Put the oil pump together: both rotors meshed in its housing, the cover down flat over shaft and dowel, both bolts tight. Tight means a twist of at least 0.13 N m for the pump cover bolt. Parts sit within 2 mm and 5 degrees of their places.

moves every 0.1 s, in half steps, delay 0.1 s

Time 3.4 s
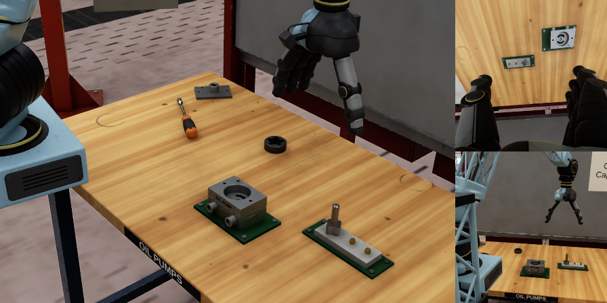C531 R541627507500600500448500585152t500408676i530590678m500590678r470590678e437504502

hold
Ri500503499r500503499
Ri500513494r500513494
Ri500520490r500520490
Ri500527483r500527483
Ri500521485r500521485
Ri500513489r500513489
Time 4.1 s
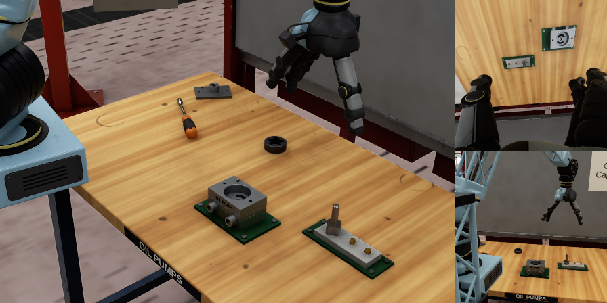C531 R541627507500600500448500585152t500407676i530615665m500590678r470615665e437504502

Ri500507494r500507494
hold
hold
R499500502t500504500m500497500
R499502504t500507500m500493500
R499504512t500510500m500490500
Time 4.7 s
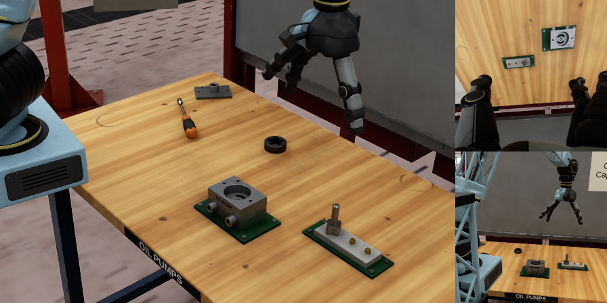C531 R541627507500600500448500585152t500408676i530625657m500589678r470625657e437504502

R498508522500498500500t500510499m500490499
R496514538t500509499m500490499
R494520554500496500500t500508500m500490500
R494526571t500507500m500490500
R493532581500496500500t500506500m500490500
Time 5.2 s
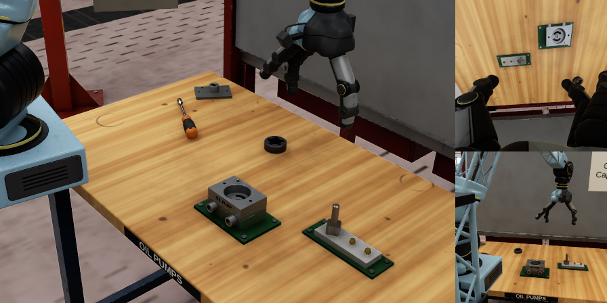C531 R540630515500600500446500584127t500423676i530625657m500573678r470625657e438504504

R491534589500496500500t500507500m500489500
R491534591500496500500t500507500m500489500
R490534593500496500500t500508499m500489500
R490534593502496501500t500509500m500489500
R490534593502494499500t500509500m500489500
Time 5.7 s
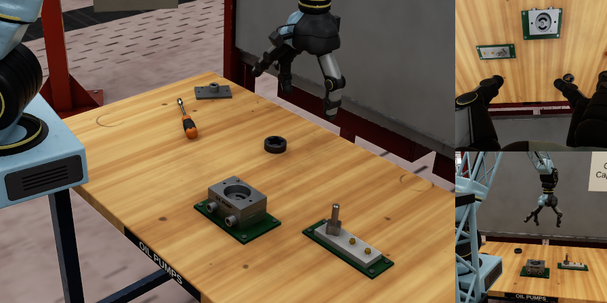C531 R538639538500600499444500583100t500433676i530625657m500556678r470625657e444506510

R490534593501494498500t500509500m500490500
R490536593500496500500t500509500m500495500
R493538591500496500500t500509500m500496500
R493542589502494501500t500509500m500498500
R491544589502494499500t500510500
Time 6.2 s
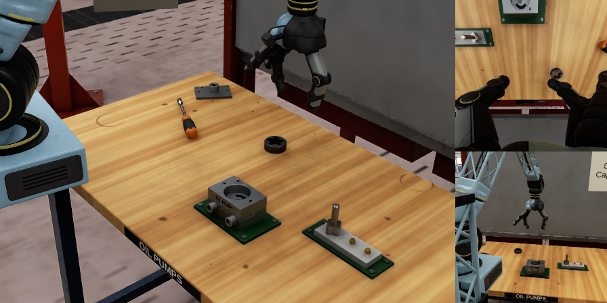C531 R535648563500600499440500580076t500445676i530625657m500544678r470625657e452510519

R492548585t500503499i500499501m500493499r500499501
R491552582500496500500t500512498i500494505m500479496r500494505
R492558578500494500500t500502500i500500501m500501500r500500501
R495564573t500502500
R494568563502496499500
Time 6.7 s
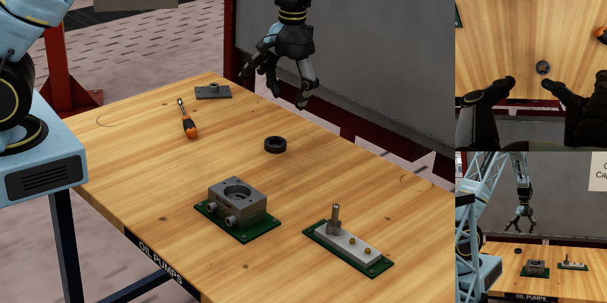C531 R533662586500600499437500577051t500457675i530622659m500531676r470622659e463518530

R495570550502496499500
R497566534502496499500i500501499r500501499
R499558520
R499546510501498498500
R499532504500498500500
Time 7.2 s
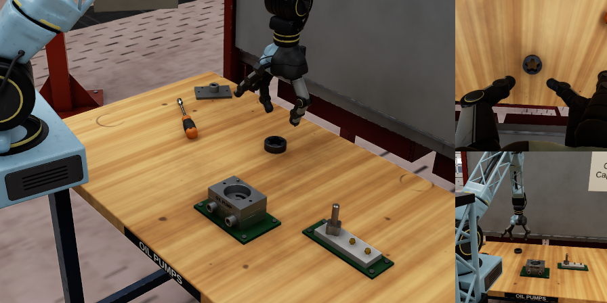C531 R532680598500600500434500575063t500456675i530624657m500542678r470624657e473528540

R499520502
R501510498
hold
R498500499
hold
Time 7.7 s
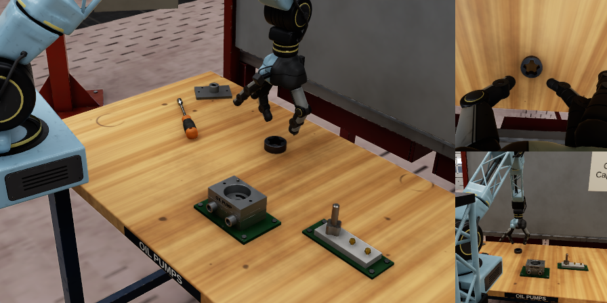C531 R532685598500600500434500575063t500456675i530624657m500542678r470624657e475531541

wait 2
R500500500
R499504498
R493510494
R490516491502500501500
R490524491
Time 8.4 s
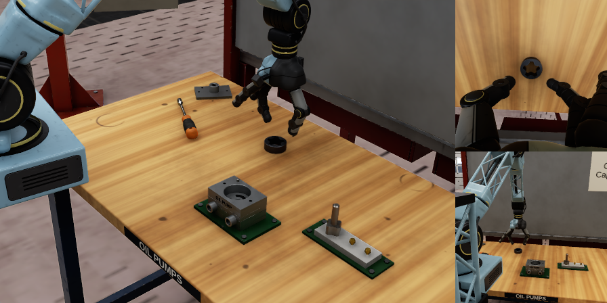C531 R531686597500600500434500575063t500456675i530624657m500542678r470624657e475531542

R490530491
R493532496
R496532499
R500528500502500501500
R500522500
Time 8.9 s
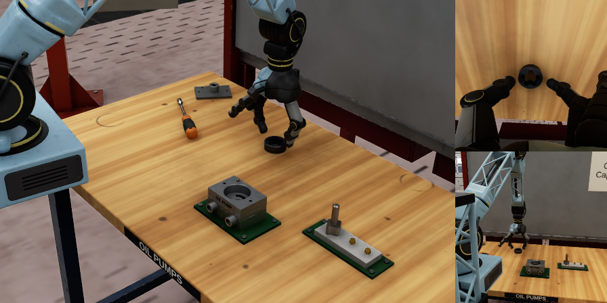C531 R529693596500600501433499575063t500456675i530624657m500542678r470624657e478534543

R501512498
R500506500
hold
hold
hold
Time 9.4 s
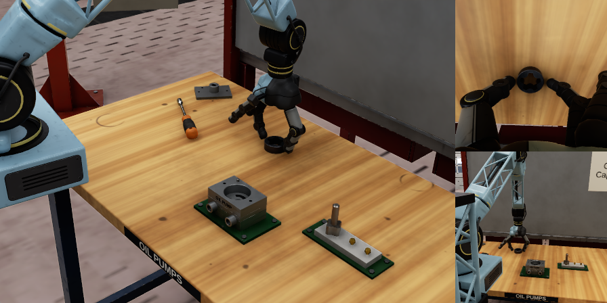C531 R529697596499600501433499575063t500456675i530624657m500542678r470624657e480536543

Rt500503500m500497500
Rt500504500m500495500
Rt500504500
Rt500505500m500495500
Rm500495500
Rt500499500m500495500
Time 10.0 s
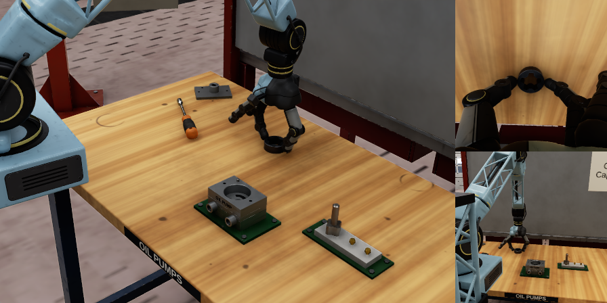C531 R529697596499600501433499575054t500460676i530624657m500537678r470624657e480536543

Rt500502500i500500501r500500501
Rt500508499i500495504m500489498r500495504
Rt500514497i500493506m500482495r500493506
Rt500514497i500492506m500480494r500492506
Rt500515497i500492506m500479494r500492506
Ri500492506r500492506
Ri500492505r500492505
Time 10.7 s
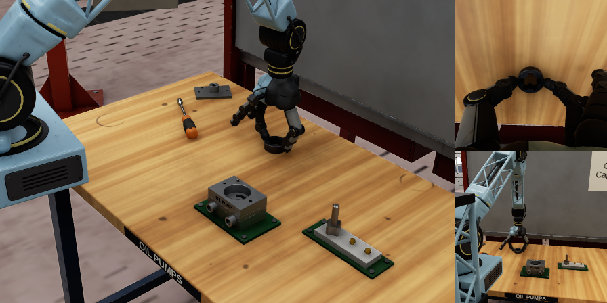C531 R529697596499600501433499575050t500461676i530616664m500534678r470616664e480536543

Ri500492505r500492505
Ri500492505r500492505
Ri500492505r500492505
R501496498i500492504r500492504
R501488498i500491504r500491504
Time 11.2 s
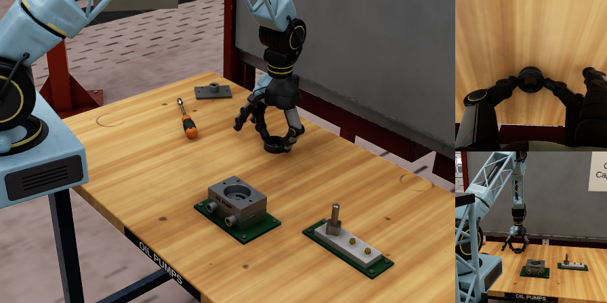C531 R529697596499600501433499575050t500462676i530604672m500535678r470604672e480536543

R500474500
R497458495
R493438486500498500500
R488428468
R479428445
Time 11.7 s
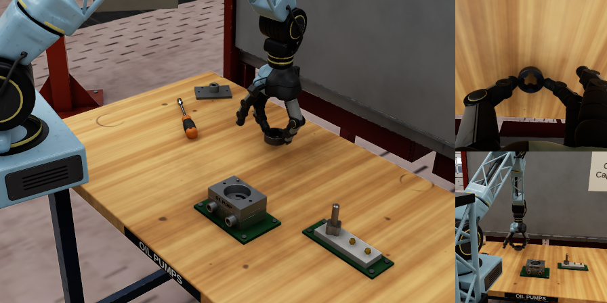C531 R529688595500600501433499574050t500462676i530595676m500535678r470595676e475530539

R473440423499498502500
R468454409
R466470400498498501500
R465482398
R465490398500498500500
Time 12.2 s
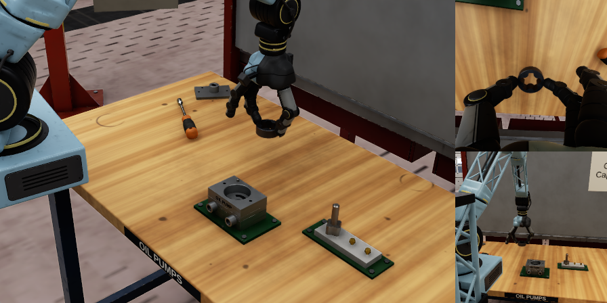C531 R522674574499600501432499573050t500462676i530595676m500535678r470595676e462517525

R463496395500498500500
R464498393499498502500
R465500396
R465500398498498501500
R466500402
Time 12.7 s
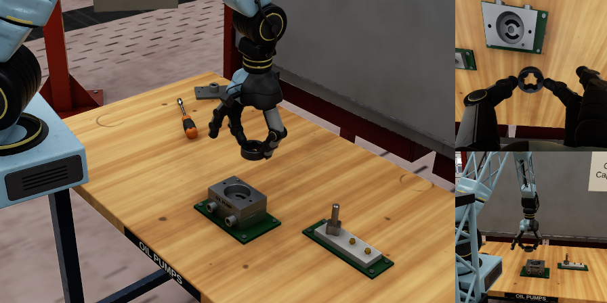C531 R512673547499600502431498572050t500462676i530595676m500535678r470595676e452510511

R469504413
R476510426500498500500
R483516446
R489520470
R495520488
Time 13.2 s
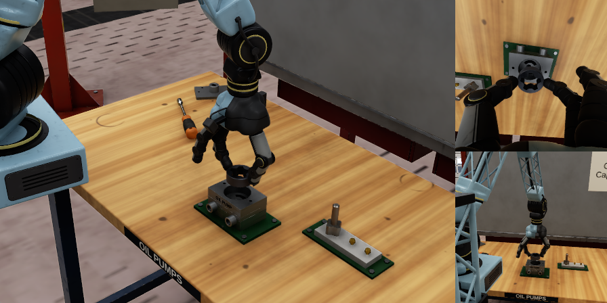C531 R505675525499600502429498571050t500462676i530595676m500535678r470595676e446508502

R499514498
hold
hold
hold
hold
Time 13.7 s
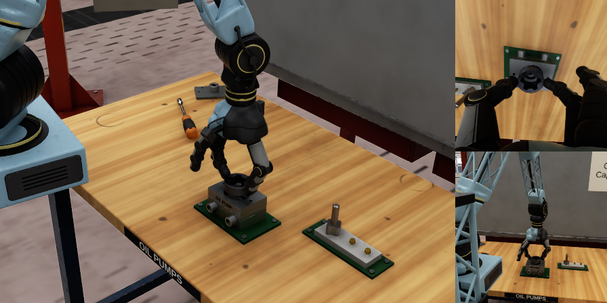C531 R504678524499600501429498571050t500462676i530595676m500535678r470595676e449509502

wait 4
R500500500
R500502500
R499504502499500498500
R497506503
R498506501
R500508500
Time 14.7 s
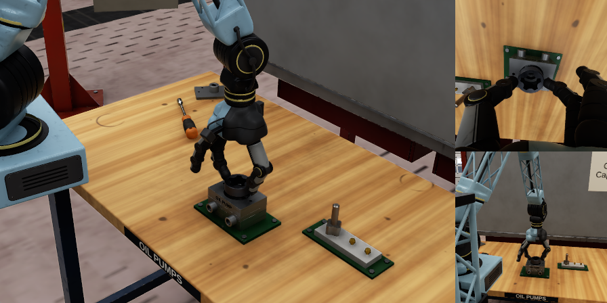C531 R504679524500600501429500571050t500462676i530595676m500535678r470595676e449509503

R500508500
R499508502
R500508500
R500508500
R500508500
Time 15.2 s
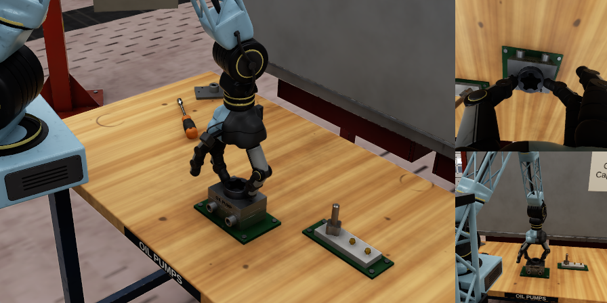C531 R504681524500600501429500571050t500462676i530595676m500535678r470595676e451510504

R500508500
R500506500
R500498500
hold
hold
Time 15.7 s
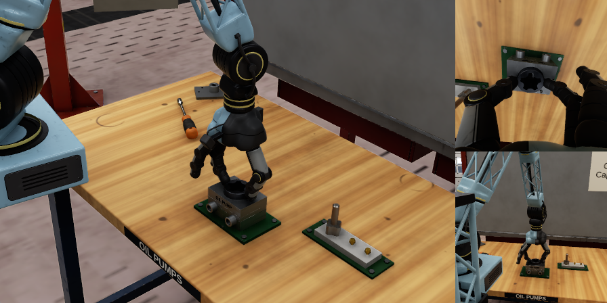C531 R504682525500600501429500571050t500462676i530595676m500534678r470595676e452510504

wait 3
R500500500t500507499m500489498
Rt500500499m500499500
Rt500499500m500501500
hold
Rt500499500m500501500
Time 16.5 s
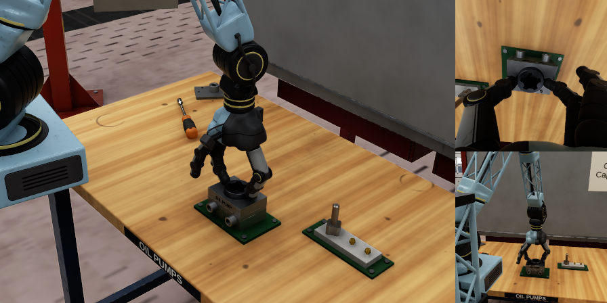C531 R504682525500600501429500571053t500460676i530595676m500536678r470595676e452510504

Ri500502499m500502500r500502499
Rm500503500
Rm500503500
Rm500503500
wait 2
R500498500
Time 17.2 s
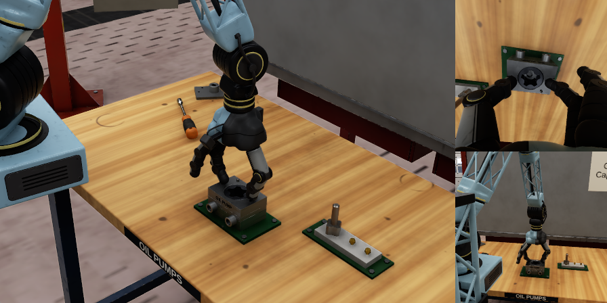C531 R504682525500600501429500571057t500459676i530597675m500539678r470597675e452510504

hold
Ri500510495r500510495
Ri500515492r500515492
Ri500516490r500516490
Ri500514491r500514491
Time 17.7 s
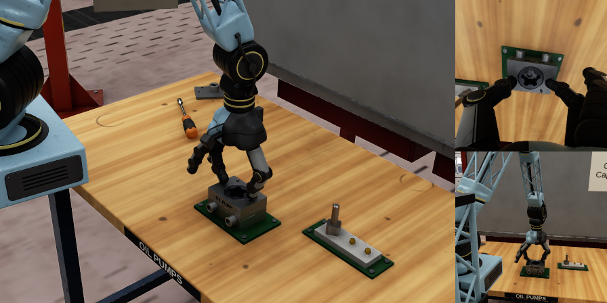C531 R504682525500600501429500571057t500459676i530608669m500539678r470608669e452510504

Rt500503500i500515489m500497500r500515489
R499496498t500507500m500494500
R501486498t500510500m500490500
R502472499t500511500m500489500
R518462494t500501500m500498500
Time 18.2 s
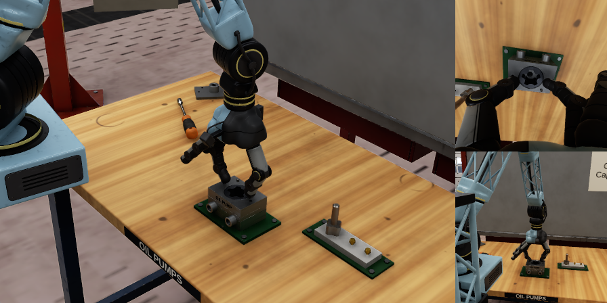C531 R504680524500600501429500571043t500466676i530624657m500532678r470624657e451510503

R541458484500498500500t500506499i500497503m500492498r500497503
R567462474t500502500i500500499m500498500r500500499
R587472467t500504500m500497501
R599484462t500502500i500501499m500498500r500501499
R606494457500498500500t500507498i500499500m500489497r500499500
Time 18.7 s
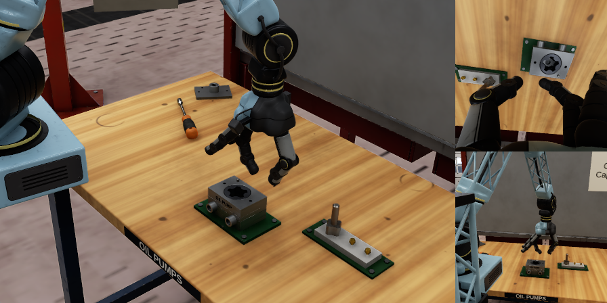C531 R520671518500600501429500570031t500472675i530621660m500526678r470621660e449509499

R604498457t500499500i500504496m500499500r500504496
R599500460498498499500t500504499i500503497m500495499r500503497
R590504466t500499501i500503497m500504502r500503497
R578510471t500499501i500503497r500503497
R557516478i500503497r500503497
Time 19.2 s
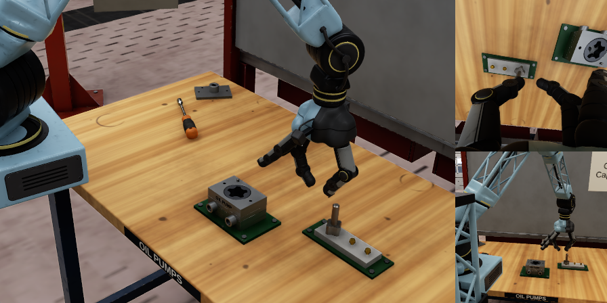C531 R546671508499600500428499569024t500475675i530618663m500522677r470618663e463519492

R534520488i500504497r500504497
R516518496499498498500m500501500
R504512499i500505495r500505495
Ri500505496r500505496
R498502499i500505496r500505496
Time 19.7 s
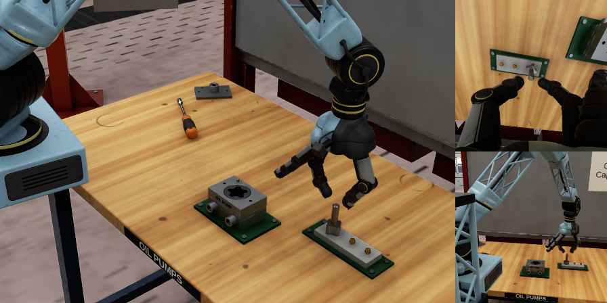C531 R552675505500600500427500568027t500474676i530619662m500524678r470619662e470524490

hold
Ri500504496r500504496
hold
hold
R499504502
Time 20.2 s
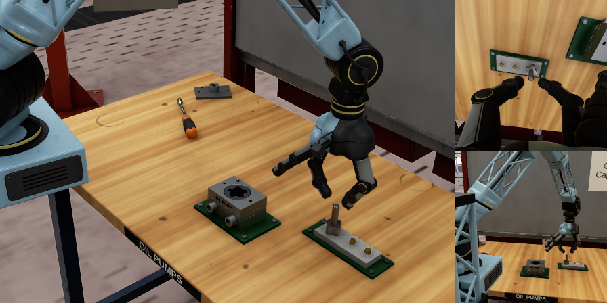C531 R552676505500600500427500568028t500474676i530624657m500524678r470624657e470524490

R499510502
R499518502
R500524500
R500530500
R500530500
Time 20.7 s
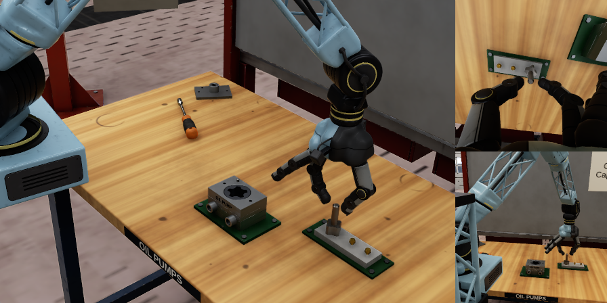C531 R552680506500600500427500568028t500474676i530625657m500524678r470625657e472526490

R499526502
R499518502
R500510500
R500504500
hold
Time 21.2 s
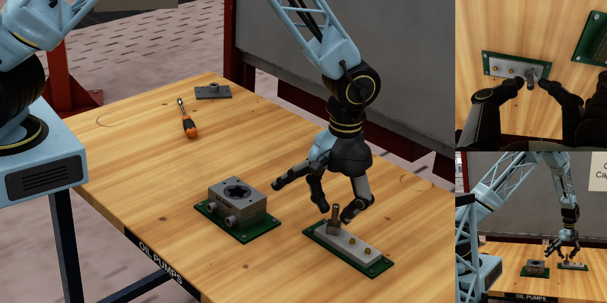C531 R552685506500600500427500568028t500474676i530625657m500524678r470625657e476529490

Rt500501500m500498500
Rt500505500m500495500
hold
Rt500504500m500495500
Rt500504500m500495500
Rt500504500m500495500
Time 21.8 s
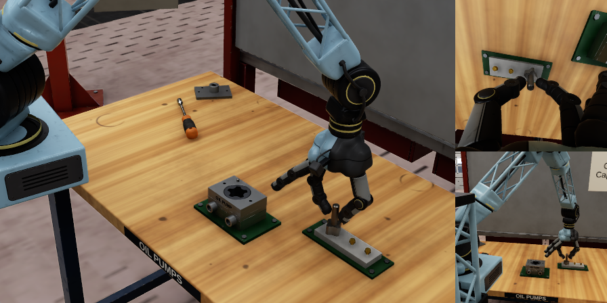C531 R552685506500600500427500568017t500478676i530625657m500519678r470625657e476529490

Rt500504500m500495500
Rt500504500m500495500
Rt500501500m500498499
Rt500505498i500497503m500492496r500497503
Rt500510496i500493506m500484493r500493506
Rt500513495i500493506m500480491r500493506
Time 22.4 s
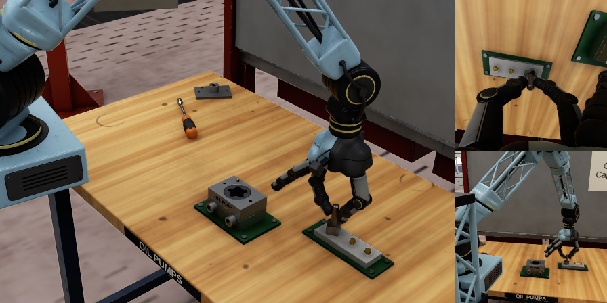C531 R552685506500600500427500568010t500481676i530624657m500515678r470624657e476529490

Rt500512495i500492506r500492506
Rt500513495i500492506r500492506
Ri500492506r500492506
Ri500492505r500492505
Ri500492505m500480491r500492505
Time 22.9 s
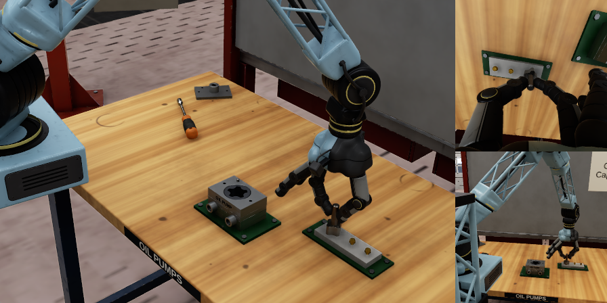C531 R552685506500600500427500568008t500483675i530612667m500513678r470612667e476529490

Ri500492505r500492505
R500496500i500492505r500492505
R500492500
R500482500
R498470499
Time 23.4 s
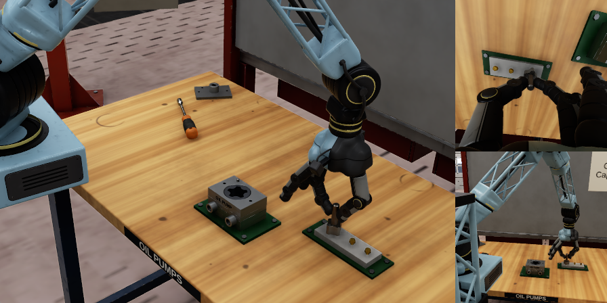C531 R552685506500600500427500568008t500483675i530600674m500513678r470600674e475529490

R491452502500502500500
R481438508
R461434517500504500500
R438438523
R418454530502504501500
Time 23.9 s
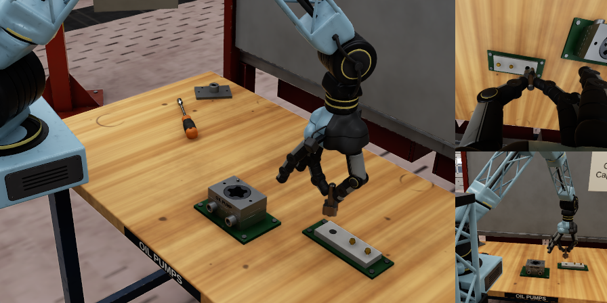C531 R548672507500600500428501570008t500483675i530599675m500513678r470599675e466521491

R406470535
R399486540499504502500
R399496540499504502500
R403500539499504502500
R409504532499504502500
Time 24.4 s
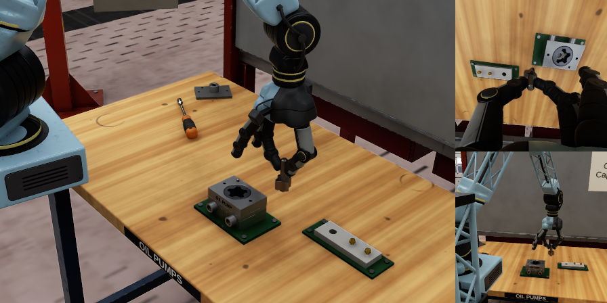C531 R524665517501600500431501572008t500483675i530599675m500513678r470599675e448509498

R422508529501504502500
R438514525
R463518515
R481522508499502502500
R493516502
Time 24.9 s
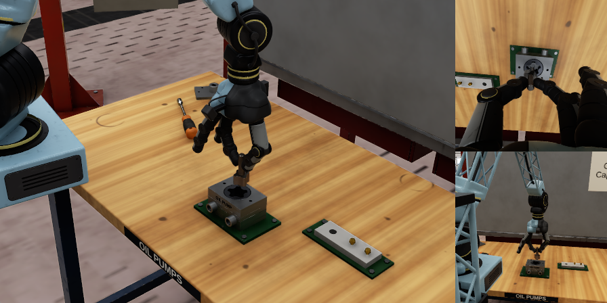C531 R505668524500600500433500574008t500483675i530599675m500513678r470599675e439504503

R498508499
hold
hold
R502500501
hold
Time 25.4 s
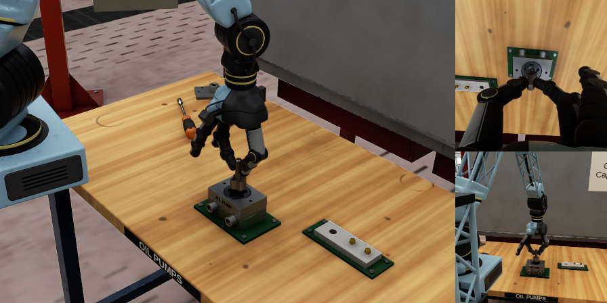C531 R504670524500600500433500574008t500483675i530599675m500513678r470599675e441505503

hold
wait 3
R500502500502500499500
R500504500
R499506498504498499500
R500506500
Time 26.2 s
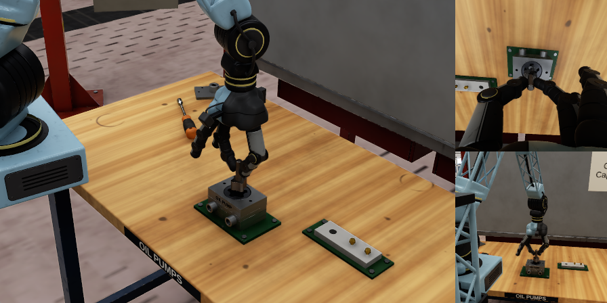C531 R504671524500600501433499574008t500483675i530599675m500513678r470599675e441505503

R500508500
R500508500
R498510499
R498510499
R500510500
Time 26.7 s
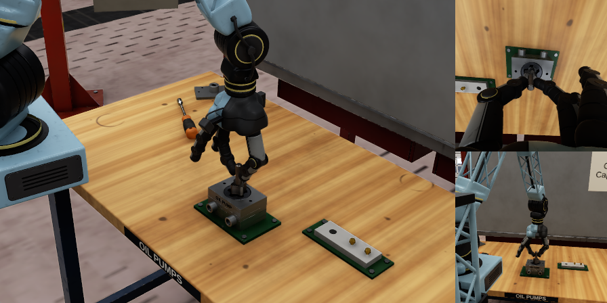C531 R504673524500600502432499574008t500483675i530599675m500513678r470599675e443506502

R500508500
R500508500i500499500m500481492r500499500
R500508500
R500510500
R500510500i500497501r500497501
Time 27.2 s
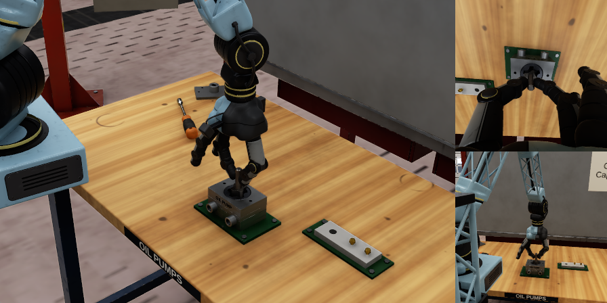C531 R504676524500600502432499574008t500483675i530598675m500514678r470598675e446508502

R500510500
R500508500
R500508500
R500510500
R500510500
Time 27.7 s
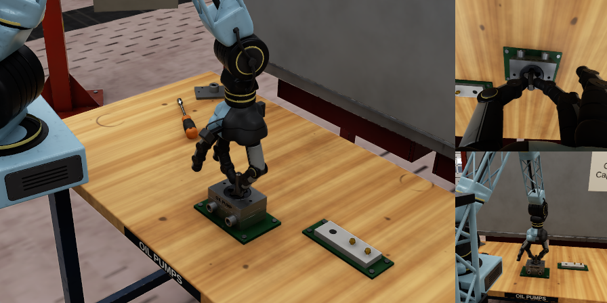C531 R504679524500600502432499574008t500483675i530595676m500514678r470595676e449509502

R500508500
R500498500
R500498500
hold
hold
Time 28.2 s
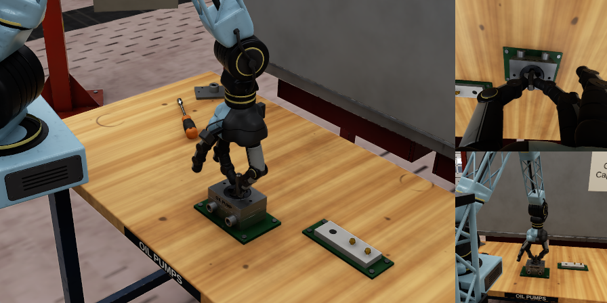C531 R504679524500600502432499574008t500483675i530595676m500514678r470595676e449509502

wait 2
Rt500508497i500501500m500485494r500501500
Rt500491505i500509496m500507504r500509496
Rt500458509i500517491m500532507r500517491
Rt500437504i500516490m500565503r500516490
R500502500t500442498i500515490m500565497r500515490
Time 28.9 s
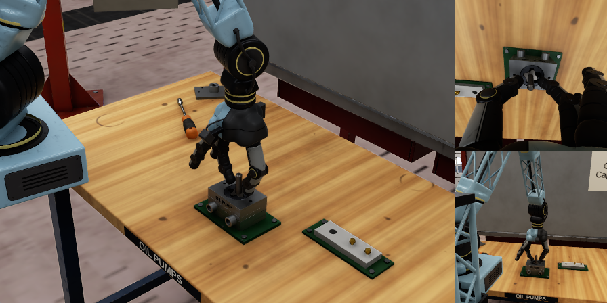C531 R504679524500600502432499574048t500461683i530608670m500533684r470608670e449509502

Rt500461493i500512491r500512491
Rt500479493i500511491m500520494r500511491
Rt500487495
hold
R500498500t500499498m500498499
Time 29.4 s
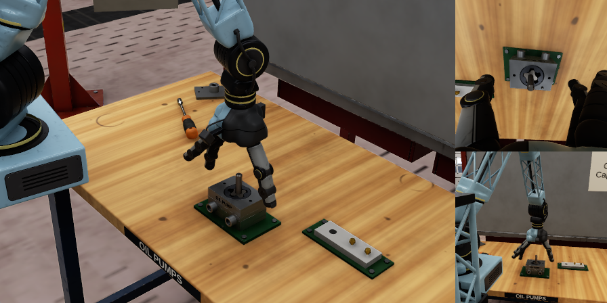C531 R504679524500600502432499574152t500410677i530623659m500589678r470623659e449509502

R500496500t500505499m500494500
R498488499t500509500m500491500
R498480501t500510500m500490500
R498474516t500510500m500490500
R498476541500498500500t500508500m500490500
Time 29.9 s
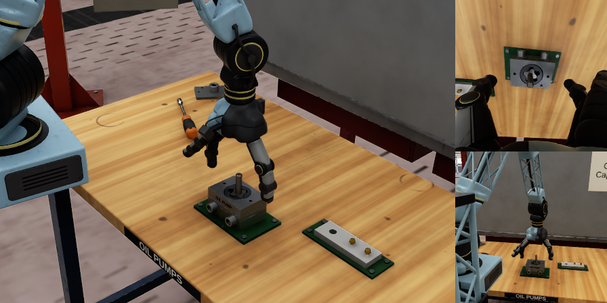C531 R504676524500600502432499574135t500419677i530623659m500578678r470623659e447508502

R495484565t500506499m500490499
R491490582499496502500t500506499m500489499
R490494594t500506499m500489500
R492498603500496500500t500508500m500489501
R491500605500496500500t500508500m500489500
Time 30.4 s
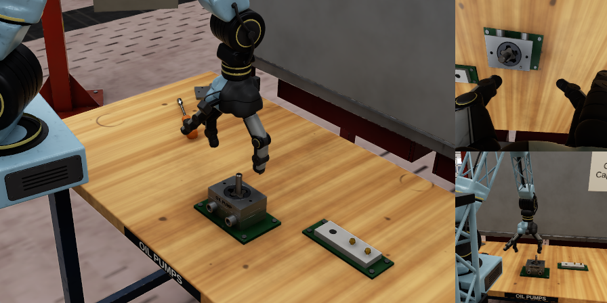C531 R502673544500600502431499572109t500429676i530623659m500561678r470623659e445507509

R489500605500496500500t500509500m500489500
R489500605500496500500t500509500m500489497
R489500605502494501500t500509500m500489492
R491500605502494501500t500509500m500489488
R489500605500494500500t500509500m500490486
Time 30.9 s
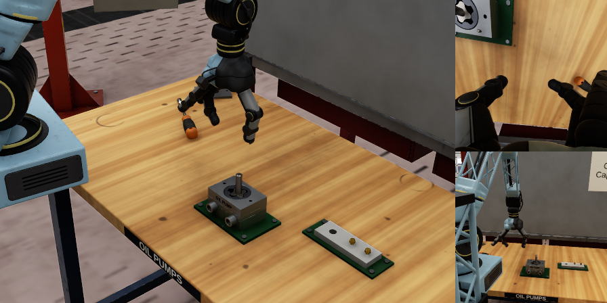C531 R500673572500600501428499569078t500441676i530623659m500543672r470623659e449509522

R489500607501494498500t500509499m500496492
R489500607t500510495m500496495
R490500603502494501500t500511490m500496498
R491498605502494501500t500511485
R489498605500494500500t500510486m500498499
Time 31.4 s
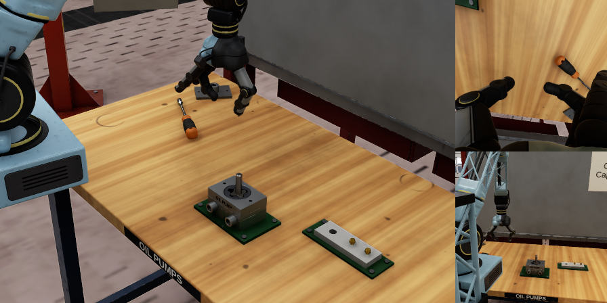C531 R497673600500600501424499565053t500457669i530623659m500533661r470623659e454514536

R489500607500494500500t500506495i500502498m500497499r500502498
R489500605502494501500t500500504i500499500m500493497r500499500
R492500603502494501500t500496503i500502498m500501500r500502498
R489498605501494498500t500500497m500502501
R489500607501496498500t500503496m500503501
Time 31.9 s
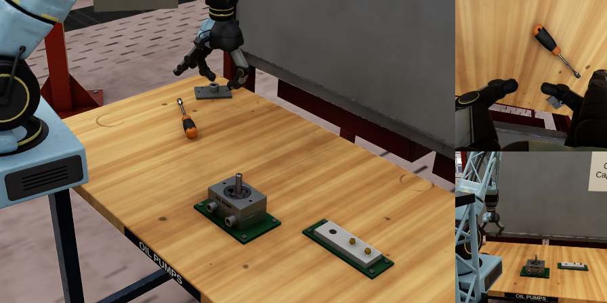C531 R494673628500600500421499561044t500463662i530620661m500529659r470620661e458521551

R489504605500496500500t500502499i500503498m500496499r500503498
R492508603502494501500t500499500i500503497m500501500r500503497
R490514603t500499499m500501500
R490520603502496499500t500502499i500502498r500502498
R490530594501496498500t500502499
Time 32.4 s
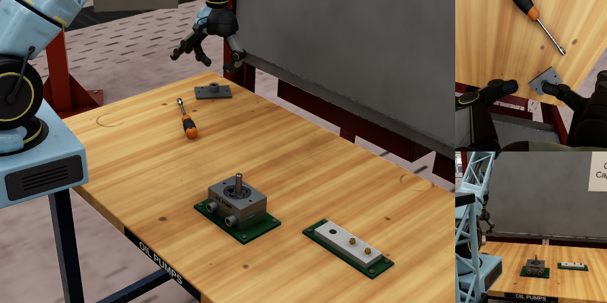C531 R491675656500600500419500558043t500464659i530624658m500531660r470624658e461532568

R492542585500496500500
R495550567500496500500
R499554545502496499500
R498550522
R500538508502498499500
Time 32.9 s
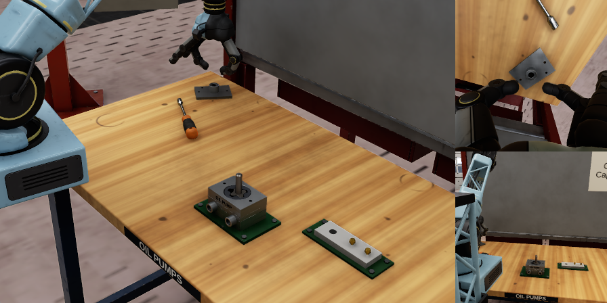C531 R489687674500600499417500555042t500466658i530624657m500531660r470624657e464547584

R499524502
R498512499
hold
R501502498
hold
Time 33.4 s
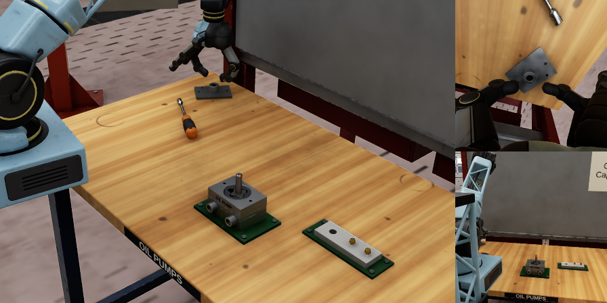C531 R489692675500600500416500554042t500466658i530624657m500531660r470624657e465550587

hold
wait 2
R499502496
R500508494
R500516494
R501524496
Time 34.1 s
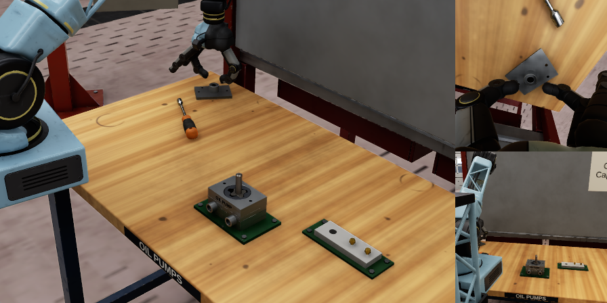C531 R489694674500600500416500554042t500466658i530624657m500531660r470624657e465550586

R501530498
R500526500
R500520500
R500512500
R500506500
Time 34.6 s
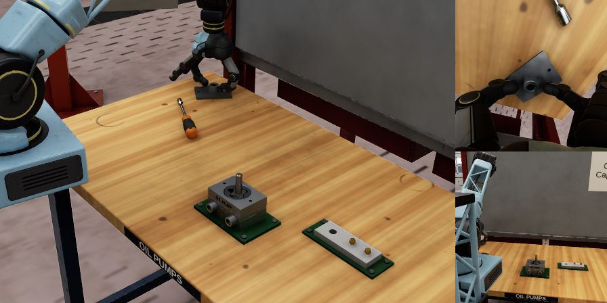C531 R489700674500600500416500554042t500466658i530624657m500531660r470624657e466554588

R500502500
hold
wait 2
Rt500505500m500497501
Rt500506500m500496501
Rm500495500
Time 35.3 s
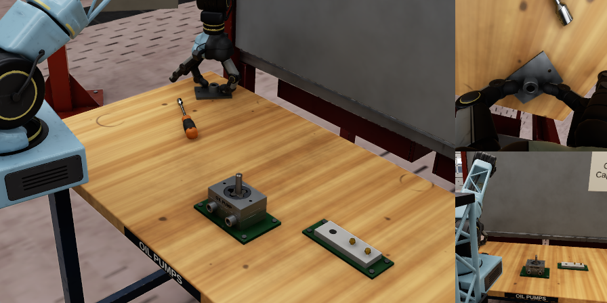C531 R489701674500600500416500554039t500468658i530624657m500530660r470624657e466554589

Rt500504500m500495500
Rt500503500m500495500
Rt500503500m500495500
Rt500503500m500495500
Rt500504500m500499500
Rt500501498m500496498
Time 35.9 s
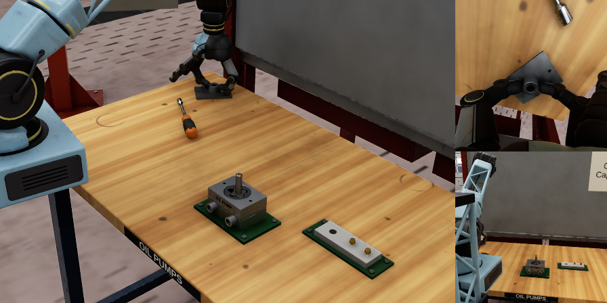C531 R489701674500600500416500554026t500473659i530624657m500522661r470624657e466554589

Rt500505496i500494505m500489494r500494505
Rt500509494i500493506m500482490r500493506
Rt500510494i500492506m500482490r500492506
Rt500512495i500492506m500481491r500492506
Ri500492506r500492506
Ri500492505r500492505
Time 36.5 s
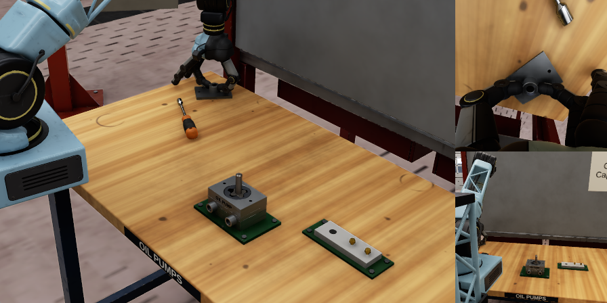C531 R489701674500600500416500554023t500474657i530615664m500520659r470615664e466554589

Ri500492505r500492505
Ri500492505r500492505
Ri500492505r500492505
Ri500492504r500492504
R500496500i500493503r500493503
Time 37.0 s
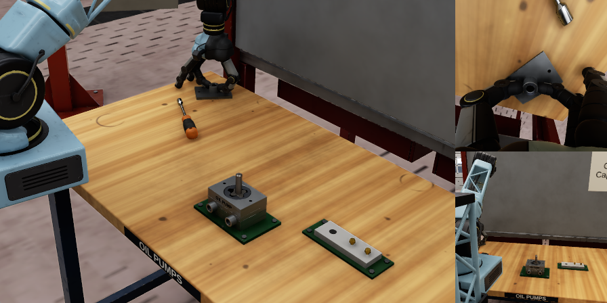C531 R489701674500600500416500554023t500475658i530603672m500520660r470603672e466554589

hold
R501498498i500495502r500496502
hold
hold
R501496498
R501492498
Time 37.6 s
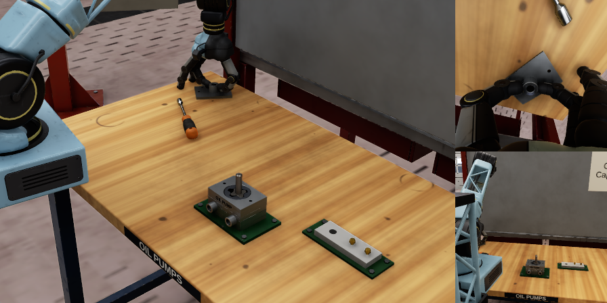C531 R489700674500600500416500555023t500475658i530596675m500520660r470597675e466554588

R501478498
R501464498500502500500
R501442490500506500500
R501424480500510500500
R503416457500512500500
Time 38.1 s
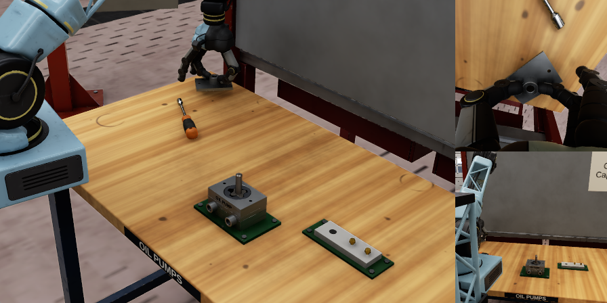C531 R489691672500600500418500557023t500475658i530595676m500520660r470595676e465550586

R507416436498514499500
R508426415498516501500
R508438405499516502500
R511454395499518502500
R510464389498518501500
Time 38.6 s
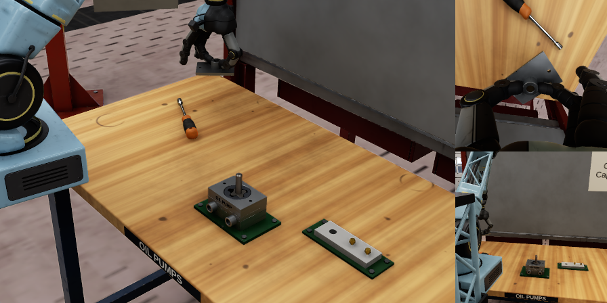C531 R491672653500600501426500568023t500475658i530595676m500520660r470595676e459531569

R511472387498520499500
R511478387500522500500
R511484385499522502500
R511488385498522501500
R513492386498522501500
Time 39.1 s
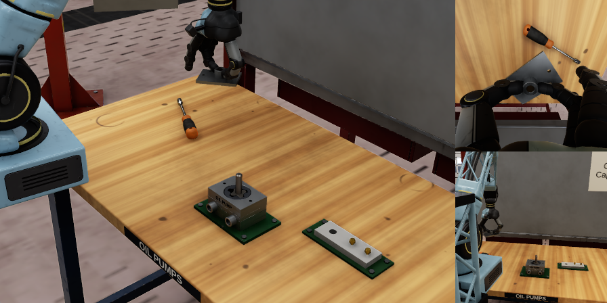C531 R494666623500600501441499580023t500475658i530595676m500520660r470595676e452517550

R511494387498522501500
R511496385498522499500
R511498385498522499500
R511498385499522502500
R513498386499522502500
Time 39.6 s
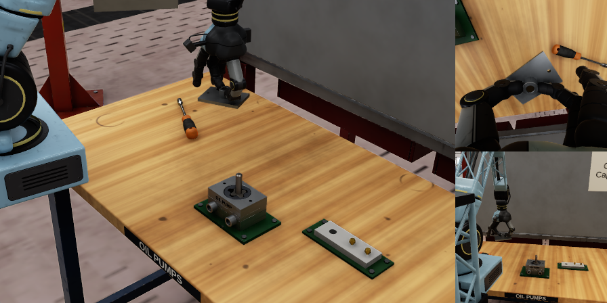C531 R497665592500600500458500591022t500475658i530595676m500520660r470595676e445510536

R511498385498522499500
R509498387498522499500
R511498387498522499500
R511500385498520501500
R511500385500520500500
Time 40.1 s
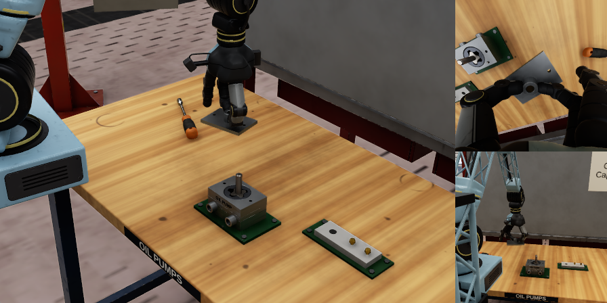C531 R501665562500600500478500597022t500475658i530595676m500520660r470595676e440505524

R511498387500518500500
R512498390498516499500
R512500398498516499500
R509506411498514501500
R507512425498512501500
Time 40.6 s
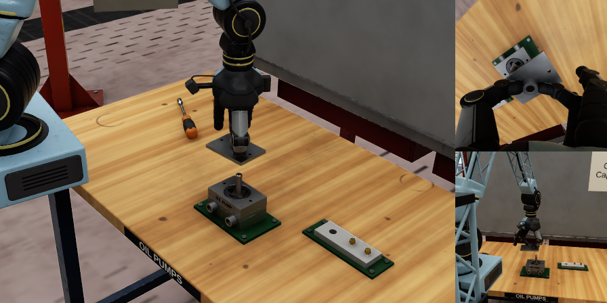C531 R504666533500600501493499600022t500475658i530595676m500520660r470595676e436503514

R504518452498510499500
R502522476498506499500
R500516494500504500500
R502508501
hold
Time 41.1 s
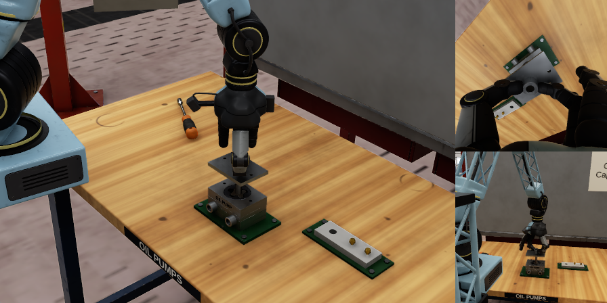C531 R504670524500600501500499600022t500475658i530595676m500520660r470595676e440505511

R500498500498500499500
hold
hold
hold
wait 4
R500502500502500501500
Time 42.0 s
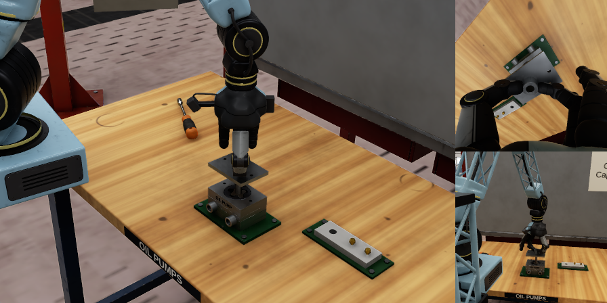C531 R505671524500600500500500600022t500475658i530595676m500520660r470595676e440505511

R499504502502498501500
R500504500501498502500
R500504500
R500506500502500501500
R500508500
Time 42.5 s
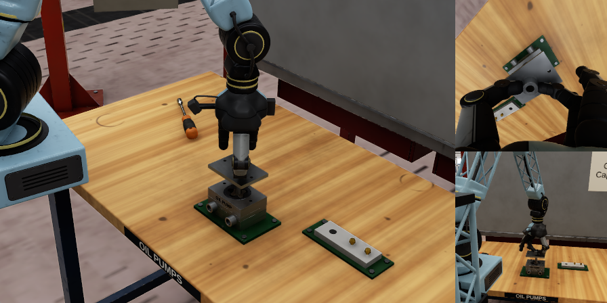C531 R505672524499600501499499600022t500475658i530595676m500520660r470595676e442505510

R498508499
R499510502
R499510502
R500510500
R501508498
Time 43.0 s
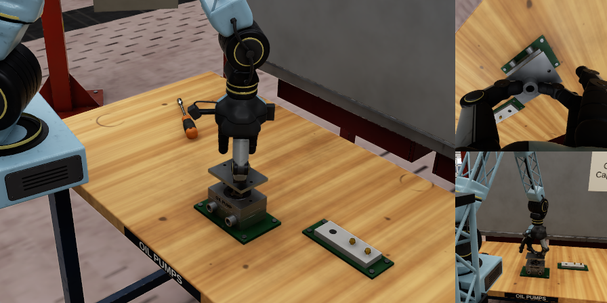C531 R504675524499600502499498600022t500475658i530595676m500520660r470595676e445507510

R500508500
R500510500
R500510500t500511495m500481489r500499500
R500510500
R500510500
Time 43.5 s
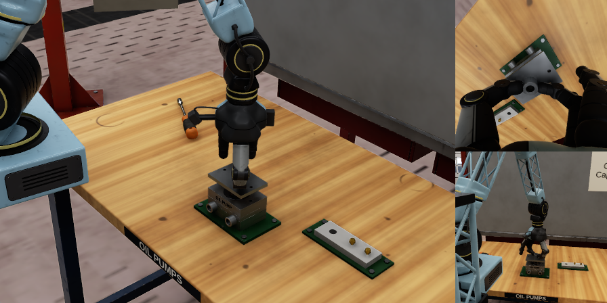C531 R505678524499600502499498600022t500475658i530595676m500520660r470594676e448508510

R500510500
R500508500
R500508500
R500508500
R500510500
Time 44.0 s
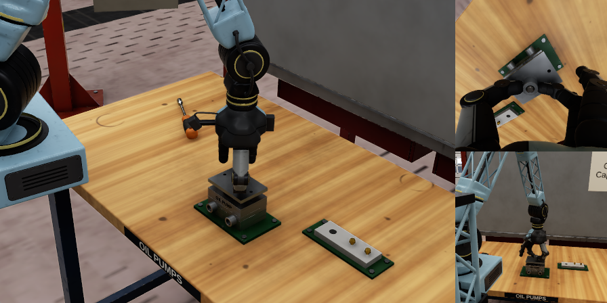C531 R505681524499600501499499600022t500475658i530595676m500520660r470594676e450509510

R500510500
R500510500
R500508500
R500510500
R500510500
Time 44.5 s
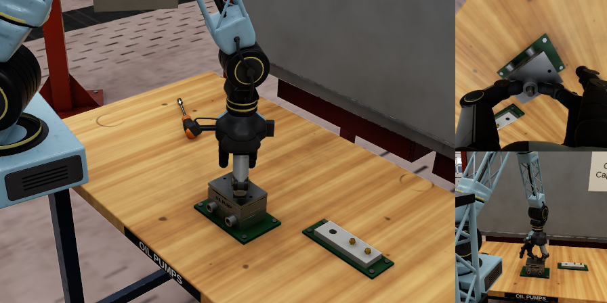C531 R505684524499600502499498600022t500475658i530595676m500520659r470594676e453511510

hold
R500496500
hold
hold
hold
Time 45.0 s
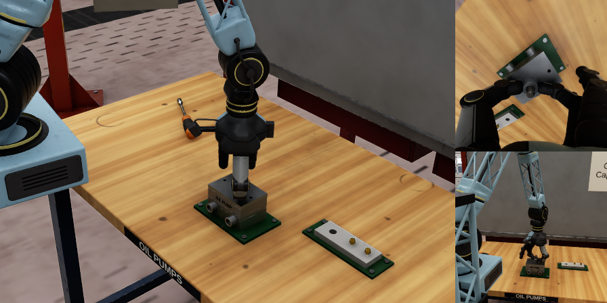C531 R504684524499600501499499600022t500475657i530595676m500520659r470594676e454511511

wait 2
R500500500t500507497m500488494
Rt500501499m500497499
Rt500499500m500500501
Rm500501500
Rt500499500
Rt500499500
Rt500496500i500502499m500504499r500502499
Rt500492500i500514493m500509499r500514493
Rt500489501i500520489m500513500r500520489
Rt500493501m500508501
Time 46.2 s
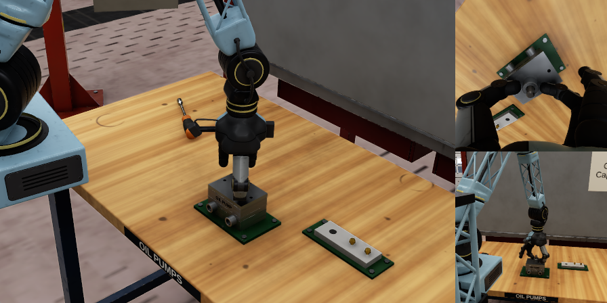C531 R505684524499600502499498600037t500468658i530603672m500528659r470602672e454511510

Rt500497500i500515490r500515490
Ri500511491r500512491
R499500502i500508493
R499500502498500499500t500501500i500504496r500504497
R499500504r500503497
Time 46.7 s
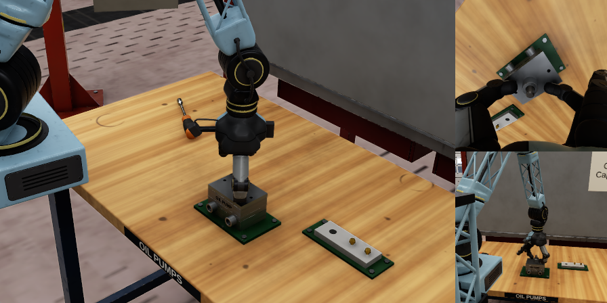C531 R505684524499600501499499600048t500463658i530620662m500534660r470622659e454511511

R499500504496500499500i500505496r500502498
R501500504494500498500i500505496
R500500506494500498500
R500498506496502499500
R499498502
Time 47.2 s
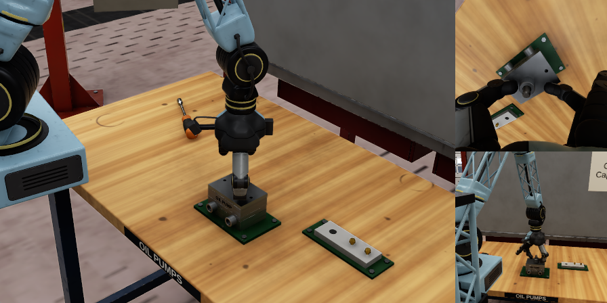C531 R505684525500600497499503600047t500464658i530624658m500534660r470625657e453511515

R499500502498500499500
hold
hold
R499502498
R501506498
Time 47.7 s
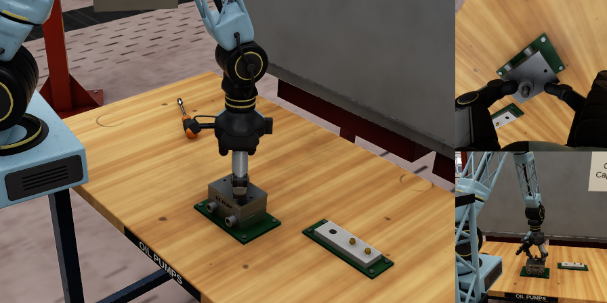C531 R505684526500600496500504600047t500464658i530623658m500534660r470625657e453511516

R500512500
R500514500
R499516498
R499518498
R499520498
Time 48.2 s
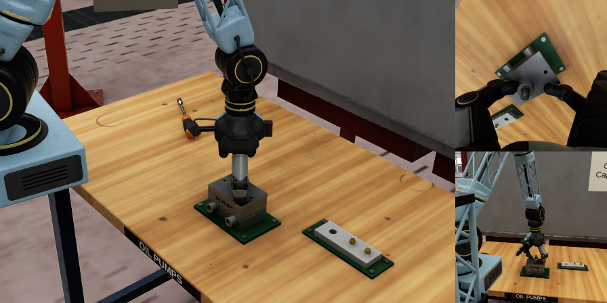C531 R505686526500600497500503600046t500464657i530623658m500533657r470625657e455512516

R499520498m500502504
R499522498t500500502m500502505
Rm500502506
R499522498t500500503m500502507
R499524498
Rm500503508
Rt500500504m500503509
Rm500504509
Rm500504509
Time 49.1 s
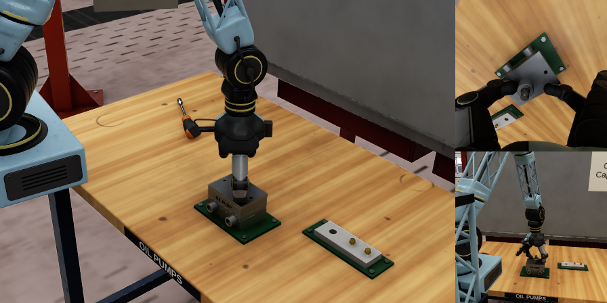C531 R505686526501600497500503600046t500464657i530623658m500533657r470625657e455512516

Rm500505509
R502504501500500500500t500499503m500505509
R501514498
R499520498498500501500t500500501m500507507
R497510497t500500499
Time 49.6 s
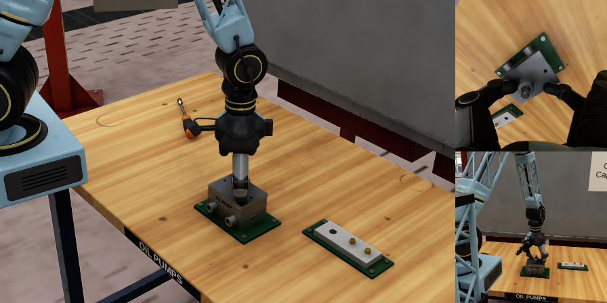C531 R505685526501600498499502600046t500463659i530623658m500533661r470625657e454511515

R497492497
R497468497m500508506
R502450499498502499500t500502499m500501499
R514438493498506499500t500506499m500492494
R532442481500508500500t500509499m500489494
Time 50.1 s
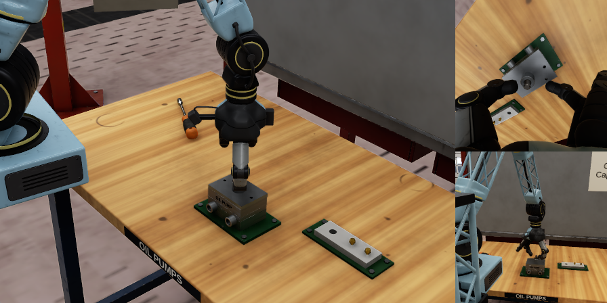C531 R505677525500600497501503600049t500464658i530623658m500537665r470625657e448508514

R558460470500510500500t500509499m500490497
R579480459500510500500
R596496451502512501500t500506500m500494499
R601502448502514501500t500503501m500495500
R601506446501514498500m500495500
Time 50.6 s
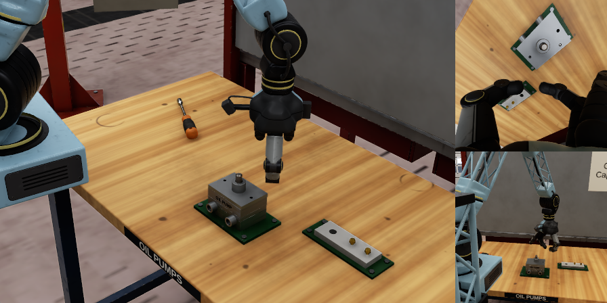C531 R524670515500600498511502599026t500475658i530623658m500524660r470625657e450509510

R601510448501514498500t500502500
R600518450501516498500t500500499i500501499m500497499r500499501
R598526449501516498500m500499500r500500499
R589538453501514498500m500499500r500500499
R574548462502512499500t500503499i500499500m500494498r500497502
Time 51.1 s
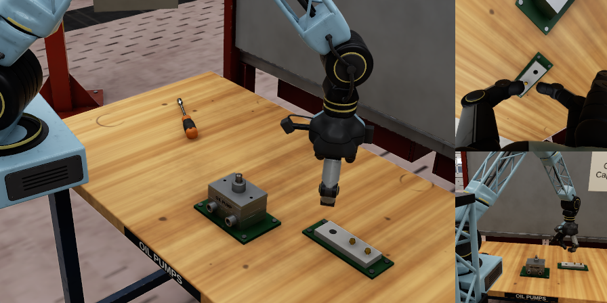C531 R550674502499600499524501597021t500476658i530623659m500519660r470624658e467520504

R553558472501512498500t500502500i500502498m500501500r500501500
R533558484501510498500i500504496r500501500
R516546496501508498500i500505496
R505532497i500505496
R500518500501502498500
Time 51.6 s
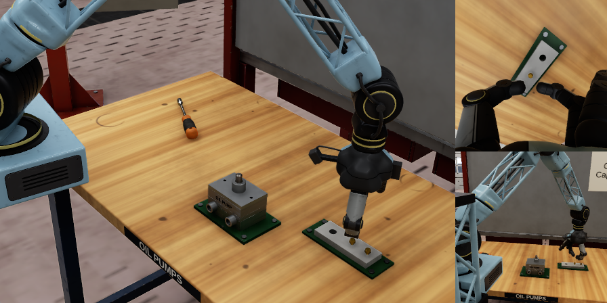C531 R561688496499600500533500594019t500477658i530623659m500520660r470625657e482533500

R498508501i500501499
Ri500501499
R500500500
Ri500502498
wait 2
R498502501
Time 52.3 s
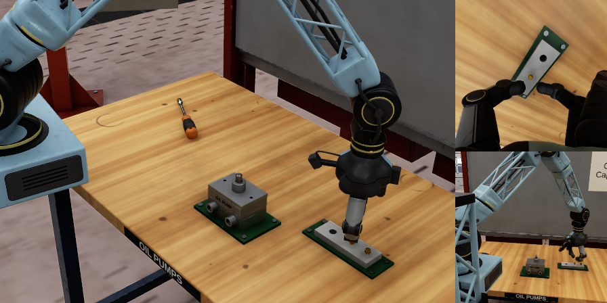C531 R561690496500600500534500594019t500478657i530623659m500520660r470625657e483534500

R498506501500498500500
R499516502500494500500
R500524500500492500500
R500528500500492500500
R500526500501494498500
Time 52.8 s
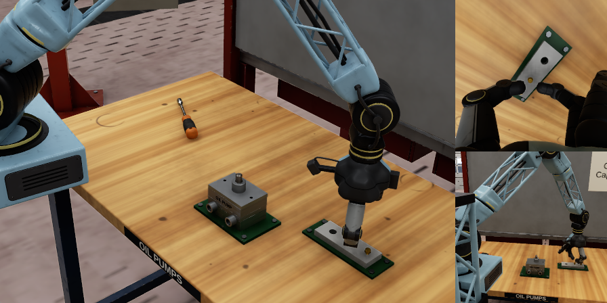C531 R560693496499600500530500595019t500478657i530623659m500520660r470625657e484535499

R500518500
R500508500
hold
Rt500502500i500502498m500499500
R500500500t500505500m500495500
hold
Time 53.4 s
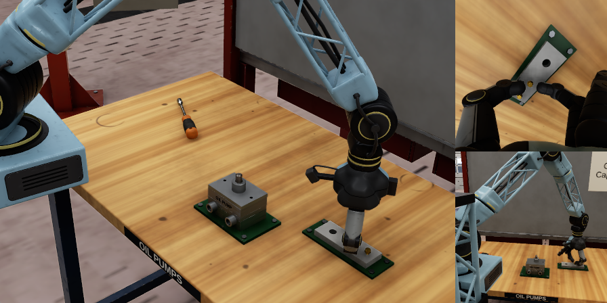C531 R560697496500600500528499596019t500478657i530623659m500520660r470625657e486537498

Rt500504500m500495500
Rt500503500m500495500
Rt500503500m500495500
Rt500503500m500495500
Rt500504500m500495500
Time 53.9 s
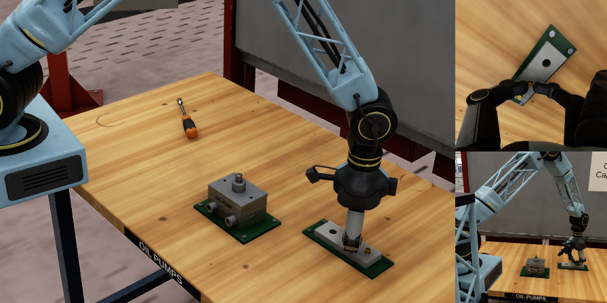C531 R561697496500600500528499596006t500483658i530622660m500512660r470625657e486537498

Rt500504500m500496500
Rt500500499m500498499
Rt500502498i500501499m500495497r500497502
Rt500503497i500496503m500493495r500493506
Rt500504497i500492506m500493495r500493506
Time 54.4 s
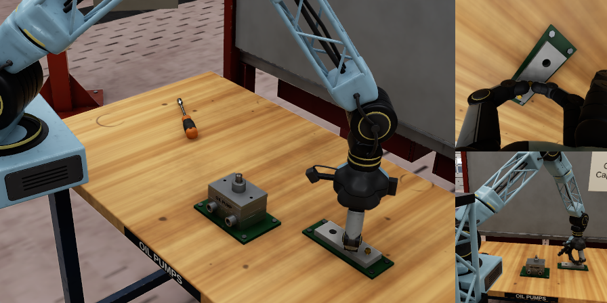C531 R561697496500600500528499596002t500485658i530622660m500510660r470623658e486537498

Rt500505497i500492506m500492496r500492506
Ri500495503r500492506
Rt500506497i500499501r500492506
Ri500501499r500492505
Rr500492505
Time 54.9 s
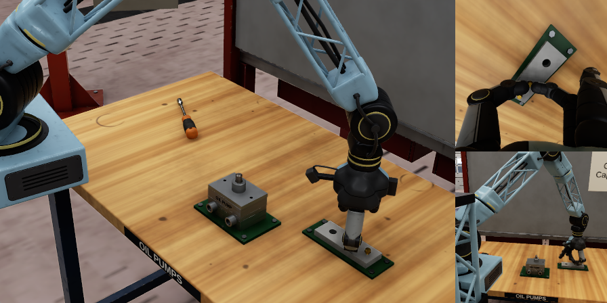C531 R560697496500600500528499596002t500484658i530606672m500510660r470612667e486537498

Ri500502499r500493504
Rr500492504
R500502500
Rr500495503
Rr500495502
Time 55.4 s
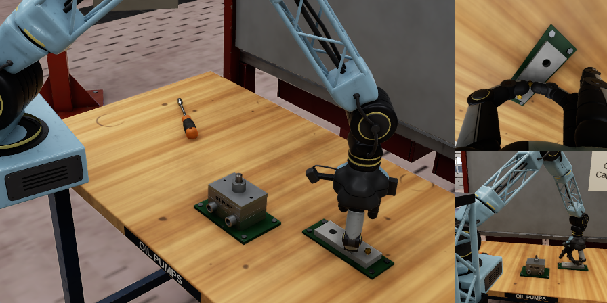C531 R561697496500600500528499596002t500485658i530606672m500510660r470600674e486537498

hold
hold
R499500502
R499494502
R500482500
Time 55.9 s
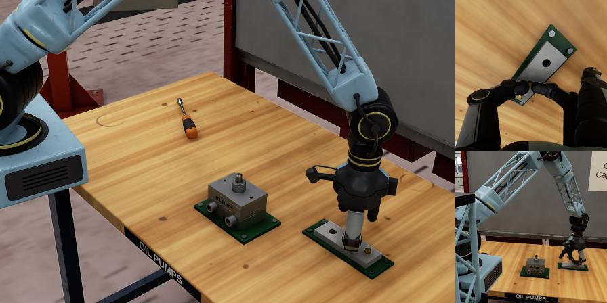C531 R561697496500600500528499596002t500485658i530606671m500510660r470595676e486537498

R498468499
R491448502500498500500
R481434508
R461426517499498502500
R438430525499498502500
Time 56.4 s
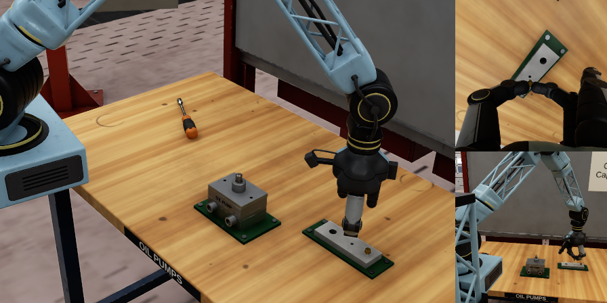C531 R559686497501600500527499596002t500485658i530606671m500510660r470595676e480531499

R417448534
R403466539500498500500
R396484543499496502500
R396494543499496502500
R398500542
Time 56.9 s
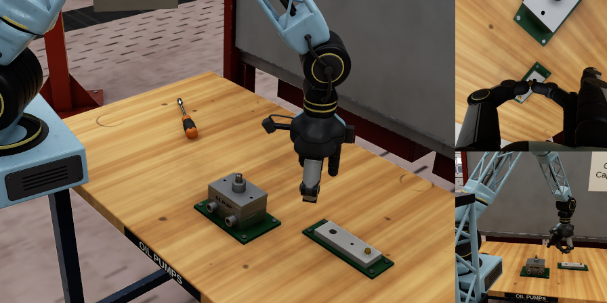C531 R537674506501600500525500597002t500485658i530606671m500510660r470595676e461516504

R405504539499498502500
R417508534499496502500
R433514528
R456520517
R479522509
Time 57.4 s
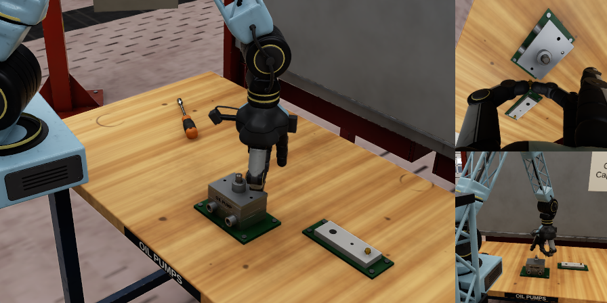C531 R514675516501600499522500598002t500485658i530606671m500510660r470595676e449509509

R493518504
R498510501
R500504500
hold
hold
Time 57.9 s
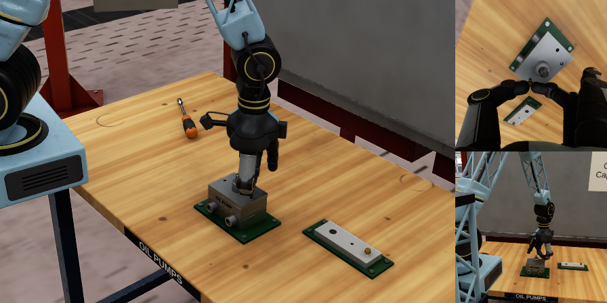C531 R511679517500600500522500597002t500485658i530606671m500510660r470595676e451510510

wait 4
R500502500
R502506499
R502508499
R502506499
R500504500
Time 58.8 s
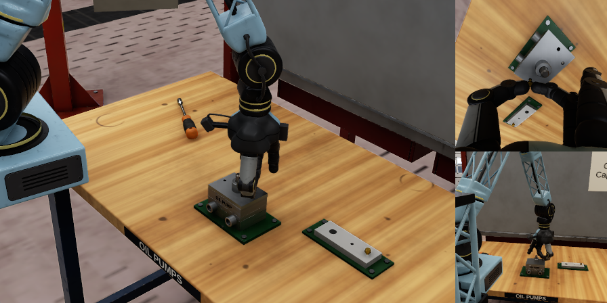C531 R511680517500600500522500597002t500485658i530606671m500510660r470595676e453510510

R500506500
R500506500
R500506500
R500506500
R498508499
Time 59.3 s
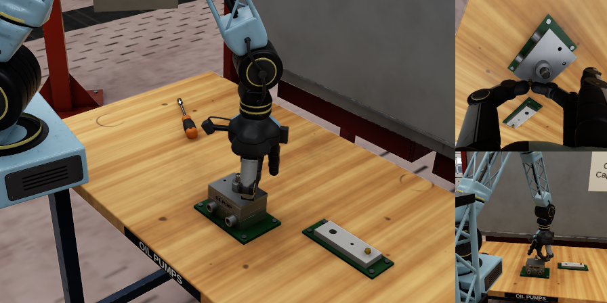C531 R511682517500600500522500597002t500485658i530606671m500510660r470595676e454511510

R500506500
R500506500
R500506500
R500506500
R500500500
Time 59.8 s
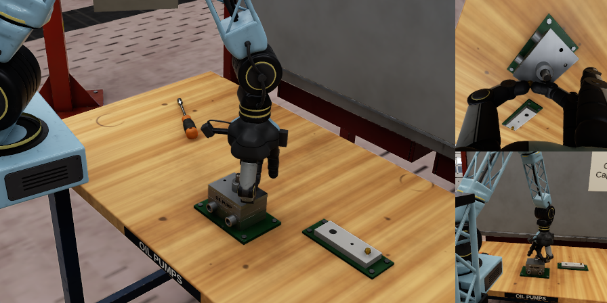C531 R511683517500600500522500597002t500485658i530606671m500510660r470595676e455512510

hold
hold
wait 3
R500500500500546500500t500507496i500503498m500490494r500502499
R500500500502592501500t500512493i500504497m500482489r500505498
R500500500502612501500t500516489m500475482r500503499
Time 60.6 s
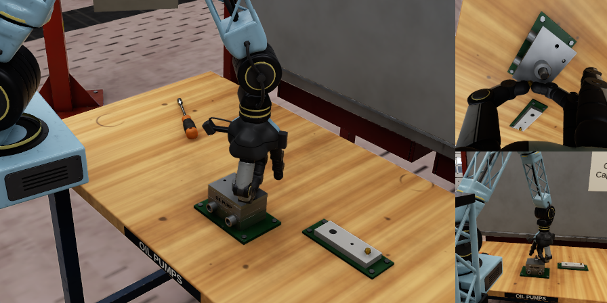C531 R511683517500600500543500590002t500485658i530607671m500510660r470596676e455512511

R498500499500612500500t500513492i500501499m500481487r500501500
R498500501500612500500t500504497i500501499m500493496r500498501
R498500501500604500500t500499500i500501499m500501500
R499500504500530500500i500503498
R499500504498442499500t500498500m500501500r500499500
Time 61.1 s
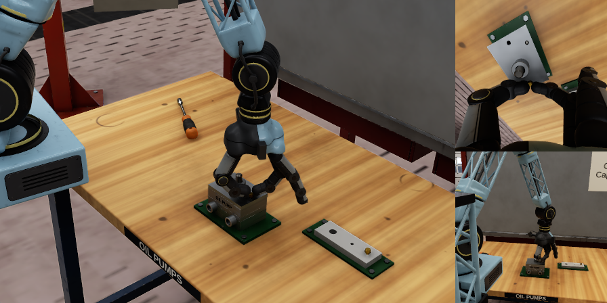C531 R511683516500600500599500517003t500485658i530603674m500510661r470597675e455512521

R501500498498394499500t500498500m500502500
R499500498500384500500t500501500i500512492m500499500r500518490
R498500499500386500500t500506500i500521484m500495500r500529481
R498500499500388500500
R500500500500444500500t500501499m500498499r500512490
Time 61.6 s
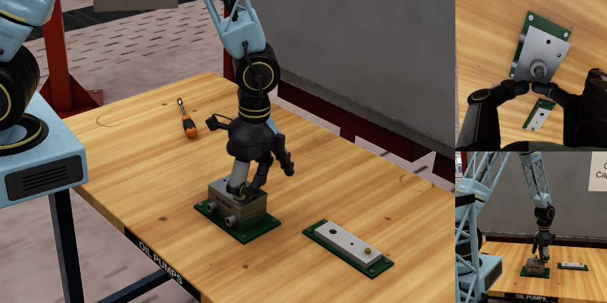C531 R511683517500600500543500590003t500485659i530617664m500511661r470617663e455512513

R502502501500534500500t500507495i500503497m500488492r500499500
R502502501500596500500i500498502m500487491r500493506
R502502501502616501500t500508495i500496503m500486492r500494505
R500502500502616501500t500505497i500499500m500492496r500499501
R500502500500616500500t500501500i500503498m500499500r500504497
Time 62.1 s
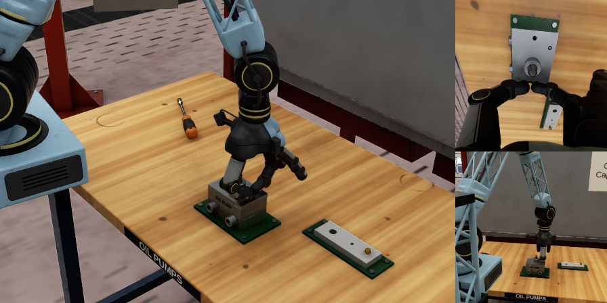C531 R511683516500600500581500559002t500485659i530618663m500510661r470618663e455512515

R499502502500580500500t500499500m500501500
R499502502500494500500r500503497
R500500500500420500500t500498500m500502500
R501500498498390499500t500498500i500499501m500502500
R500500500498386499500t500504497i500502498m500494496r500502499
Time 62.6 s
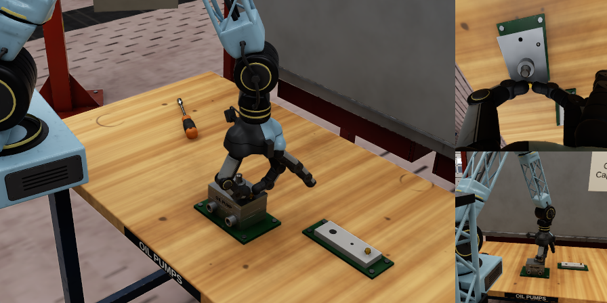C531 R511683516500600500584500554005t500484659i530622660m500512661r470622659e455512518

R498500499500386500500t500505497i500499500m500493496r500499501e501500463
R498500499500402500500t500505498i500498502r500496504
R500500500500480500500i500496503m500494497r500495504
R500500500500564500500t500504498i500495504m500493497r500495504
R502500501502606501500t500505498m500492496r500497502
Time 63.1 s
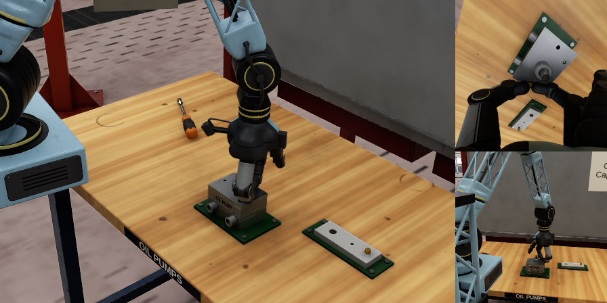C531 R511684516500600500539500592002t500485658i530619662m500511660r470619662e455512511

R500500500502614501500t500504498i500497502r500498502
R500500500500616500500t500502499i500499500m500497498r500501500
R499500502500612500500t500500499i500502499m500501500r500501499
R499500502500546500500t500499500i500503498
R500500500500456500500t500499500m500502500r500504497
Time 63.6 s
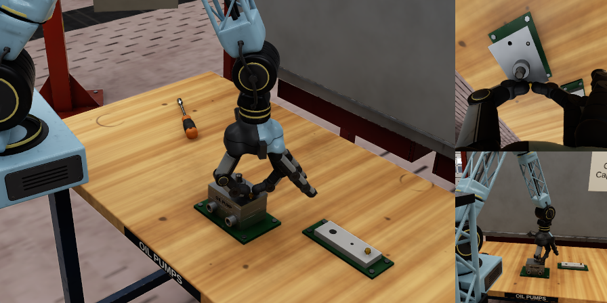C531 R511683516500600500598500518003t500485658i530618663m500511660r470616665e455512522

R501500498498402499500t500498500i500501499m500503500r500505496
R501500498498386499500i500504497m500503500
R499500502500384500500t500504500i500507494m500495500r500508493
R498500499500386500500t500506500m500495500
R499500498500430500500t500501500i500502498m500495500
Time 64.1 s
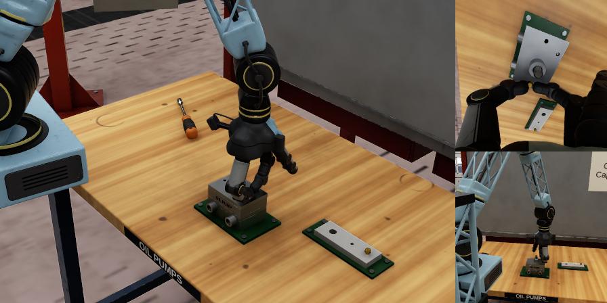C531 R511684517500600500547500589004t500484658i530623659m500511661r470621661e455512514

R500500500500518500500t500502498m500496497r500502498
R502502501502588501500t500508494i500499501m500486490r500498501
R502502501502612501500t500514490i500495504m500478484r500495504
R500500500500614500500t500511494i500497503m500484490r500498502
R500500500500614500500t500502499i500501499m500496498r500504496
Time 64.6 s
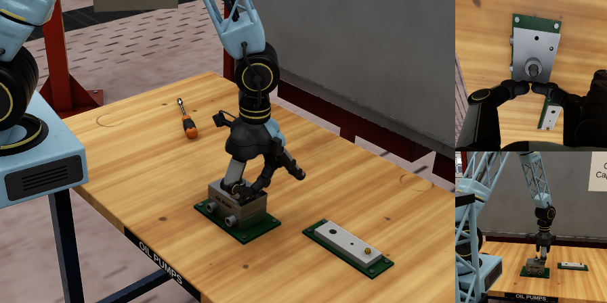C531 R511684516500600500578500562002t500485658i530619662m500510660r470616664e455512515

R499500502500594500500t500499500i500504497m500501500r500507494
R499500502500512500500
R499500502498428499500t500498500m500502500
R501500498500390500500t500498500
R501500498500384500500t500502500i500503497m500498500r500505495
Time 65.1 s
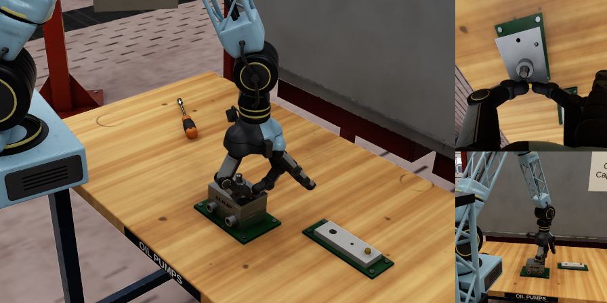C531 R511684516500600500586500551005t500484658i530622659m500512660r470619662e455512519

R500500500500386500500t500506500m500495500r500505495
R498500501500394500500t500503500i500502498
R500500500500462500500t500503498i500499501m500495497r500504496
R500502500500550500500t500503497i500496504r500503498
R502502501500604500500i500494505m500495496r500502498
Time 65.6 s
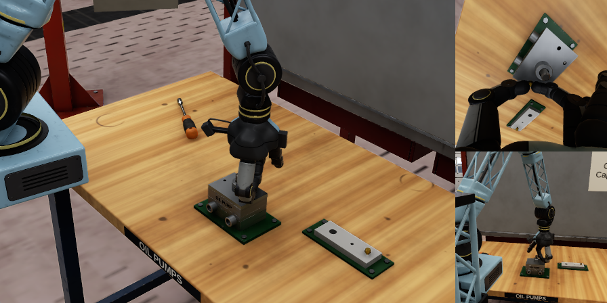C531 R511683517500600500535500594002t500485659i530624658m500510661r470619662e455512510

R500500500500616500500i500496503e499500551
R500500500500616500500t500502499i500500499m500498499r500499501
R500500500500614500500t500500501i500504496m500500501
R500500500500564500500t500499500i500504497m500501500r500497502
R499500502500474500500i500501500m500501500r500499501
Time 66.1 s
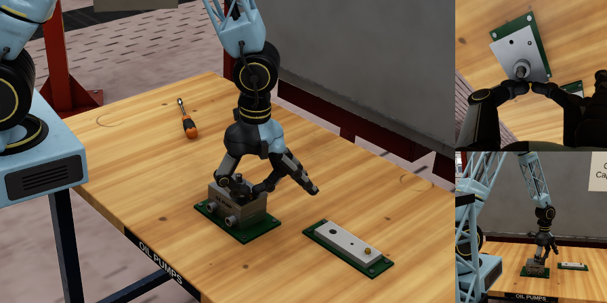C531 R511684516500600500598500520003t500485659i530621659m500511661r470620661e455512521

R500500500500408500500t500498500i500501500m500502500
R501500498501386498500t500497500m500504500r500502499
R500500500501386498500t500504499i500501498m500496499r500505495
R498500499500386500500t500506499m500494499
R498500499500414500500
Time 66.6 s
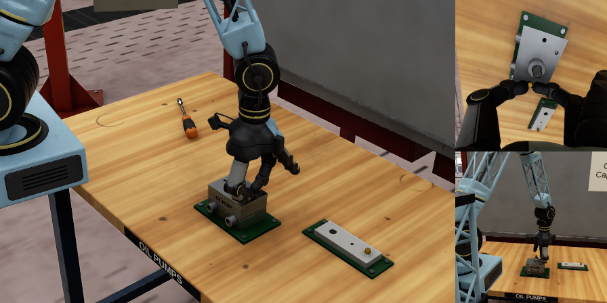C531 R511684517500600500551500586004t500484658i530622660m500511660r470620661e455512514

R500500500500498500500t500504497i500503497m500494496r500504497
R502502501500578500500t500509493i500501499m500484489r500501500
R501502502500612500500t500515489i500497502m500476482r500496503
R500500500500616500500i500494504m500476482r500491507
R500500500500616500500t500517489i500495504m500475482r500491507
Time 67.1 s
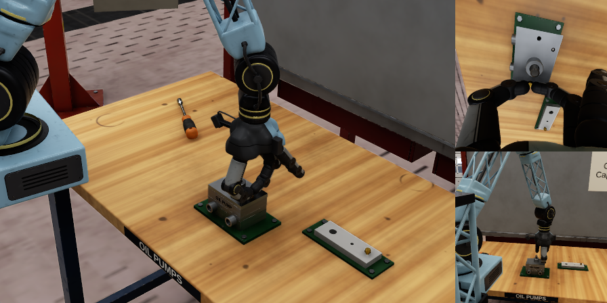C531 R511684516500600500575500566002t500485658i530614666m500510660r470617664e455512515

R499500502500610500500i500497502r500495503
R499500502500572500500r500498501
Ri500499501
R499500502500504500500i500497502r500502499
hold
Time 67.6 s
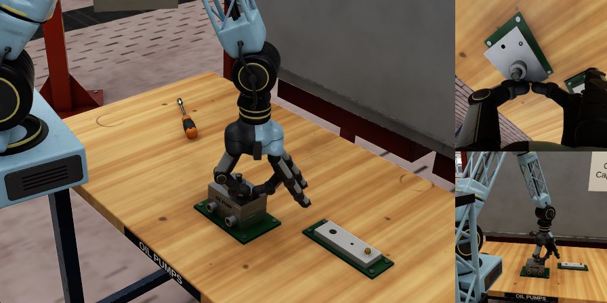C531 R511684516500600500600500507002t500485658i530609670m500511660r470604673e455512523

R500500500500500500500
hold
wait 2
R499500502t500515490m500476484
R499500504500492500500t500507496m500489494
R499500504500452500500t500499500m500499500r500500501
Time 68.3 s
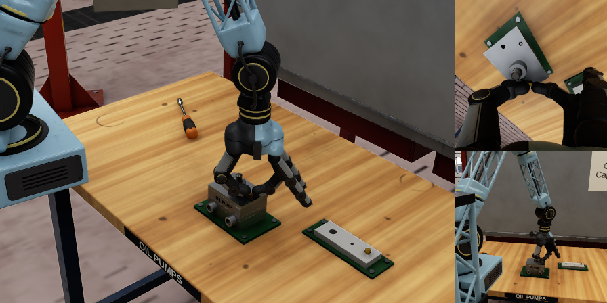C531 R511684516500600500600500507002t500485659i530606671m500511661r470607671e455512523

R499500504500410500500m500501500
R499500502500388500500t500499500
R500500500501384498500t500502498i500513491m500497498r500511492
R500500500501386498500t500509495i500514489m500487493r500516488
R500500500500390500500t500515491i500509493m500479486r500511492
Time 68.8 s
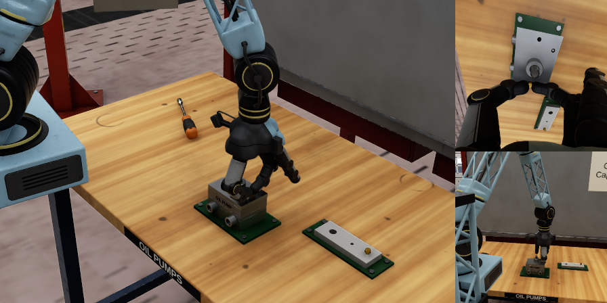C531 R511684517500600500559500581003t500484658i530613667m500511660r470611669e455512515

R500500500500454500500t500518489i500499500m500474482r500501499
R501500498500544500500i500497502r500494505
R502502501500600500500i500497502r500493505
R502502501500616500500i500499500r500493505
R502502501502616501500t500509495m500486492r500498501
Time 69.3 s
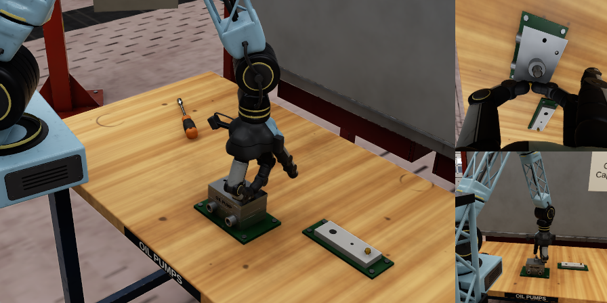C531 R511684516500600500568500574002t500485659i530607671m500510661r470612667e455512513

R500502500502616501500t500501500i500504498m500499500r500504497
R500502500500574500500t500499500m500501500
R499502502498486499500
R500502500498416499500t500498500i500501499m500502500
R501500498500388500500t500498500i500501499m500502500
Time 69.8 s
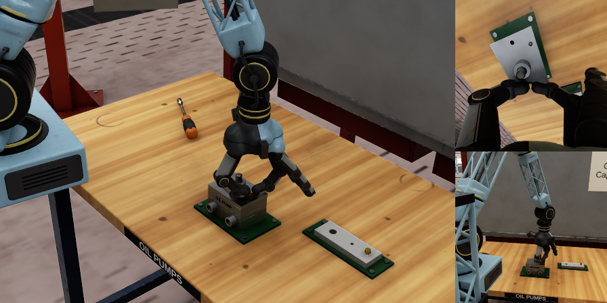C531 R511684517500600500593500537003t500484659i530609669m500511661r470614665e455512520

R500500500500384500500t500502499i500515488m500498499r500510491
R500500500500386500500t500505497i500513490m500494497r500507494
R498500499500408500500i500507494r500503497
R500500500500490500500i500499501r500498502
R500500500500572500500t500504498i500497503m500494497r500496503
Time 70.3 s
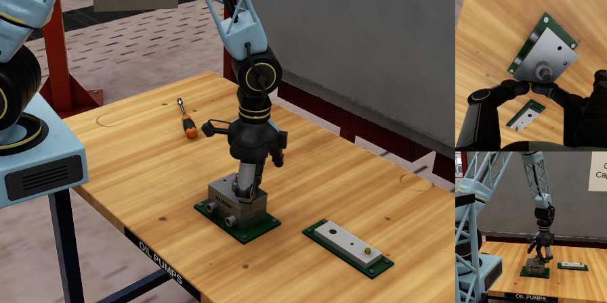C531 R511684516500600500527500596002t500485658i530620661m500511660r470620660e456512509

R499500502500610500500i500496503m500493496r500495504
R499500502502616501500m500494497r500497502
R499500502502616501500t500501499i500500499m500498499r500501499
R499500502500608500500t500499500i500504497m500501500r500503498
R499500502500538500500r500503498
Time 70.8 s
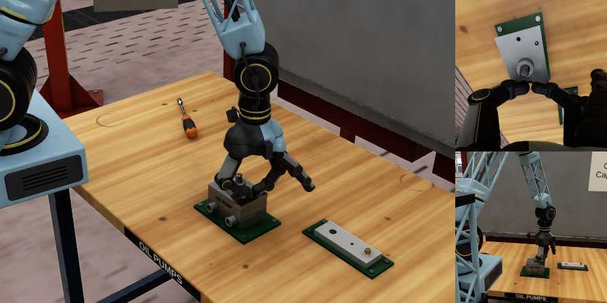C531 R511684516500600501595500531003t500485658i530617663m500511660r470617663e455512518

R500500500498450499500t500499500m500502500
R501500498498400499500t500498500
R500500500500386500500t500501500i500505496m500499500r500505496
R500500500500386500500t500505500m500496500
R501500498500386500500t500501500m500495500r500504497
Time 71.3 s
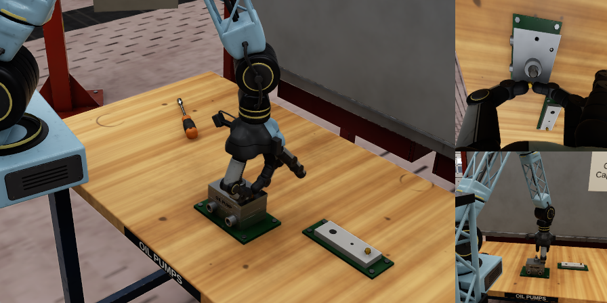C531 R511684517500600500563500578005t500484658i530623659m500512660r470623659e456512514

R500500500500436500500t500502499m500498499
R500500500500526500500t500504497i500498502m500495496r500498502
R500500500500592500500t500506497i500496503m500493496r500497502e499500543
R499500502502614501500i500495504m500492495r500497503
R499500502502616501500t500503498i500499501m500495497r500499501
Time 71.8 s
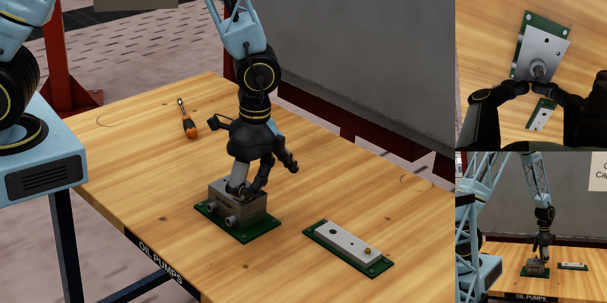C531 R511684516500600500565500576002t500485659i530621660m500510660r470621660e456512513

R500500500500616500500t500501500i500503498m500499500r500502499
R499500502500586500500t500499500i500503497m500501500r500502498
R499500502500502500500
R500500500498424499500t500498500m500502500
R501500498498390499500t500498500m500504500
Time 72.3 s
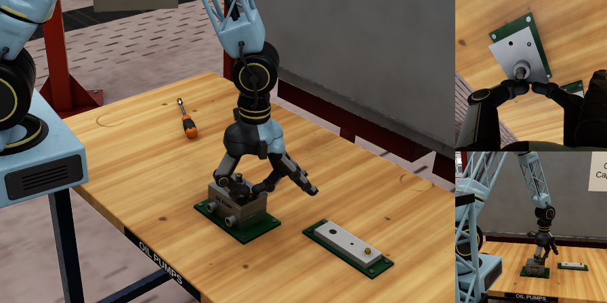C531 R511684516500600500594500533004t500484659i530620661m500511660r470620661e455512520

R500500500500386500500t500503499i500505495m500498500r500505495
R500500500500386500500t500506499m500495500
R498500499500396500500t500501499
R499500502500470500500t500503498m500497498r500505496
R500502500500558500500t500509494i500502498m500488491r500502498
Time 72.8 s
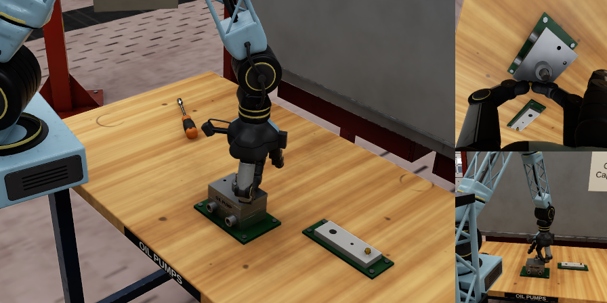C531 R511684517500600500526500597002t500485659i530619662m500510661r470620661e456512509

R502502501500606500500t500514491i500499501m500479485r500498502
R502500501502616501500t500515491i500498502m500478485r500495504
R502500501502616501500t500507496i500501500m500489494r500499500
R500500500500614500500t500499500i500502498m500501500r500503497
R499500502498556499500r500504497
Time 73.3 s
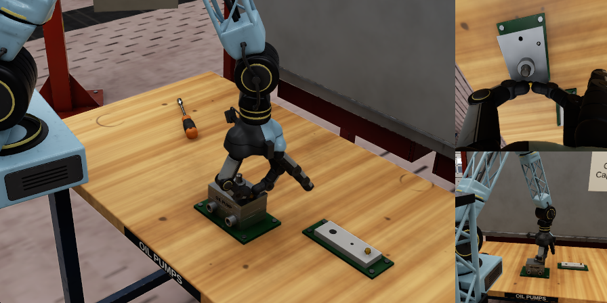C531 R511684516500600501594500535002t500485658i530617663m500510661r470616664e456512517

R499500502498466499500t500498500r500504498
R500500500500404500500t500498500m500502500
R501500498500386500500t500498500i500506495m500504500r500501499
R500500500500386500500t500504500i500510491m500496500r500505496
R498500499500386500500t500506500
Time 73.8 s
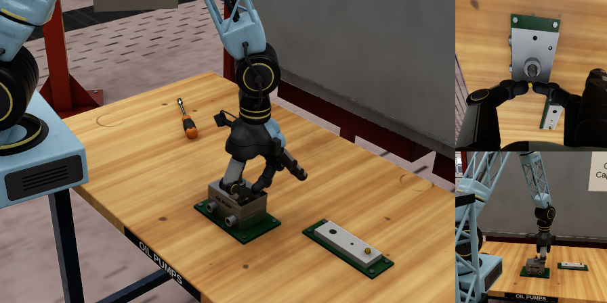C531 R511684516500600500566500575007t500483658i530616664m500513660r470620662e456512515

R499500498500422500500t500501500
R502500501501508498500t500503498i500505495m500495497r500501499
R502502501500582500500i500503497m500495496r500497502
R500502500502612501500t500504497i500502498m500494496r500496503e499500549
R500502500502616501500t500505497i500502498m500493496r500494505
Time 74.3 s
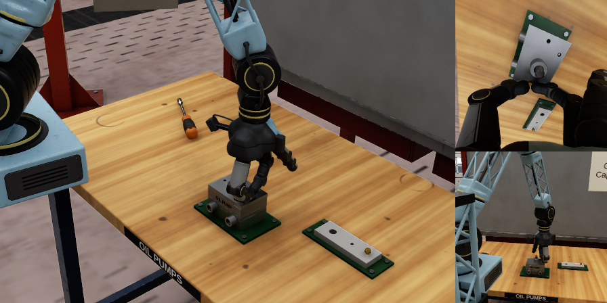C531 R511684516500600500561500579002t500485659i530618663m500510660r470622659e456512512

R499500502500614500500i500502498r500495504
R499500502500606500500t500506497i500502498m500492496r500495504
R499500502500568500500m500491495r500496503
Rt500507496i500503498r500496503
Rm500489494
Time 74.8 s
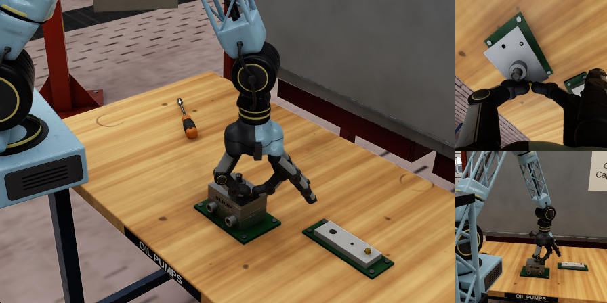C531 R511684516500600500600500507002t500485659i530614666m500510660r470615664e455512523

Rt500508496r500497502
Rt500506497i500501499m500491495
R499500502500500500500t500502499i500499501m500497499r500501500
R499502502500492500500t500499500m500501500r500502499
R499502502500454500500
R499500502500410500500t500498500r500502498
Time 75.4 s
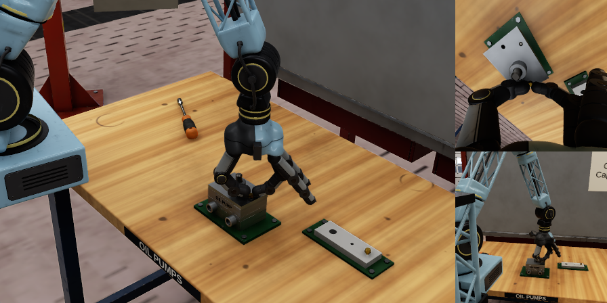C531 R511684516500600500600500509002t500485659i530615666m500511661r470615665e455512523

R500500500498388499500t500498500m500502500r500503498
R500500500498386499500t500501499i500508493m500498499r500513489
R500500500500386500500i500510492m500495499
R501500498500390500500t500504498i500507494m500494497r500509493
R501500498500454500500t500504498i500501499r500504496
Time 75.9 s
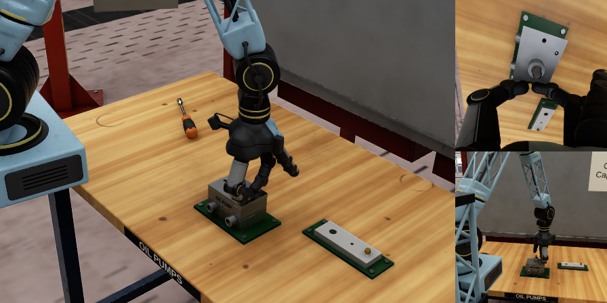C531 R511684517500600500551500586003t500484658i530621660m500510660r470618663e456512513

R500500500500544500500t500505498i500498502m500494497r500501499
R500500500502600501500i500498502m500493496r500497503
R500500500502614501500i500499501m500492496r500494505
R500500500500616500500t500503499m500496498r500497502
R499500502500614500500t500500499i500501500m500500499r500503498
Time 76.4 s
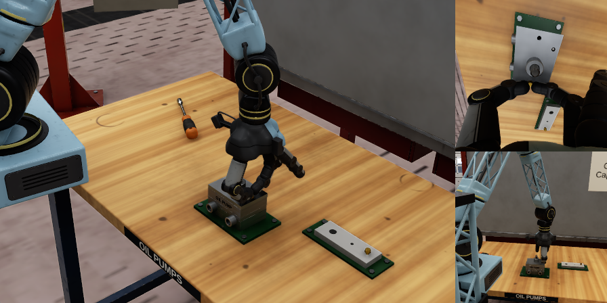C531 R511684516500600500575500566002t500485658i530620661m500510660r470619662e456512515

R499500502500572500500t500499500m500501500
R500500500500484500500
R500500500500414500500t500498500m500502500
R500500500500386500500i500504497m500504500r500501499
R500500500498384499500t500503500i500507494m500497500r500503497
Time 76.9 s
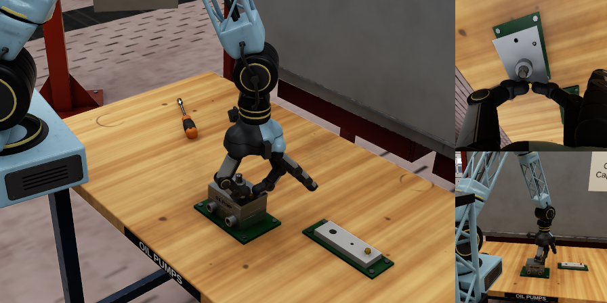C531 R511684516500600500589500546004t500484658i530618663m500511660r470622660e456512518

R498500499498386499500t500506500m500495500
R498500499500408500500t500501500
R500500500502490501500t500504498i500501499m500495497r500500501
R502502501502572501500t500509494i500497502m500486490r500494505
R502502501500610500500t500509494i500494505m500485490r500493506
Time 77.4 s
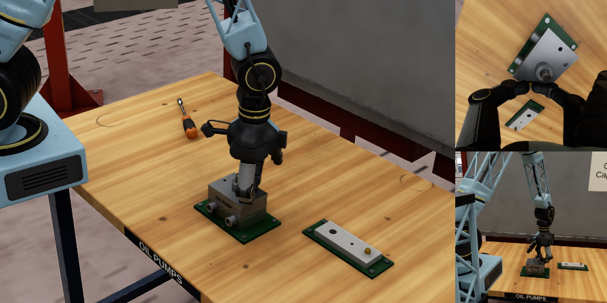C531 R511684516500600500532500595002t500485659i530624658m500511661r470625657e456512510

R502500501500616500500t500508495m500488492r500495504
R502500501500616500500t500503498i500501500m500495497r500505496
R500500500500608500500t500499500i500504497m500501500r500508494
R499500502500538500500r500509493
R499500502500450500500t500499500m500502500
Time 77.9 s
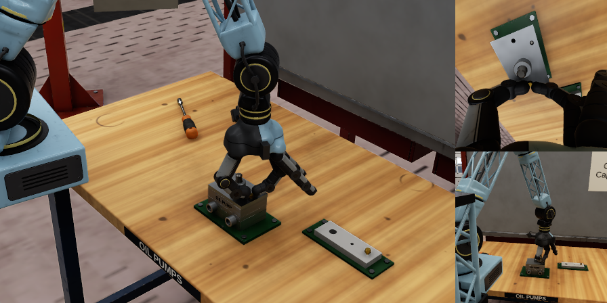C531 R511684516500600500597500522002t500485659i530622660m500510660r470619662e456512521

R501500498500398500500t500498500m500502500r500503497
R501500498500386500500t500501499i500502498m500499499r500502498
R500500500501386498500m500495499
R498500499501386498500t500503498i500501499m500496498r500500501
R500500500500436500500t500504498i500499500m500495497r500496503
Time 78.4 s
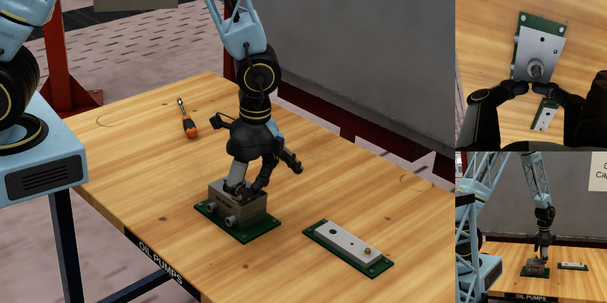C531 R511684517500600500554500584004t500484658i530623659m500511660r470624657e456512512

R500500500500526500500t500505498i500499501m500494497r500494505
R500500500500592500500i500499501m500493496r500496503
R500500500500614500500t500505498i500500499m500492496r500501499
R500500500500616500500t500503498i500499500m500495497r500503498e500502554
R499500502500616500500t500501500m500499500r500503498
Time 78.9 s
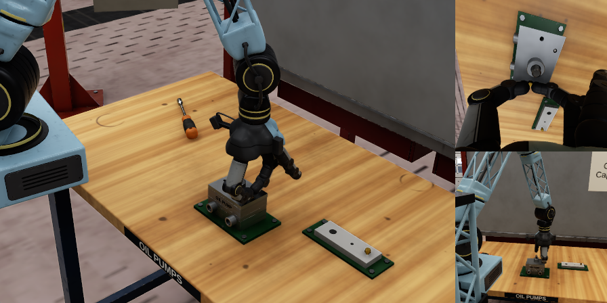C531 R511684516500600500572500569002t500485658i530619662m500510660r470615665e456512514

R499500502500586500500t500499500i500501500m500501500
R499500502500502500500
R500500500500424500500t500498500m500502500
R501500498500390500500i500501499m500504500r500503497
R500500500500386500500t500503500i500505495m500498500r500508493
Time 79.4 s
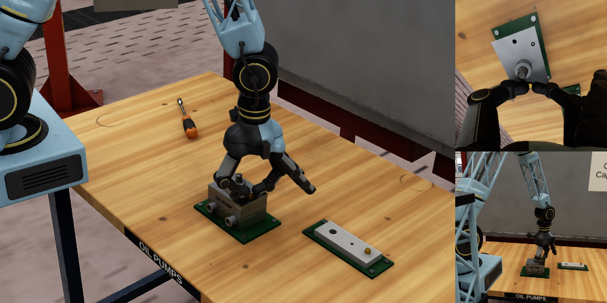C531 R511684516500600500590500543004t500484658i530620662m500511660r470617664e456512519

R500500500500386500500t500506500m500495500
R500500500500396500500t500501500
R502500501500470500500t500503498i500501499m500497498
R500502500500558500500t500508494i500496504m500487491r500499501
R500502500500606500500t500514491i500493506m500479485r500495504
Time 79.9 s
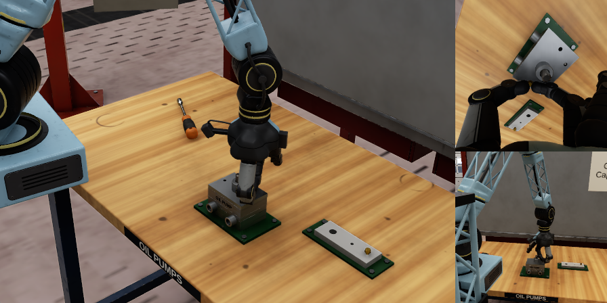C531 R511684517500600500530500595002t500485659i530624657m500510661r470623658e456512509

R500500500500616500500t500515490m500478484r500493506
R499500502500616500500t500507496i500499500m500489494r500499501
R499500502500614500500t500499500i500505496m500500501r500504496
R499500502500556500500i500506495m500501500
R499500502500466500500t500498500
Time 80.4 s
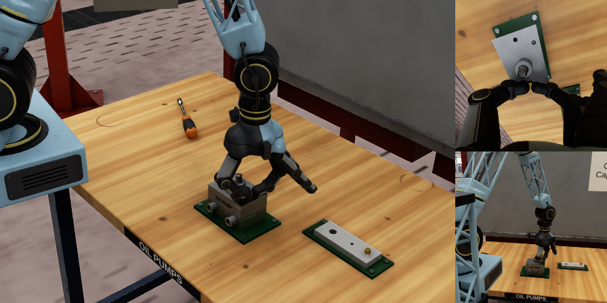C531 R511684516500600500597500525002t500485659i530620661m500510661r470620661e456512520

R500500500500406500500t500498500m500502500
R501500498500388500500t500497500m500503500
R500500500501386498500t500505499i500501499m500496499r500507494
R498500499501386498500t500506499m500494499
R498500499500420500500t500501499m500498499
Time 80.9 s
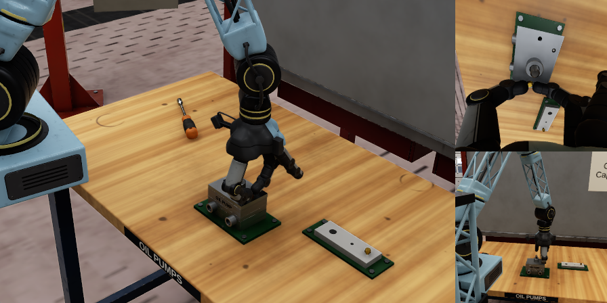C531 R511684517500600500558500582006t500483658i530624657m500512660r470618662e456512512

R500500500500508500500t500503497i500498502m500495496r500502498
R502502501500582500500i500496504m500494495r500499501
R502500501500612500500t500505498i500494505m500492496r500498502
R500500500500616500500i500493506r500498502e496502553
R500500500502616501500t500506497m500491495r500498502
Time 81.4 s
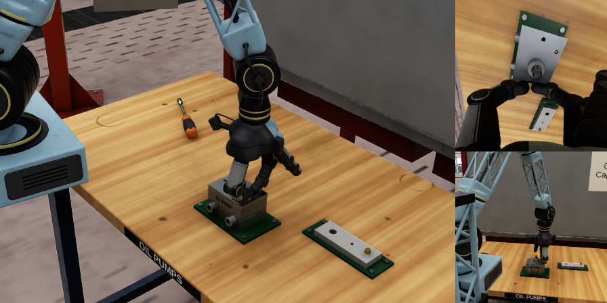C531 R511684516500600500570500572002t500485658i530621660m500510660r470621661e456512514

R499500502502606501500i500495504r500498502
R499500502500566500500t500507496i500497502m500490494r500498501
R499500502498524499500
Rt500508496i500497502m500488493r500499500
Ri500496503
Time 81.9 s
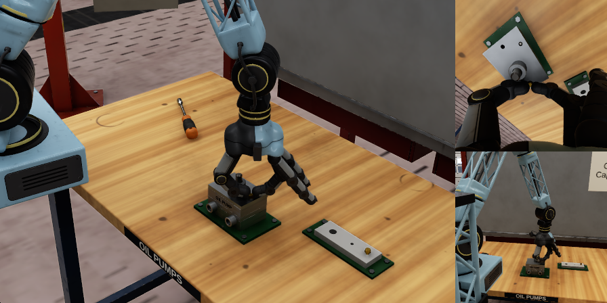C531 R511684516500600500600500507002t500485658i530614666m500510660r470614666e455512523

Rt500507496i500497502m500490494r500503498
Rt500502499i500501499m500496498r500503498
R499500502500492500500t500499500i500503498m500501500r500502499
R499500502500452500500
R499500502500410500500t500498500
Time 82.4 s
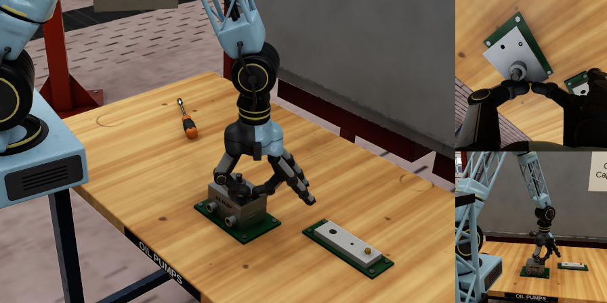C531 R511684516500600500600500509002t500485658i530613667m500510660r470614666e455512523

R500500500500388500500t500498500m500502500
R500500500500386500500t500502500i500510491m500499500r500508494
R498500499500386500500t500506500m500495500r500512490
R499500498500388500500t500502499i500508493m500498499r500510492
R500500500500454500500t500503498i500501500m500496497r500503497
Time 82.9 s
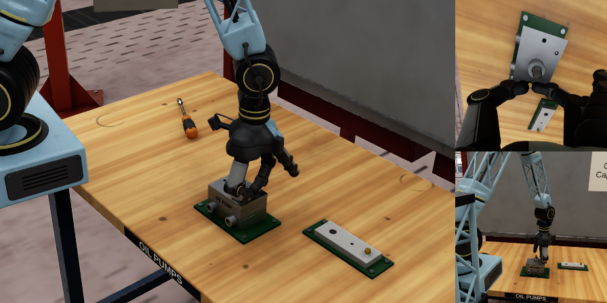C531 R511684517500600500551500586003t500485659i530621660m500510660r470619662e456512512

R502502501500544500500t500505497i500498502m500493496r500498501
R502500501500600500500i500494505m500492496r500498502
R502500501500614500500i500495504m500491496
R500500500500616500500t500503499i500500501m500496498r500502499
R499500502500614500500t500500499i500504497m500500499
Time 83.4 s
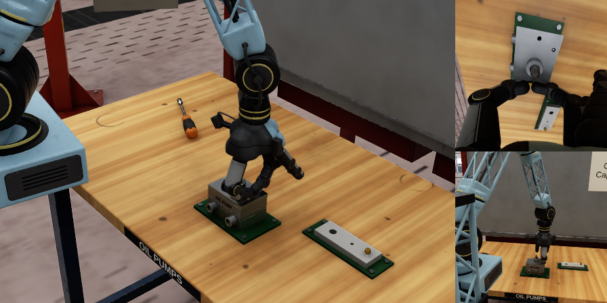C531 R511684516500600500575500566002t500485658i530619661m500510660r470619662e456512515

R499502502500572500500t500499500m500501500
R499502502500484500500m500501500r500499501
R500500500500414500500t500498500m500502500r500498502
R501500498500388500500t500498500r500499501
R501500498500384500500t500501500i500502498m500497500r500506495
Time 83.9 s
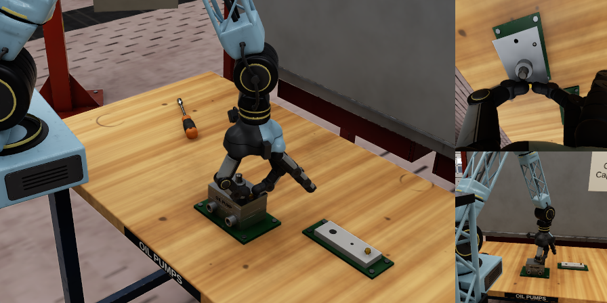C531 R511684517500600500589500547004t500484658i530622659m500511660r470619662e456512518

R498500499500386500500t500502499m500498499
R498498499500408500500t500504498i500500499m500495497r500504497
R500500500500488500500t500504498i500499500m500495497r500500499
R500500500500570500500t500504498r500498502e499500535
R502500501500610500500t500504498i500501499m500494497r500495504
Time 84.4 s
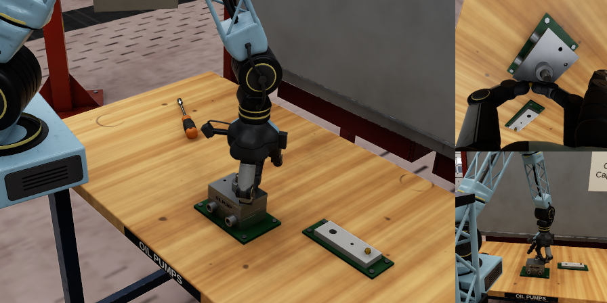C531 R511684516500600500532500595003t500485658i530619662m500511660r470622659e456512509

R502500501500616500500m500495497
R500500500500616500500t500501499i500502499m500498499r500498501
R499500502500610500500t500499500m500501500r500501499
R499500502500538500500r500504497
R500500500500448500500t500499500m500502500
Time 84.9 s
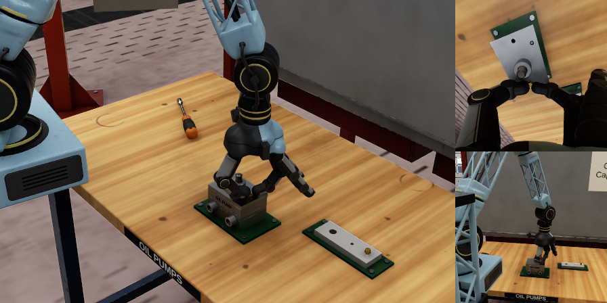C531 R511684516500600500598500522003t500485658i530617664m500511660r470614666e456512521

R501500498501398498500t500498500i500502498m500503500
R500500500501386498500t500501500i500506495m500500501r500509492
R498500501498386499500t500505500i500507494m500496500
R500500500498386499500m500495500
R502500499500436500500t500501499m500498499
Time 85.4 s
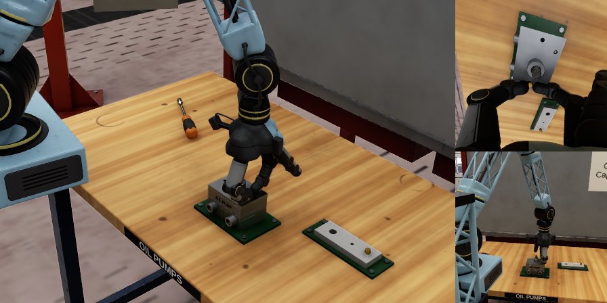C531 R511684517500600500554500584004t500484658i530623659m500512660r470620661e456512513

R502500501502526501500t500506496i500499501m500491494r500502498
R501502502502592501500t500511492i500495504m500481487r500498501
R501500502500614500500t500516489i500491508m500475482r500494504
R500500500500618500500t500510494i500496503m500485491r500498502
R499500502500616500500t500502499i500504497m500497499r500505496
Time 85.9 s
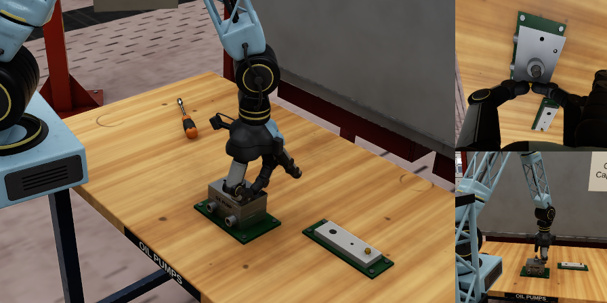C531 R511684516500600500572500569002t500485658i530620661m500510660r470615665e456512515

R499500502500588500500t500499500i500507494m500501500r500508493
R499500502500504500500i500505496
R499500502500426500500t500498500m500502500
R501500498500390500500t500498500m500502500r500505496
R500500500500384500500t500503500i500500499m500498500r500509492
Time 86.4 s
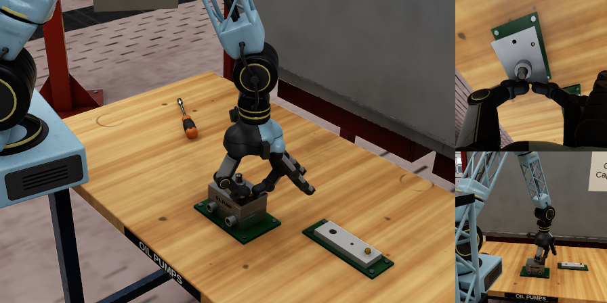C531 R511684517500600500590500543004t500484658i530624657m500511660r470615665e456512518

R500500500500386500500t500506500m500495500
R500500500500398500500t500501499m500495500
R502502501500472500500t500503497i500502498m500495496r500504496
R500502500500558500500t500503497i500502498r500502498
R500500500500606500500t500506497i500501499m500493496r500501499
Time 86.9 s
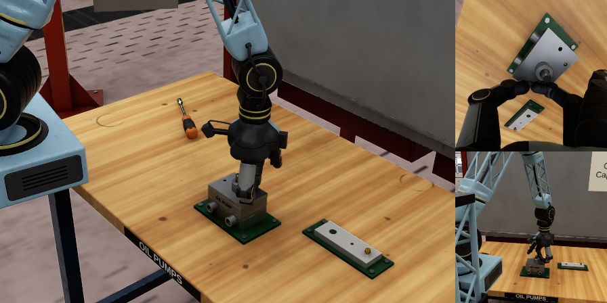C531 R511684517500600500530500595002t500485659i530619662m500510661r470619662e456512509

R500500500500616500500e499500551
R500500500500616500500t500503499i500502499m500497499r500502499
R499500502500614500500t500499500m500500499
R499500502500556500500m500501500
R499500502500466500500t500498500i500501500r500501500
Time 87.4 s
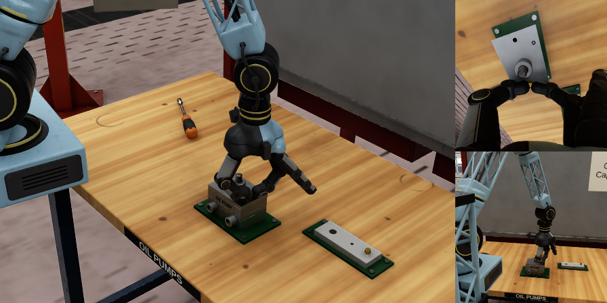C531 R511684516500600500597500525002t500485659i530618662m500510660r470618663e456512521

R501500498500404500500t500498500m500502500r500499501
R501500498500386500500i500501499m500504500r500501499
R500500500501386498500t500505499i500505496m500496500r500505495
R498500501501386498500t500506499
R498500499500422500500t500501499
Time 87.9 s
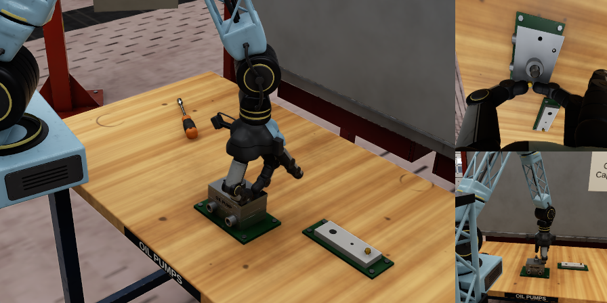C531 R511684517500600500558500582006t500483658i530619662m500512660r470618662e456512513

R502500501500508500500t500503498i500503497m500495497r500505495
R502502501500582500500t500509494i500499501m500486490r500502498
R500500500500612500500t500515491i500495504m500478484r500498501
R500500500500616500500t500517489i500493506m500476482r500495504
R500500500500614500500t500518489i500492506m500475482r500495504
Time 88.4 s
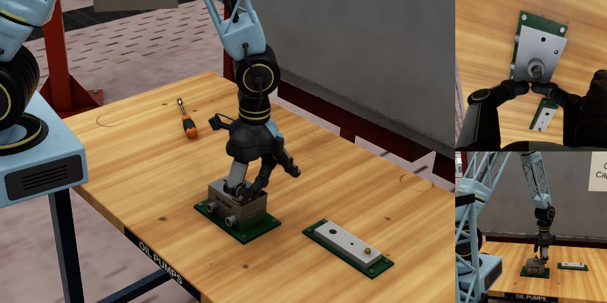C531 R511684516500600500570500572002t500485658i530620662m500510660r470616664e456512514

R499500502502606501500i500492506r500497502
R499502502500568500500i500493505m500474481r500497502
Ri500494504
R501502502500502500500r500497502
hold
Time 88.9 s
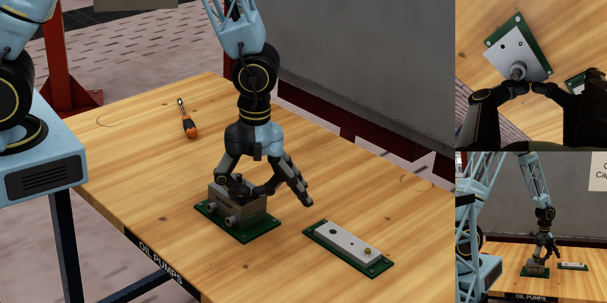C531 R511684516500600500600500507002t500485659i530608670m500510661r470609669e456513522

Ri500497501
R500500500500500500500
Ri500496502
Ri500494503
hold
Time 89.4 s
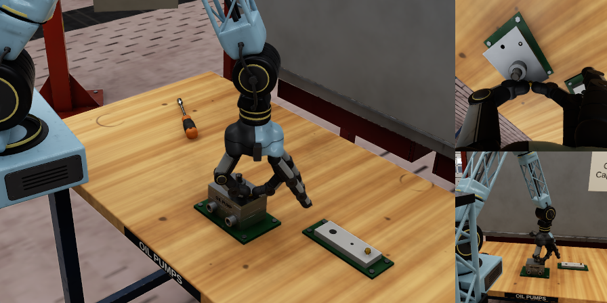C531 R511684516500600500600500507002t500485659i530604672m500510661r470607671e456513522

Rt500515490m500477484
R499500502t500506496i500501500m500490494
R499502504500496500500t500499500i500504498m500499500
R499502504500462500500m500501500
R499502504498418499500t500499500i500502499
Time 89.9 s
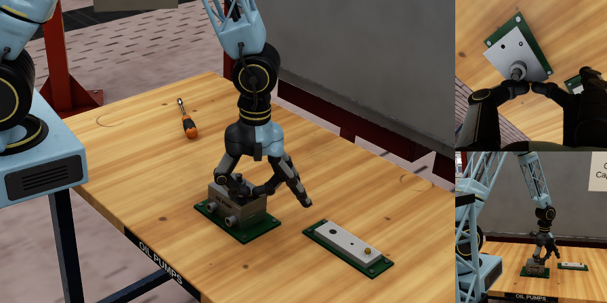C531 R511684516500600500599500511002t500485659i530601674m500510661r470607671e456513522

R500500500498392499500t500499500m500502500
R501500498500386500500t500501499i500507496m500499499r500504497
R501500498500386500500t500505497i500519486m500494496r500515488
R500500500500386500500i500516489r500513490
R499500502500436500500i500508494m500494497r500507495
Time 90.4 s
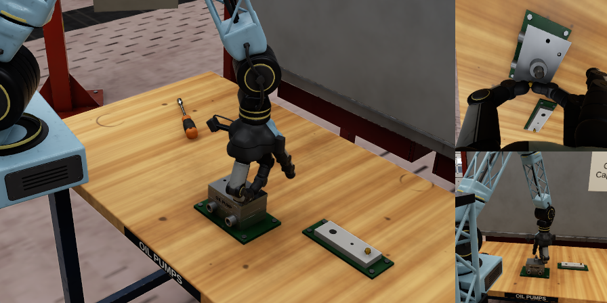C531 R511684516500600500545500589002t500485658i530614665m500510660r470615665e456512512

R500500500500526500500i500499500m500493497r500499501
R500500500502592501500t500505497
R500500500502614501500i500497502m500492496r500499501
R500500500500616500500t500504498i500499501m500495497
R499500502500614500500t500501500i500501500m500499500r500501499
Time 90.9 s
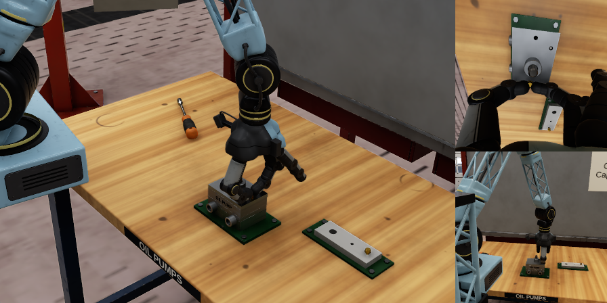C531 R511684516500600500580500561002t500485658i530616664m500510660r470618663e456512514

R499500502500586500500t500499500m500501500
R500500500500502500500
R500500500498424499500t500498500m500502500
R499500498498390499500t500498500i500502499m500504500r500505496
R498500499500386500500t500503500i500508494m500498500r500510491
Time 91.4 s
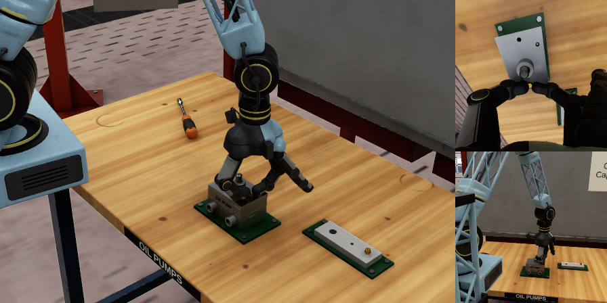C531 R511684516500600500585500552005t500483659i530617663m500512660r470615665e456512518

R500500500500386500500t500506499m500495500
R501500498500396500500
R500500500500470500500t500503498m500496497
R502502501502558501500t500503497i500499501m500494496r500503497
R501502502500606500500t500505497i500497502m500491495r500502499
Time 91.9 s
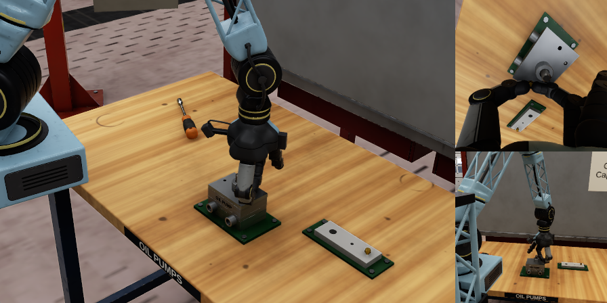C531 R511684516500600500536500593002t500485659i530623658m500511661r470619662e456512509

R501500502500616500500m500492496
R499500502500616500500t500503499i500501500m500497498r500501499
R499502502500616500500t500501500i500503498m500501500r500499501
R499502502500556500500t500499500r500499501
R499500502500466500500m500502500
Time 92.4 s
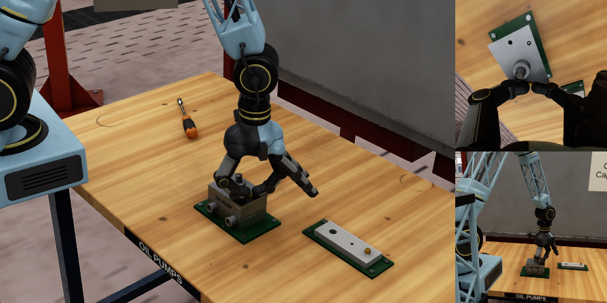C531 R511684516500600500598500519003t500485659i530623659m500511660r470620662e456512520

R501500498500406500500t500498500
R501500498500388500500t500497500m500503500
R500500500500386500500t500501499i500502498m500496500r500506495
R498500499500386500500t500503498m500497498
R498500499500420500500t500506497i500499501m500493496r500503498
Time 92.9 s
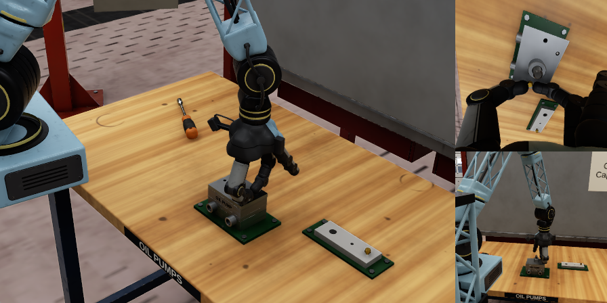C531 R511684517500600500549500587005t500483658i530624658m500511660r470621660e456512512

R500500500500508500500t500503500i500501499m500499500r500503497
R501500502500582500500t500503498i500499501m500493496r500501499
R501500502500612500500t500509494i500496503m500484490r500496503
R500500500500616500500t500509495m500486492
R500500500500616500500t500503499i500501499m500496498r500499501e497500551
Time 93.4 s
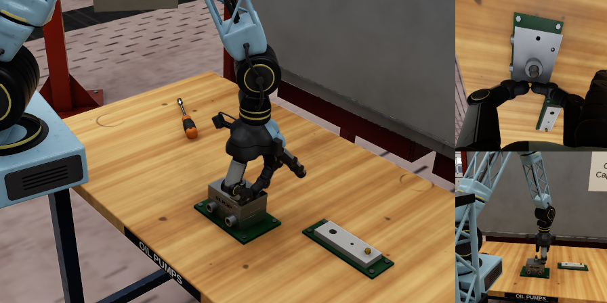C531 R511684516500600500577500564002t500485658i530620661m500510660r470621660e456512513

R499500502500600500500t500499500i500506495m500501500r500503497
R499500502500520500500m500502500
R500500500501436498500
R499500498501394498500t500498500m500504500
R498500499500386500500i500501499r500501500
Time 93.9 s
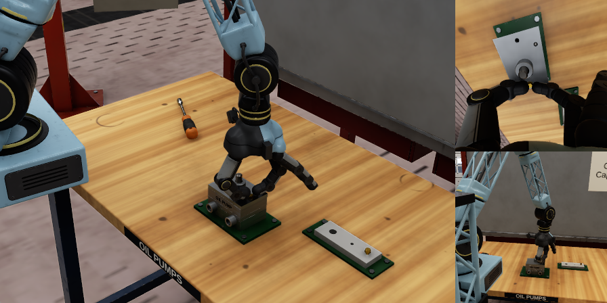C531 R511684516500600500587500549005t500484658i530623658m500512660r470623658e456512518

R499500502498386499500t500499500i500501499r500501499
R500500500498388499500t500502500m500499500r500501499
R501500498500426500500t500505500i500502498m500495500
R501500498502480501500t500506500
R500500500502538501500m500495500
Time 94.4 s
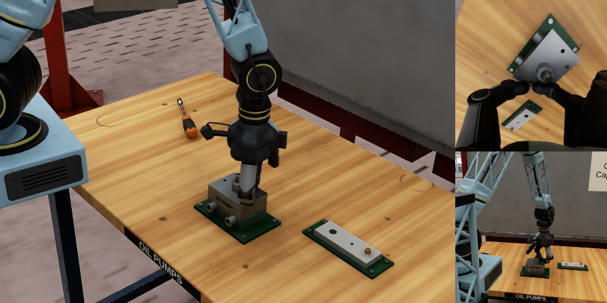C531 R511684516500600500520500598004t500485658i530623659m500512660r470620661e456512508

R499500502500586500500t500501499m500498499r500504496
R501502502500608500500t500506495i500499500m500488493r500502498
R501502502500614500500t500512491i500496503m500480486r500498501
R499500502500616500500t500516489i500493505m500476483r500495504
R499500502500614500500i500494504r500494504
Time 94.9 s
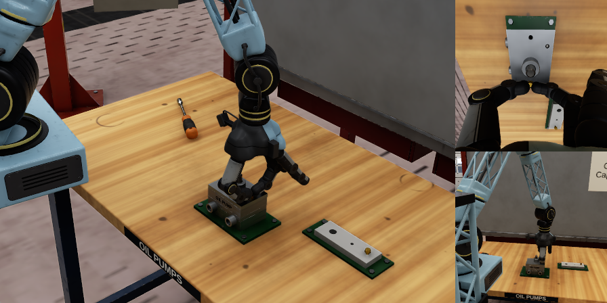C531 R511684516500600500585500552002t500485659i530616664m500511660r470616665e456512515

R499500502500582500500t500517489i500496503m500475483r500496503
R501500502500536500500i500499501r500498501
R501500502500508500500m500475482
Ri500501499r500501499
R500500500
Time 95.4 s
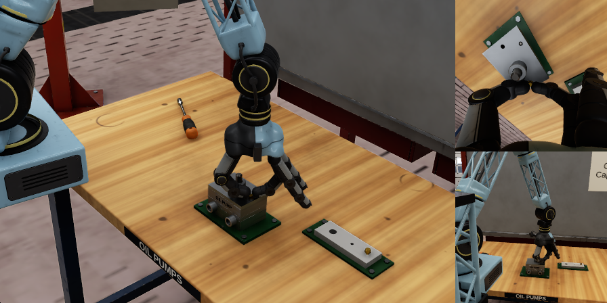C531 R511684516500600500600500507002t500485659i530608670m500510661r470605672e456513521

hold
Ri500497502r500504497
Ri500495503
hold
R499500502t500509495i500499500m500486492r500503498
Rt500500501i500504498m500499500r500501499
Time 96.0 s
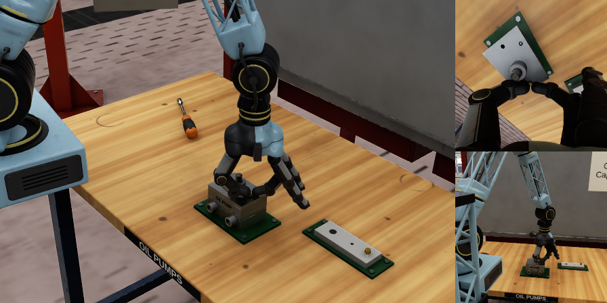C531 R511684516500600500600500508002t500485659i530604673m500510661r470602674e456513521

R499502504500476500500t500499500m500501500r500502499
R499502504500432500500
R499500502500398500500t500498500m500502500
R500500500500386500500i500501499m500502500r500504498
R501500498500386500500t500496500i500502498m500504500r500503498
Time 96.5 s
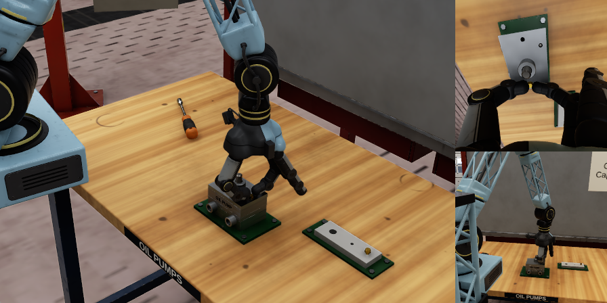C531 R511684517500600500582500558005t500484659i530608670m500512661r470603673e456512517

R501500498500386500500i500503497m500503500
R498500499500402500500t500501499i500518486m500496500r500521484
hold
R499500502500510500500t500502499i500516487m500494499
R502500501500564500500t500502499m500498499
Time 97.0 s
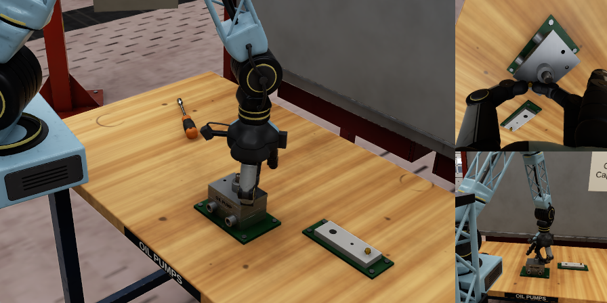C531 R511684517500600500521500598005t500483658i530619662m500511661r470620661e456513507

R502500499500600500500t500504498i500502498m500496497r500501499
R500500500500612500500t500504498i500501499m500495497r500499501
R500500500500614500500t500504498i500500499r500498502
R500500500500614500500i500500499m500494496r500498501
R500500500500598500500t500505498i500501499m500493496r500498501
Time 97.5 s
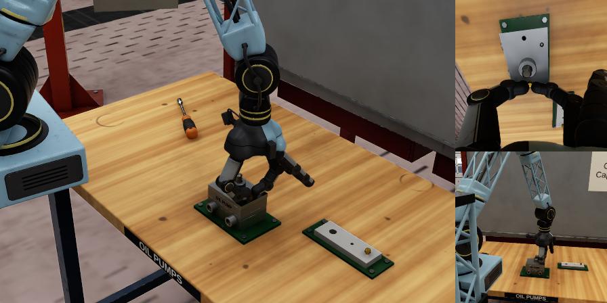C531 R511684516500600500591500542003t500484658i530618663m500510660r470621660e456512516

R498500501500556500500i500502498m500492495r500498501
R498500501500518500500t500506497m500491495r500495504
hold
Rt500506496i500503497m500489494r500495504
Rt500504497i500503498m500493496r500498501
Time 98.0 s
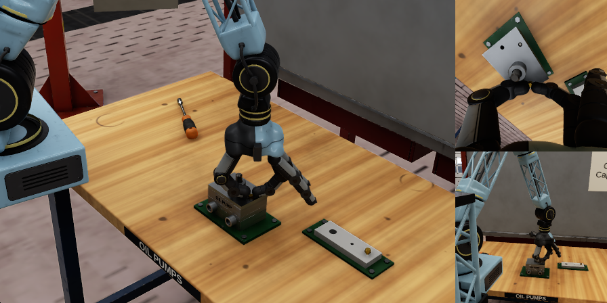C531 R511684516500600500600500507002t500485658i530614666m500510660r470615665e456513521

Rt500501499i500502499m500498499r500502499
R498500499500486500500t500499500i500501499m500501500r500503497
R498500499500444500500
R500500500500404500500t500498500m500501500r500503497
R500500500500388500500t500498500m500501500r500503498
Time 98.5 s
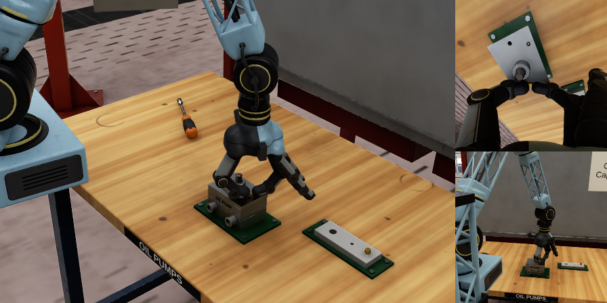C531 R511684516500600500594500533004t500484658i530614666m500511660r470613667e456512519

R500500500500386500500t500498500m500502500r500505496
R498500499500386500500t500499500i500505496m500503500r500509493
R498500499501392498500t500502500i500511491m500498500r500509492
R500500500501436498500t500506500m500495500
R500500500500490500500
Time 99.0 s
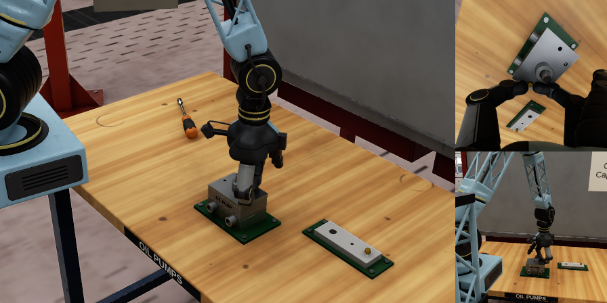C531 R511685517500600500523500597006t500483658i530621660m500512660r470623659e456512508

R502500501500548500500t500505500m500499500
R502502501500592500500t500505496i500499501m500490494r500498502
R501502502500612500500t500511492i500496504m500480487r500493506
R501502502502616501500t500517487i500492507m500472479r500493506
R499500502502616501500i500491507m500473480r500492506
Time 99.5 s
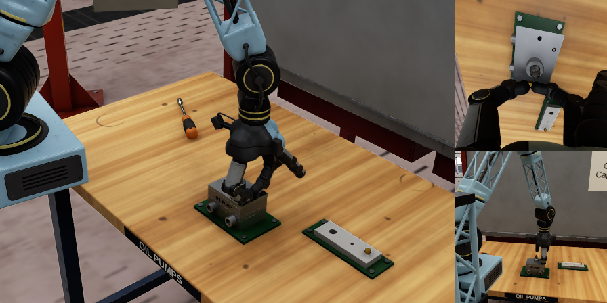C531 R511685516500600500575500566002t500485659i530622659m500510661r470621660e456512513

R499500502500610500500t500519488i500492506m500472480r500492506
R499500502500572500500t500518487i500492506r500492506
R499500502500530500500i500492505r500492505
Ri500492505m500472479r500492505
Rr500492505
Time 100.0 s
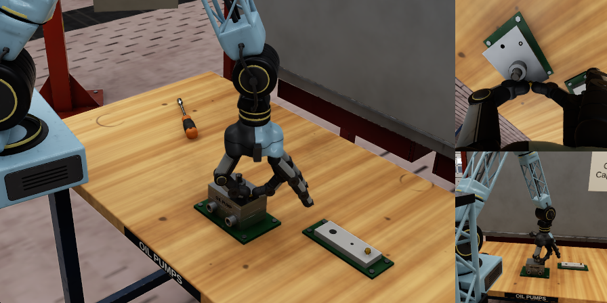C531 R511684516500600500600500507002t500485659i530608670m500510661r470608669e456513520

R500500500i500494503r500492505
Ri500494503r500493504
Ri500494503r500496502
Ri500494503
Rt500517488m500474482r500499500
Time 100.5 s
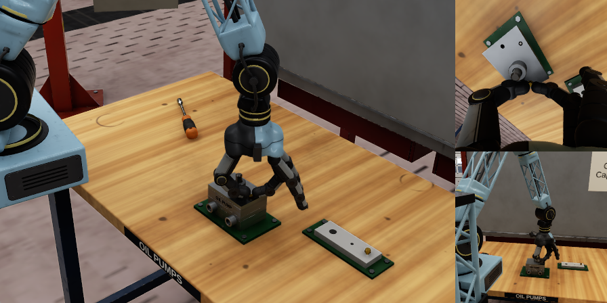C531 R511684516500600500600500507002t500485659i530600674m500510661r470599675e456513520

R499500502t500508495i500499500m500487493
Rt500499500i500503498m500499500r500501500
R499500504500468500500i500504498m500501500
R499502504500422500500t500499500
R498502499498392499500t500498500m500502500
R499500498498386499500t500497500m500503500
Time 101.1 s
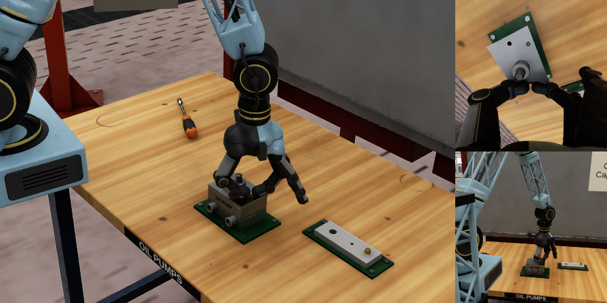C531 R511684517500600500594500533003t500484659i530600674m500511661r470600675e456512518

R500500500500386500500t500505498i500522485m500493497r500523484
R500500500500386500500t500506497i500519487m500492496r500521486
R501500498500428500500i500512492r500513490
R500500500500518500500t500505497i500501500m500493496r500502498
R500500500502588501500t500505497i500497502m500492495r500499501
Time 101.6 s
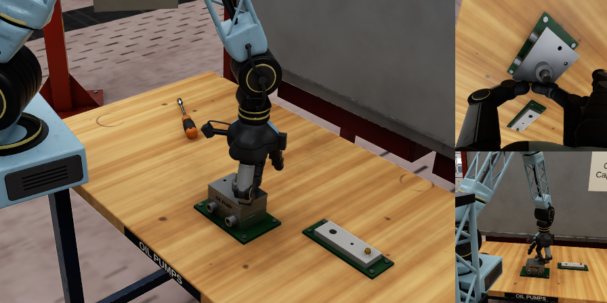C531 R511685517500600500528500596002t500485658i530618662m500511660r470618662e456512507

R500500500502612501500m500491495r500497502
R500500500500616500500t500504498i500500499m500494497r500497502
R500500500500616500500t500501499i500503498m500498499r500500499
R500500500500594500500t500499500i500501500m500501500
R501500498500512500500i500500501
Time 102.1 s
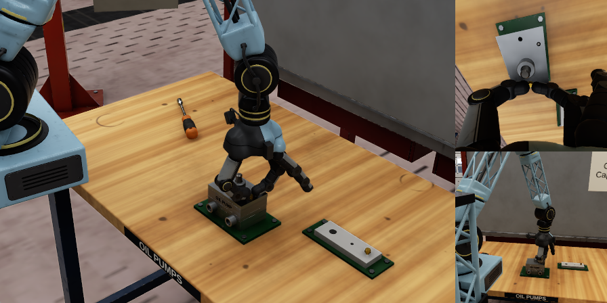C531 R511684516500600500594500535003t500485658i530617663m500511661r470615664e456512517

R500500500500428500500t500499500i500501500m500501500
R500500500500390500500t500498500
R500500500498386499500i500502498m500503500r500502499
R498500499498386499500t500499500i500504496r500504497
R498500499500390500500t500502500i500507493m500498500r500507495
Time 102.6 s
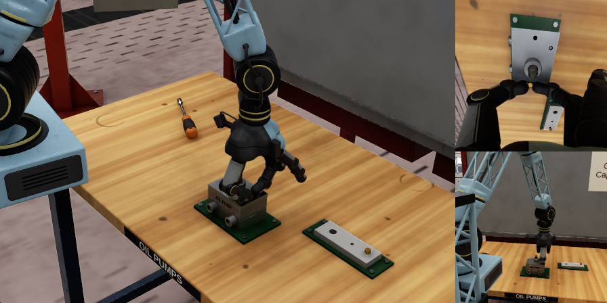C531 R511685516500600500566500575007t500483658i530617663m500513660r470618662e456512512

R501500498500430500500t500506500m500495500
R500500500500484500500m500494500
R499500502500544500500t500505499m500499499
R500502500502590501500t500505496i500505496m500491495r500498501
R502502501502612501500t500508494i500502498m500487492r500496504
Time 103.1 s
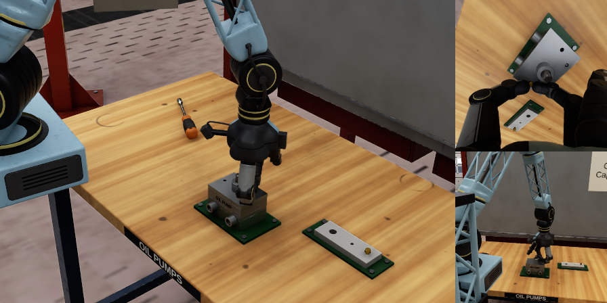C531 R511684516500600500532500595003t500486659i530619662m500512661r470625657e456512508

R501500502500616500500i500499500r500494505
R499500502500616500500i500498502m500486492r500492506
R499500502500612500500t500509494i500499500r500493505
R500500500500576500500i500501499m500486491r500493505
R500500500500532500500t500510493i500501499m500484490r500493505
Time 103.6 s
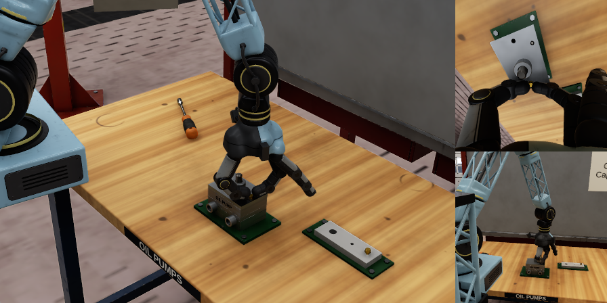C531 R511684516500600500598500521003t500485659i530615665m500512661r470615664e456512519

hold
Rt500511493i500502498m500483490r500495503
Rt500510494i500503498m500485491
Rt500504498i500502499m500493497r500501500
Rt500499500i500502499m500499500r500503498
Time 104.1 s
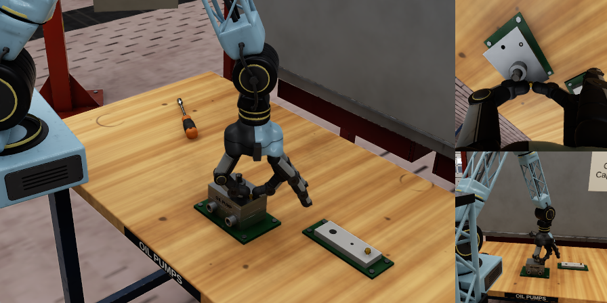C531 R511684516500600500600500508003t500485659i530611668m500512661r470607670e456512520

R500502500500470500500m500501500
R500502500500432500500t500499500
R501500498500410500500t500498500m500502500
R500500500500406500500t500497500m500503500
R499500502500406500500t500498500i500506496r500505497
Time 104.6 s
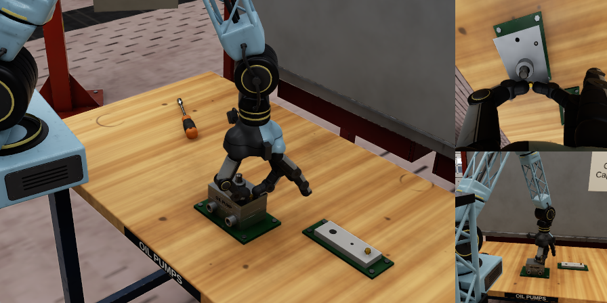C531 R511685516500600500588500547005t500484659i530611668m500513661r470610668e456512516

R498500499500408500500t500503499i500514488m500498499r500515489
R501500498500438500500t500507499m500494499
R500500500500474500500r500508493
Rt500502500m500499500
Rt500505496i500499501m500491495r500499500
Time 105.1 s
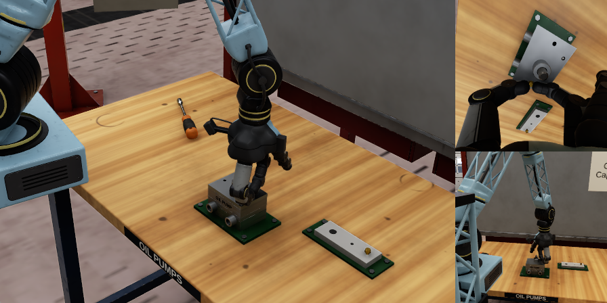C531 R511684516500600500543500590003t500485659i530623658m500512661r470624658e456512509

Rt500512491i500495504m500481487r500493506
Rt500518487i500493506m500473480r500492506
R500500500i500492506m500473480r500492506
Rt500519487i500492506m500472480r500492506
Ri500492506r500492505
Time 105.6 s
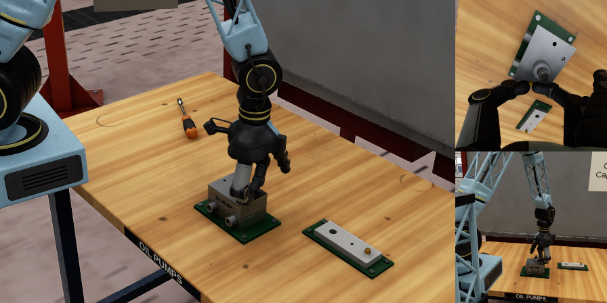C531 R511684516500600500543500590003t500485659i530618662m500512661r470616664e456512509

Ri500492505r500492505
R500500500501502498500i500492505r500492505
R500500500501520498500i500492505m500472479r500492505
R500500500500542500500i500492505r500492504
R499500502500554500500i500492504r500492504
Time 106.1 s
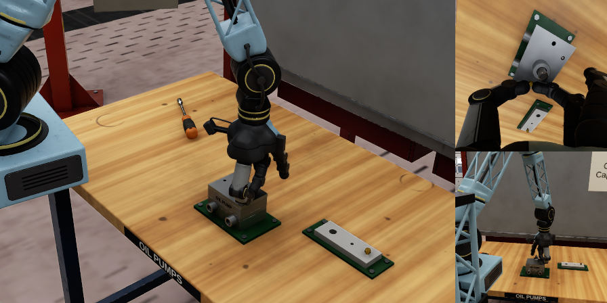C531 R511684516500600500548500588003t500486659i530606671m500512661r470604671e456512509

R499500502500558500500i500492504r500493503
R499502502500558500500
R502502501502556501500
R502500501502556501500
R500500500500556500500
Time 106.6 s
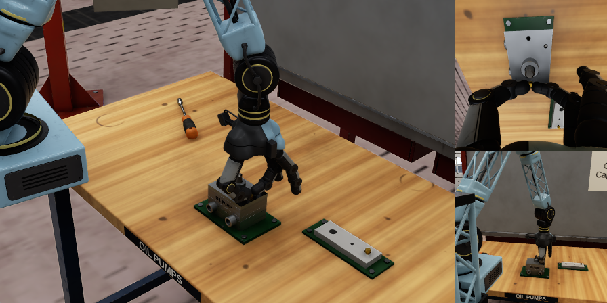C531 R511684516500600500585500553002t500486659i530596676m500511661r470595676e456512515

R500500500500556500500
R500502500500554500500
R500502500500538500500
hold
hold
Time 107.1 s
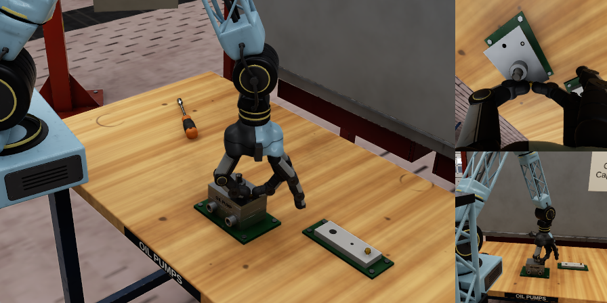C531 R511684516500600500600500509002t500486659i530595676m500511661r470595676e456512520

R499500502500500500500t500516489i500499500m500476484
Rt500507496m500489494
Rt500499500i500501500m500499500
Ri500501500m500501500
Rt500499500
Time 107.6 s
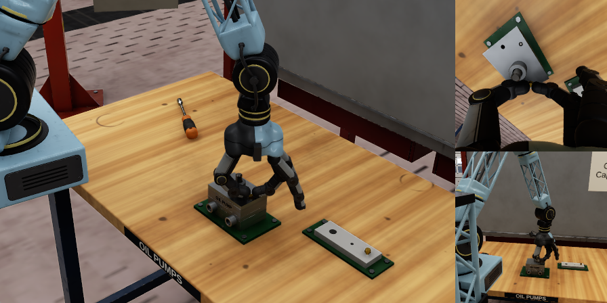C531 R511684516500600500600500507002t500485659i530595676m500511661r470595676e456512520

Rt500498500m500502500
Rt500497500i500502499m500503500r500502499
Rt500494500i500513493m500506500r500513494
Rt500493499i500519489m500508499r500517491
Rt500495499i500519488r500519488
Ri500515489r500515489
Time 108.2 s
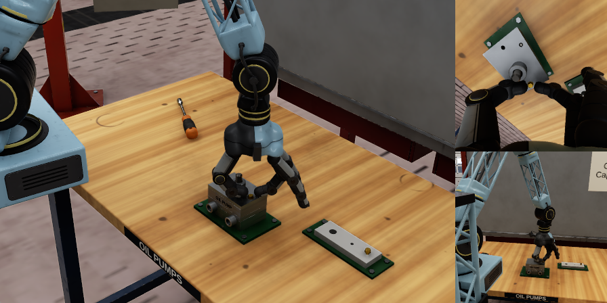C531 R511684516500600500600500508014t500480659i530607670m500517660r470606671e456512520

Ri500511492m500501500r500511492
Ri500507494r500507495
Rr500505496
Ri500502498
R501498498
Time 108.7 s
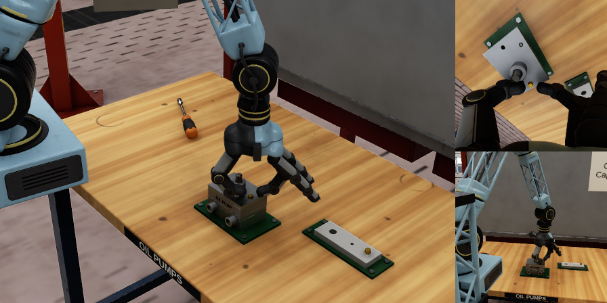C531 R511684516500600500600500508020t500477658i530624658m500520660r470624658e456512520

R501494498
R501484498
R504474499
R523470490500498500500
R549476478
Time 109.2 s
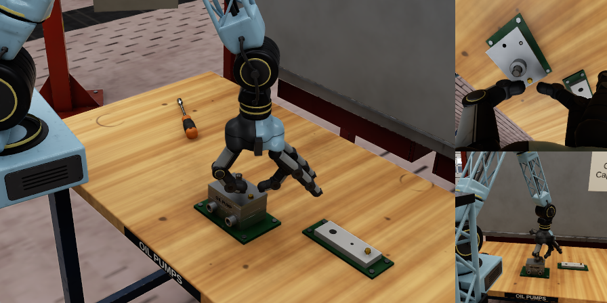C531 R512680516500600500600500508020t500477658i530624657m500520660r470624657e453511520

R576486464500498500500
R590494455500496500500
R599498452500496500500
R604498449500496500500
R607500447500494500500
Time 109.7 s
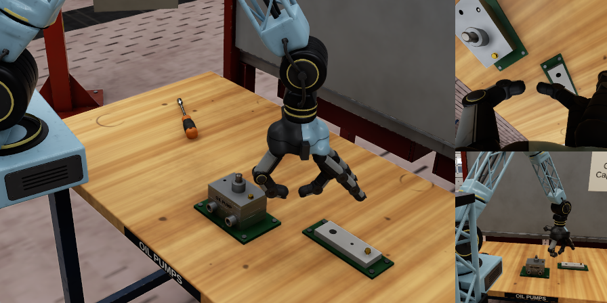C531 R534678505500600500599500511020t500477658i530624657m500520660r470624657e461515516

R604504449501494498500
R602512450499496498500
R595520453499496498500
R580534461499496498500
R562544469501496498500
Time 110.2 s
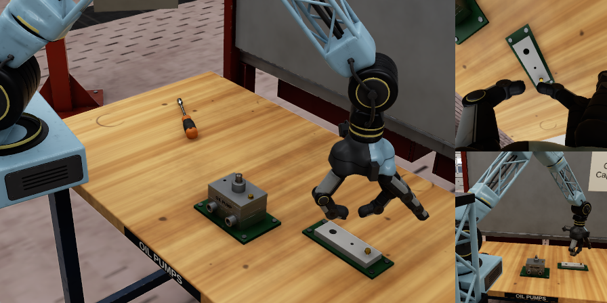C531 R560681492499600500599501516020t500477658i530624657m500520660r470625657e478528509

R536544482
R517536492
R502524501499498498500
R499512502
hold
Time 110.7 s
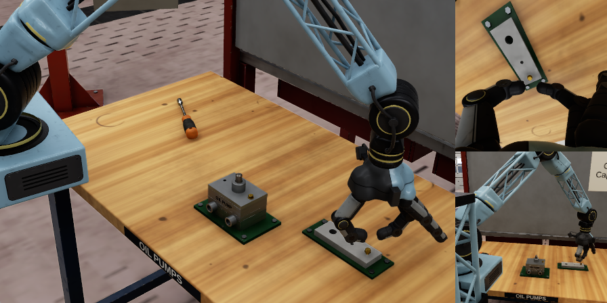C531 R567690489499600500598501518020t500477658i530624657m500520660r470624657e487538506

hold
hold
R498502501
R498504499
R498512499500502500500
R500520500
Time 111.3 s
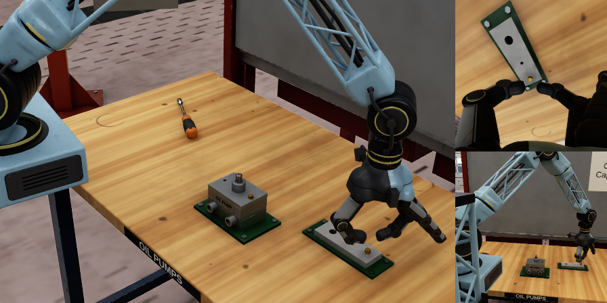C531 R567691489500600500598500518020t500477658i530624657m500520660r470625657e487538506

R500526500500502500500
R500524500
R500514500
R500506500
R500502500
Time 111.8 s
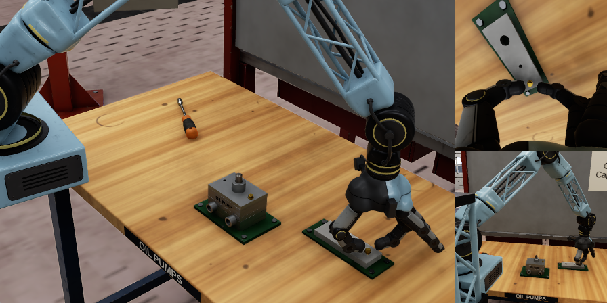C531 R567696489500600500599500516020t500477658i530624657m500520660r470625657e490541506

Rt500502500m500499500
Rt500505500m500495500
Rt500505500
Rt500504500m500495500
Rt500504500m500495500
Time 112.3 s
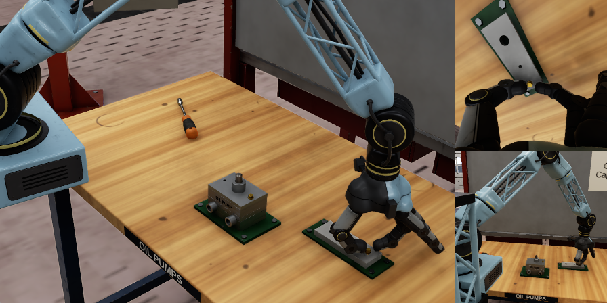C531 R567697489500600500599500516012t500481658i530624657m500516660r470625657e490541506

Rm500495500
Rt500504500m500495500
Rt500504500m500495500
Rt500504500m500496500
Rt500500499m500498499
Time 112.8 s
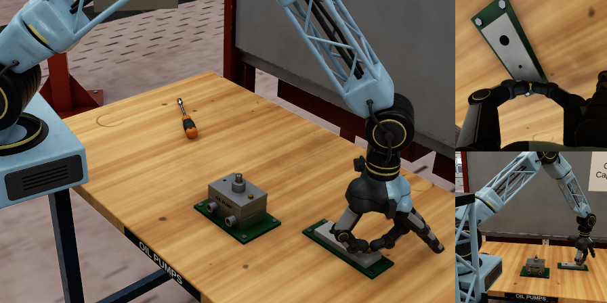C531 R567697489500600500599500516002t500485659i530624657m500511661r470625657e490541506

Rt500502497i500496504m500495496r500496504
Rt500504496i500493506m500492494r500493506
Ri500493506r500493506
Rt500506497i500492506m500492496r500492506
Ri500492506r500492506
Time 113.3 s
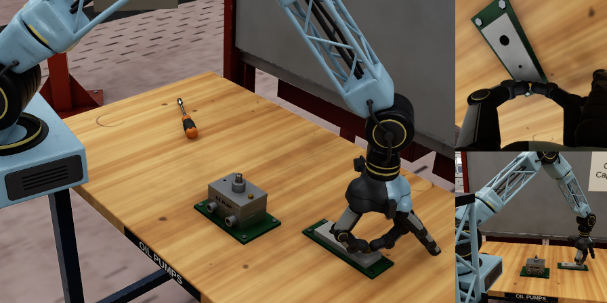C531 R567697489500600500599500516002t500484658i530618663m500510660r470618663e490541506

Ri500492506r500492506
Ri500492505r500492505
Ri500492505r500492505
R499498502i500492504r500493504
R499492502i500492504r500493504
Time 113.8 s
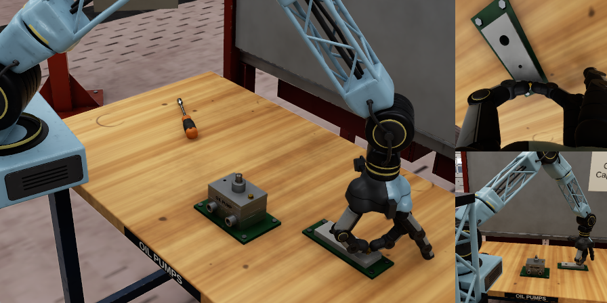C531 R567697489500600500599500516002t500485658i530606671m500510660r470606671e490541506

R498482499500498500500
R498470499500494500500t500505497i500493503r500495502e486482507
R493452504500488500500
R482436512500484500500r500497501
R461428523500478500500r500497501
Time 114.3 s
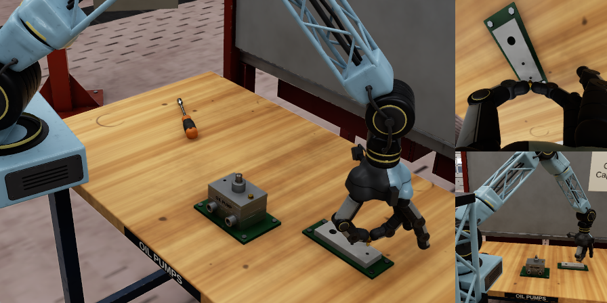C531 R566689490500600500597500522002t500485658i530595676m500510660r470598675e487537507

R443430535500474500500
R426440547500470500500
R417452551499466502500
R411464555499464502500
R410474559499462502500
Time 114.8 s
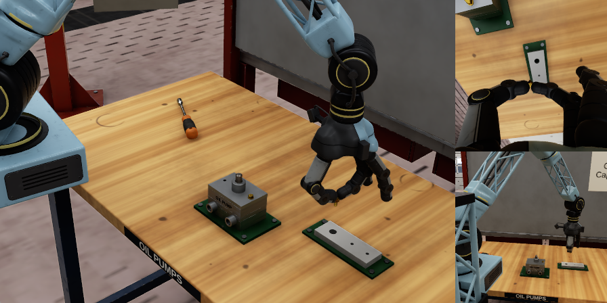C531 R548673500501600500588499548002t500485658i530595676m500510660r470595676e469521509

R408482559499460502500
R406486558499460502500
R406488558501460502500
R406488560501460502500
R406488558499462502500
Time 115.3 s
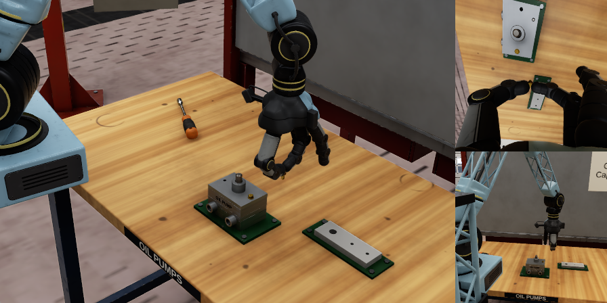C531 R524668516501600500565500576002t500485658i530595676m500510660r470595676e451509512

R409490557499462502500
R416492552499464502500
R426498547501468502500
R440510538502470501500
R456524528502474501500
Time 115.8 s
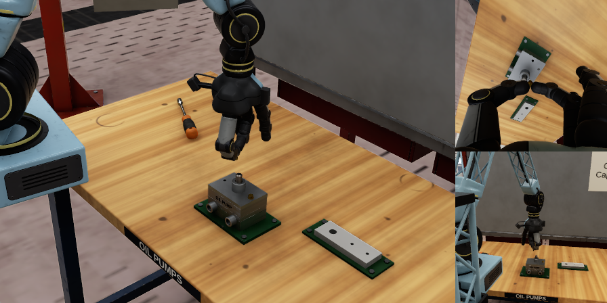C531 R502666530501600500537500593002t500485658i530595676m500510660r470595676e436503515

R478540515499478502500
R495548505499482502500
R502546501
R501534498502494501500
R498520499
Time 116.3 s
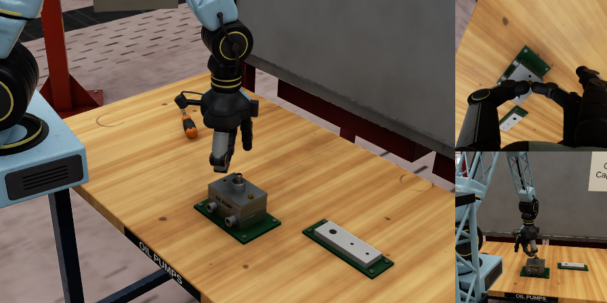C531 R497677533500600500521500598002t500485658i530595676m500510660r470595676e442505516

R500510500
hold
hold
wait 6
R500502500
R501506498
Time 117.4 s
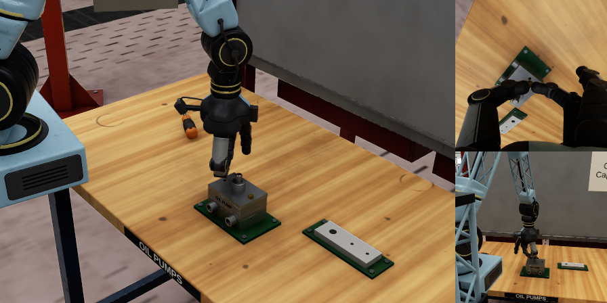C531 R497679533500600500520500598002t500485658i530595676m500510660r470595676e445507516

R501506498
R501506498
R500506500
R500506500
R500506500
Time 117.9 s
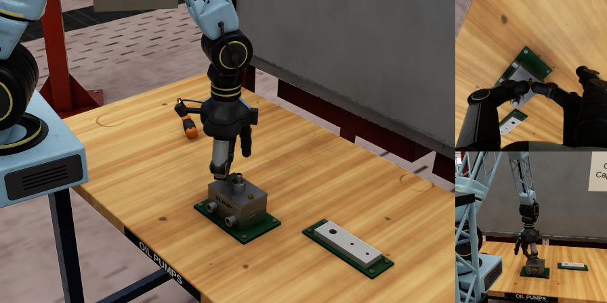C531 R497680532500600500520500598002t500485658i530595676m500510660r470595676e447507516

R500506500
R500508500
R500508500
R500506500
R499504502
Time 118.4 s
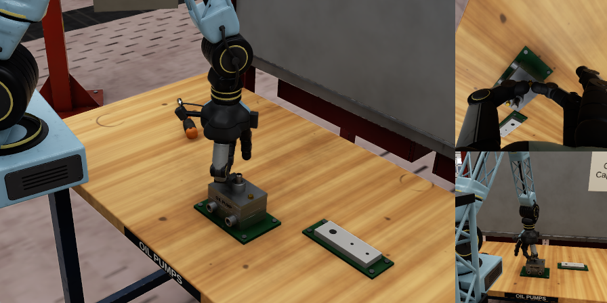C531 R497682532500600500520500598002t500485658i530595676m500510660r470595676e449508517

R499506502
R500506500
R500506500
R500500500
hold
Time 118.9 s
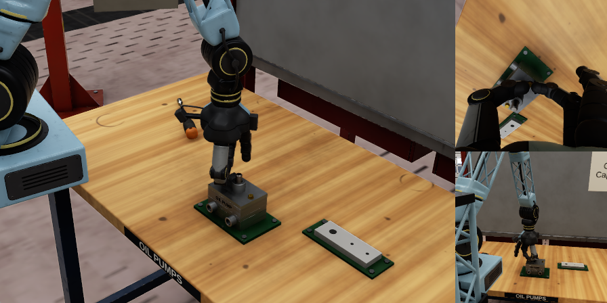C531 R497683532500600500520500598002t500485658i530595676m500510660r470595676e450509517

hold
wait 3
R501500498500546500500t500507496i500502499m500489493r500502499
R501500498500592500500t500511493i500505498m500482488r500504498
R501500498500612500500t500516490i500503499m500475482r500503499
R501500498500614500500t500512493i500501500m500480487r500501500
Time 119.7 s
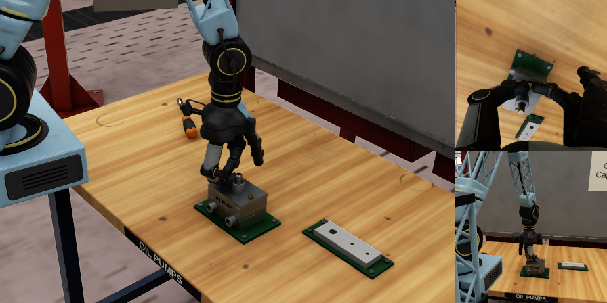C531 R498683532500600500559500581002t500485658i530598675m500510660r470598675e449509520

R500500500500614500500t500504498i500498501m500493496r500498501
R500500500500604500500t500499500i500497501m500500499
R500500500500528500500m500501500
R498500499500442500500t500498500i500499500
R501500498500396500500t500498500m500502500
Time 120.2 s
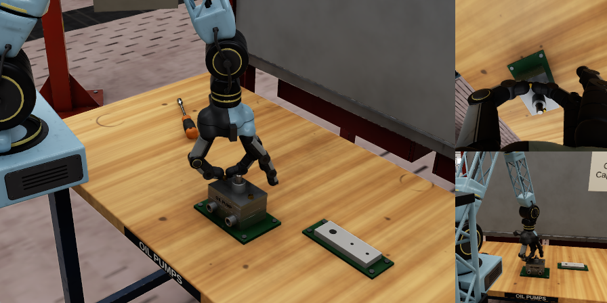C531 R498683532500600500595500530003t500485658i530596676m500511660r470596675e448509528

R500500500500384500500t500501500i500517491m500499500r500516491
R499500502498384499500t500506500i500529481m500499500r500528481
R498500499498388499500i500525483r500525483
R500500500500446500500t500503498i500513490m500495497r500513490
R502502501502536501500t500508494i500498501m500485491r500498502
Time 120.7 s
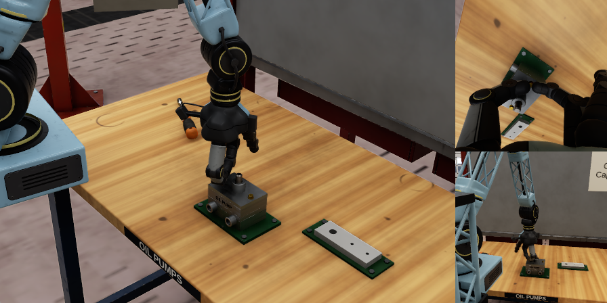C531 R497683532500600499526501597002t500487659i530622659m500512661r470622659e449509519

R502502501502596501500t500513490i500492506m500476484r500492506
R502500501500614500500t500515489i500492506m500474482
R502500501500616500500t500509494i500499501m500485491r500499501
R502500501500614500500t500501499i500505497m500499499r500505496
R500500500500578500500t500499500i500506496m500501500
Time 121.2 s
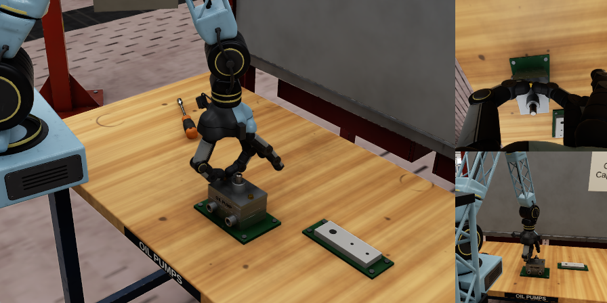C531 R498683532500600500591500542002t500486659i530617663m500511660r470618663e448509525

R500500500500492500500
R500500500500418500500t500498500m500502500r500502499
R501500498499390498500i500501499m500503500r500502499
R500500500499386498500t500503499i500504496m500497500r500503498
R498500501500386500500t500501499i500504496m500495500
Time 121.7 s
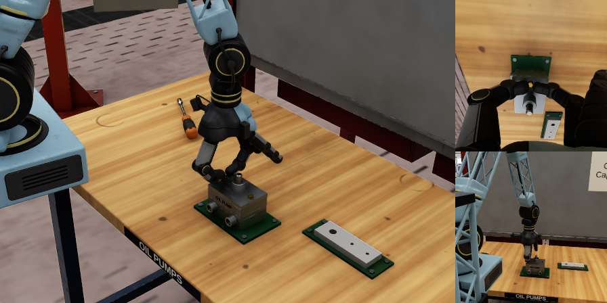C531 R498683532500600500570500572006t500484659i530621661m500513660r470623658e449509523

R500500500500402500500
R501500498500480500500t500504498i500503497m500496497r500500499
R500500500500564500500t500506497i500501499m500493495r500498502
R500502500501608502500t500505497i500499500r500497502
R500502500502616501500m500493496r500499501
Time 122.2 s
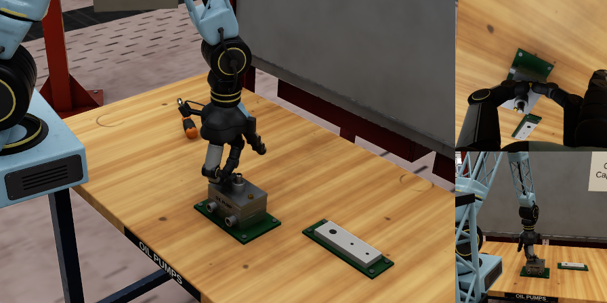C531 R498683532500600500554500584002t500485658i530619662m500511660r470620661e449509519

R500502500500616500500t500502499m500497499r500501499
R500500500500614500500t500499500m500500501r500504497e491502549
R499500502500548500500m500501500
R499500502500458500500t500498500i500506495
R501500498498402499500m500502500
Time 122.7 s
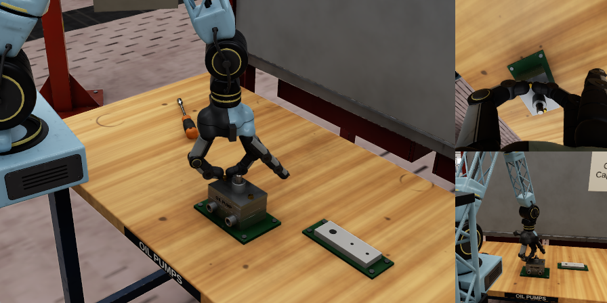C531 R498683532500600500596500527003t500485658i530614666m500511661r470621661e448509529

R501500498500386500500t500498500m500503500
R499500502500386500500t500504500i500509492m500496500r500504497
R498500499500386500500t500506500m500494500
R501500498500428500500i500508493
R500500500500518500500t500503497i500505495m500494496r500500499
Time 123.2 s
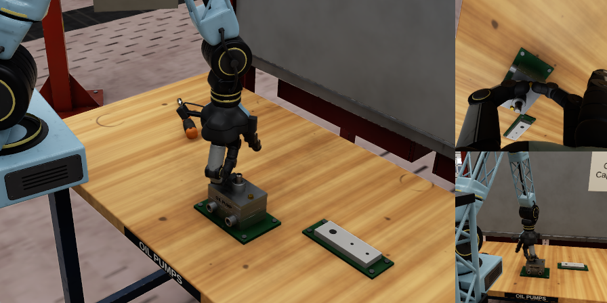C531 R497683532500600500528500596002t500485659i530619662m500511661r470624658e450509519

R502502501500588500500t500503496i500502498m500492494r500498502
R502502501500614500500i500499500r500497502
R500500500500616500500t500504498i500501499m500494497
R500500500500614500500t500502500m500499500r500502498
R500500500500592500500t500500501m500501501
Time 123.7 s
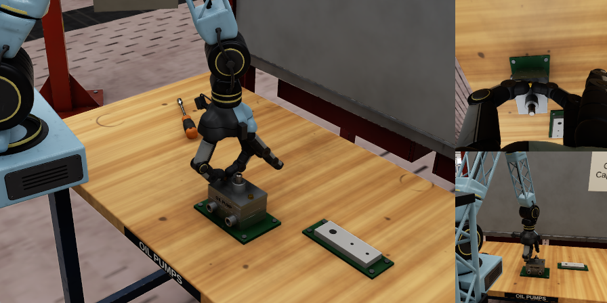C531 R498684532500600500589500546002t500485658i530616665m500510660r470616664e449509525

R500500500500512500500r500506495
R500500500500430500500t500499500m500502500
R501500498500392500500t500498500m500502500
R498500499501384498500t500501499i500509493m500497499r500506495
R498500501501384498500t500503498m500495498
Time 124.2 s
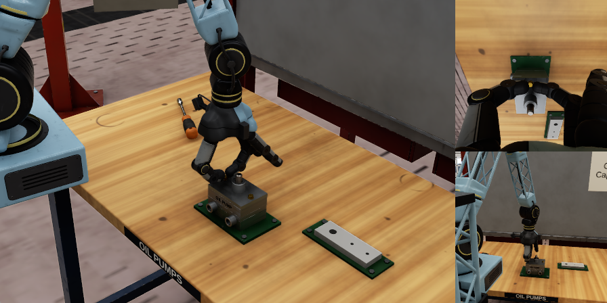C531 R498683532500600500573500569005t500484659i530616664m500512661r470620661e449509524

R498500499500392500500t500507496i500504496m500490494r500502499
R501500498500464500500t500505497i500499500m500493496r500498501
R500500500500552500500t500505497i500498502m500492495r500497503
R500500500500604500500t500505497m500491495r500494505
R502500501499616502500r500493505
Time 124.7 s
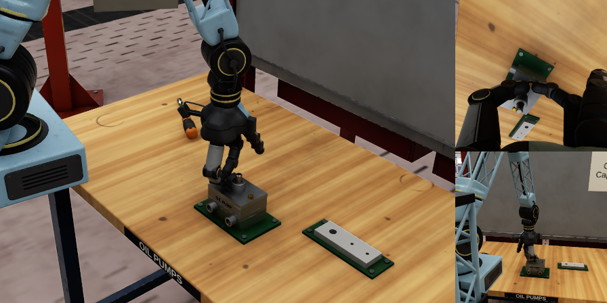C531 R497683532500600500551500586002t500485658i530617664m500511660r470620661e449509519

R500500500502616501500t500503499i500501500m500495498r500498501
R500500500500614500500t500499500i500499501m500500501r500504496
R500500500500564500500m500501500
R499502502500474500500m500501500
R500502500500408500500t500498500m500502500
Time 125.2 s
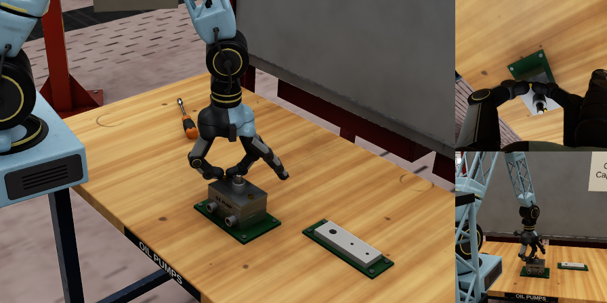C531 R498684532500600500597500524003t500485658i530618663m500511661r470619661e448509528

R501500498500388500500t500498500m500503500r500501500
R500498500501386498500t500504500i500507493m500499500r500505497
R498498499501386498500t500506499m500499499
R498500499500414500500t500501499m500498499
R502502501500498500500t500503497i500501500m500494496r500499501
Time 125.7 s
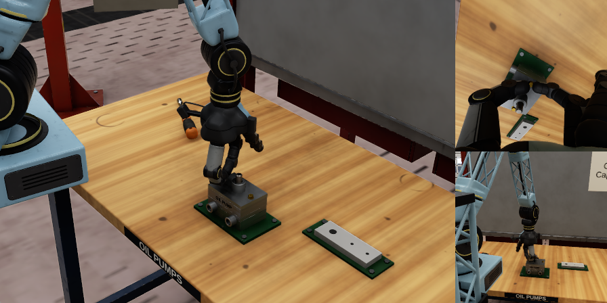C531 R497683532500600500532500595003t500486659i530622658m500512660r470624658e450509519

R502500501500576500500t500503497i500498502m500493496r500498502
R499500502500610500500t500504498i500495504m500492497r500497502
R500500500500616500500t500505497i500493506m500492496r500497503
R500500500500616500500t500506497i500494505m500492496r500497502
R500500500500610500500i500494505m500491495r500495504
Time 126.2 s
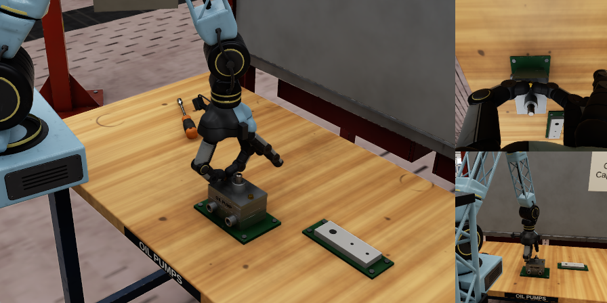C531 R498684532500600500587500550002t500485658i530618662m500511660r470620661e449509524

R499500502500572500500t500507496m500490495
Ri500497502m500489494r500495504
hold
R499500502500498500500t500509495i500498501m500488493
Rt500507496i500498501m500490494
Rt500503498i500499500m500496498
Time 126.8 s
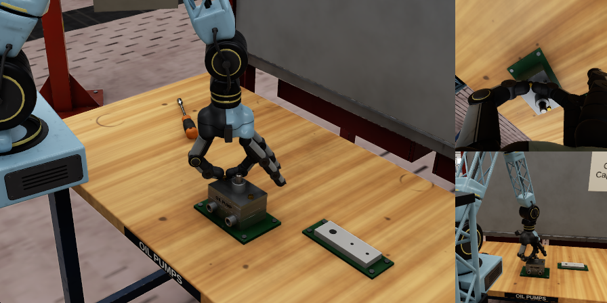C531 R498684532500600500600500508002t500485658i530611667m500511660r470613667e448509529

R499500502500494500500t500499500i500501499m500501500r500501499
R499500502500456500500i500502499
R500500500500412500500t500498500
R501500498500390500500t500498500m500502500
R500500500500386500500t500501500i500511491m500499500r500509493
R498500499500386500500t500505500i500512491m500495500r500511491
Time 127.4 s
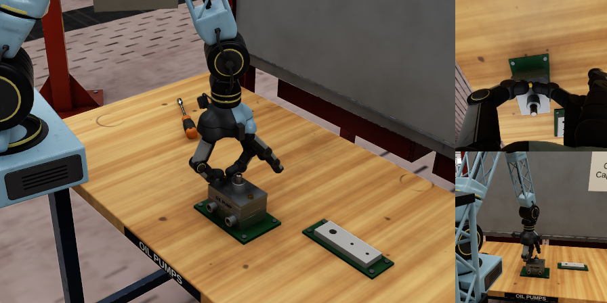C531 R498684532500600500582500557005t500484658i530613666m500512660r470614666e449509524

R498500499500388500500t500506500
R501500498500444500500t500501499m500499499
R502502501500534500500t500506495i500497503m500489493r500497502e497500520
R502502501500596500500t500511492i500493506m500480486r500493506
R502500501500616500500t500515489i500493506m500475482r500492506
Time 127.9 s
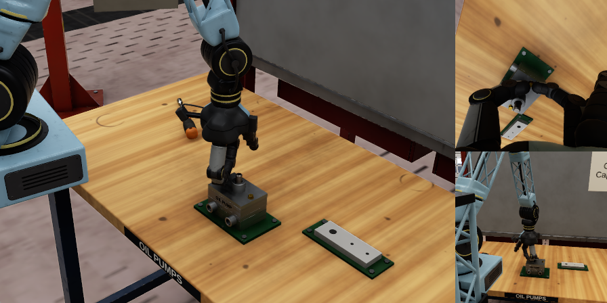C531 R497684532500600500538500592002t500486658i530624658m500511660r470623658e450509519

R500500500500618500500t500509494i500498502m500486491r500498502
R500500500500616500500t500501500i500504496m500499500r500504497
R500500500500580500500t500499500i500505496m500501500r500506496
R499500502500492500500
R499500502500418500500t500498500m500502500
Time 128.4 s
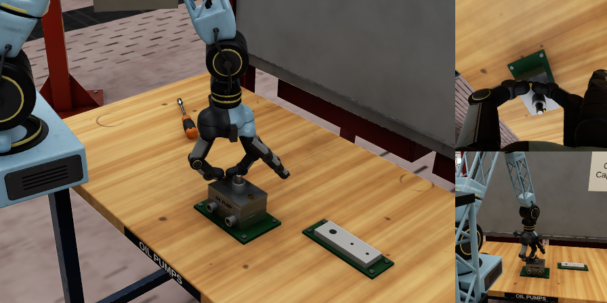C531 R498684532500600500598500520003t500485658i530619662m500511660r470622659e448509529

R501500498500388500500t500498500m500502500
R501500498501384498500t500503500i500503497m500497500r500503497
R500500500501386498500t500506500i500503497m500495500
R498500499500402500500t500501500m500495500
R500500500500480500500t500503497i500503498m500495496r500503497
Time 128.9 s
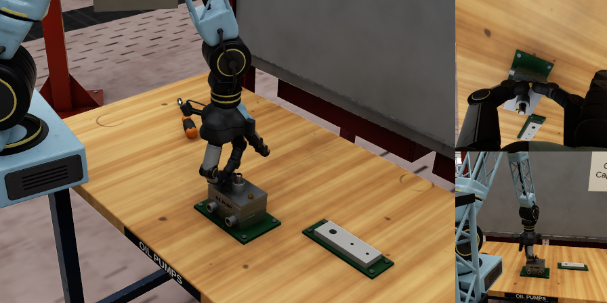C531 R497684532500600500543500590003t500485659i530621660m500511661r470621660e449509519

R500502500500566500500i500501499m500495496r500501499
R500502500500608500500
R500500500499616502500t500504498i500498502m500494497r500501499
R500500500501616502500t500502499i500499501m500498499r500501499
R499500502500612500500t500500501i500501500m500500501
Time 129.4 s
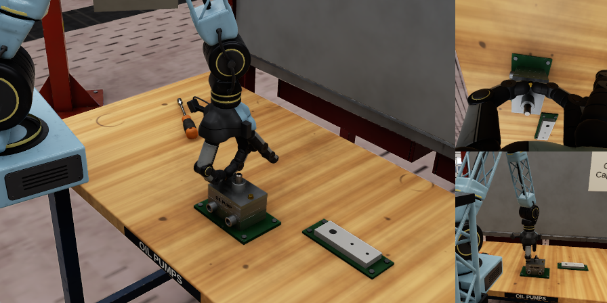C531 R498684532500600500578500562002t500485658i530622659m500511660r470619662e449509524

R499500502500548500500t500499500m500501500
R499500502500458500500i500501499m500502500
R501500498501400498500t500498500
R501500498501386498500t500498500m500503500r500504497
R498500499498386499500t500504500i500502498m500496500r500507494
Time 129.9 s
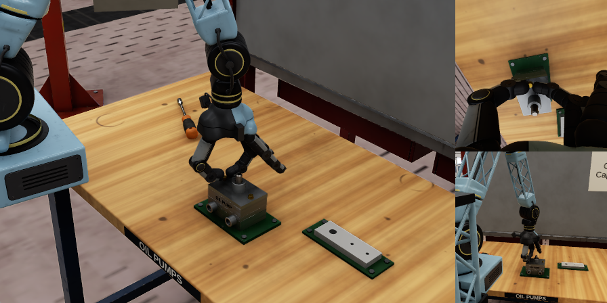C531 R498684532500600500584500554005t500484658i530623659m500512660r470618663e449509525

R498500499498386499500t500506500m500495500
R500500500500428500500m500495500
R502500501502518501500t500503498m500496497r500501499
R502502501502588501500t500502497i500497503m500494496r500499501
R502502501500614500500i500495504r500497502
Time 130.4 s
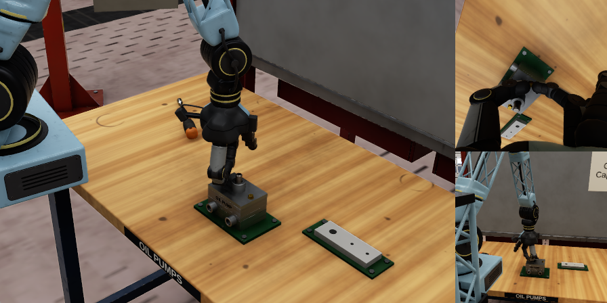C531 R497683532500600500535500594002t500486659i530624657m500511661r470624658e450509518

R500500500500616500500t500502498i500497503m500497498r500498501
R500500500500616500500t500501500i500502498m500499500r500501499
R500500500500594500500t500500501m500501501e493502542
R499500502500510500500t500499501i500503497m500501501r500501500
R500502500500428500500i500505496m500502500r500501500
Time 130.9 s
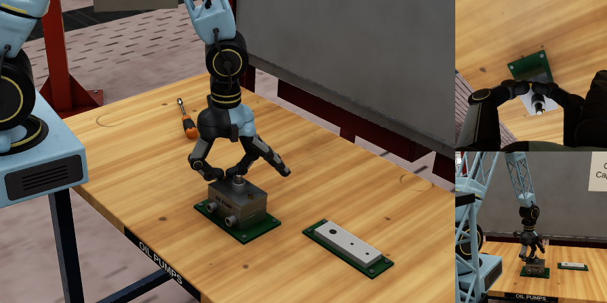C531 R498684532500600500598500521003t500485659i530622660m500511661r470623658e448509528

R501500498500392500500t500498500m500502500
R500500500500386500500t500501499i500502498m500498499r500501499
R500500500498384499500t500505497i500498502m500493496r500499501
R501500498498392499500i500495504r500496503
R500500500500462500500m500494497
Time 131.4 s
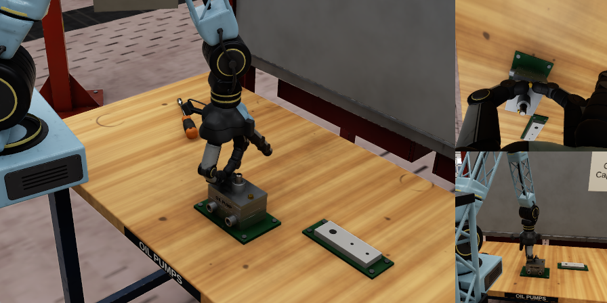C531 R497684532500600500547500588003t500485659i530625657m500511660r470624657e450509520

R500500500502552501500i500496503m500493497r500495504
R500500500502604501500t500505497i500495504m500492496r500496504
R500500500500614500500r500496504
R499500502500614500500t500502499i500499501m500496498r500499501
R499500502500614500500t500499500i500503497m500500499r500504497
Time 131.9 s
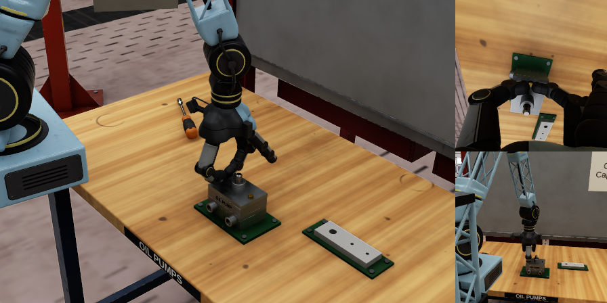C531 R498684532500600500576500565002t500485658i530617663m500511660r470618663e449509523

Ri500503497m500501500
R499500502500476500500t500499500m500501500r500504497
R500500500500408500500t500498500m500502500r500504497
R501500498500386500500i500503498m500503500r500504496
R500500500500386500500t500504499i500505496m500497500r500504496
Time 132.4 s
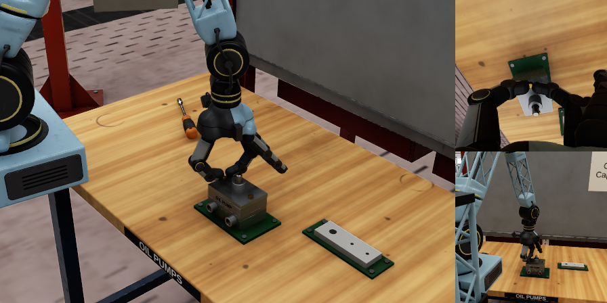C531 R498684532500600500587500550004t500484658i530619661m500512660r470621661e449509525

R500500500500386500500t500506499m500495500
R501500498500414500500t500501499
R502500501500498500500t500502498m500498498
R500502500500576500500t500507495i500497503m500488492r500502498
R500502500500612500500t500513492i500494505m500480486r500498501
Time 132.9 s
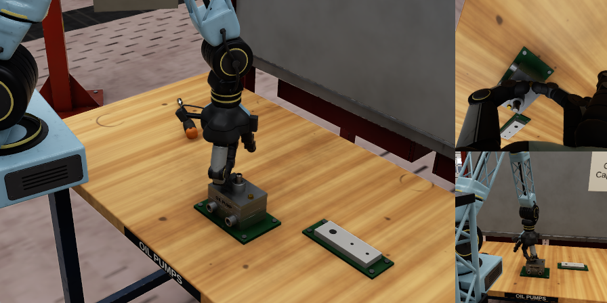C531 R497684532500600500532500595003t500485658i530624657m500511661r470620661e450509518

R500500500500616500500t500516490i500492506m500476483r500495504
R500500500500616500500i500492506r500494504
R499500502500610500500t500517489i500492506m500475482r500496503
R499500502500572500500i500492505r500498502
Ri500492505
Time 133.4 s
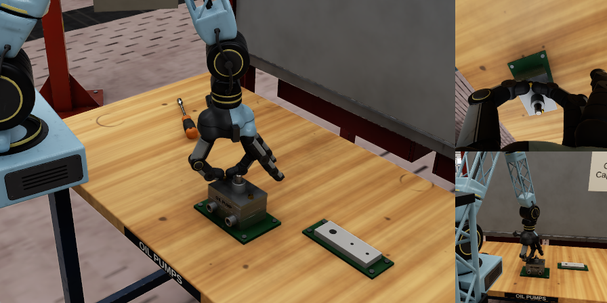C531 R498684532500600500598500521002t500486658i530614665m500511660r470609670e448509528

R499500502501504498500t500516489i500492505r500499500
Ri500492504r500498501
R499502502500498500500i500492504r500496502
R500500500500500500500i500493504r500494503
hold
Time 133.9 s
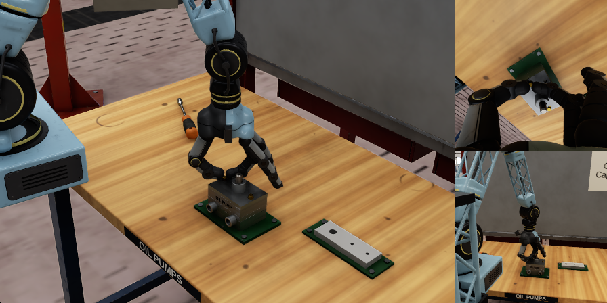C531 R498684532500600500600500509002t500486658i530601672m500511660r470606671e448509529

Ri500495503r500494503
Rr500494503
Rt500515491m500476484
R499500502t500507496i500501500m500488493r500501500
R499500502500498500500t500499500i500502499m500499500r500504498
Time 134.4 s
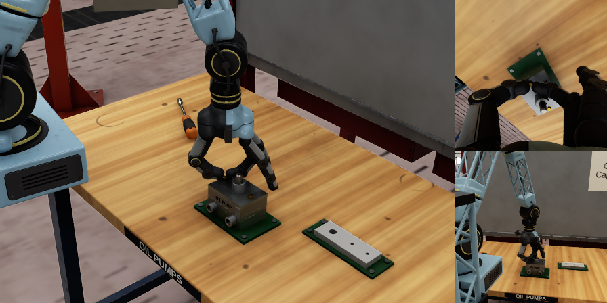C531 R498684532500600500600500508002t500486658i530595676m500511661r470597675e448509529

R499502502500466500500m500501500
R499502502498420499500t500499500
R500500500498392499500t500498500m500502500
R500500500500386500500t500497500m500503500
R500500500500386500500t500504498i500525484m500494497r500521485
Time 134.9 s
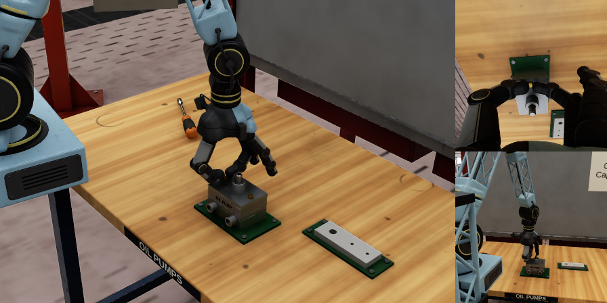C531 R498684532500600500578500563005t500484658i530597675m500512661r470601673e449509525

R500500500500386500500t500506497i500523486m500492496r500518488
R498500499500428500500t500503500i500522485m500497500r500519486
R500500500500518500500t500504498i500508494m500495497r500507494
R500500500500588500500t500509495i500499500m500485491r500498502
R502500501500612500500t500514491i500494505m500477484r500492506
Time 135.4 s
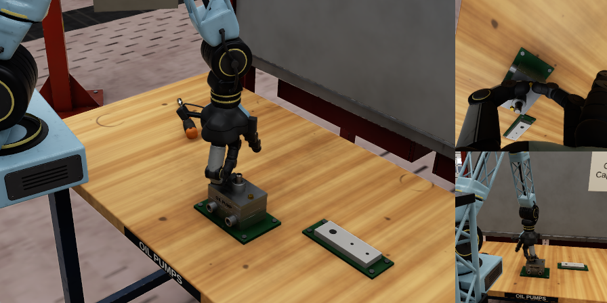C531 R497684532500600500544500590002t500485658i530623659m500511660r470622659e450509518

R500500500502616501500t500510493i500496503m500483489r500496503
R500500500502616501500t500502499i500502499m500496498r500502498
R500500500500594500500t500499500i500504496m500501500r500506495
R499500502498510499500
R499500502498428499500t500498500m500502500
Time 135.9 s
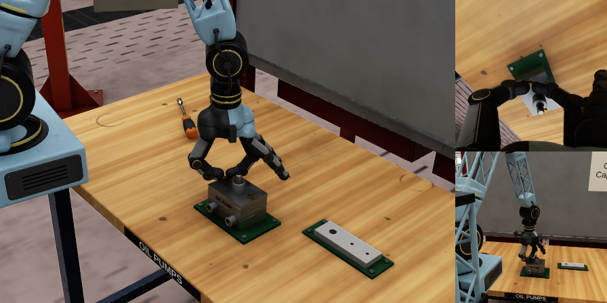C531 R498684532500600500598500519003t500485658i530621660m500511660r470621660e448509527

R501500498500392500500t500498500i500501500m500503500r500502499
R501500498500386500500t500502500i500503498m500498500r500503498
R500500500500386500500t500506500m500495500
R498500499500392500500
R500500500500462500500t500502498m500497498
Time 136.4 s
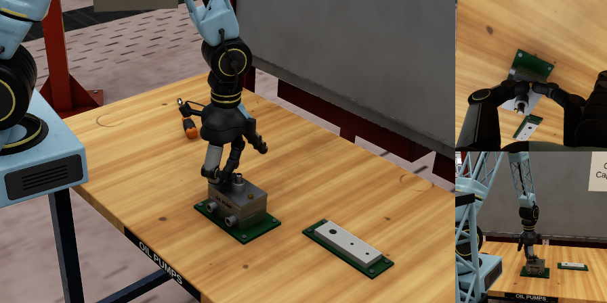C531 R497684532500600500538500592003t500485659i530625657m500511661r470625657e450509519

R502502501500552500500t500507494i500497503m500487491r500497503
R501502502500604500500t500512491i500493506m500478485r500493506
R502500501500614500500t500515490i500493506m500476483r500491507
R500500500502616501500t500508496i500499501m500488493r500498501
R500500500500616500500t500500501i500505496m500501500r500506495
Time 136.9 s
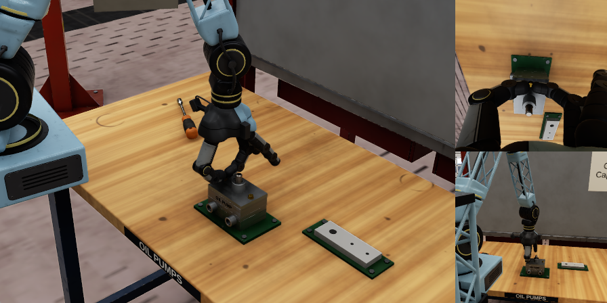C531 R498684532500600500582500557002t500486658i530619662m500511660r470617663e449509523

R500500500500564500500t500499500
R499500502500472500500
R501502498501408498500t500498500m500502500
R501500498501386498500t500497500m500503500
R500500500498386499500t500501499i500502498m500499499
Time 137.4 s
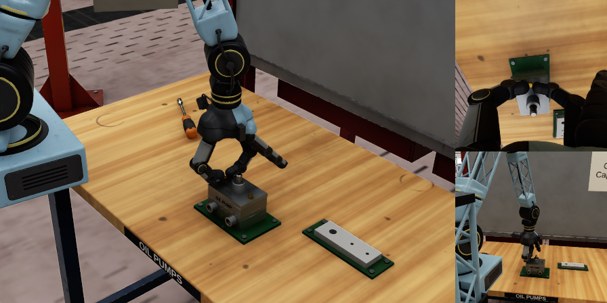C531 R498684532500600500581500559005t500484659i530622659m500512660r470625657e449509524

R500500500498386499500t500505497i500501499m500493497r500499501
R500500500500414500500t500501499i500502498m500499500r500500499
R500500500500498500500
R500500500500578500500t500506497i500501499m500491495r500499501
R499500502502612501500t500512493i500497502m500481488r500498502
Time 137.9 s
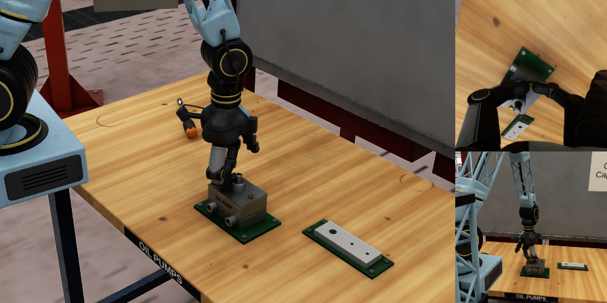C531 R498684532500600500540500592004t500485658i530622660m500512660r470621660e450509517

R500500500502616501500t500511493i500497502m500483489
R500500500500614500500t500508495i500501499m500488492
R500500500500604500500t500502498i500507494m500496497r500502498
R500500500500530500500t500498500m500503500r500505496
R499500502500442500500i500509492m500504500
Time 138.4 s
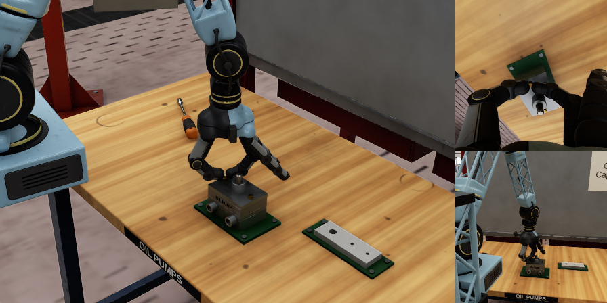C531 R498684532500600500598500518003t500485658i530617663m500511660r470620661e449509527

R500500500500394500500t500498500i500508493m500504501
R500500500498384499500t500501500i500505495m500500501
R500500500498384499500t500505500m500496500
R498500499500388500500m500495500
R501500498502446501500t500500499m500495500
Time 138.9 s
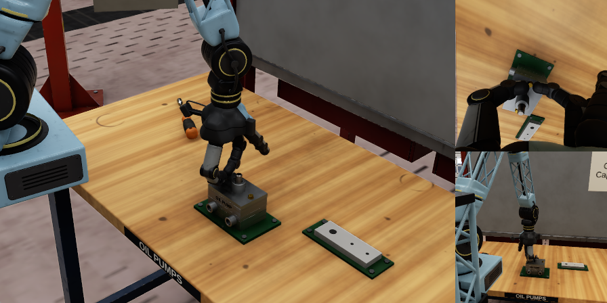C531 R497684532500600499541501591004t500485658i530624657m500512660r470625657e450509520

R502500501502536501500t500501499m500499499
R501500502500596500500t500506496i500497503m500489493r500497503
R500500500500614500500t500509495i500495504m500487492r500494505
R500500500500616500500t500505497i500498502m500493496r500497503e491500549
R500500500500616500500t500500499i500502498m500499500r500502498
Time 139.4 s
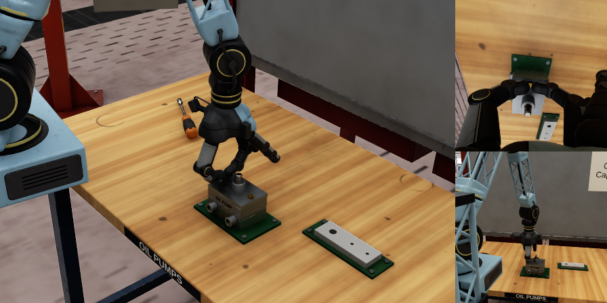C531 R498684532500600500580500560002t500485658i530621660m500511660r470621661e450509522

R500500500500578500500t500499500m500501501r500504496
R500500500500492500500t500499500
R500500500500418500500t500498500m500502500
R500500500500386500500m500503500
R498500499498382499500t500503500i500501500m500496500
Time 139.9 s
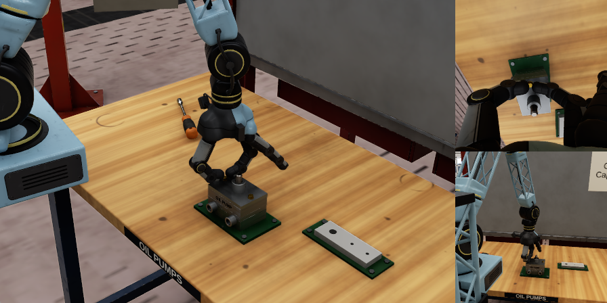C531 R498684532500600500583500556005t500484658i530624657m500512661r470624657e449509525

R498500499501384498500t500506500m500494500
R500500500500406500500
R501500498500488500500t500504497i500498501m500494496r500499501
R502502501500572500500t500507494i500496504m500487490r500496504
R502502501502614501500i500493506m500487491r500494505
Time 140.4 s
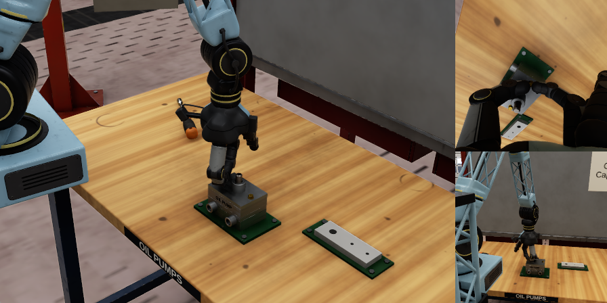C531 R497684532500600500538500593002t500486659i530623658m500511661r470624657e450509518

R500502500502620501500t500509495i500492506m500486492r500492506
R500500500500618500500t500510495i500493505m500485492r500492506
R500500500500610500500t500510494i500494505m500484491r500493505
R500502500500572500500i500493505m500484490r500494504
R499502502500528500500t500511493i500494504m500483489r500493505
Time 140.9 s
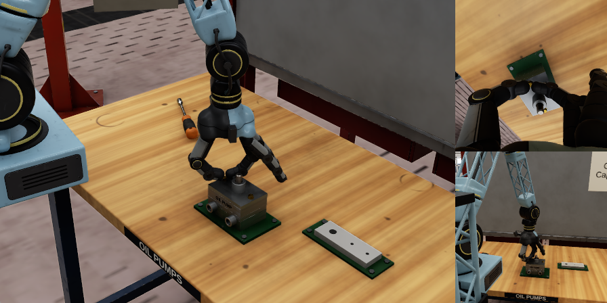C531 R498684532500600500599500514002t500485659i530614666m500510661r470613666e448509527

Ri500499501r500494504
Rt500512493i500498501m500482489r500495503
R500500500500500500500t500512492i500498501m500481488
Rt500513492i500499500m500480487r500497502
Ri500497501
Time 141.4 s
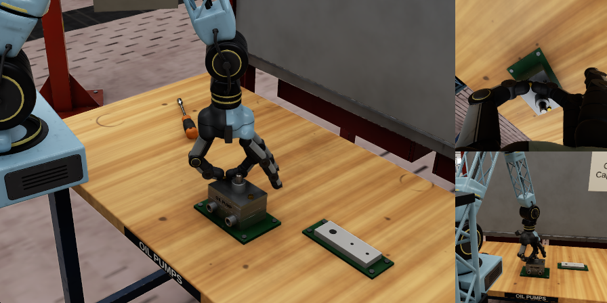C531 R498684532500600500600500507002t500485659i530608670m500510661r470605671e448509529

Rt500514491i500496502m500479486r500497502
Rt500513492i500495503m500480488
Rt500506497i500500501m500491495r500499500
R499502502500496500500t500499500i500503498m500499500r500502499
R499502502500464500500m500501500r500502499
R498502501498420499500t500499500
R498502499498394499500t500498500m500502500
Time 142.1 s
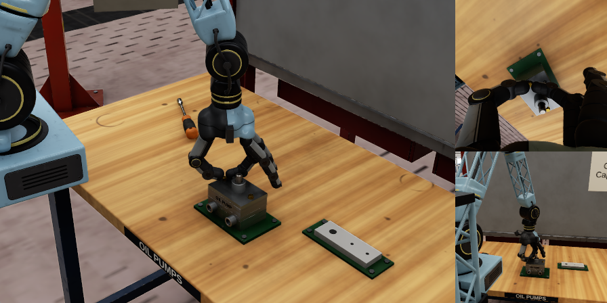C531 R498684532500600500598500518003t500485659i530606670m500511661r470604672e449509528

R498500499500386500500t500497500m500503500
R500500500500386500500t500505497i500515489m500493496r500518487
R500500500500386500500i500513491r500516489
R500500500500430500500i500507495m500492497r500510493
R500500500500518500500t500505498i500498501m500493497r500499501
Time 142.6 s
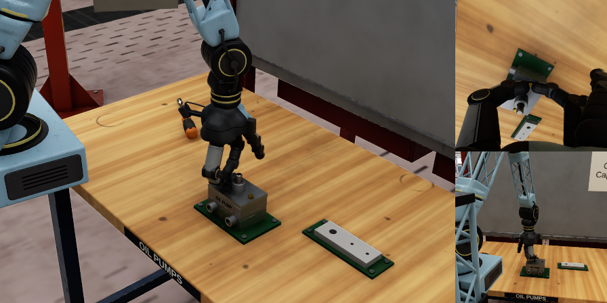C531 R497684532500600500535500594003t500485658i530618662m500511660r470617663e450509518

R500500500500588500500i500496503m500491496r500496503
R500502500502616501500t500505497i500496503m500491495r500496503
R500502500502620501500t500503498i500499501m500494497r500499501
R500502500500620500500t500501500i500501499m500499500r500502499
R500502500500590500500t500499500i500502498m500501500
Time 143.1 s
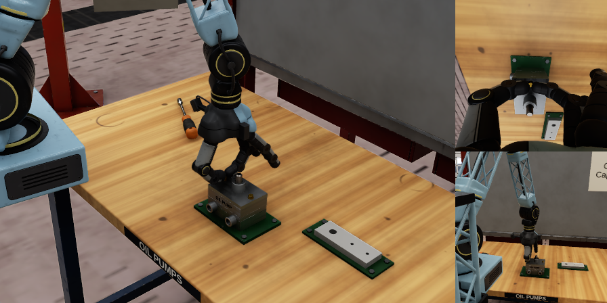C531 R498684532500600500584500554002t500485658i530615665m500511660r470615665e449509523

R499502502500504500500r500501499
R500500500500424500500t500498500m500502500r500501499
R500500500498388499500t500498500m500502500r500503497
R498500499498382499500t500503500i500508494m500497500r500509492
R498500499500384500500t500506500m500494500
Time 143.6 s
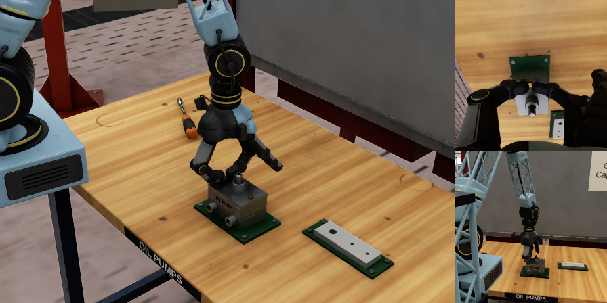C531 R498684532500600500577500563006t500484658i530617663m500513661r470616665e450509523

R501500498500400500500t500503500
R502500499500480500500t500503497i500500501m500495496r500504496
R502502501500566500500t500502497i500496503m500494495r500502498
R500502500502610501500i500495505m500495496r500501499
R500500500502620501500
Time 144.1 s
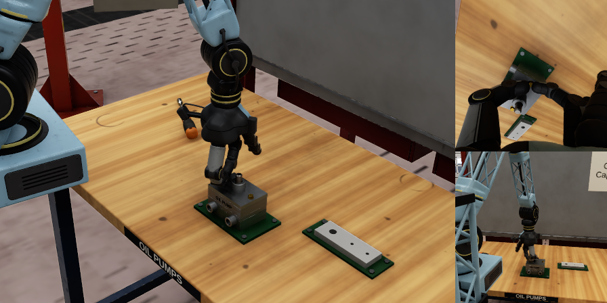C531 R498684532500600500546500589002t500485658i530623659m500511660r470619662e450509519

R500500500500618500500t500501500i500501499m500499500r500502499
R500500500500610500500t500500501i500503497m500500501
R499500502500538500500t500499500i500505496m500501500r500501499
R500500500500448500500t500499500i500503497m500501500
R500500500500396500500t500498500i500504496m500502500
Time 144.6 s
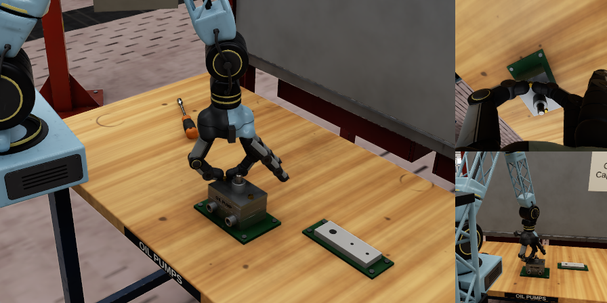C531 R498684532500600500598500522003t500485658i530620661m500511661r470619662e449509527

R499500498500382500500t500501500i500503497m500499500r500505496
R498500499498382499500t500505499m500495499r500506495
R500500500500386500500t500506499
R500500500500444500500t500501499m500499499
R502502499500536500500t500504497i500497502m500494496r500499501
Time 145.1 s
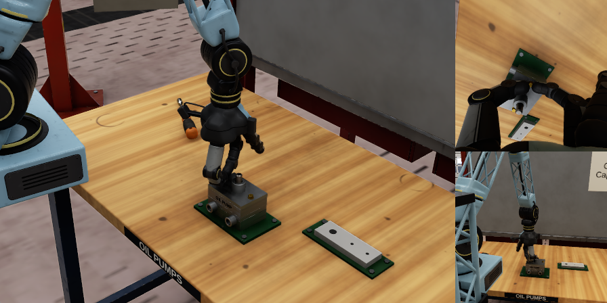C531 R497684532500600500532500595003t500485659i530624657m500511661r470624658e451509517

R502502501500598500500t500504497i500494505m500492495r500497503
R499500502502618501500t500505497m500491495r500496504
R500500500502620501500t500503499i500499501m500496498r500499501
R500500500500620500500t500501500i500504497m500501500r500502498
R499500502500568500500t500499500
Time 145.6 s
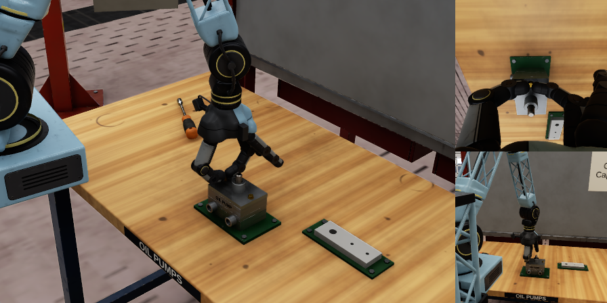C531 R498684532500600501587500550002t500485658i530619661m500511660r470621661e450509523

R499500502500472500500m500502500
R501500498498404499500t500498500m500502500
R501500498498382499500m500503500r500503497
R500500500500380500500t500504500i500501499m500496500
R500500500500384500500t500506500m500495500
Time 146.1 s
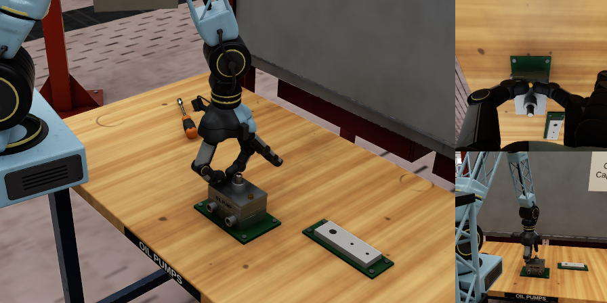C531 R497684532500600500572500570006t500484658i530624658m500513660r470621660e450509522

R501500498500428500500t500501500m500495500
R499500502500516500500t500502498m500496498
R499502502502588501500t500506495i500495504m500490493r500501499
R500502500502616501500t500506496i500493506m500492495r500499500
R500500500500622500500t500504498i500497503m500495497
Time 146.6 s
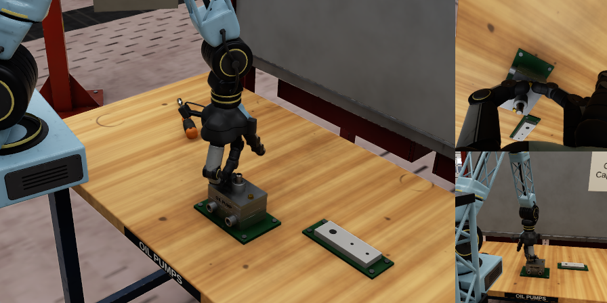C531 R498684532500600500553500585002t500485659i530624658m500511660r470620661e450509519

R500500500500622500500t500501500i500503497m500499500r500502498
R499500502500584500500t500499500i500505496m500501500r500505496
R499500502500492500500
R500502500498414499500t500498500i500505496m500502500
R501500498498382499500t500498500i500503497
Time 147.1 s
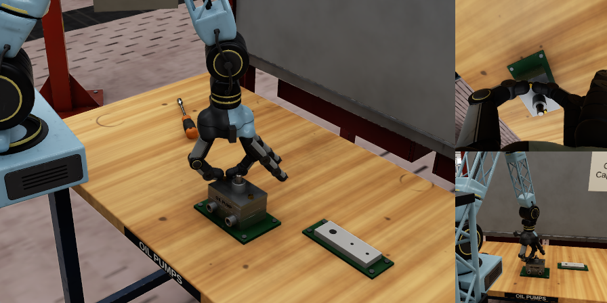C531 R497684532500600500596500529003t500485659i530622659m500511660r470618663e449509526

R500500500500380500500t500501499i500501499m500496499r500505495
R500500500500384500500t500503498m500497498
R501500498500414500500t500506497i500496504m500493496r500502498
R500500500500498500500t500504498i500495505m500495497r500501499
R500500500500578500500t500504498m500494497r500500499
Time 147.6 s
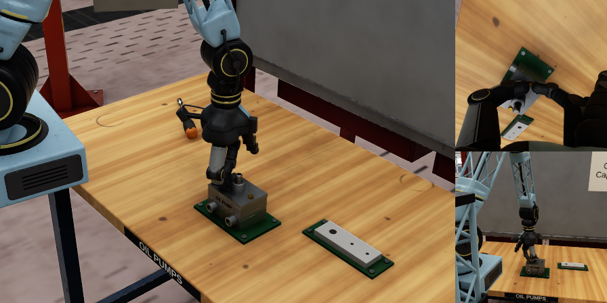C531 R497684532500600500526500596003t500485658i530624658m500511660r470619662e451509516

R500500500502614501500t500505498m500493496r500500499
R500500500502620501500t500505497i500499501m500492495r500501499e490500547
R500500500500622500500t500506497i500499500m500491495
R499500502500610500500
R499500502500566500500t500507496i500499501m500489494r500503498
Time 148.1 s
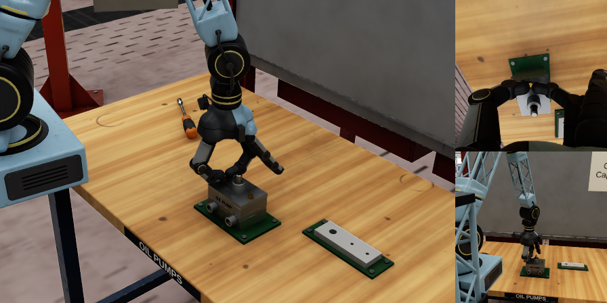C531 R498684532500600500593500538002t500485658i530618663m500511660r470614666e449509526

Ri500494504m500488494
R499500502500502500500
Rt500508495i500497502m500487492r500499500
R500500500500500500500t500509495i500496502m500486492
Ri500496502m500486491r500498502
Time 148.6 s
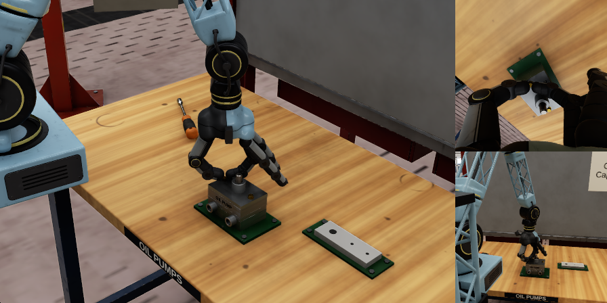C531 R498684532500600500600500509002t500485658i530612667m500511660r470616664e448509529

Rt500510494i500496503m500485491r500494504
hold
Rt500508495i500498501m500487492r500498502
Rt500503498i500499500m500495497r500503498
R499500502500496500500t500499500i500501499m500501500r500504497
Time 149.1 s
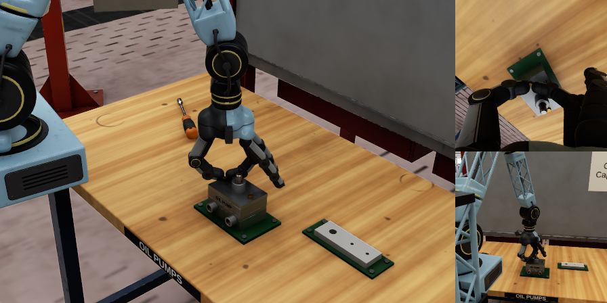C531 R498684532500600500600500509002t500485658i530607670m500511660r470612668e448509529

R499500502500458500500r500503498
R499500502498414499500t500498500r500502498
R501500498498390499500m500502500r500503498
R500500500500386500500t500501500i500514490m500499500r500512490
R500500500500386500500i500517488m500495500r500515488
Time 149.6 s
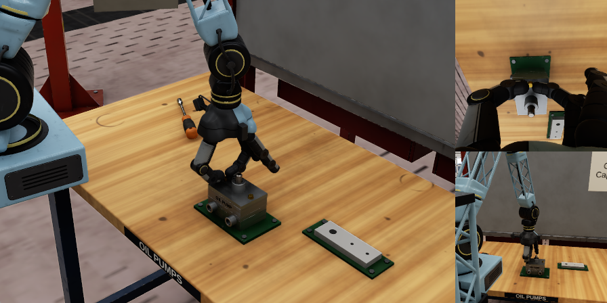C531 R498684532500600499575500566005t500484658i530609669m500512660r470611668e449509525

R499500498500388500500
R498500499500446500500t500501499m500499499
R498502499502536501500t500507496i500498502m500490493r500500499
R500502500502598501500t500513492i500494505m500481486r500495504
R500500500500618500500t500516490i500492506m500475483r500493506
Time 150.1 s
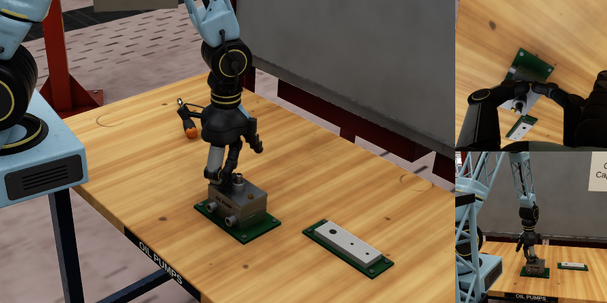C531 R497684532500600500548500588002t500485658i530623659m500511660r470622659e450509518

R500500500500620500500t500508495i500499501m500487492r500498502
R500500500500620500500t500499500i500506495m500499500r500503497
R500500500500568500500i500506495m500501500
R499500502500472500500t500498500
R498500499500404500500m500502500
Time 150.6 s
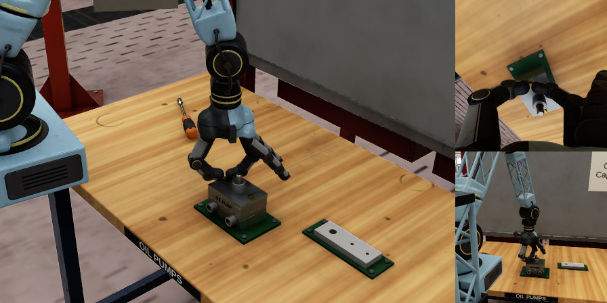C531 R498684532500600500597500524003t500485658i530622659m500511660r470622659e449509528

R501500498500382500500t500498500m500502500
R500500500498380499500t500505500i500503497m500499500r500502498
R500500500500380500500m500499500
R500500500500434500500t500506500
R502500501501528498500t500502498i500502498m500496498r500500501
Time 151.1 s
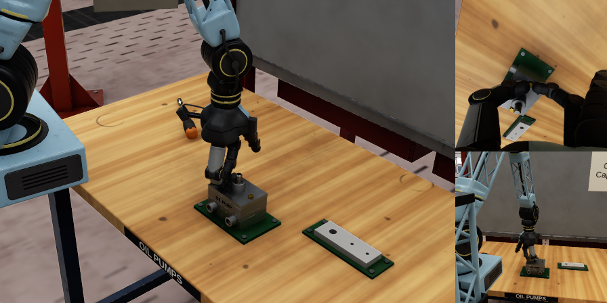C531 R497684532500600500528500596002t500486659i530622660m500512661r470624657e451509518

R501502502500596500500t500505495i500500499m500488493r500498503
R501502502502620501500t500512491i500497503m500479486r500493506
R500502500502622501500t500507496i500500501m500490494r500498502
R500500500500622500500t500501501i500503497m500501501r500505496
R499500502500570500500t500500501m500502501r500505495
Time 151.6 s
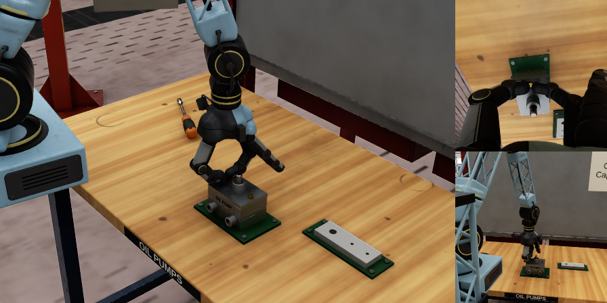C531 R498684532500600500591500541002t500486658i530617663m500511660r470619662e449509524

R499500502500474500500t500499500r500505496
R500502500500406500500m500503500r500505496
R501502498498382499500t500498500r500507493
R500500500498380499500t500501499i500508493m500495499r500502498
R500500500500380500500t500501499
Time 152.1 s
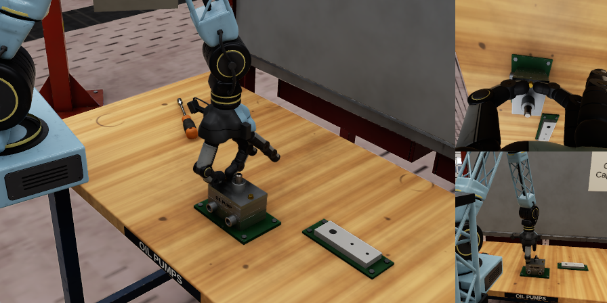C531 R497684532500600500563500577006t500484659i530616664m500514661r470626656e450509522

R501500498500434500500
R501500498502528501500t500503498m500496497r500498502
R500500500502596501500t500503498i500502498r500496504
R500500500500620500500t500504498i500501499m500495497r500495504
R500500500500622500500t500502499i500501499m500497499r500498501
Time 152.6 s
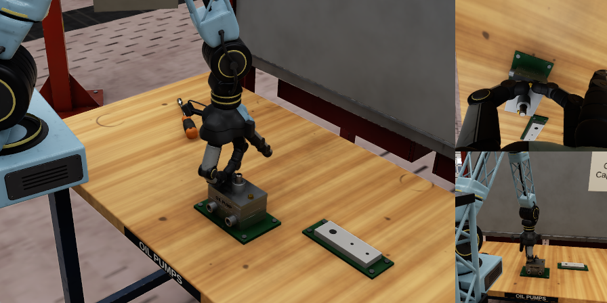C531 R498684532500600500565500576003t500485658i530620661m500511660r470623659e450509519

R500500500500620500500t500499500i500502499m500500501r500503497
Rm500501500
R500500500500474500500t500498500m500501500
R500500500500404500500i500501500m500502500
R501500498500380500500t500498500m500503500
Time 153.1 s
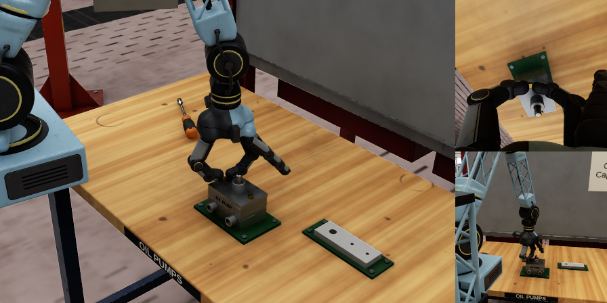C531 R498684532500600500591500542005t500484658i530620661m500512661r470624657e449509526

R500500500500378500500t500504500i500504497m500495500
R498500499500380500500t500506500
R500500500500434500500
R500502500500528500500t500503497i500501499m500494496r500499501
R500502500500596500500t500508493i500496503m500484489r500494505
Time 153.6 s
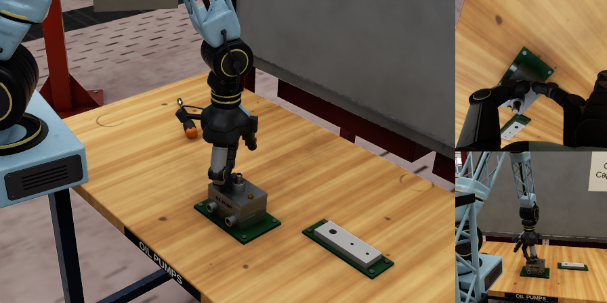C531 R497684532500600500529500596002t500486659i530624657m500511662r470625657e451509516

R500502500500622500500t500514490i500493506m500476483r500493506
R500502500500624500500t500508496i500498502m500488493r500498502
R500500500500620500500t500500501i500504497m500500501r500504496
R500500500500566500500m500501501
R499502502500474500500t500499501m500502501
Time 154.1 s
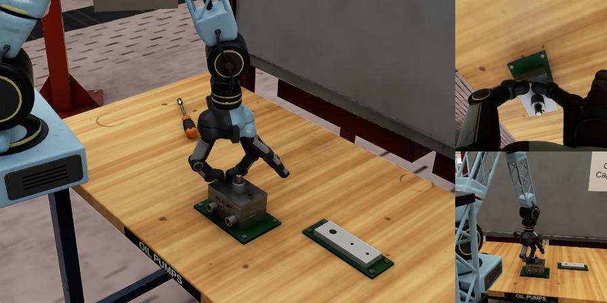C531 R498684532500600500597500522002t500485659i530623659m500511661r470622659e449509526

R500502500500404500500t500498500
R500500500501382498500m500503500
R500500500501380498500t500505497i500500499m500493496r500500501
R498500499498380499500i500499501r500499502
R501500498500432500500i500498501r500496504
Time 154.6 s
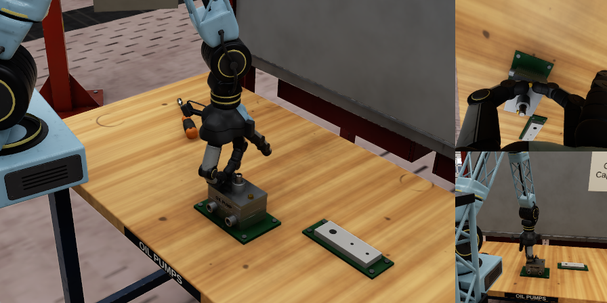C531 R497684532500600500545500589003t500485658i530622660m500511660r470625657e450509519

R500500500500528500500i500499500m500493497
R502500501500598500500t500505497i500499501m500492496r500496503
R502500501500620500500i500495504r500497503e491500549
R500502500502622501500t500506497i500494505m500491495r500496503
R500502500502622501500i500497503m500490495r500495504
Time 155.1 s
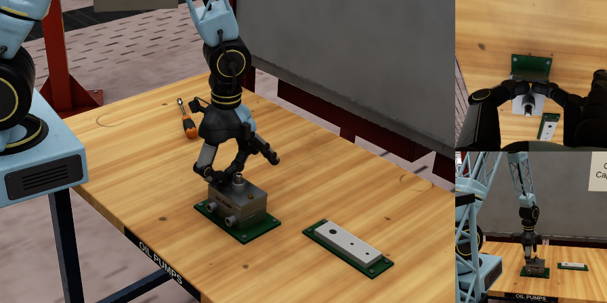C531 R498684532500600500580500559002t500485658i530618663m500511660r470619662e450509522

R500500500500594500500t500507496i500497502m500489494r500496503
R499500502500546500500i500499500r500496503
R499502502500512500500t500508495i500501499m500488493
hold
Rt500509495m500487492r500497502
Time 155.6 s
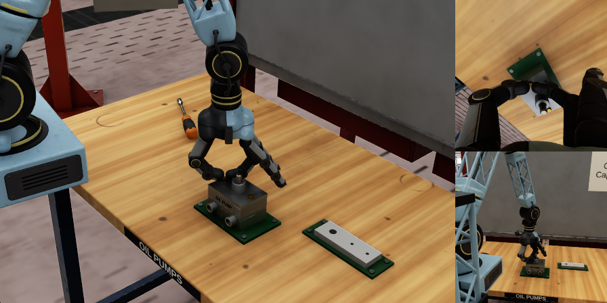C531 R498684532500600500600500508002t500485658i530611668m500511660r470614666e449509528

Rt500504497i500502499m500493496r500499501
Rt500499500i500499501m500499500r500501499
R499500502500474500500m500501500
R499500502500430500500t500499500r500501499
R500500500498396499500t500498500m500502500
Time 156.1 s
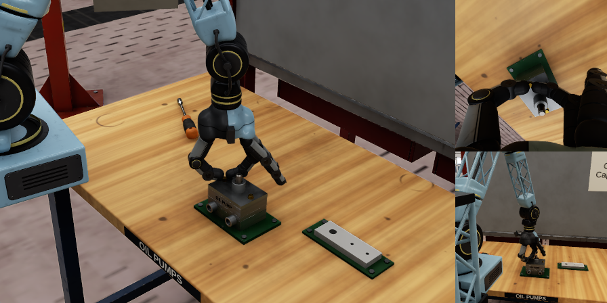C531 R498684532500600500598500522003t500485658i530612668m500511661r470613666e449509528

R500500500498382499500m500502500
R498500499500382500500t500501499i500513489m500496499r500511491
R499500498500384500500t500504498m500495497
R501500498500422500500t500510495i500508494m500486492r500503498
R500500500500512500500t500514492i500495504m500479486r500492506
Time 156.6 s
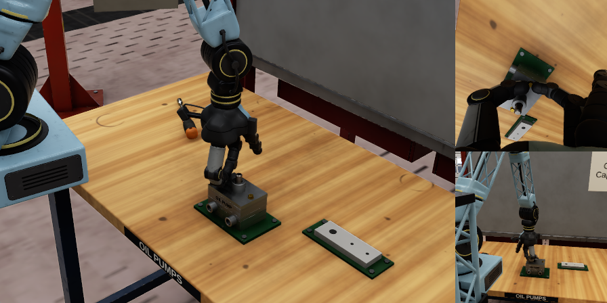C531 R497684532500600500530500596003t500485658i530622660m500511660r470622659e451509518

R500500500502586501500t500516490m500475482r500492506
R500500500502618501500i500492506r500492506
R500500500500622500500t500510494i500498502m500484490r500498502
R499502502500622500500t500502499i500504497m500497498r500503498
R499502502500584500500t500499500i500505496m500501500r500504497
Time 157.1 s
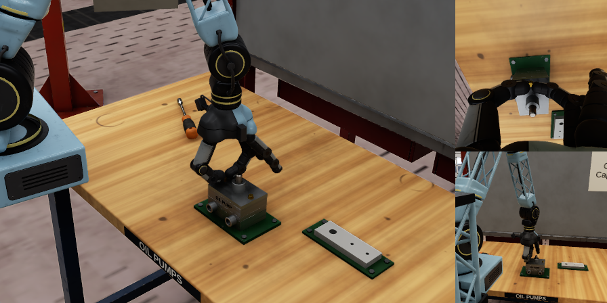C531 R498684532500600500590500544002t500486658i530615665m500511660r470614666e450509524

R499500502500492500500
R499500502500414500500t500498500i500503497m500501500
R501500498500382500500t500498500i500504496m500502500r500501499
R501500498500380500500t500501500i500508493m500497500r500508493
R500500500500380500500t500502499m500497498r500507494
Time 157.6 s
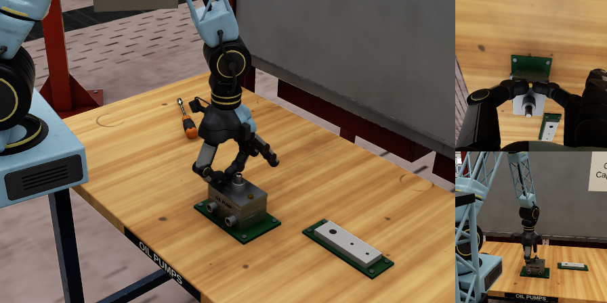C531 R497684532500600500567500575005t500484658i530616665m500512660r470618663e450509522

R500500500501418498500t500508496i500505495m500487493r500501499
R500500500501508498500t500514492i500499501m500480487r500492506
R500500500500586500500t500516490i500495504m500476483r500492506
R500500500499618502500i500494505r500492506
R500500500500622500500t500510494i500497502m500484490r500498502
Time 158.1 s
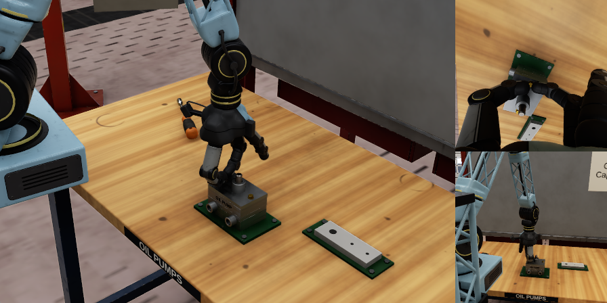C531 R498684532500600500562500579002t500485658i530616665m500511660r470616664e450509519

R500500500500622500500t500502499i500502499m500497499r500503498
R499500502500584500500t500499500i500505496m500501500r500505496
R499500502500492500500i500505496
R500500500500414500500t500498500m500501500
R501500498500384500500t500498500i500502498m500503500r500502499
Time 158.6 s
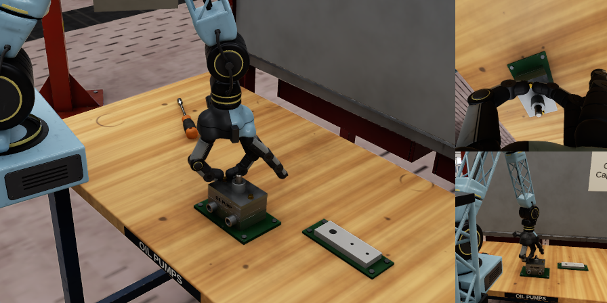C531 R497684532500600500592500539004t500485658i530617664m500512660r470618662e449509527

R500500500500380500500i500504496r500503498
R500500500500380500500i500506495r500504497
R500500500500402500500t500504500i500507494m500496500r500504496
R500500500501454498500t500506500m500495500
R500500500500514500500i500502498m500495500
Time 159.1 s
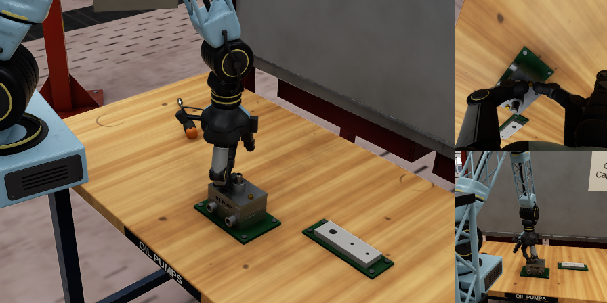C531 R497685532500600500519500598004t500485658i530624658m500512660r470623658e451510516

R500500500500568500500t500502498m500497498
R499502502502602501500t500507494i500495504m500487492r500497503
R499502502502614501500t500513490i500493506m500478485r500494505
R500500500500616500500t500517488i500492506m500475482r500493506
R502500501500616500500i500492506r500492506e491502551
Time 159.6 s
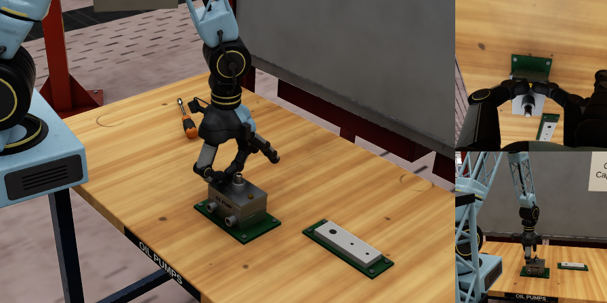C531 R498684532500600500580500561003t500485658i530620661m500511660r470620660e450509521

R500500500500598500500t500517489i500492506m500475482r500492506
R500500500500552500500i500492505r500492505
R500500500500516500500i500492505r500492505
Ri500492505r500492505
Ri500492505r500492505
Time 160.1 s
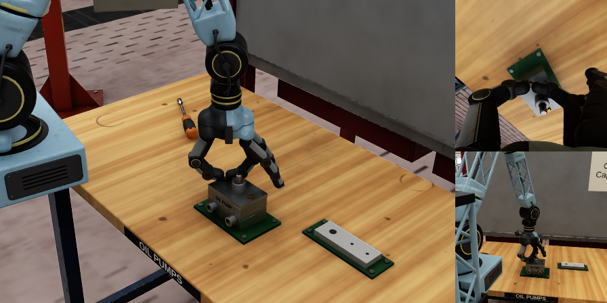C531 R498684532500600500600500509002t500486659i530607669m500511660r470609668e449509529

Rt500511493i500497502m500484490r500497502
Rt500502499i500503498m500497499r500503498
Rt500499500i500505497m500501500r500505497
hold
Rt500498500m500502500
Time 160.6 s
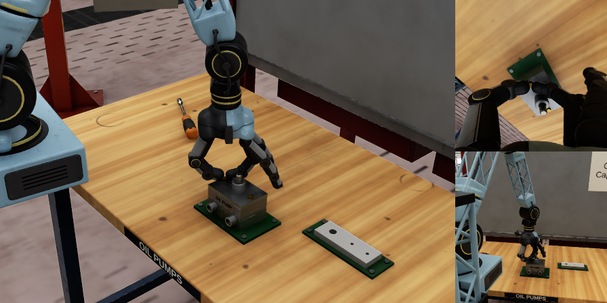C531 R498684532500600500600500509003t500485659i530606670m500511661r470607669e449509529

Rt500498500i500501499m500502500r500501499
Rt500496500i500506496m500505500r500505497
Rt500493500i500511493m500507500r500510493
Rt500491500i500511492m500510500r500511492
Rt500491500i500510492m500510500r500510492
Ri500507494r500507495
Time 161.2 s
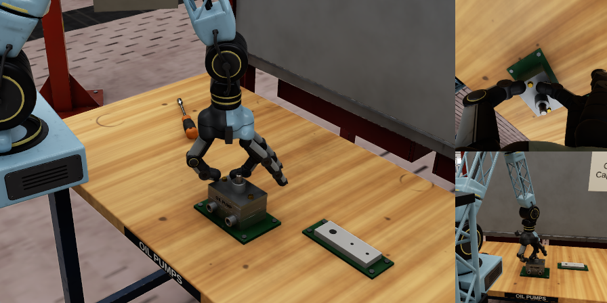C531 R498684532500600500600500509020t500477659i530618662m500521660r470618662e449509529

Rt500497499i500505496r500505497
Ri500503498
Rt500499500
Rr500501499
hold
R500496500t500498500m500502499
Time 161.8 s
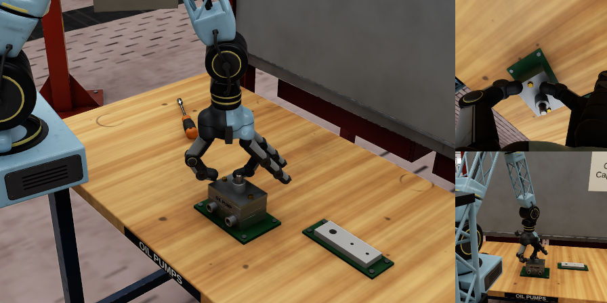C531 R498684532500600500600500509030t500472658i530625657m500526661r470623658e449509529

R500488500t500494500m500505500
R500476500t500491500m500509500
R500462500t500489506m500511506
R499450502t500490509m500510509
R498440501t500494507
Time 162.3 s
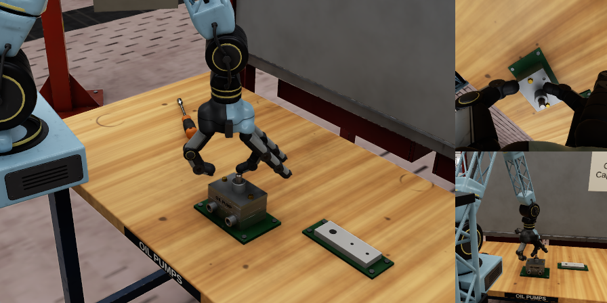C531 R498680532500600500600500509046t500465659i530625657m500534662r470624658e444507528

R500434500
R500432500
R500436500t500499500
R498442499t500500499
R501450498t500500499
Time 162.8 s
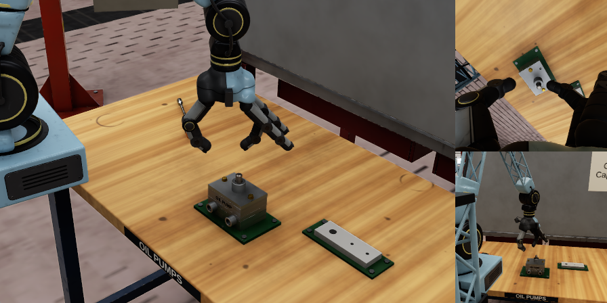C531 R498663532501600500600499509059t500458667i530625657m500540669r470623658e427501524

R502464501
R500480500t500499500
R500492500
hold
hold
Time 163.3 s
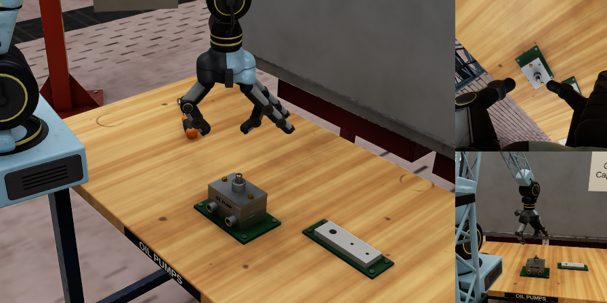C531 R498654532500600500600500509060t500457667i530625657m500540669r470624658e420498521

hold
hold
hold
hold
hold
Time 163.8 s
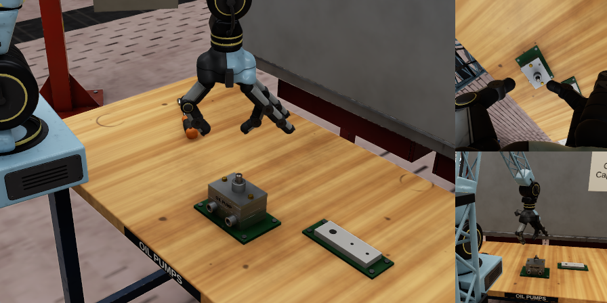C531 R498654532500600500600500509060t500457667i530625657m500540669r470624658e420499521

hold
hold
hold
hold
hold
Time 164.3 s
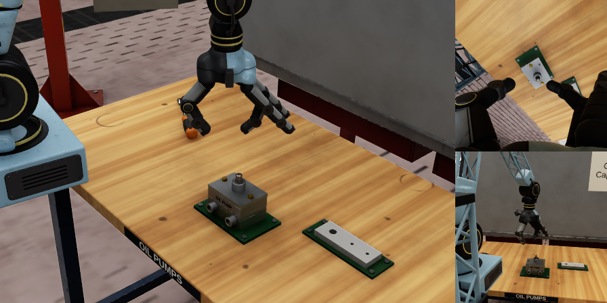C531 R498654532500600500600500509060t500457667i530625657m500540669r470624658e420499521

done
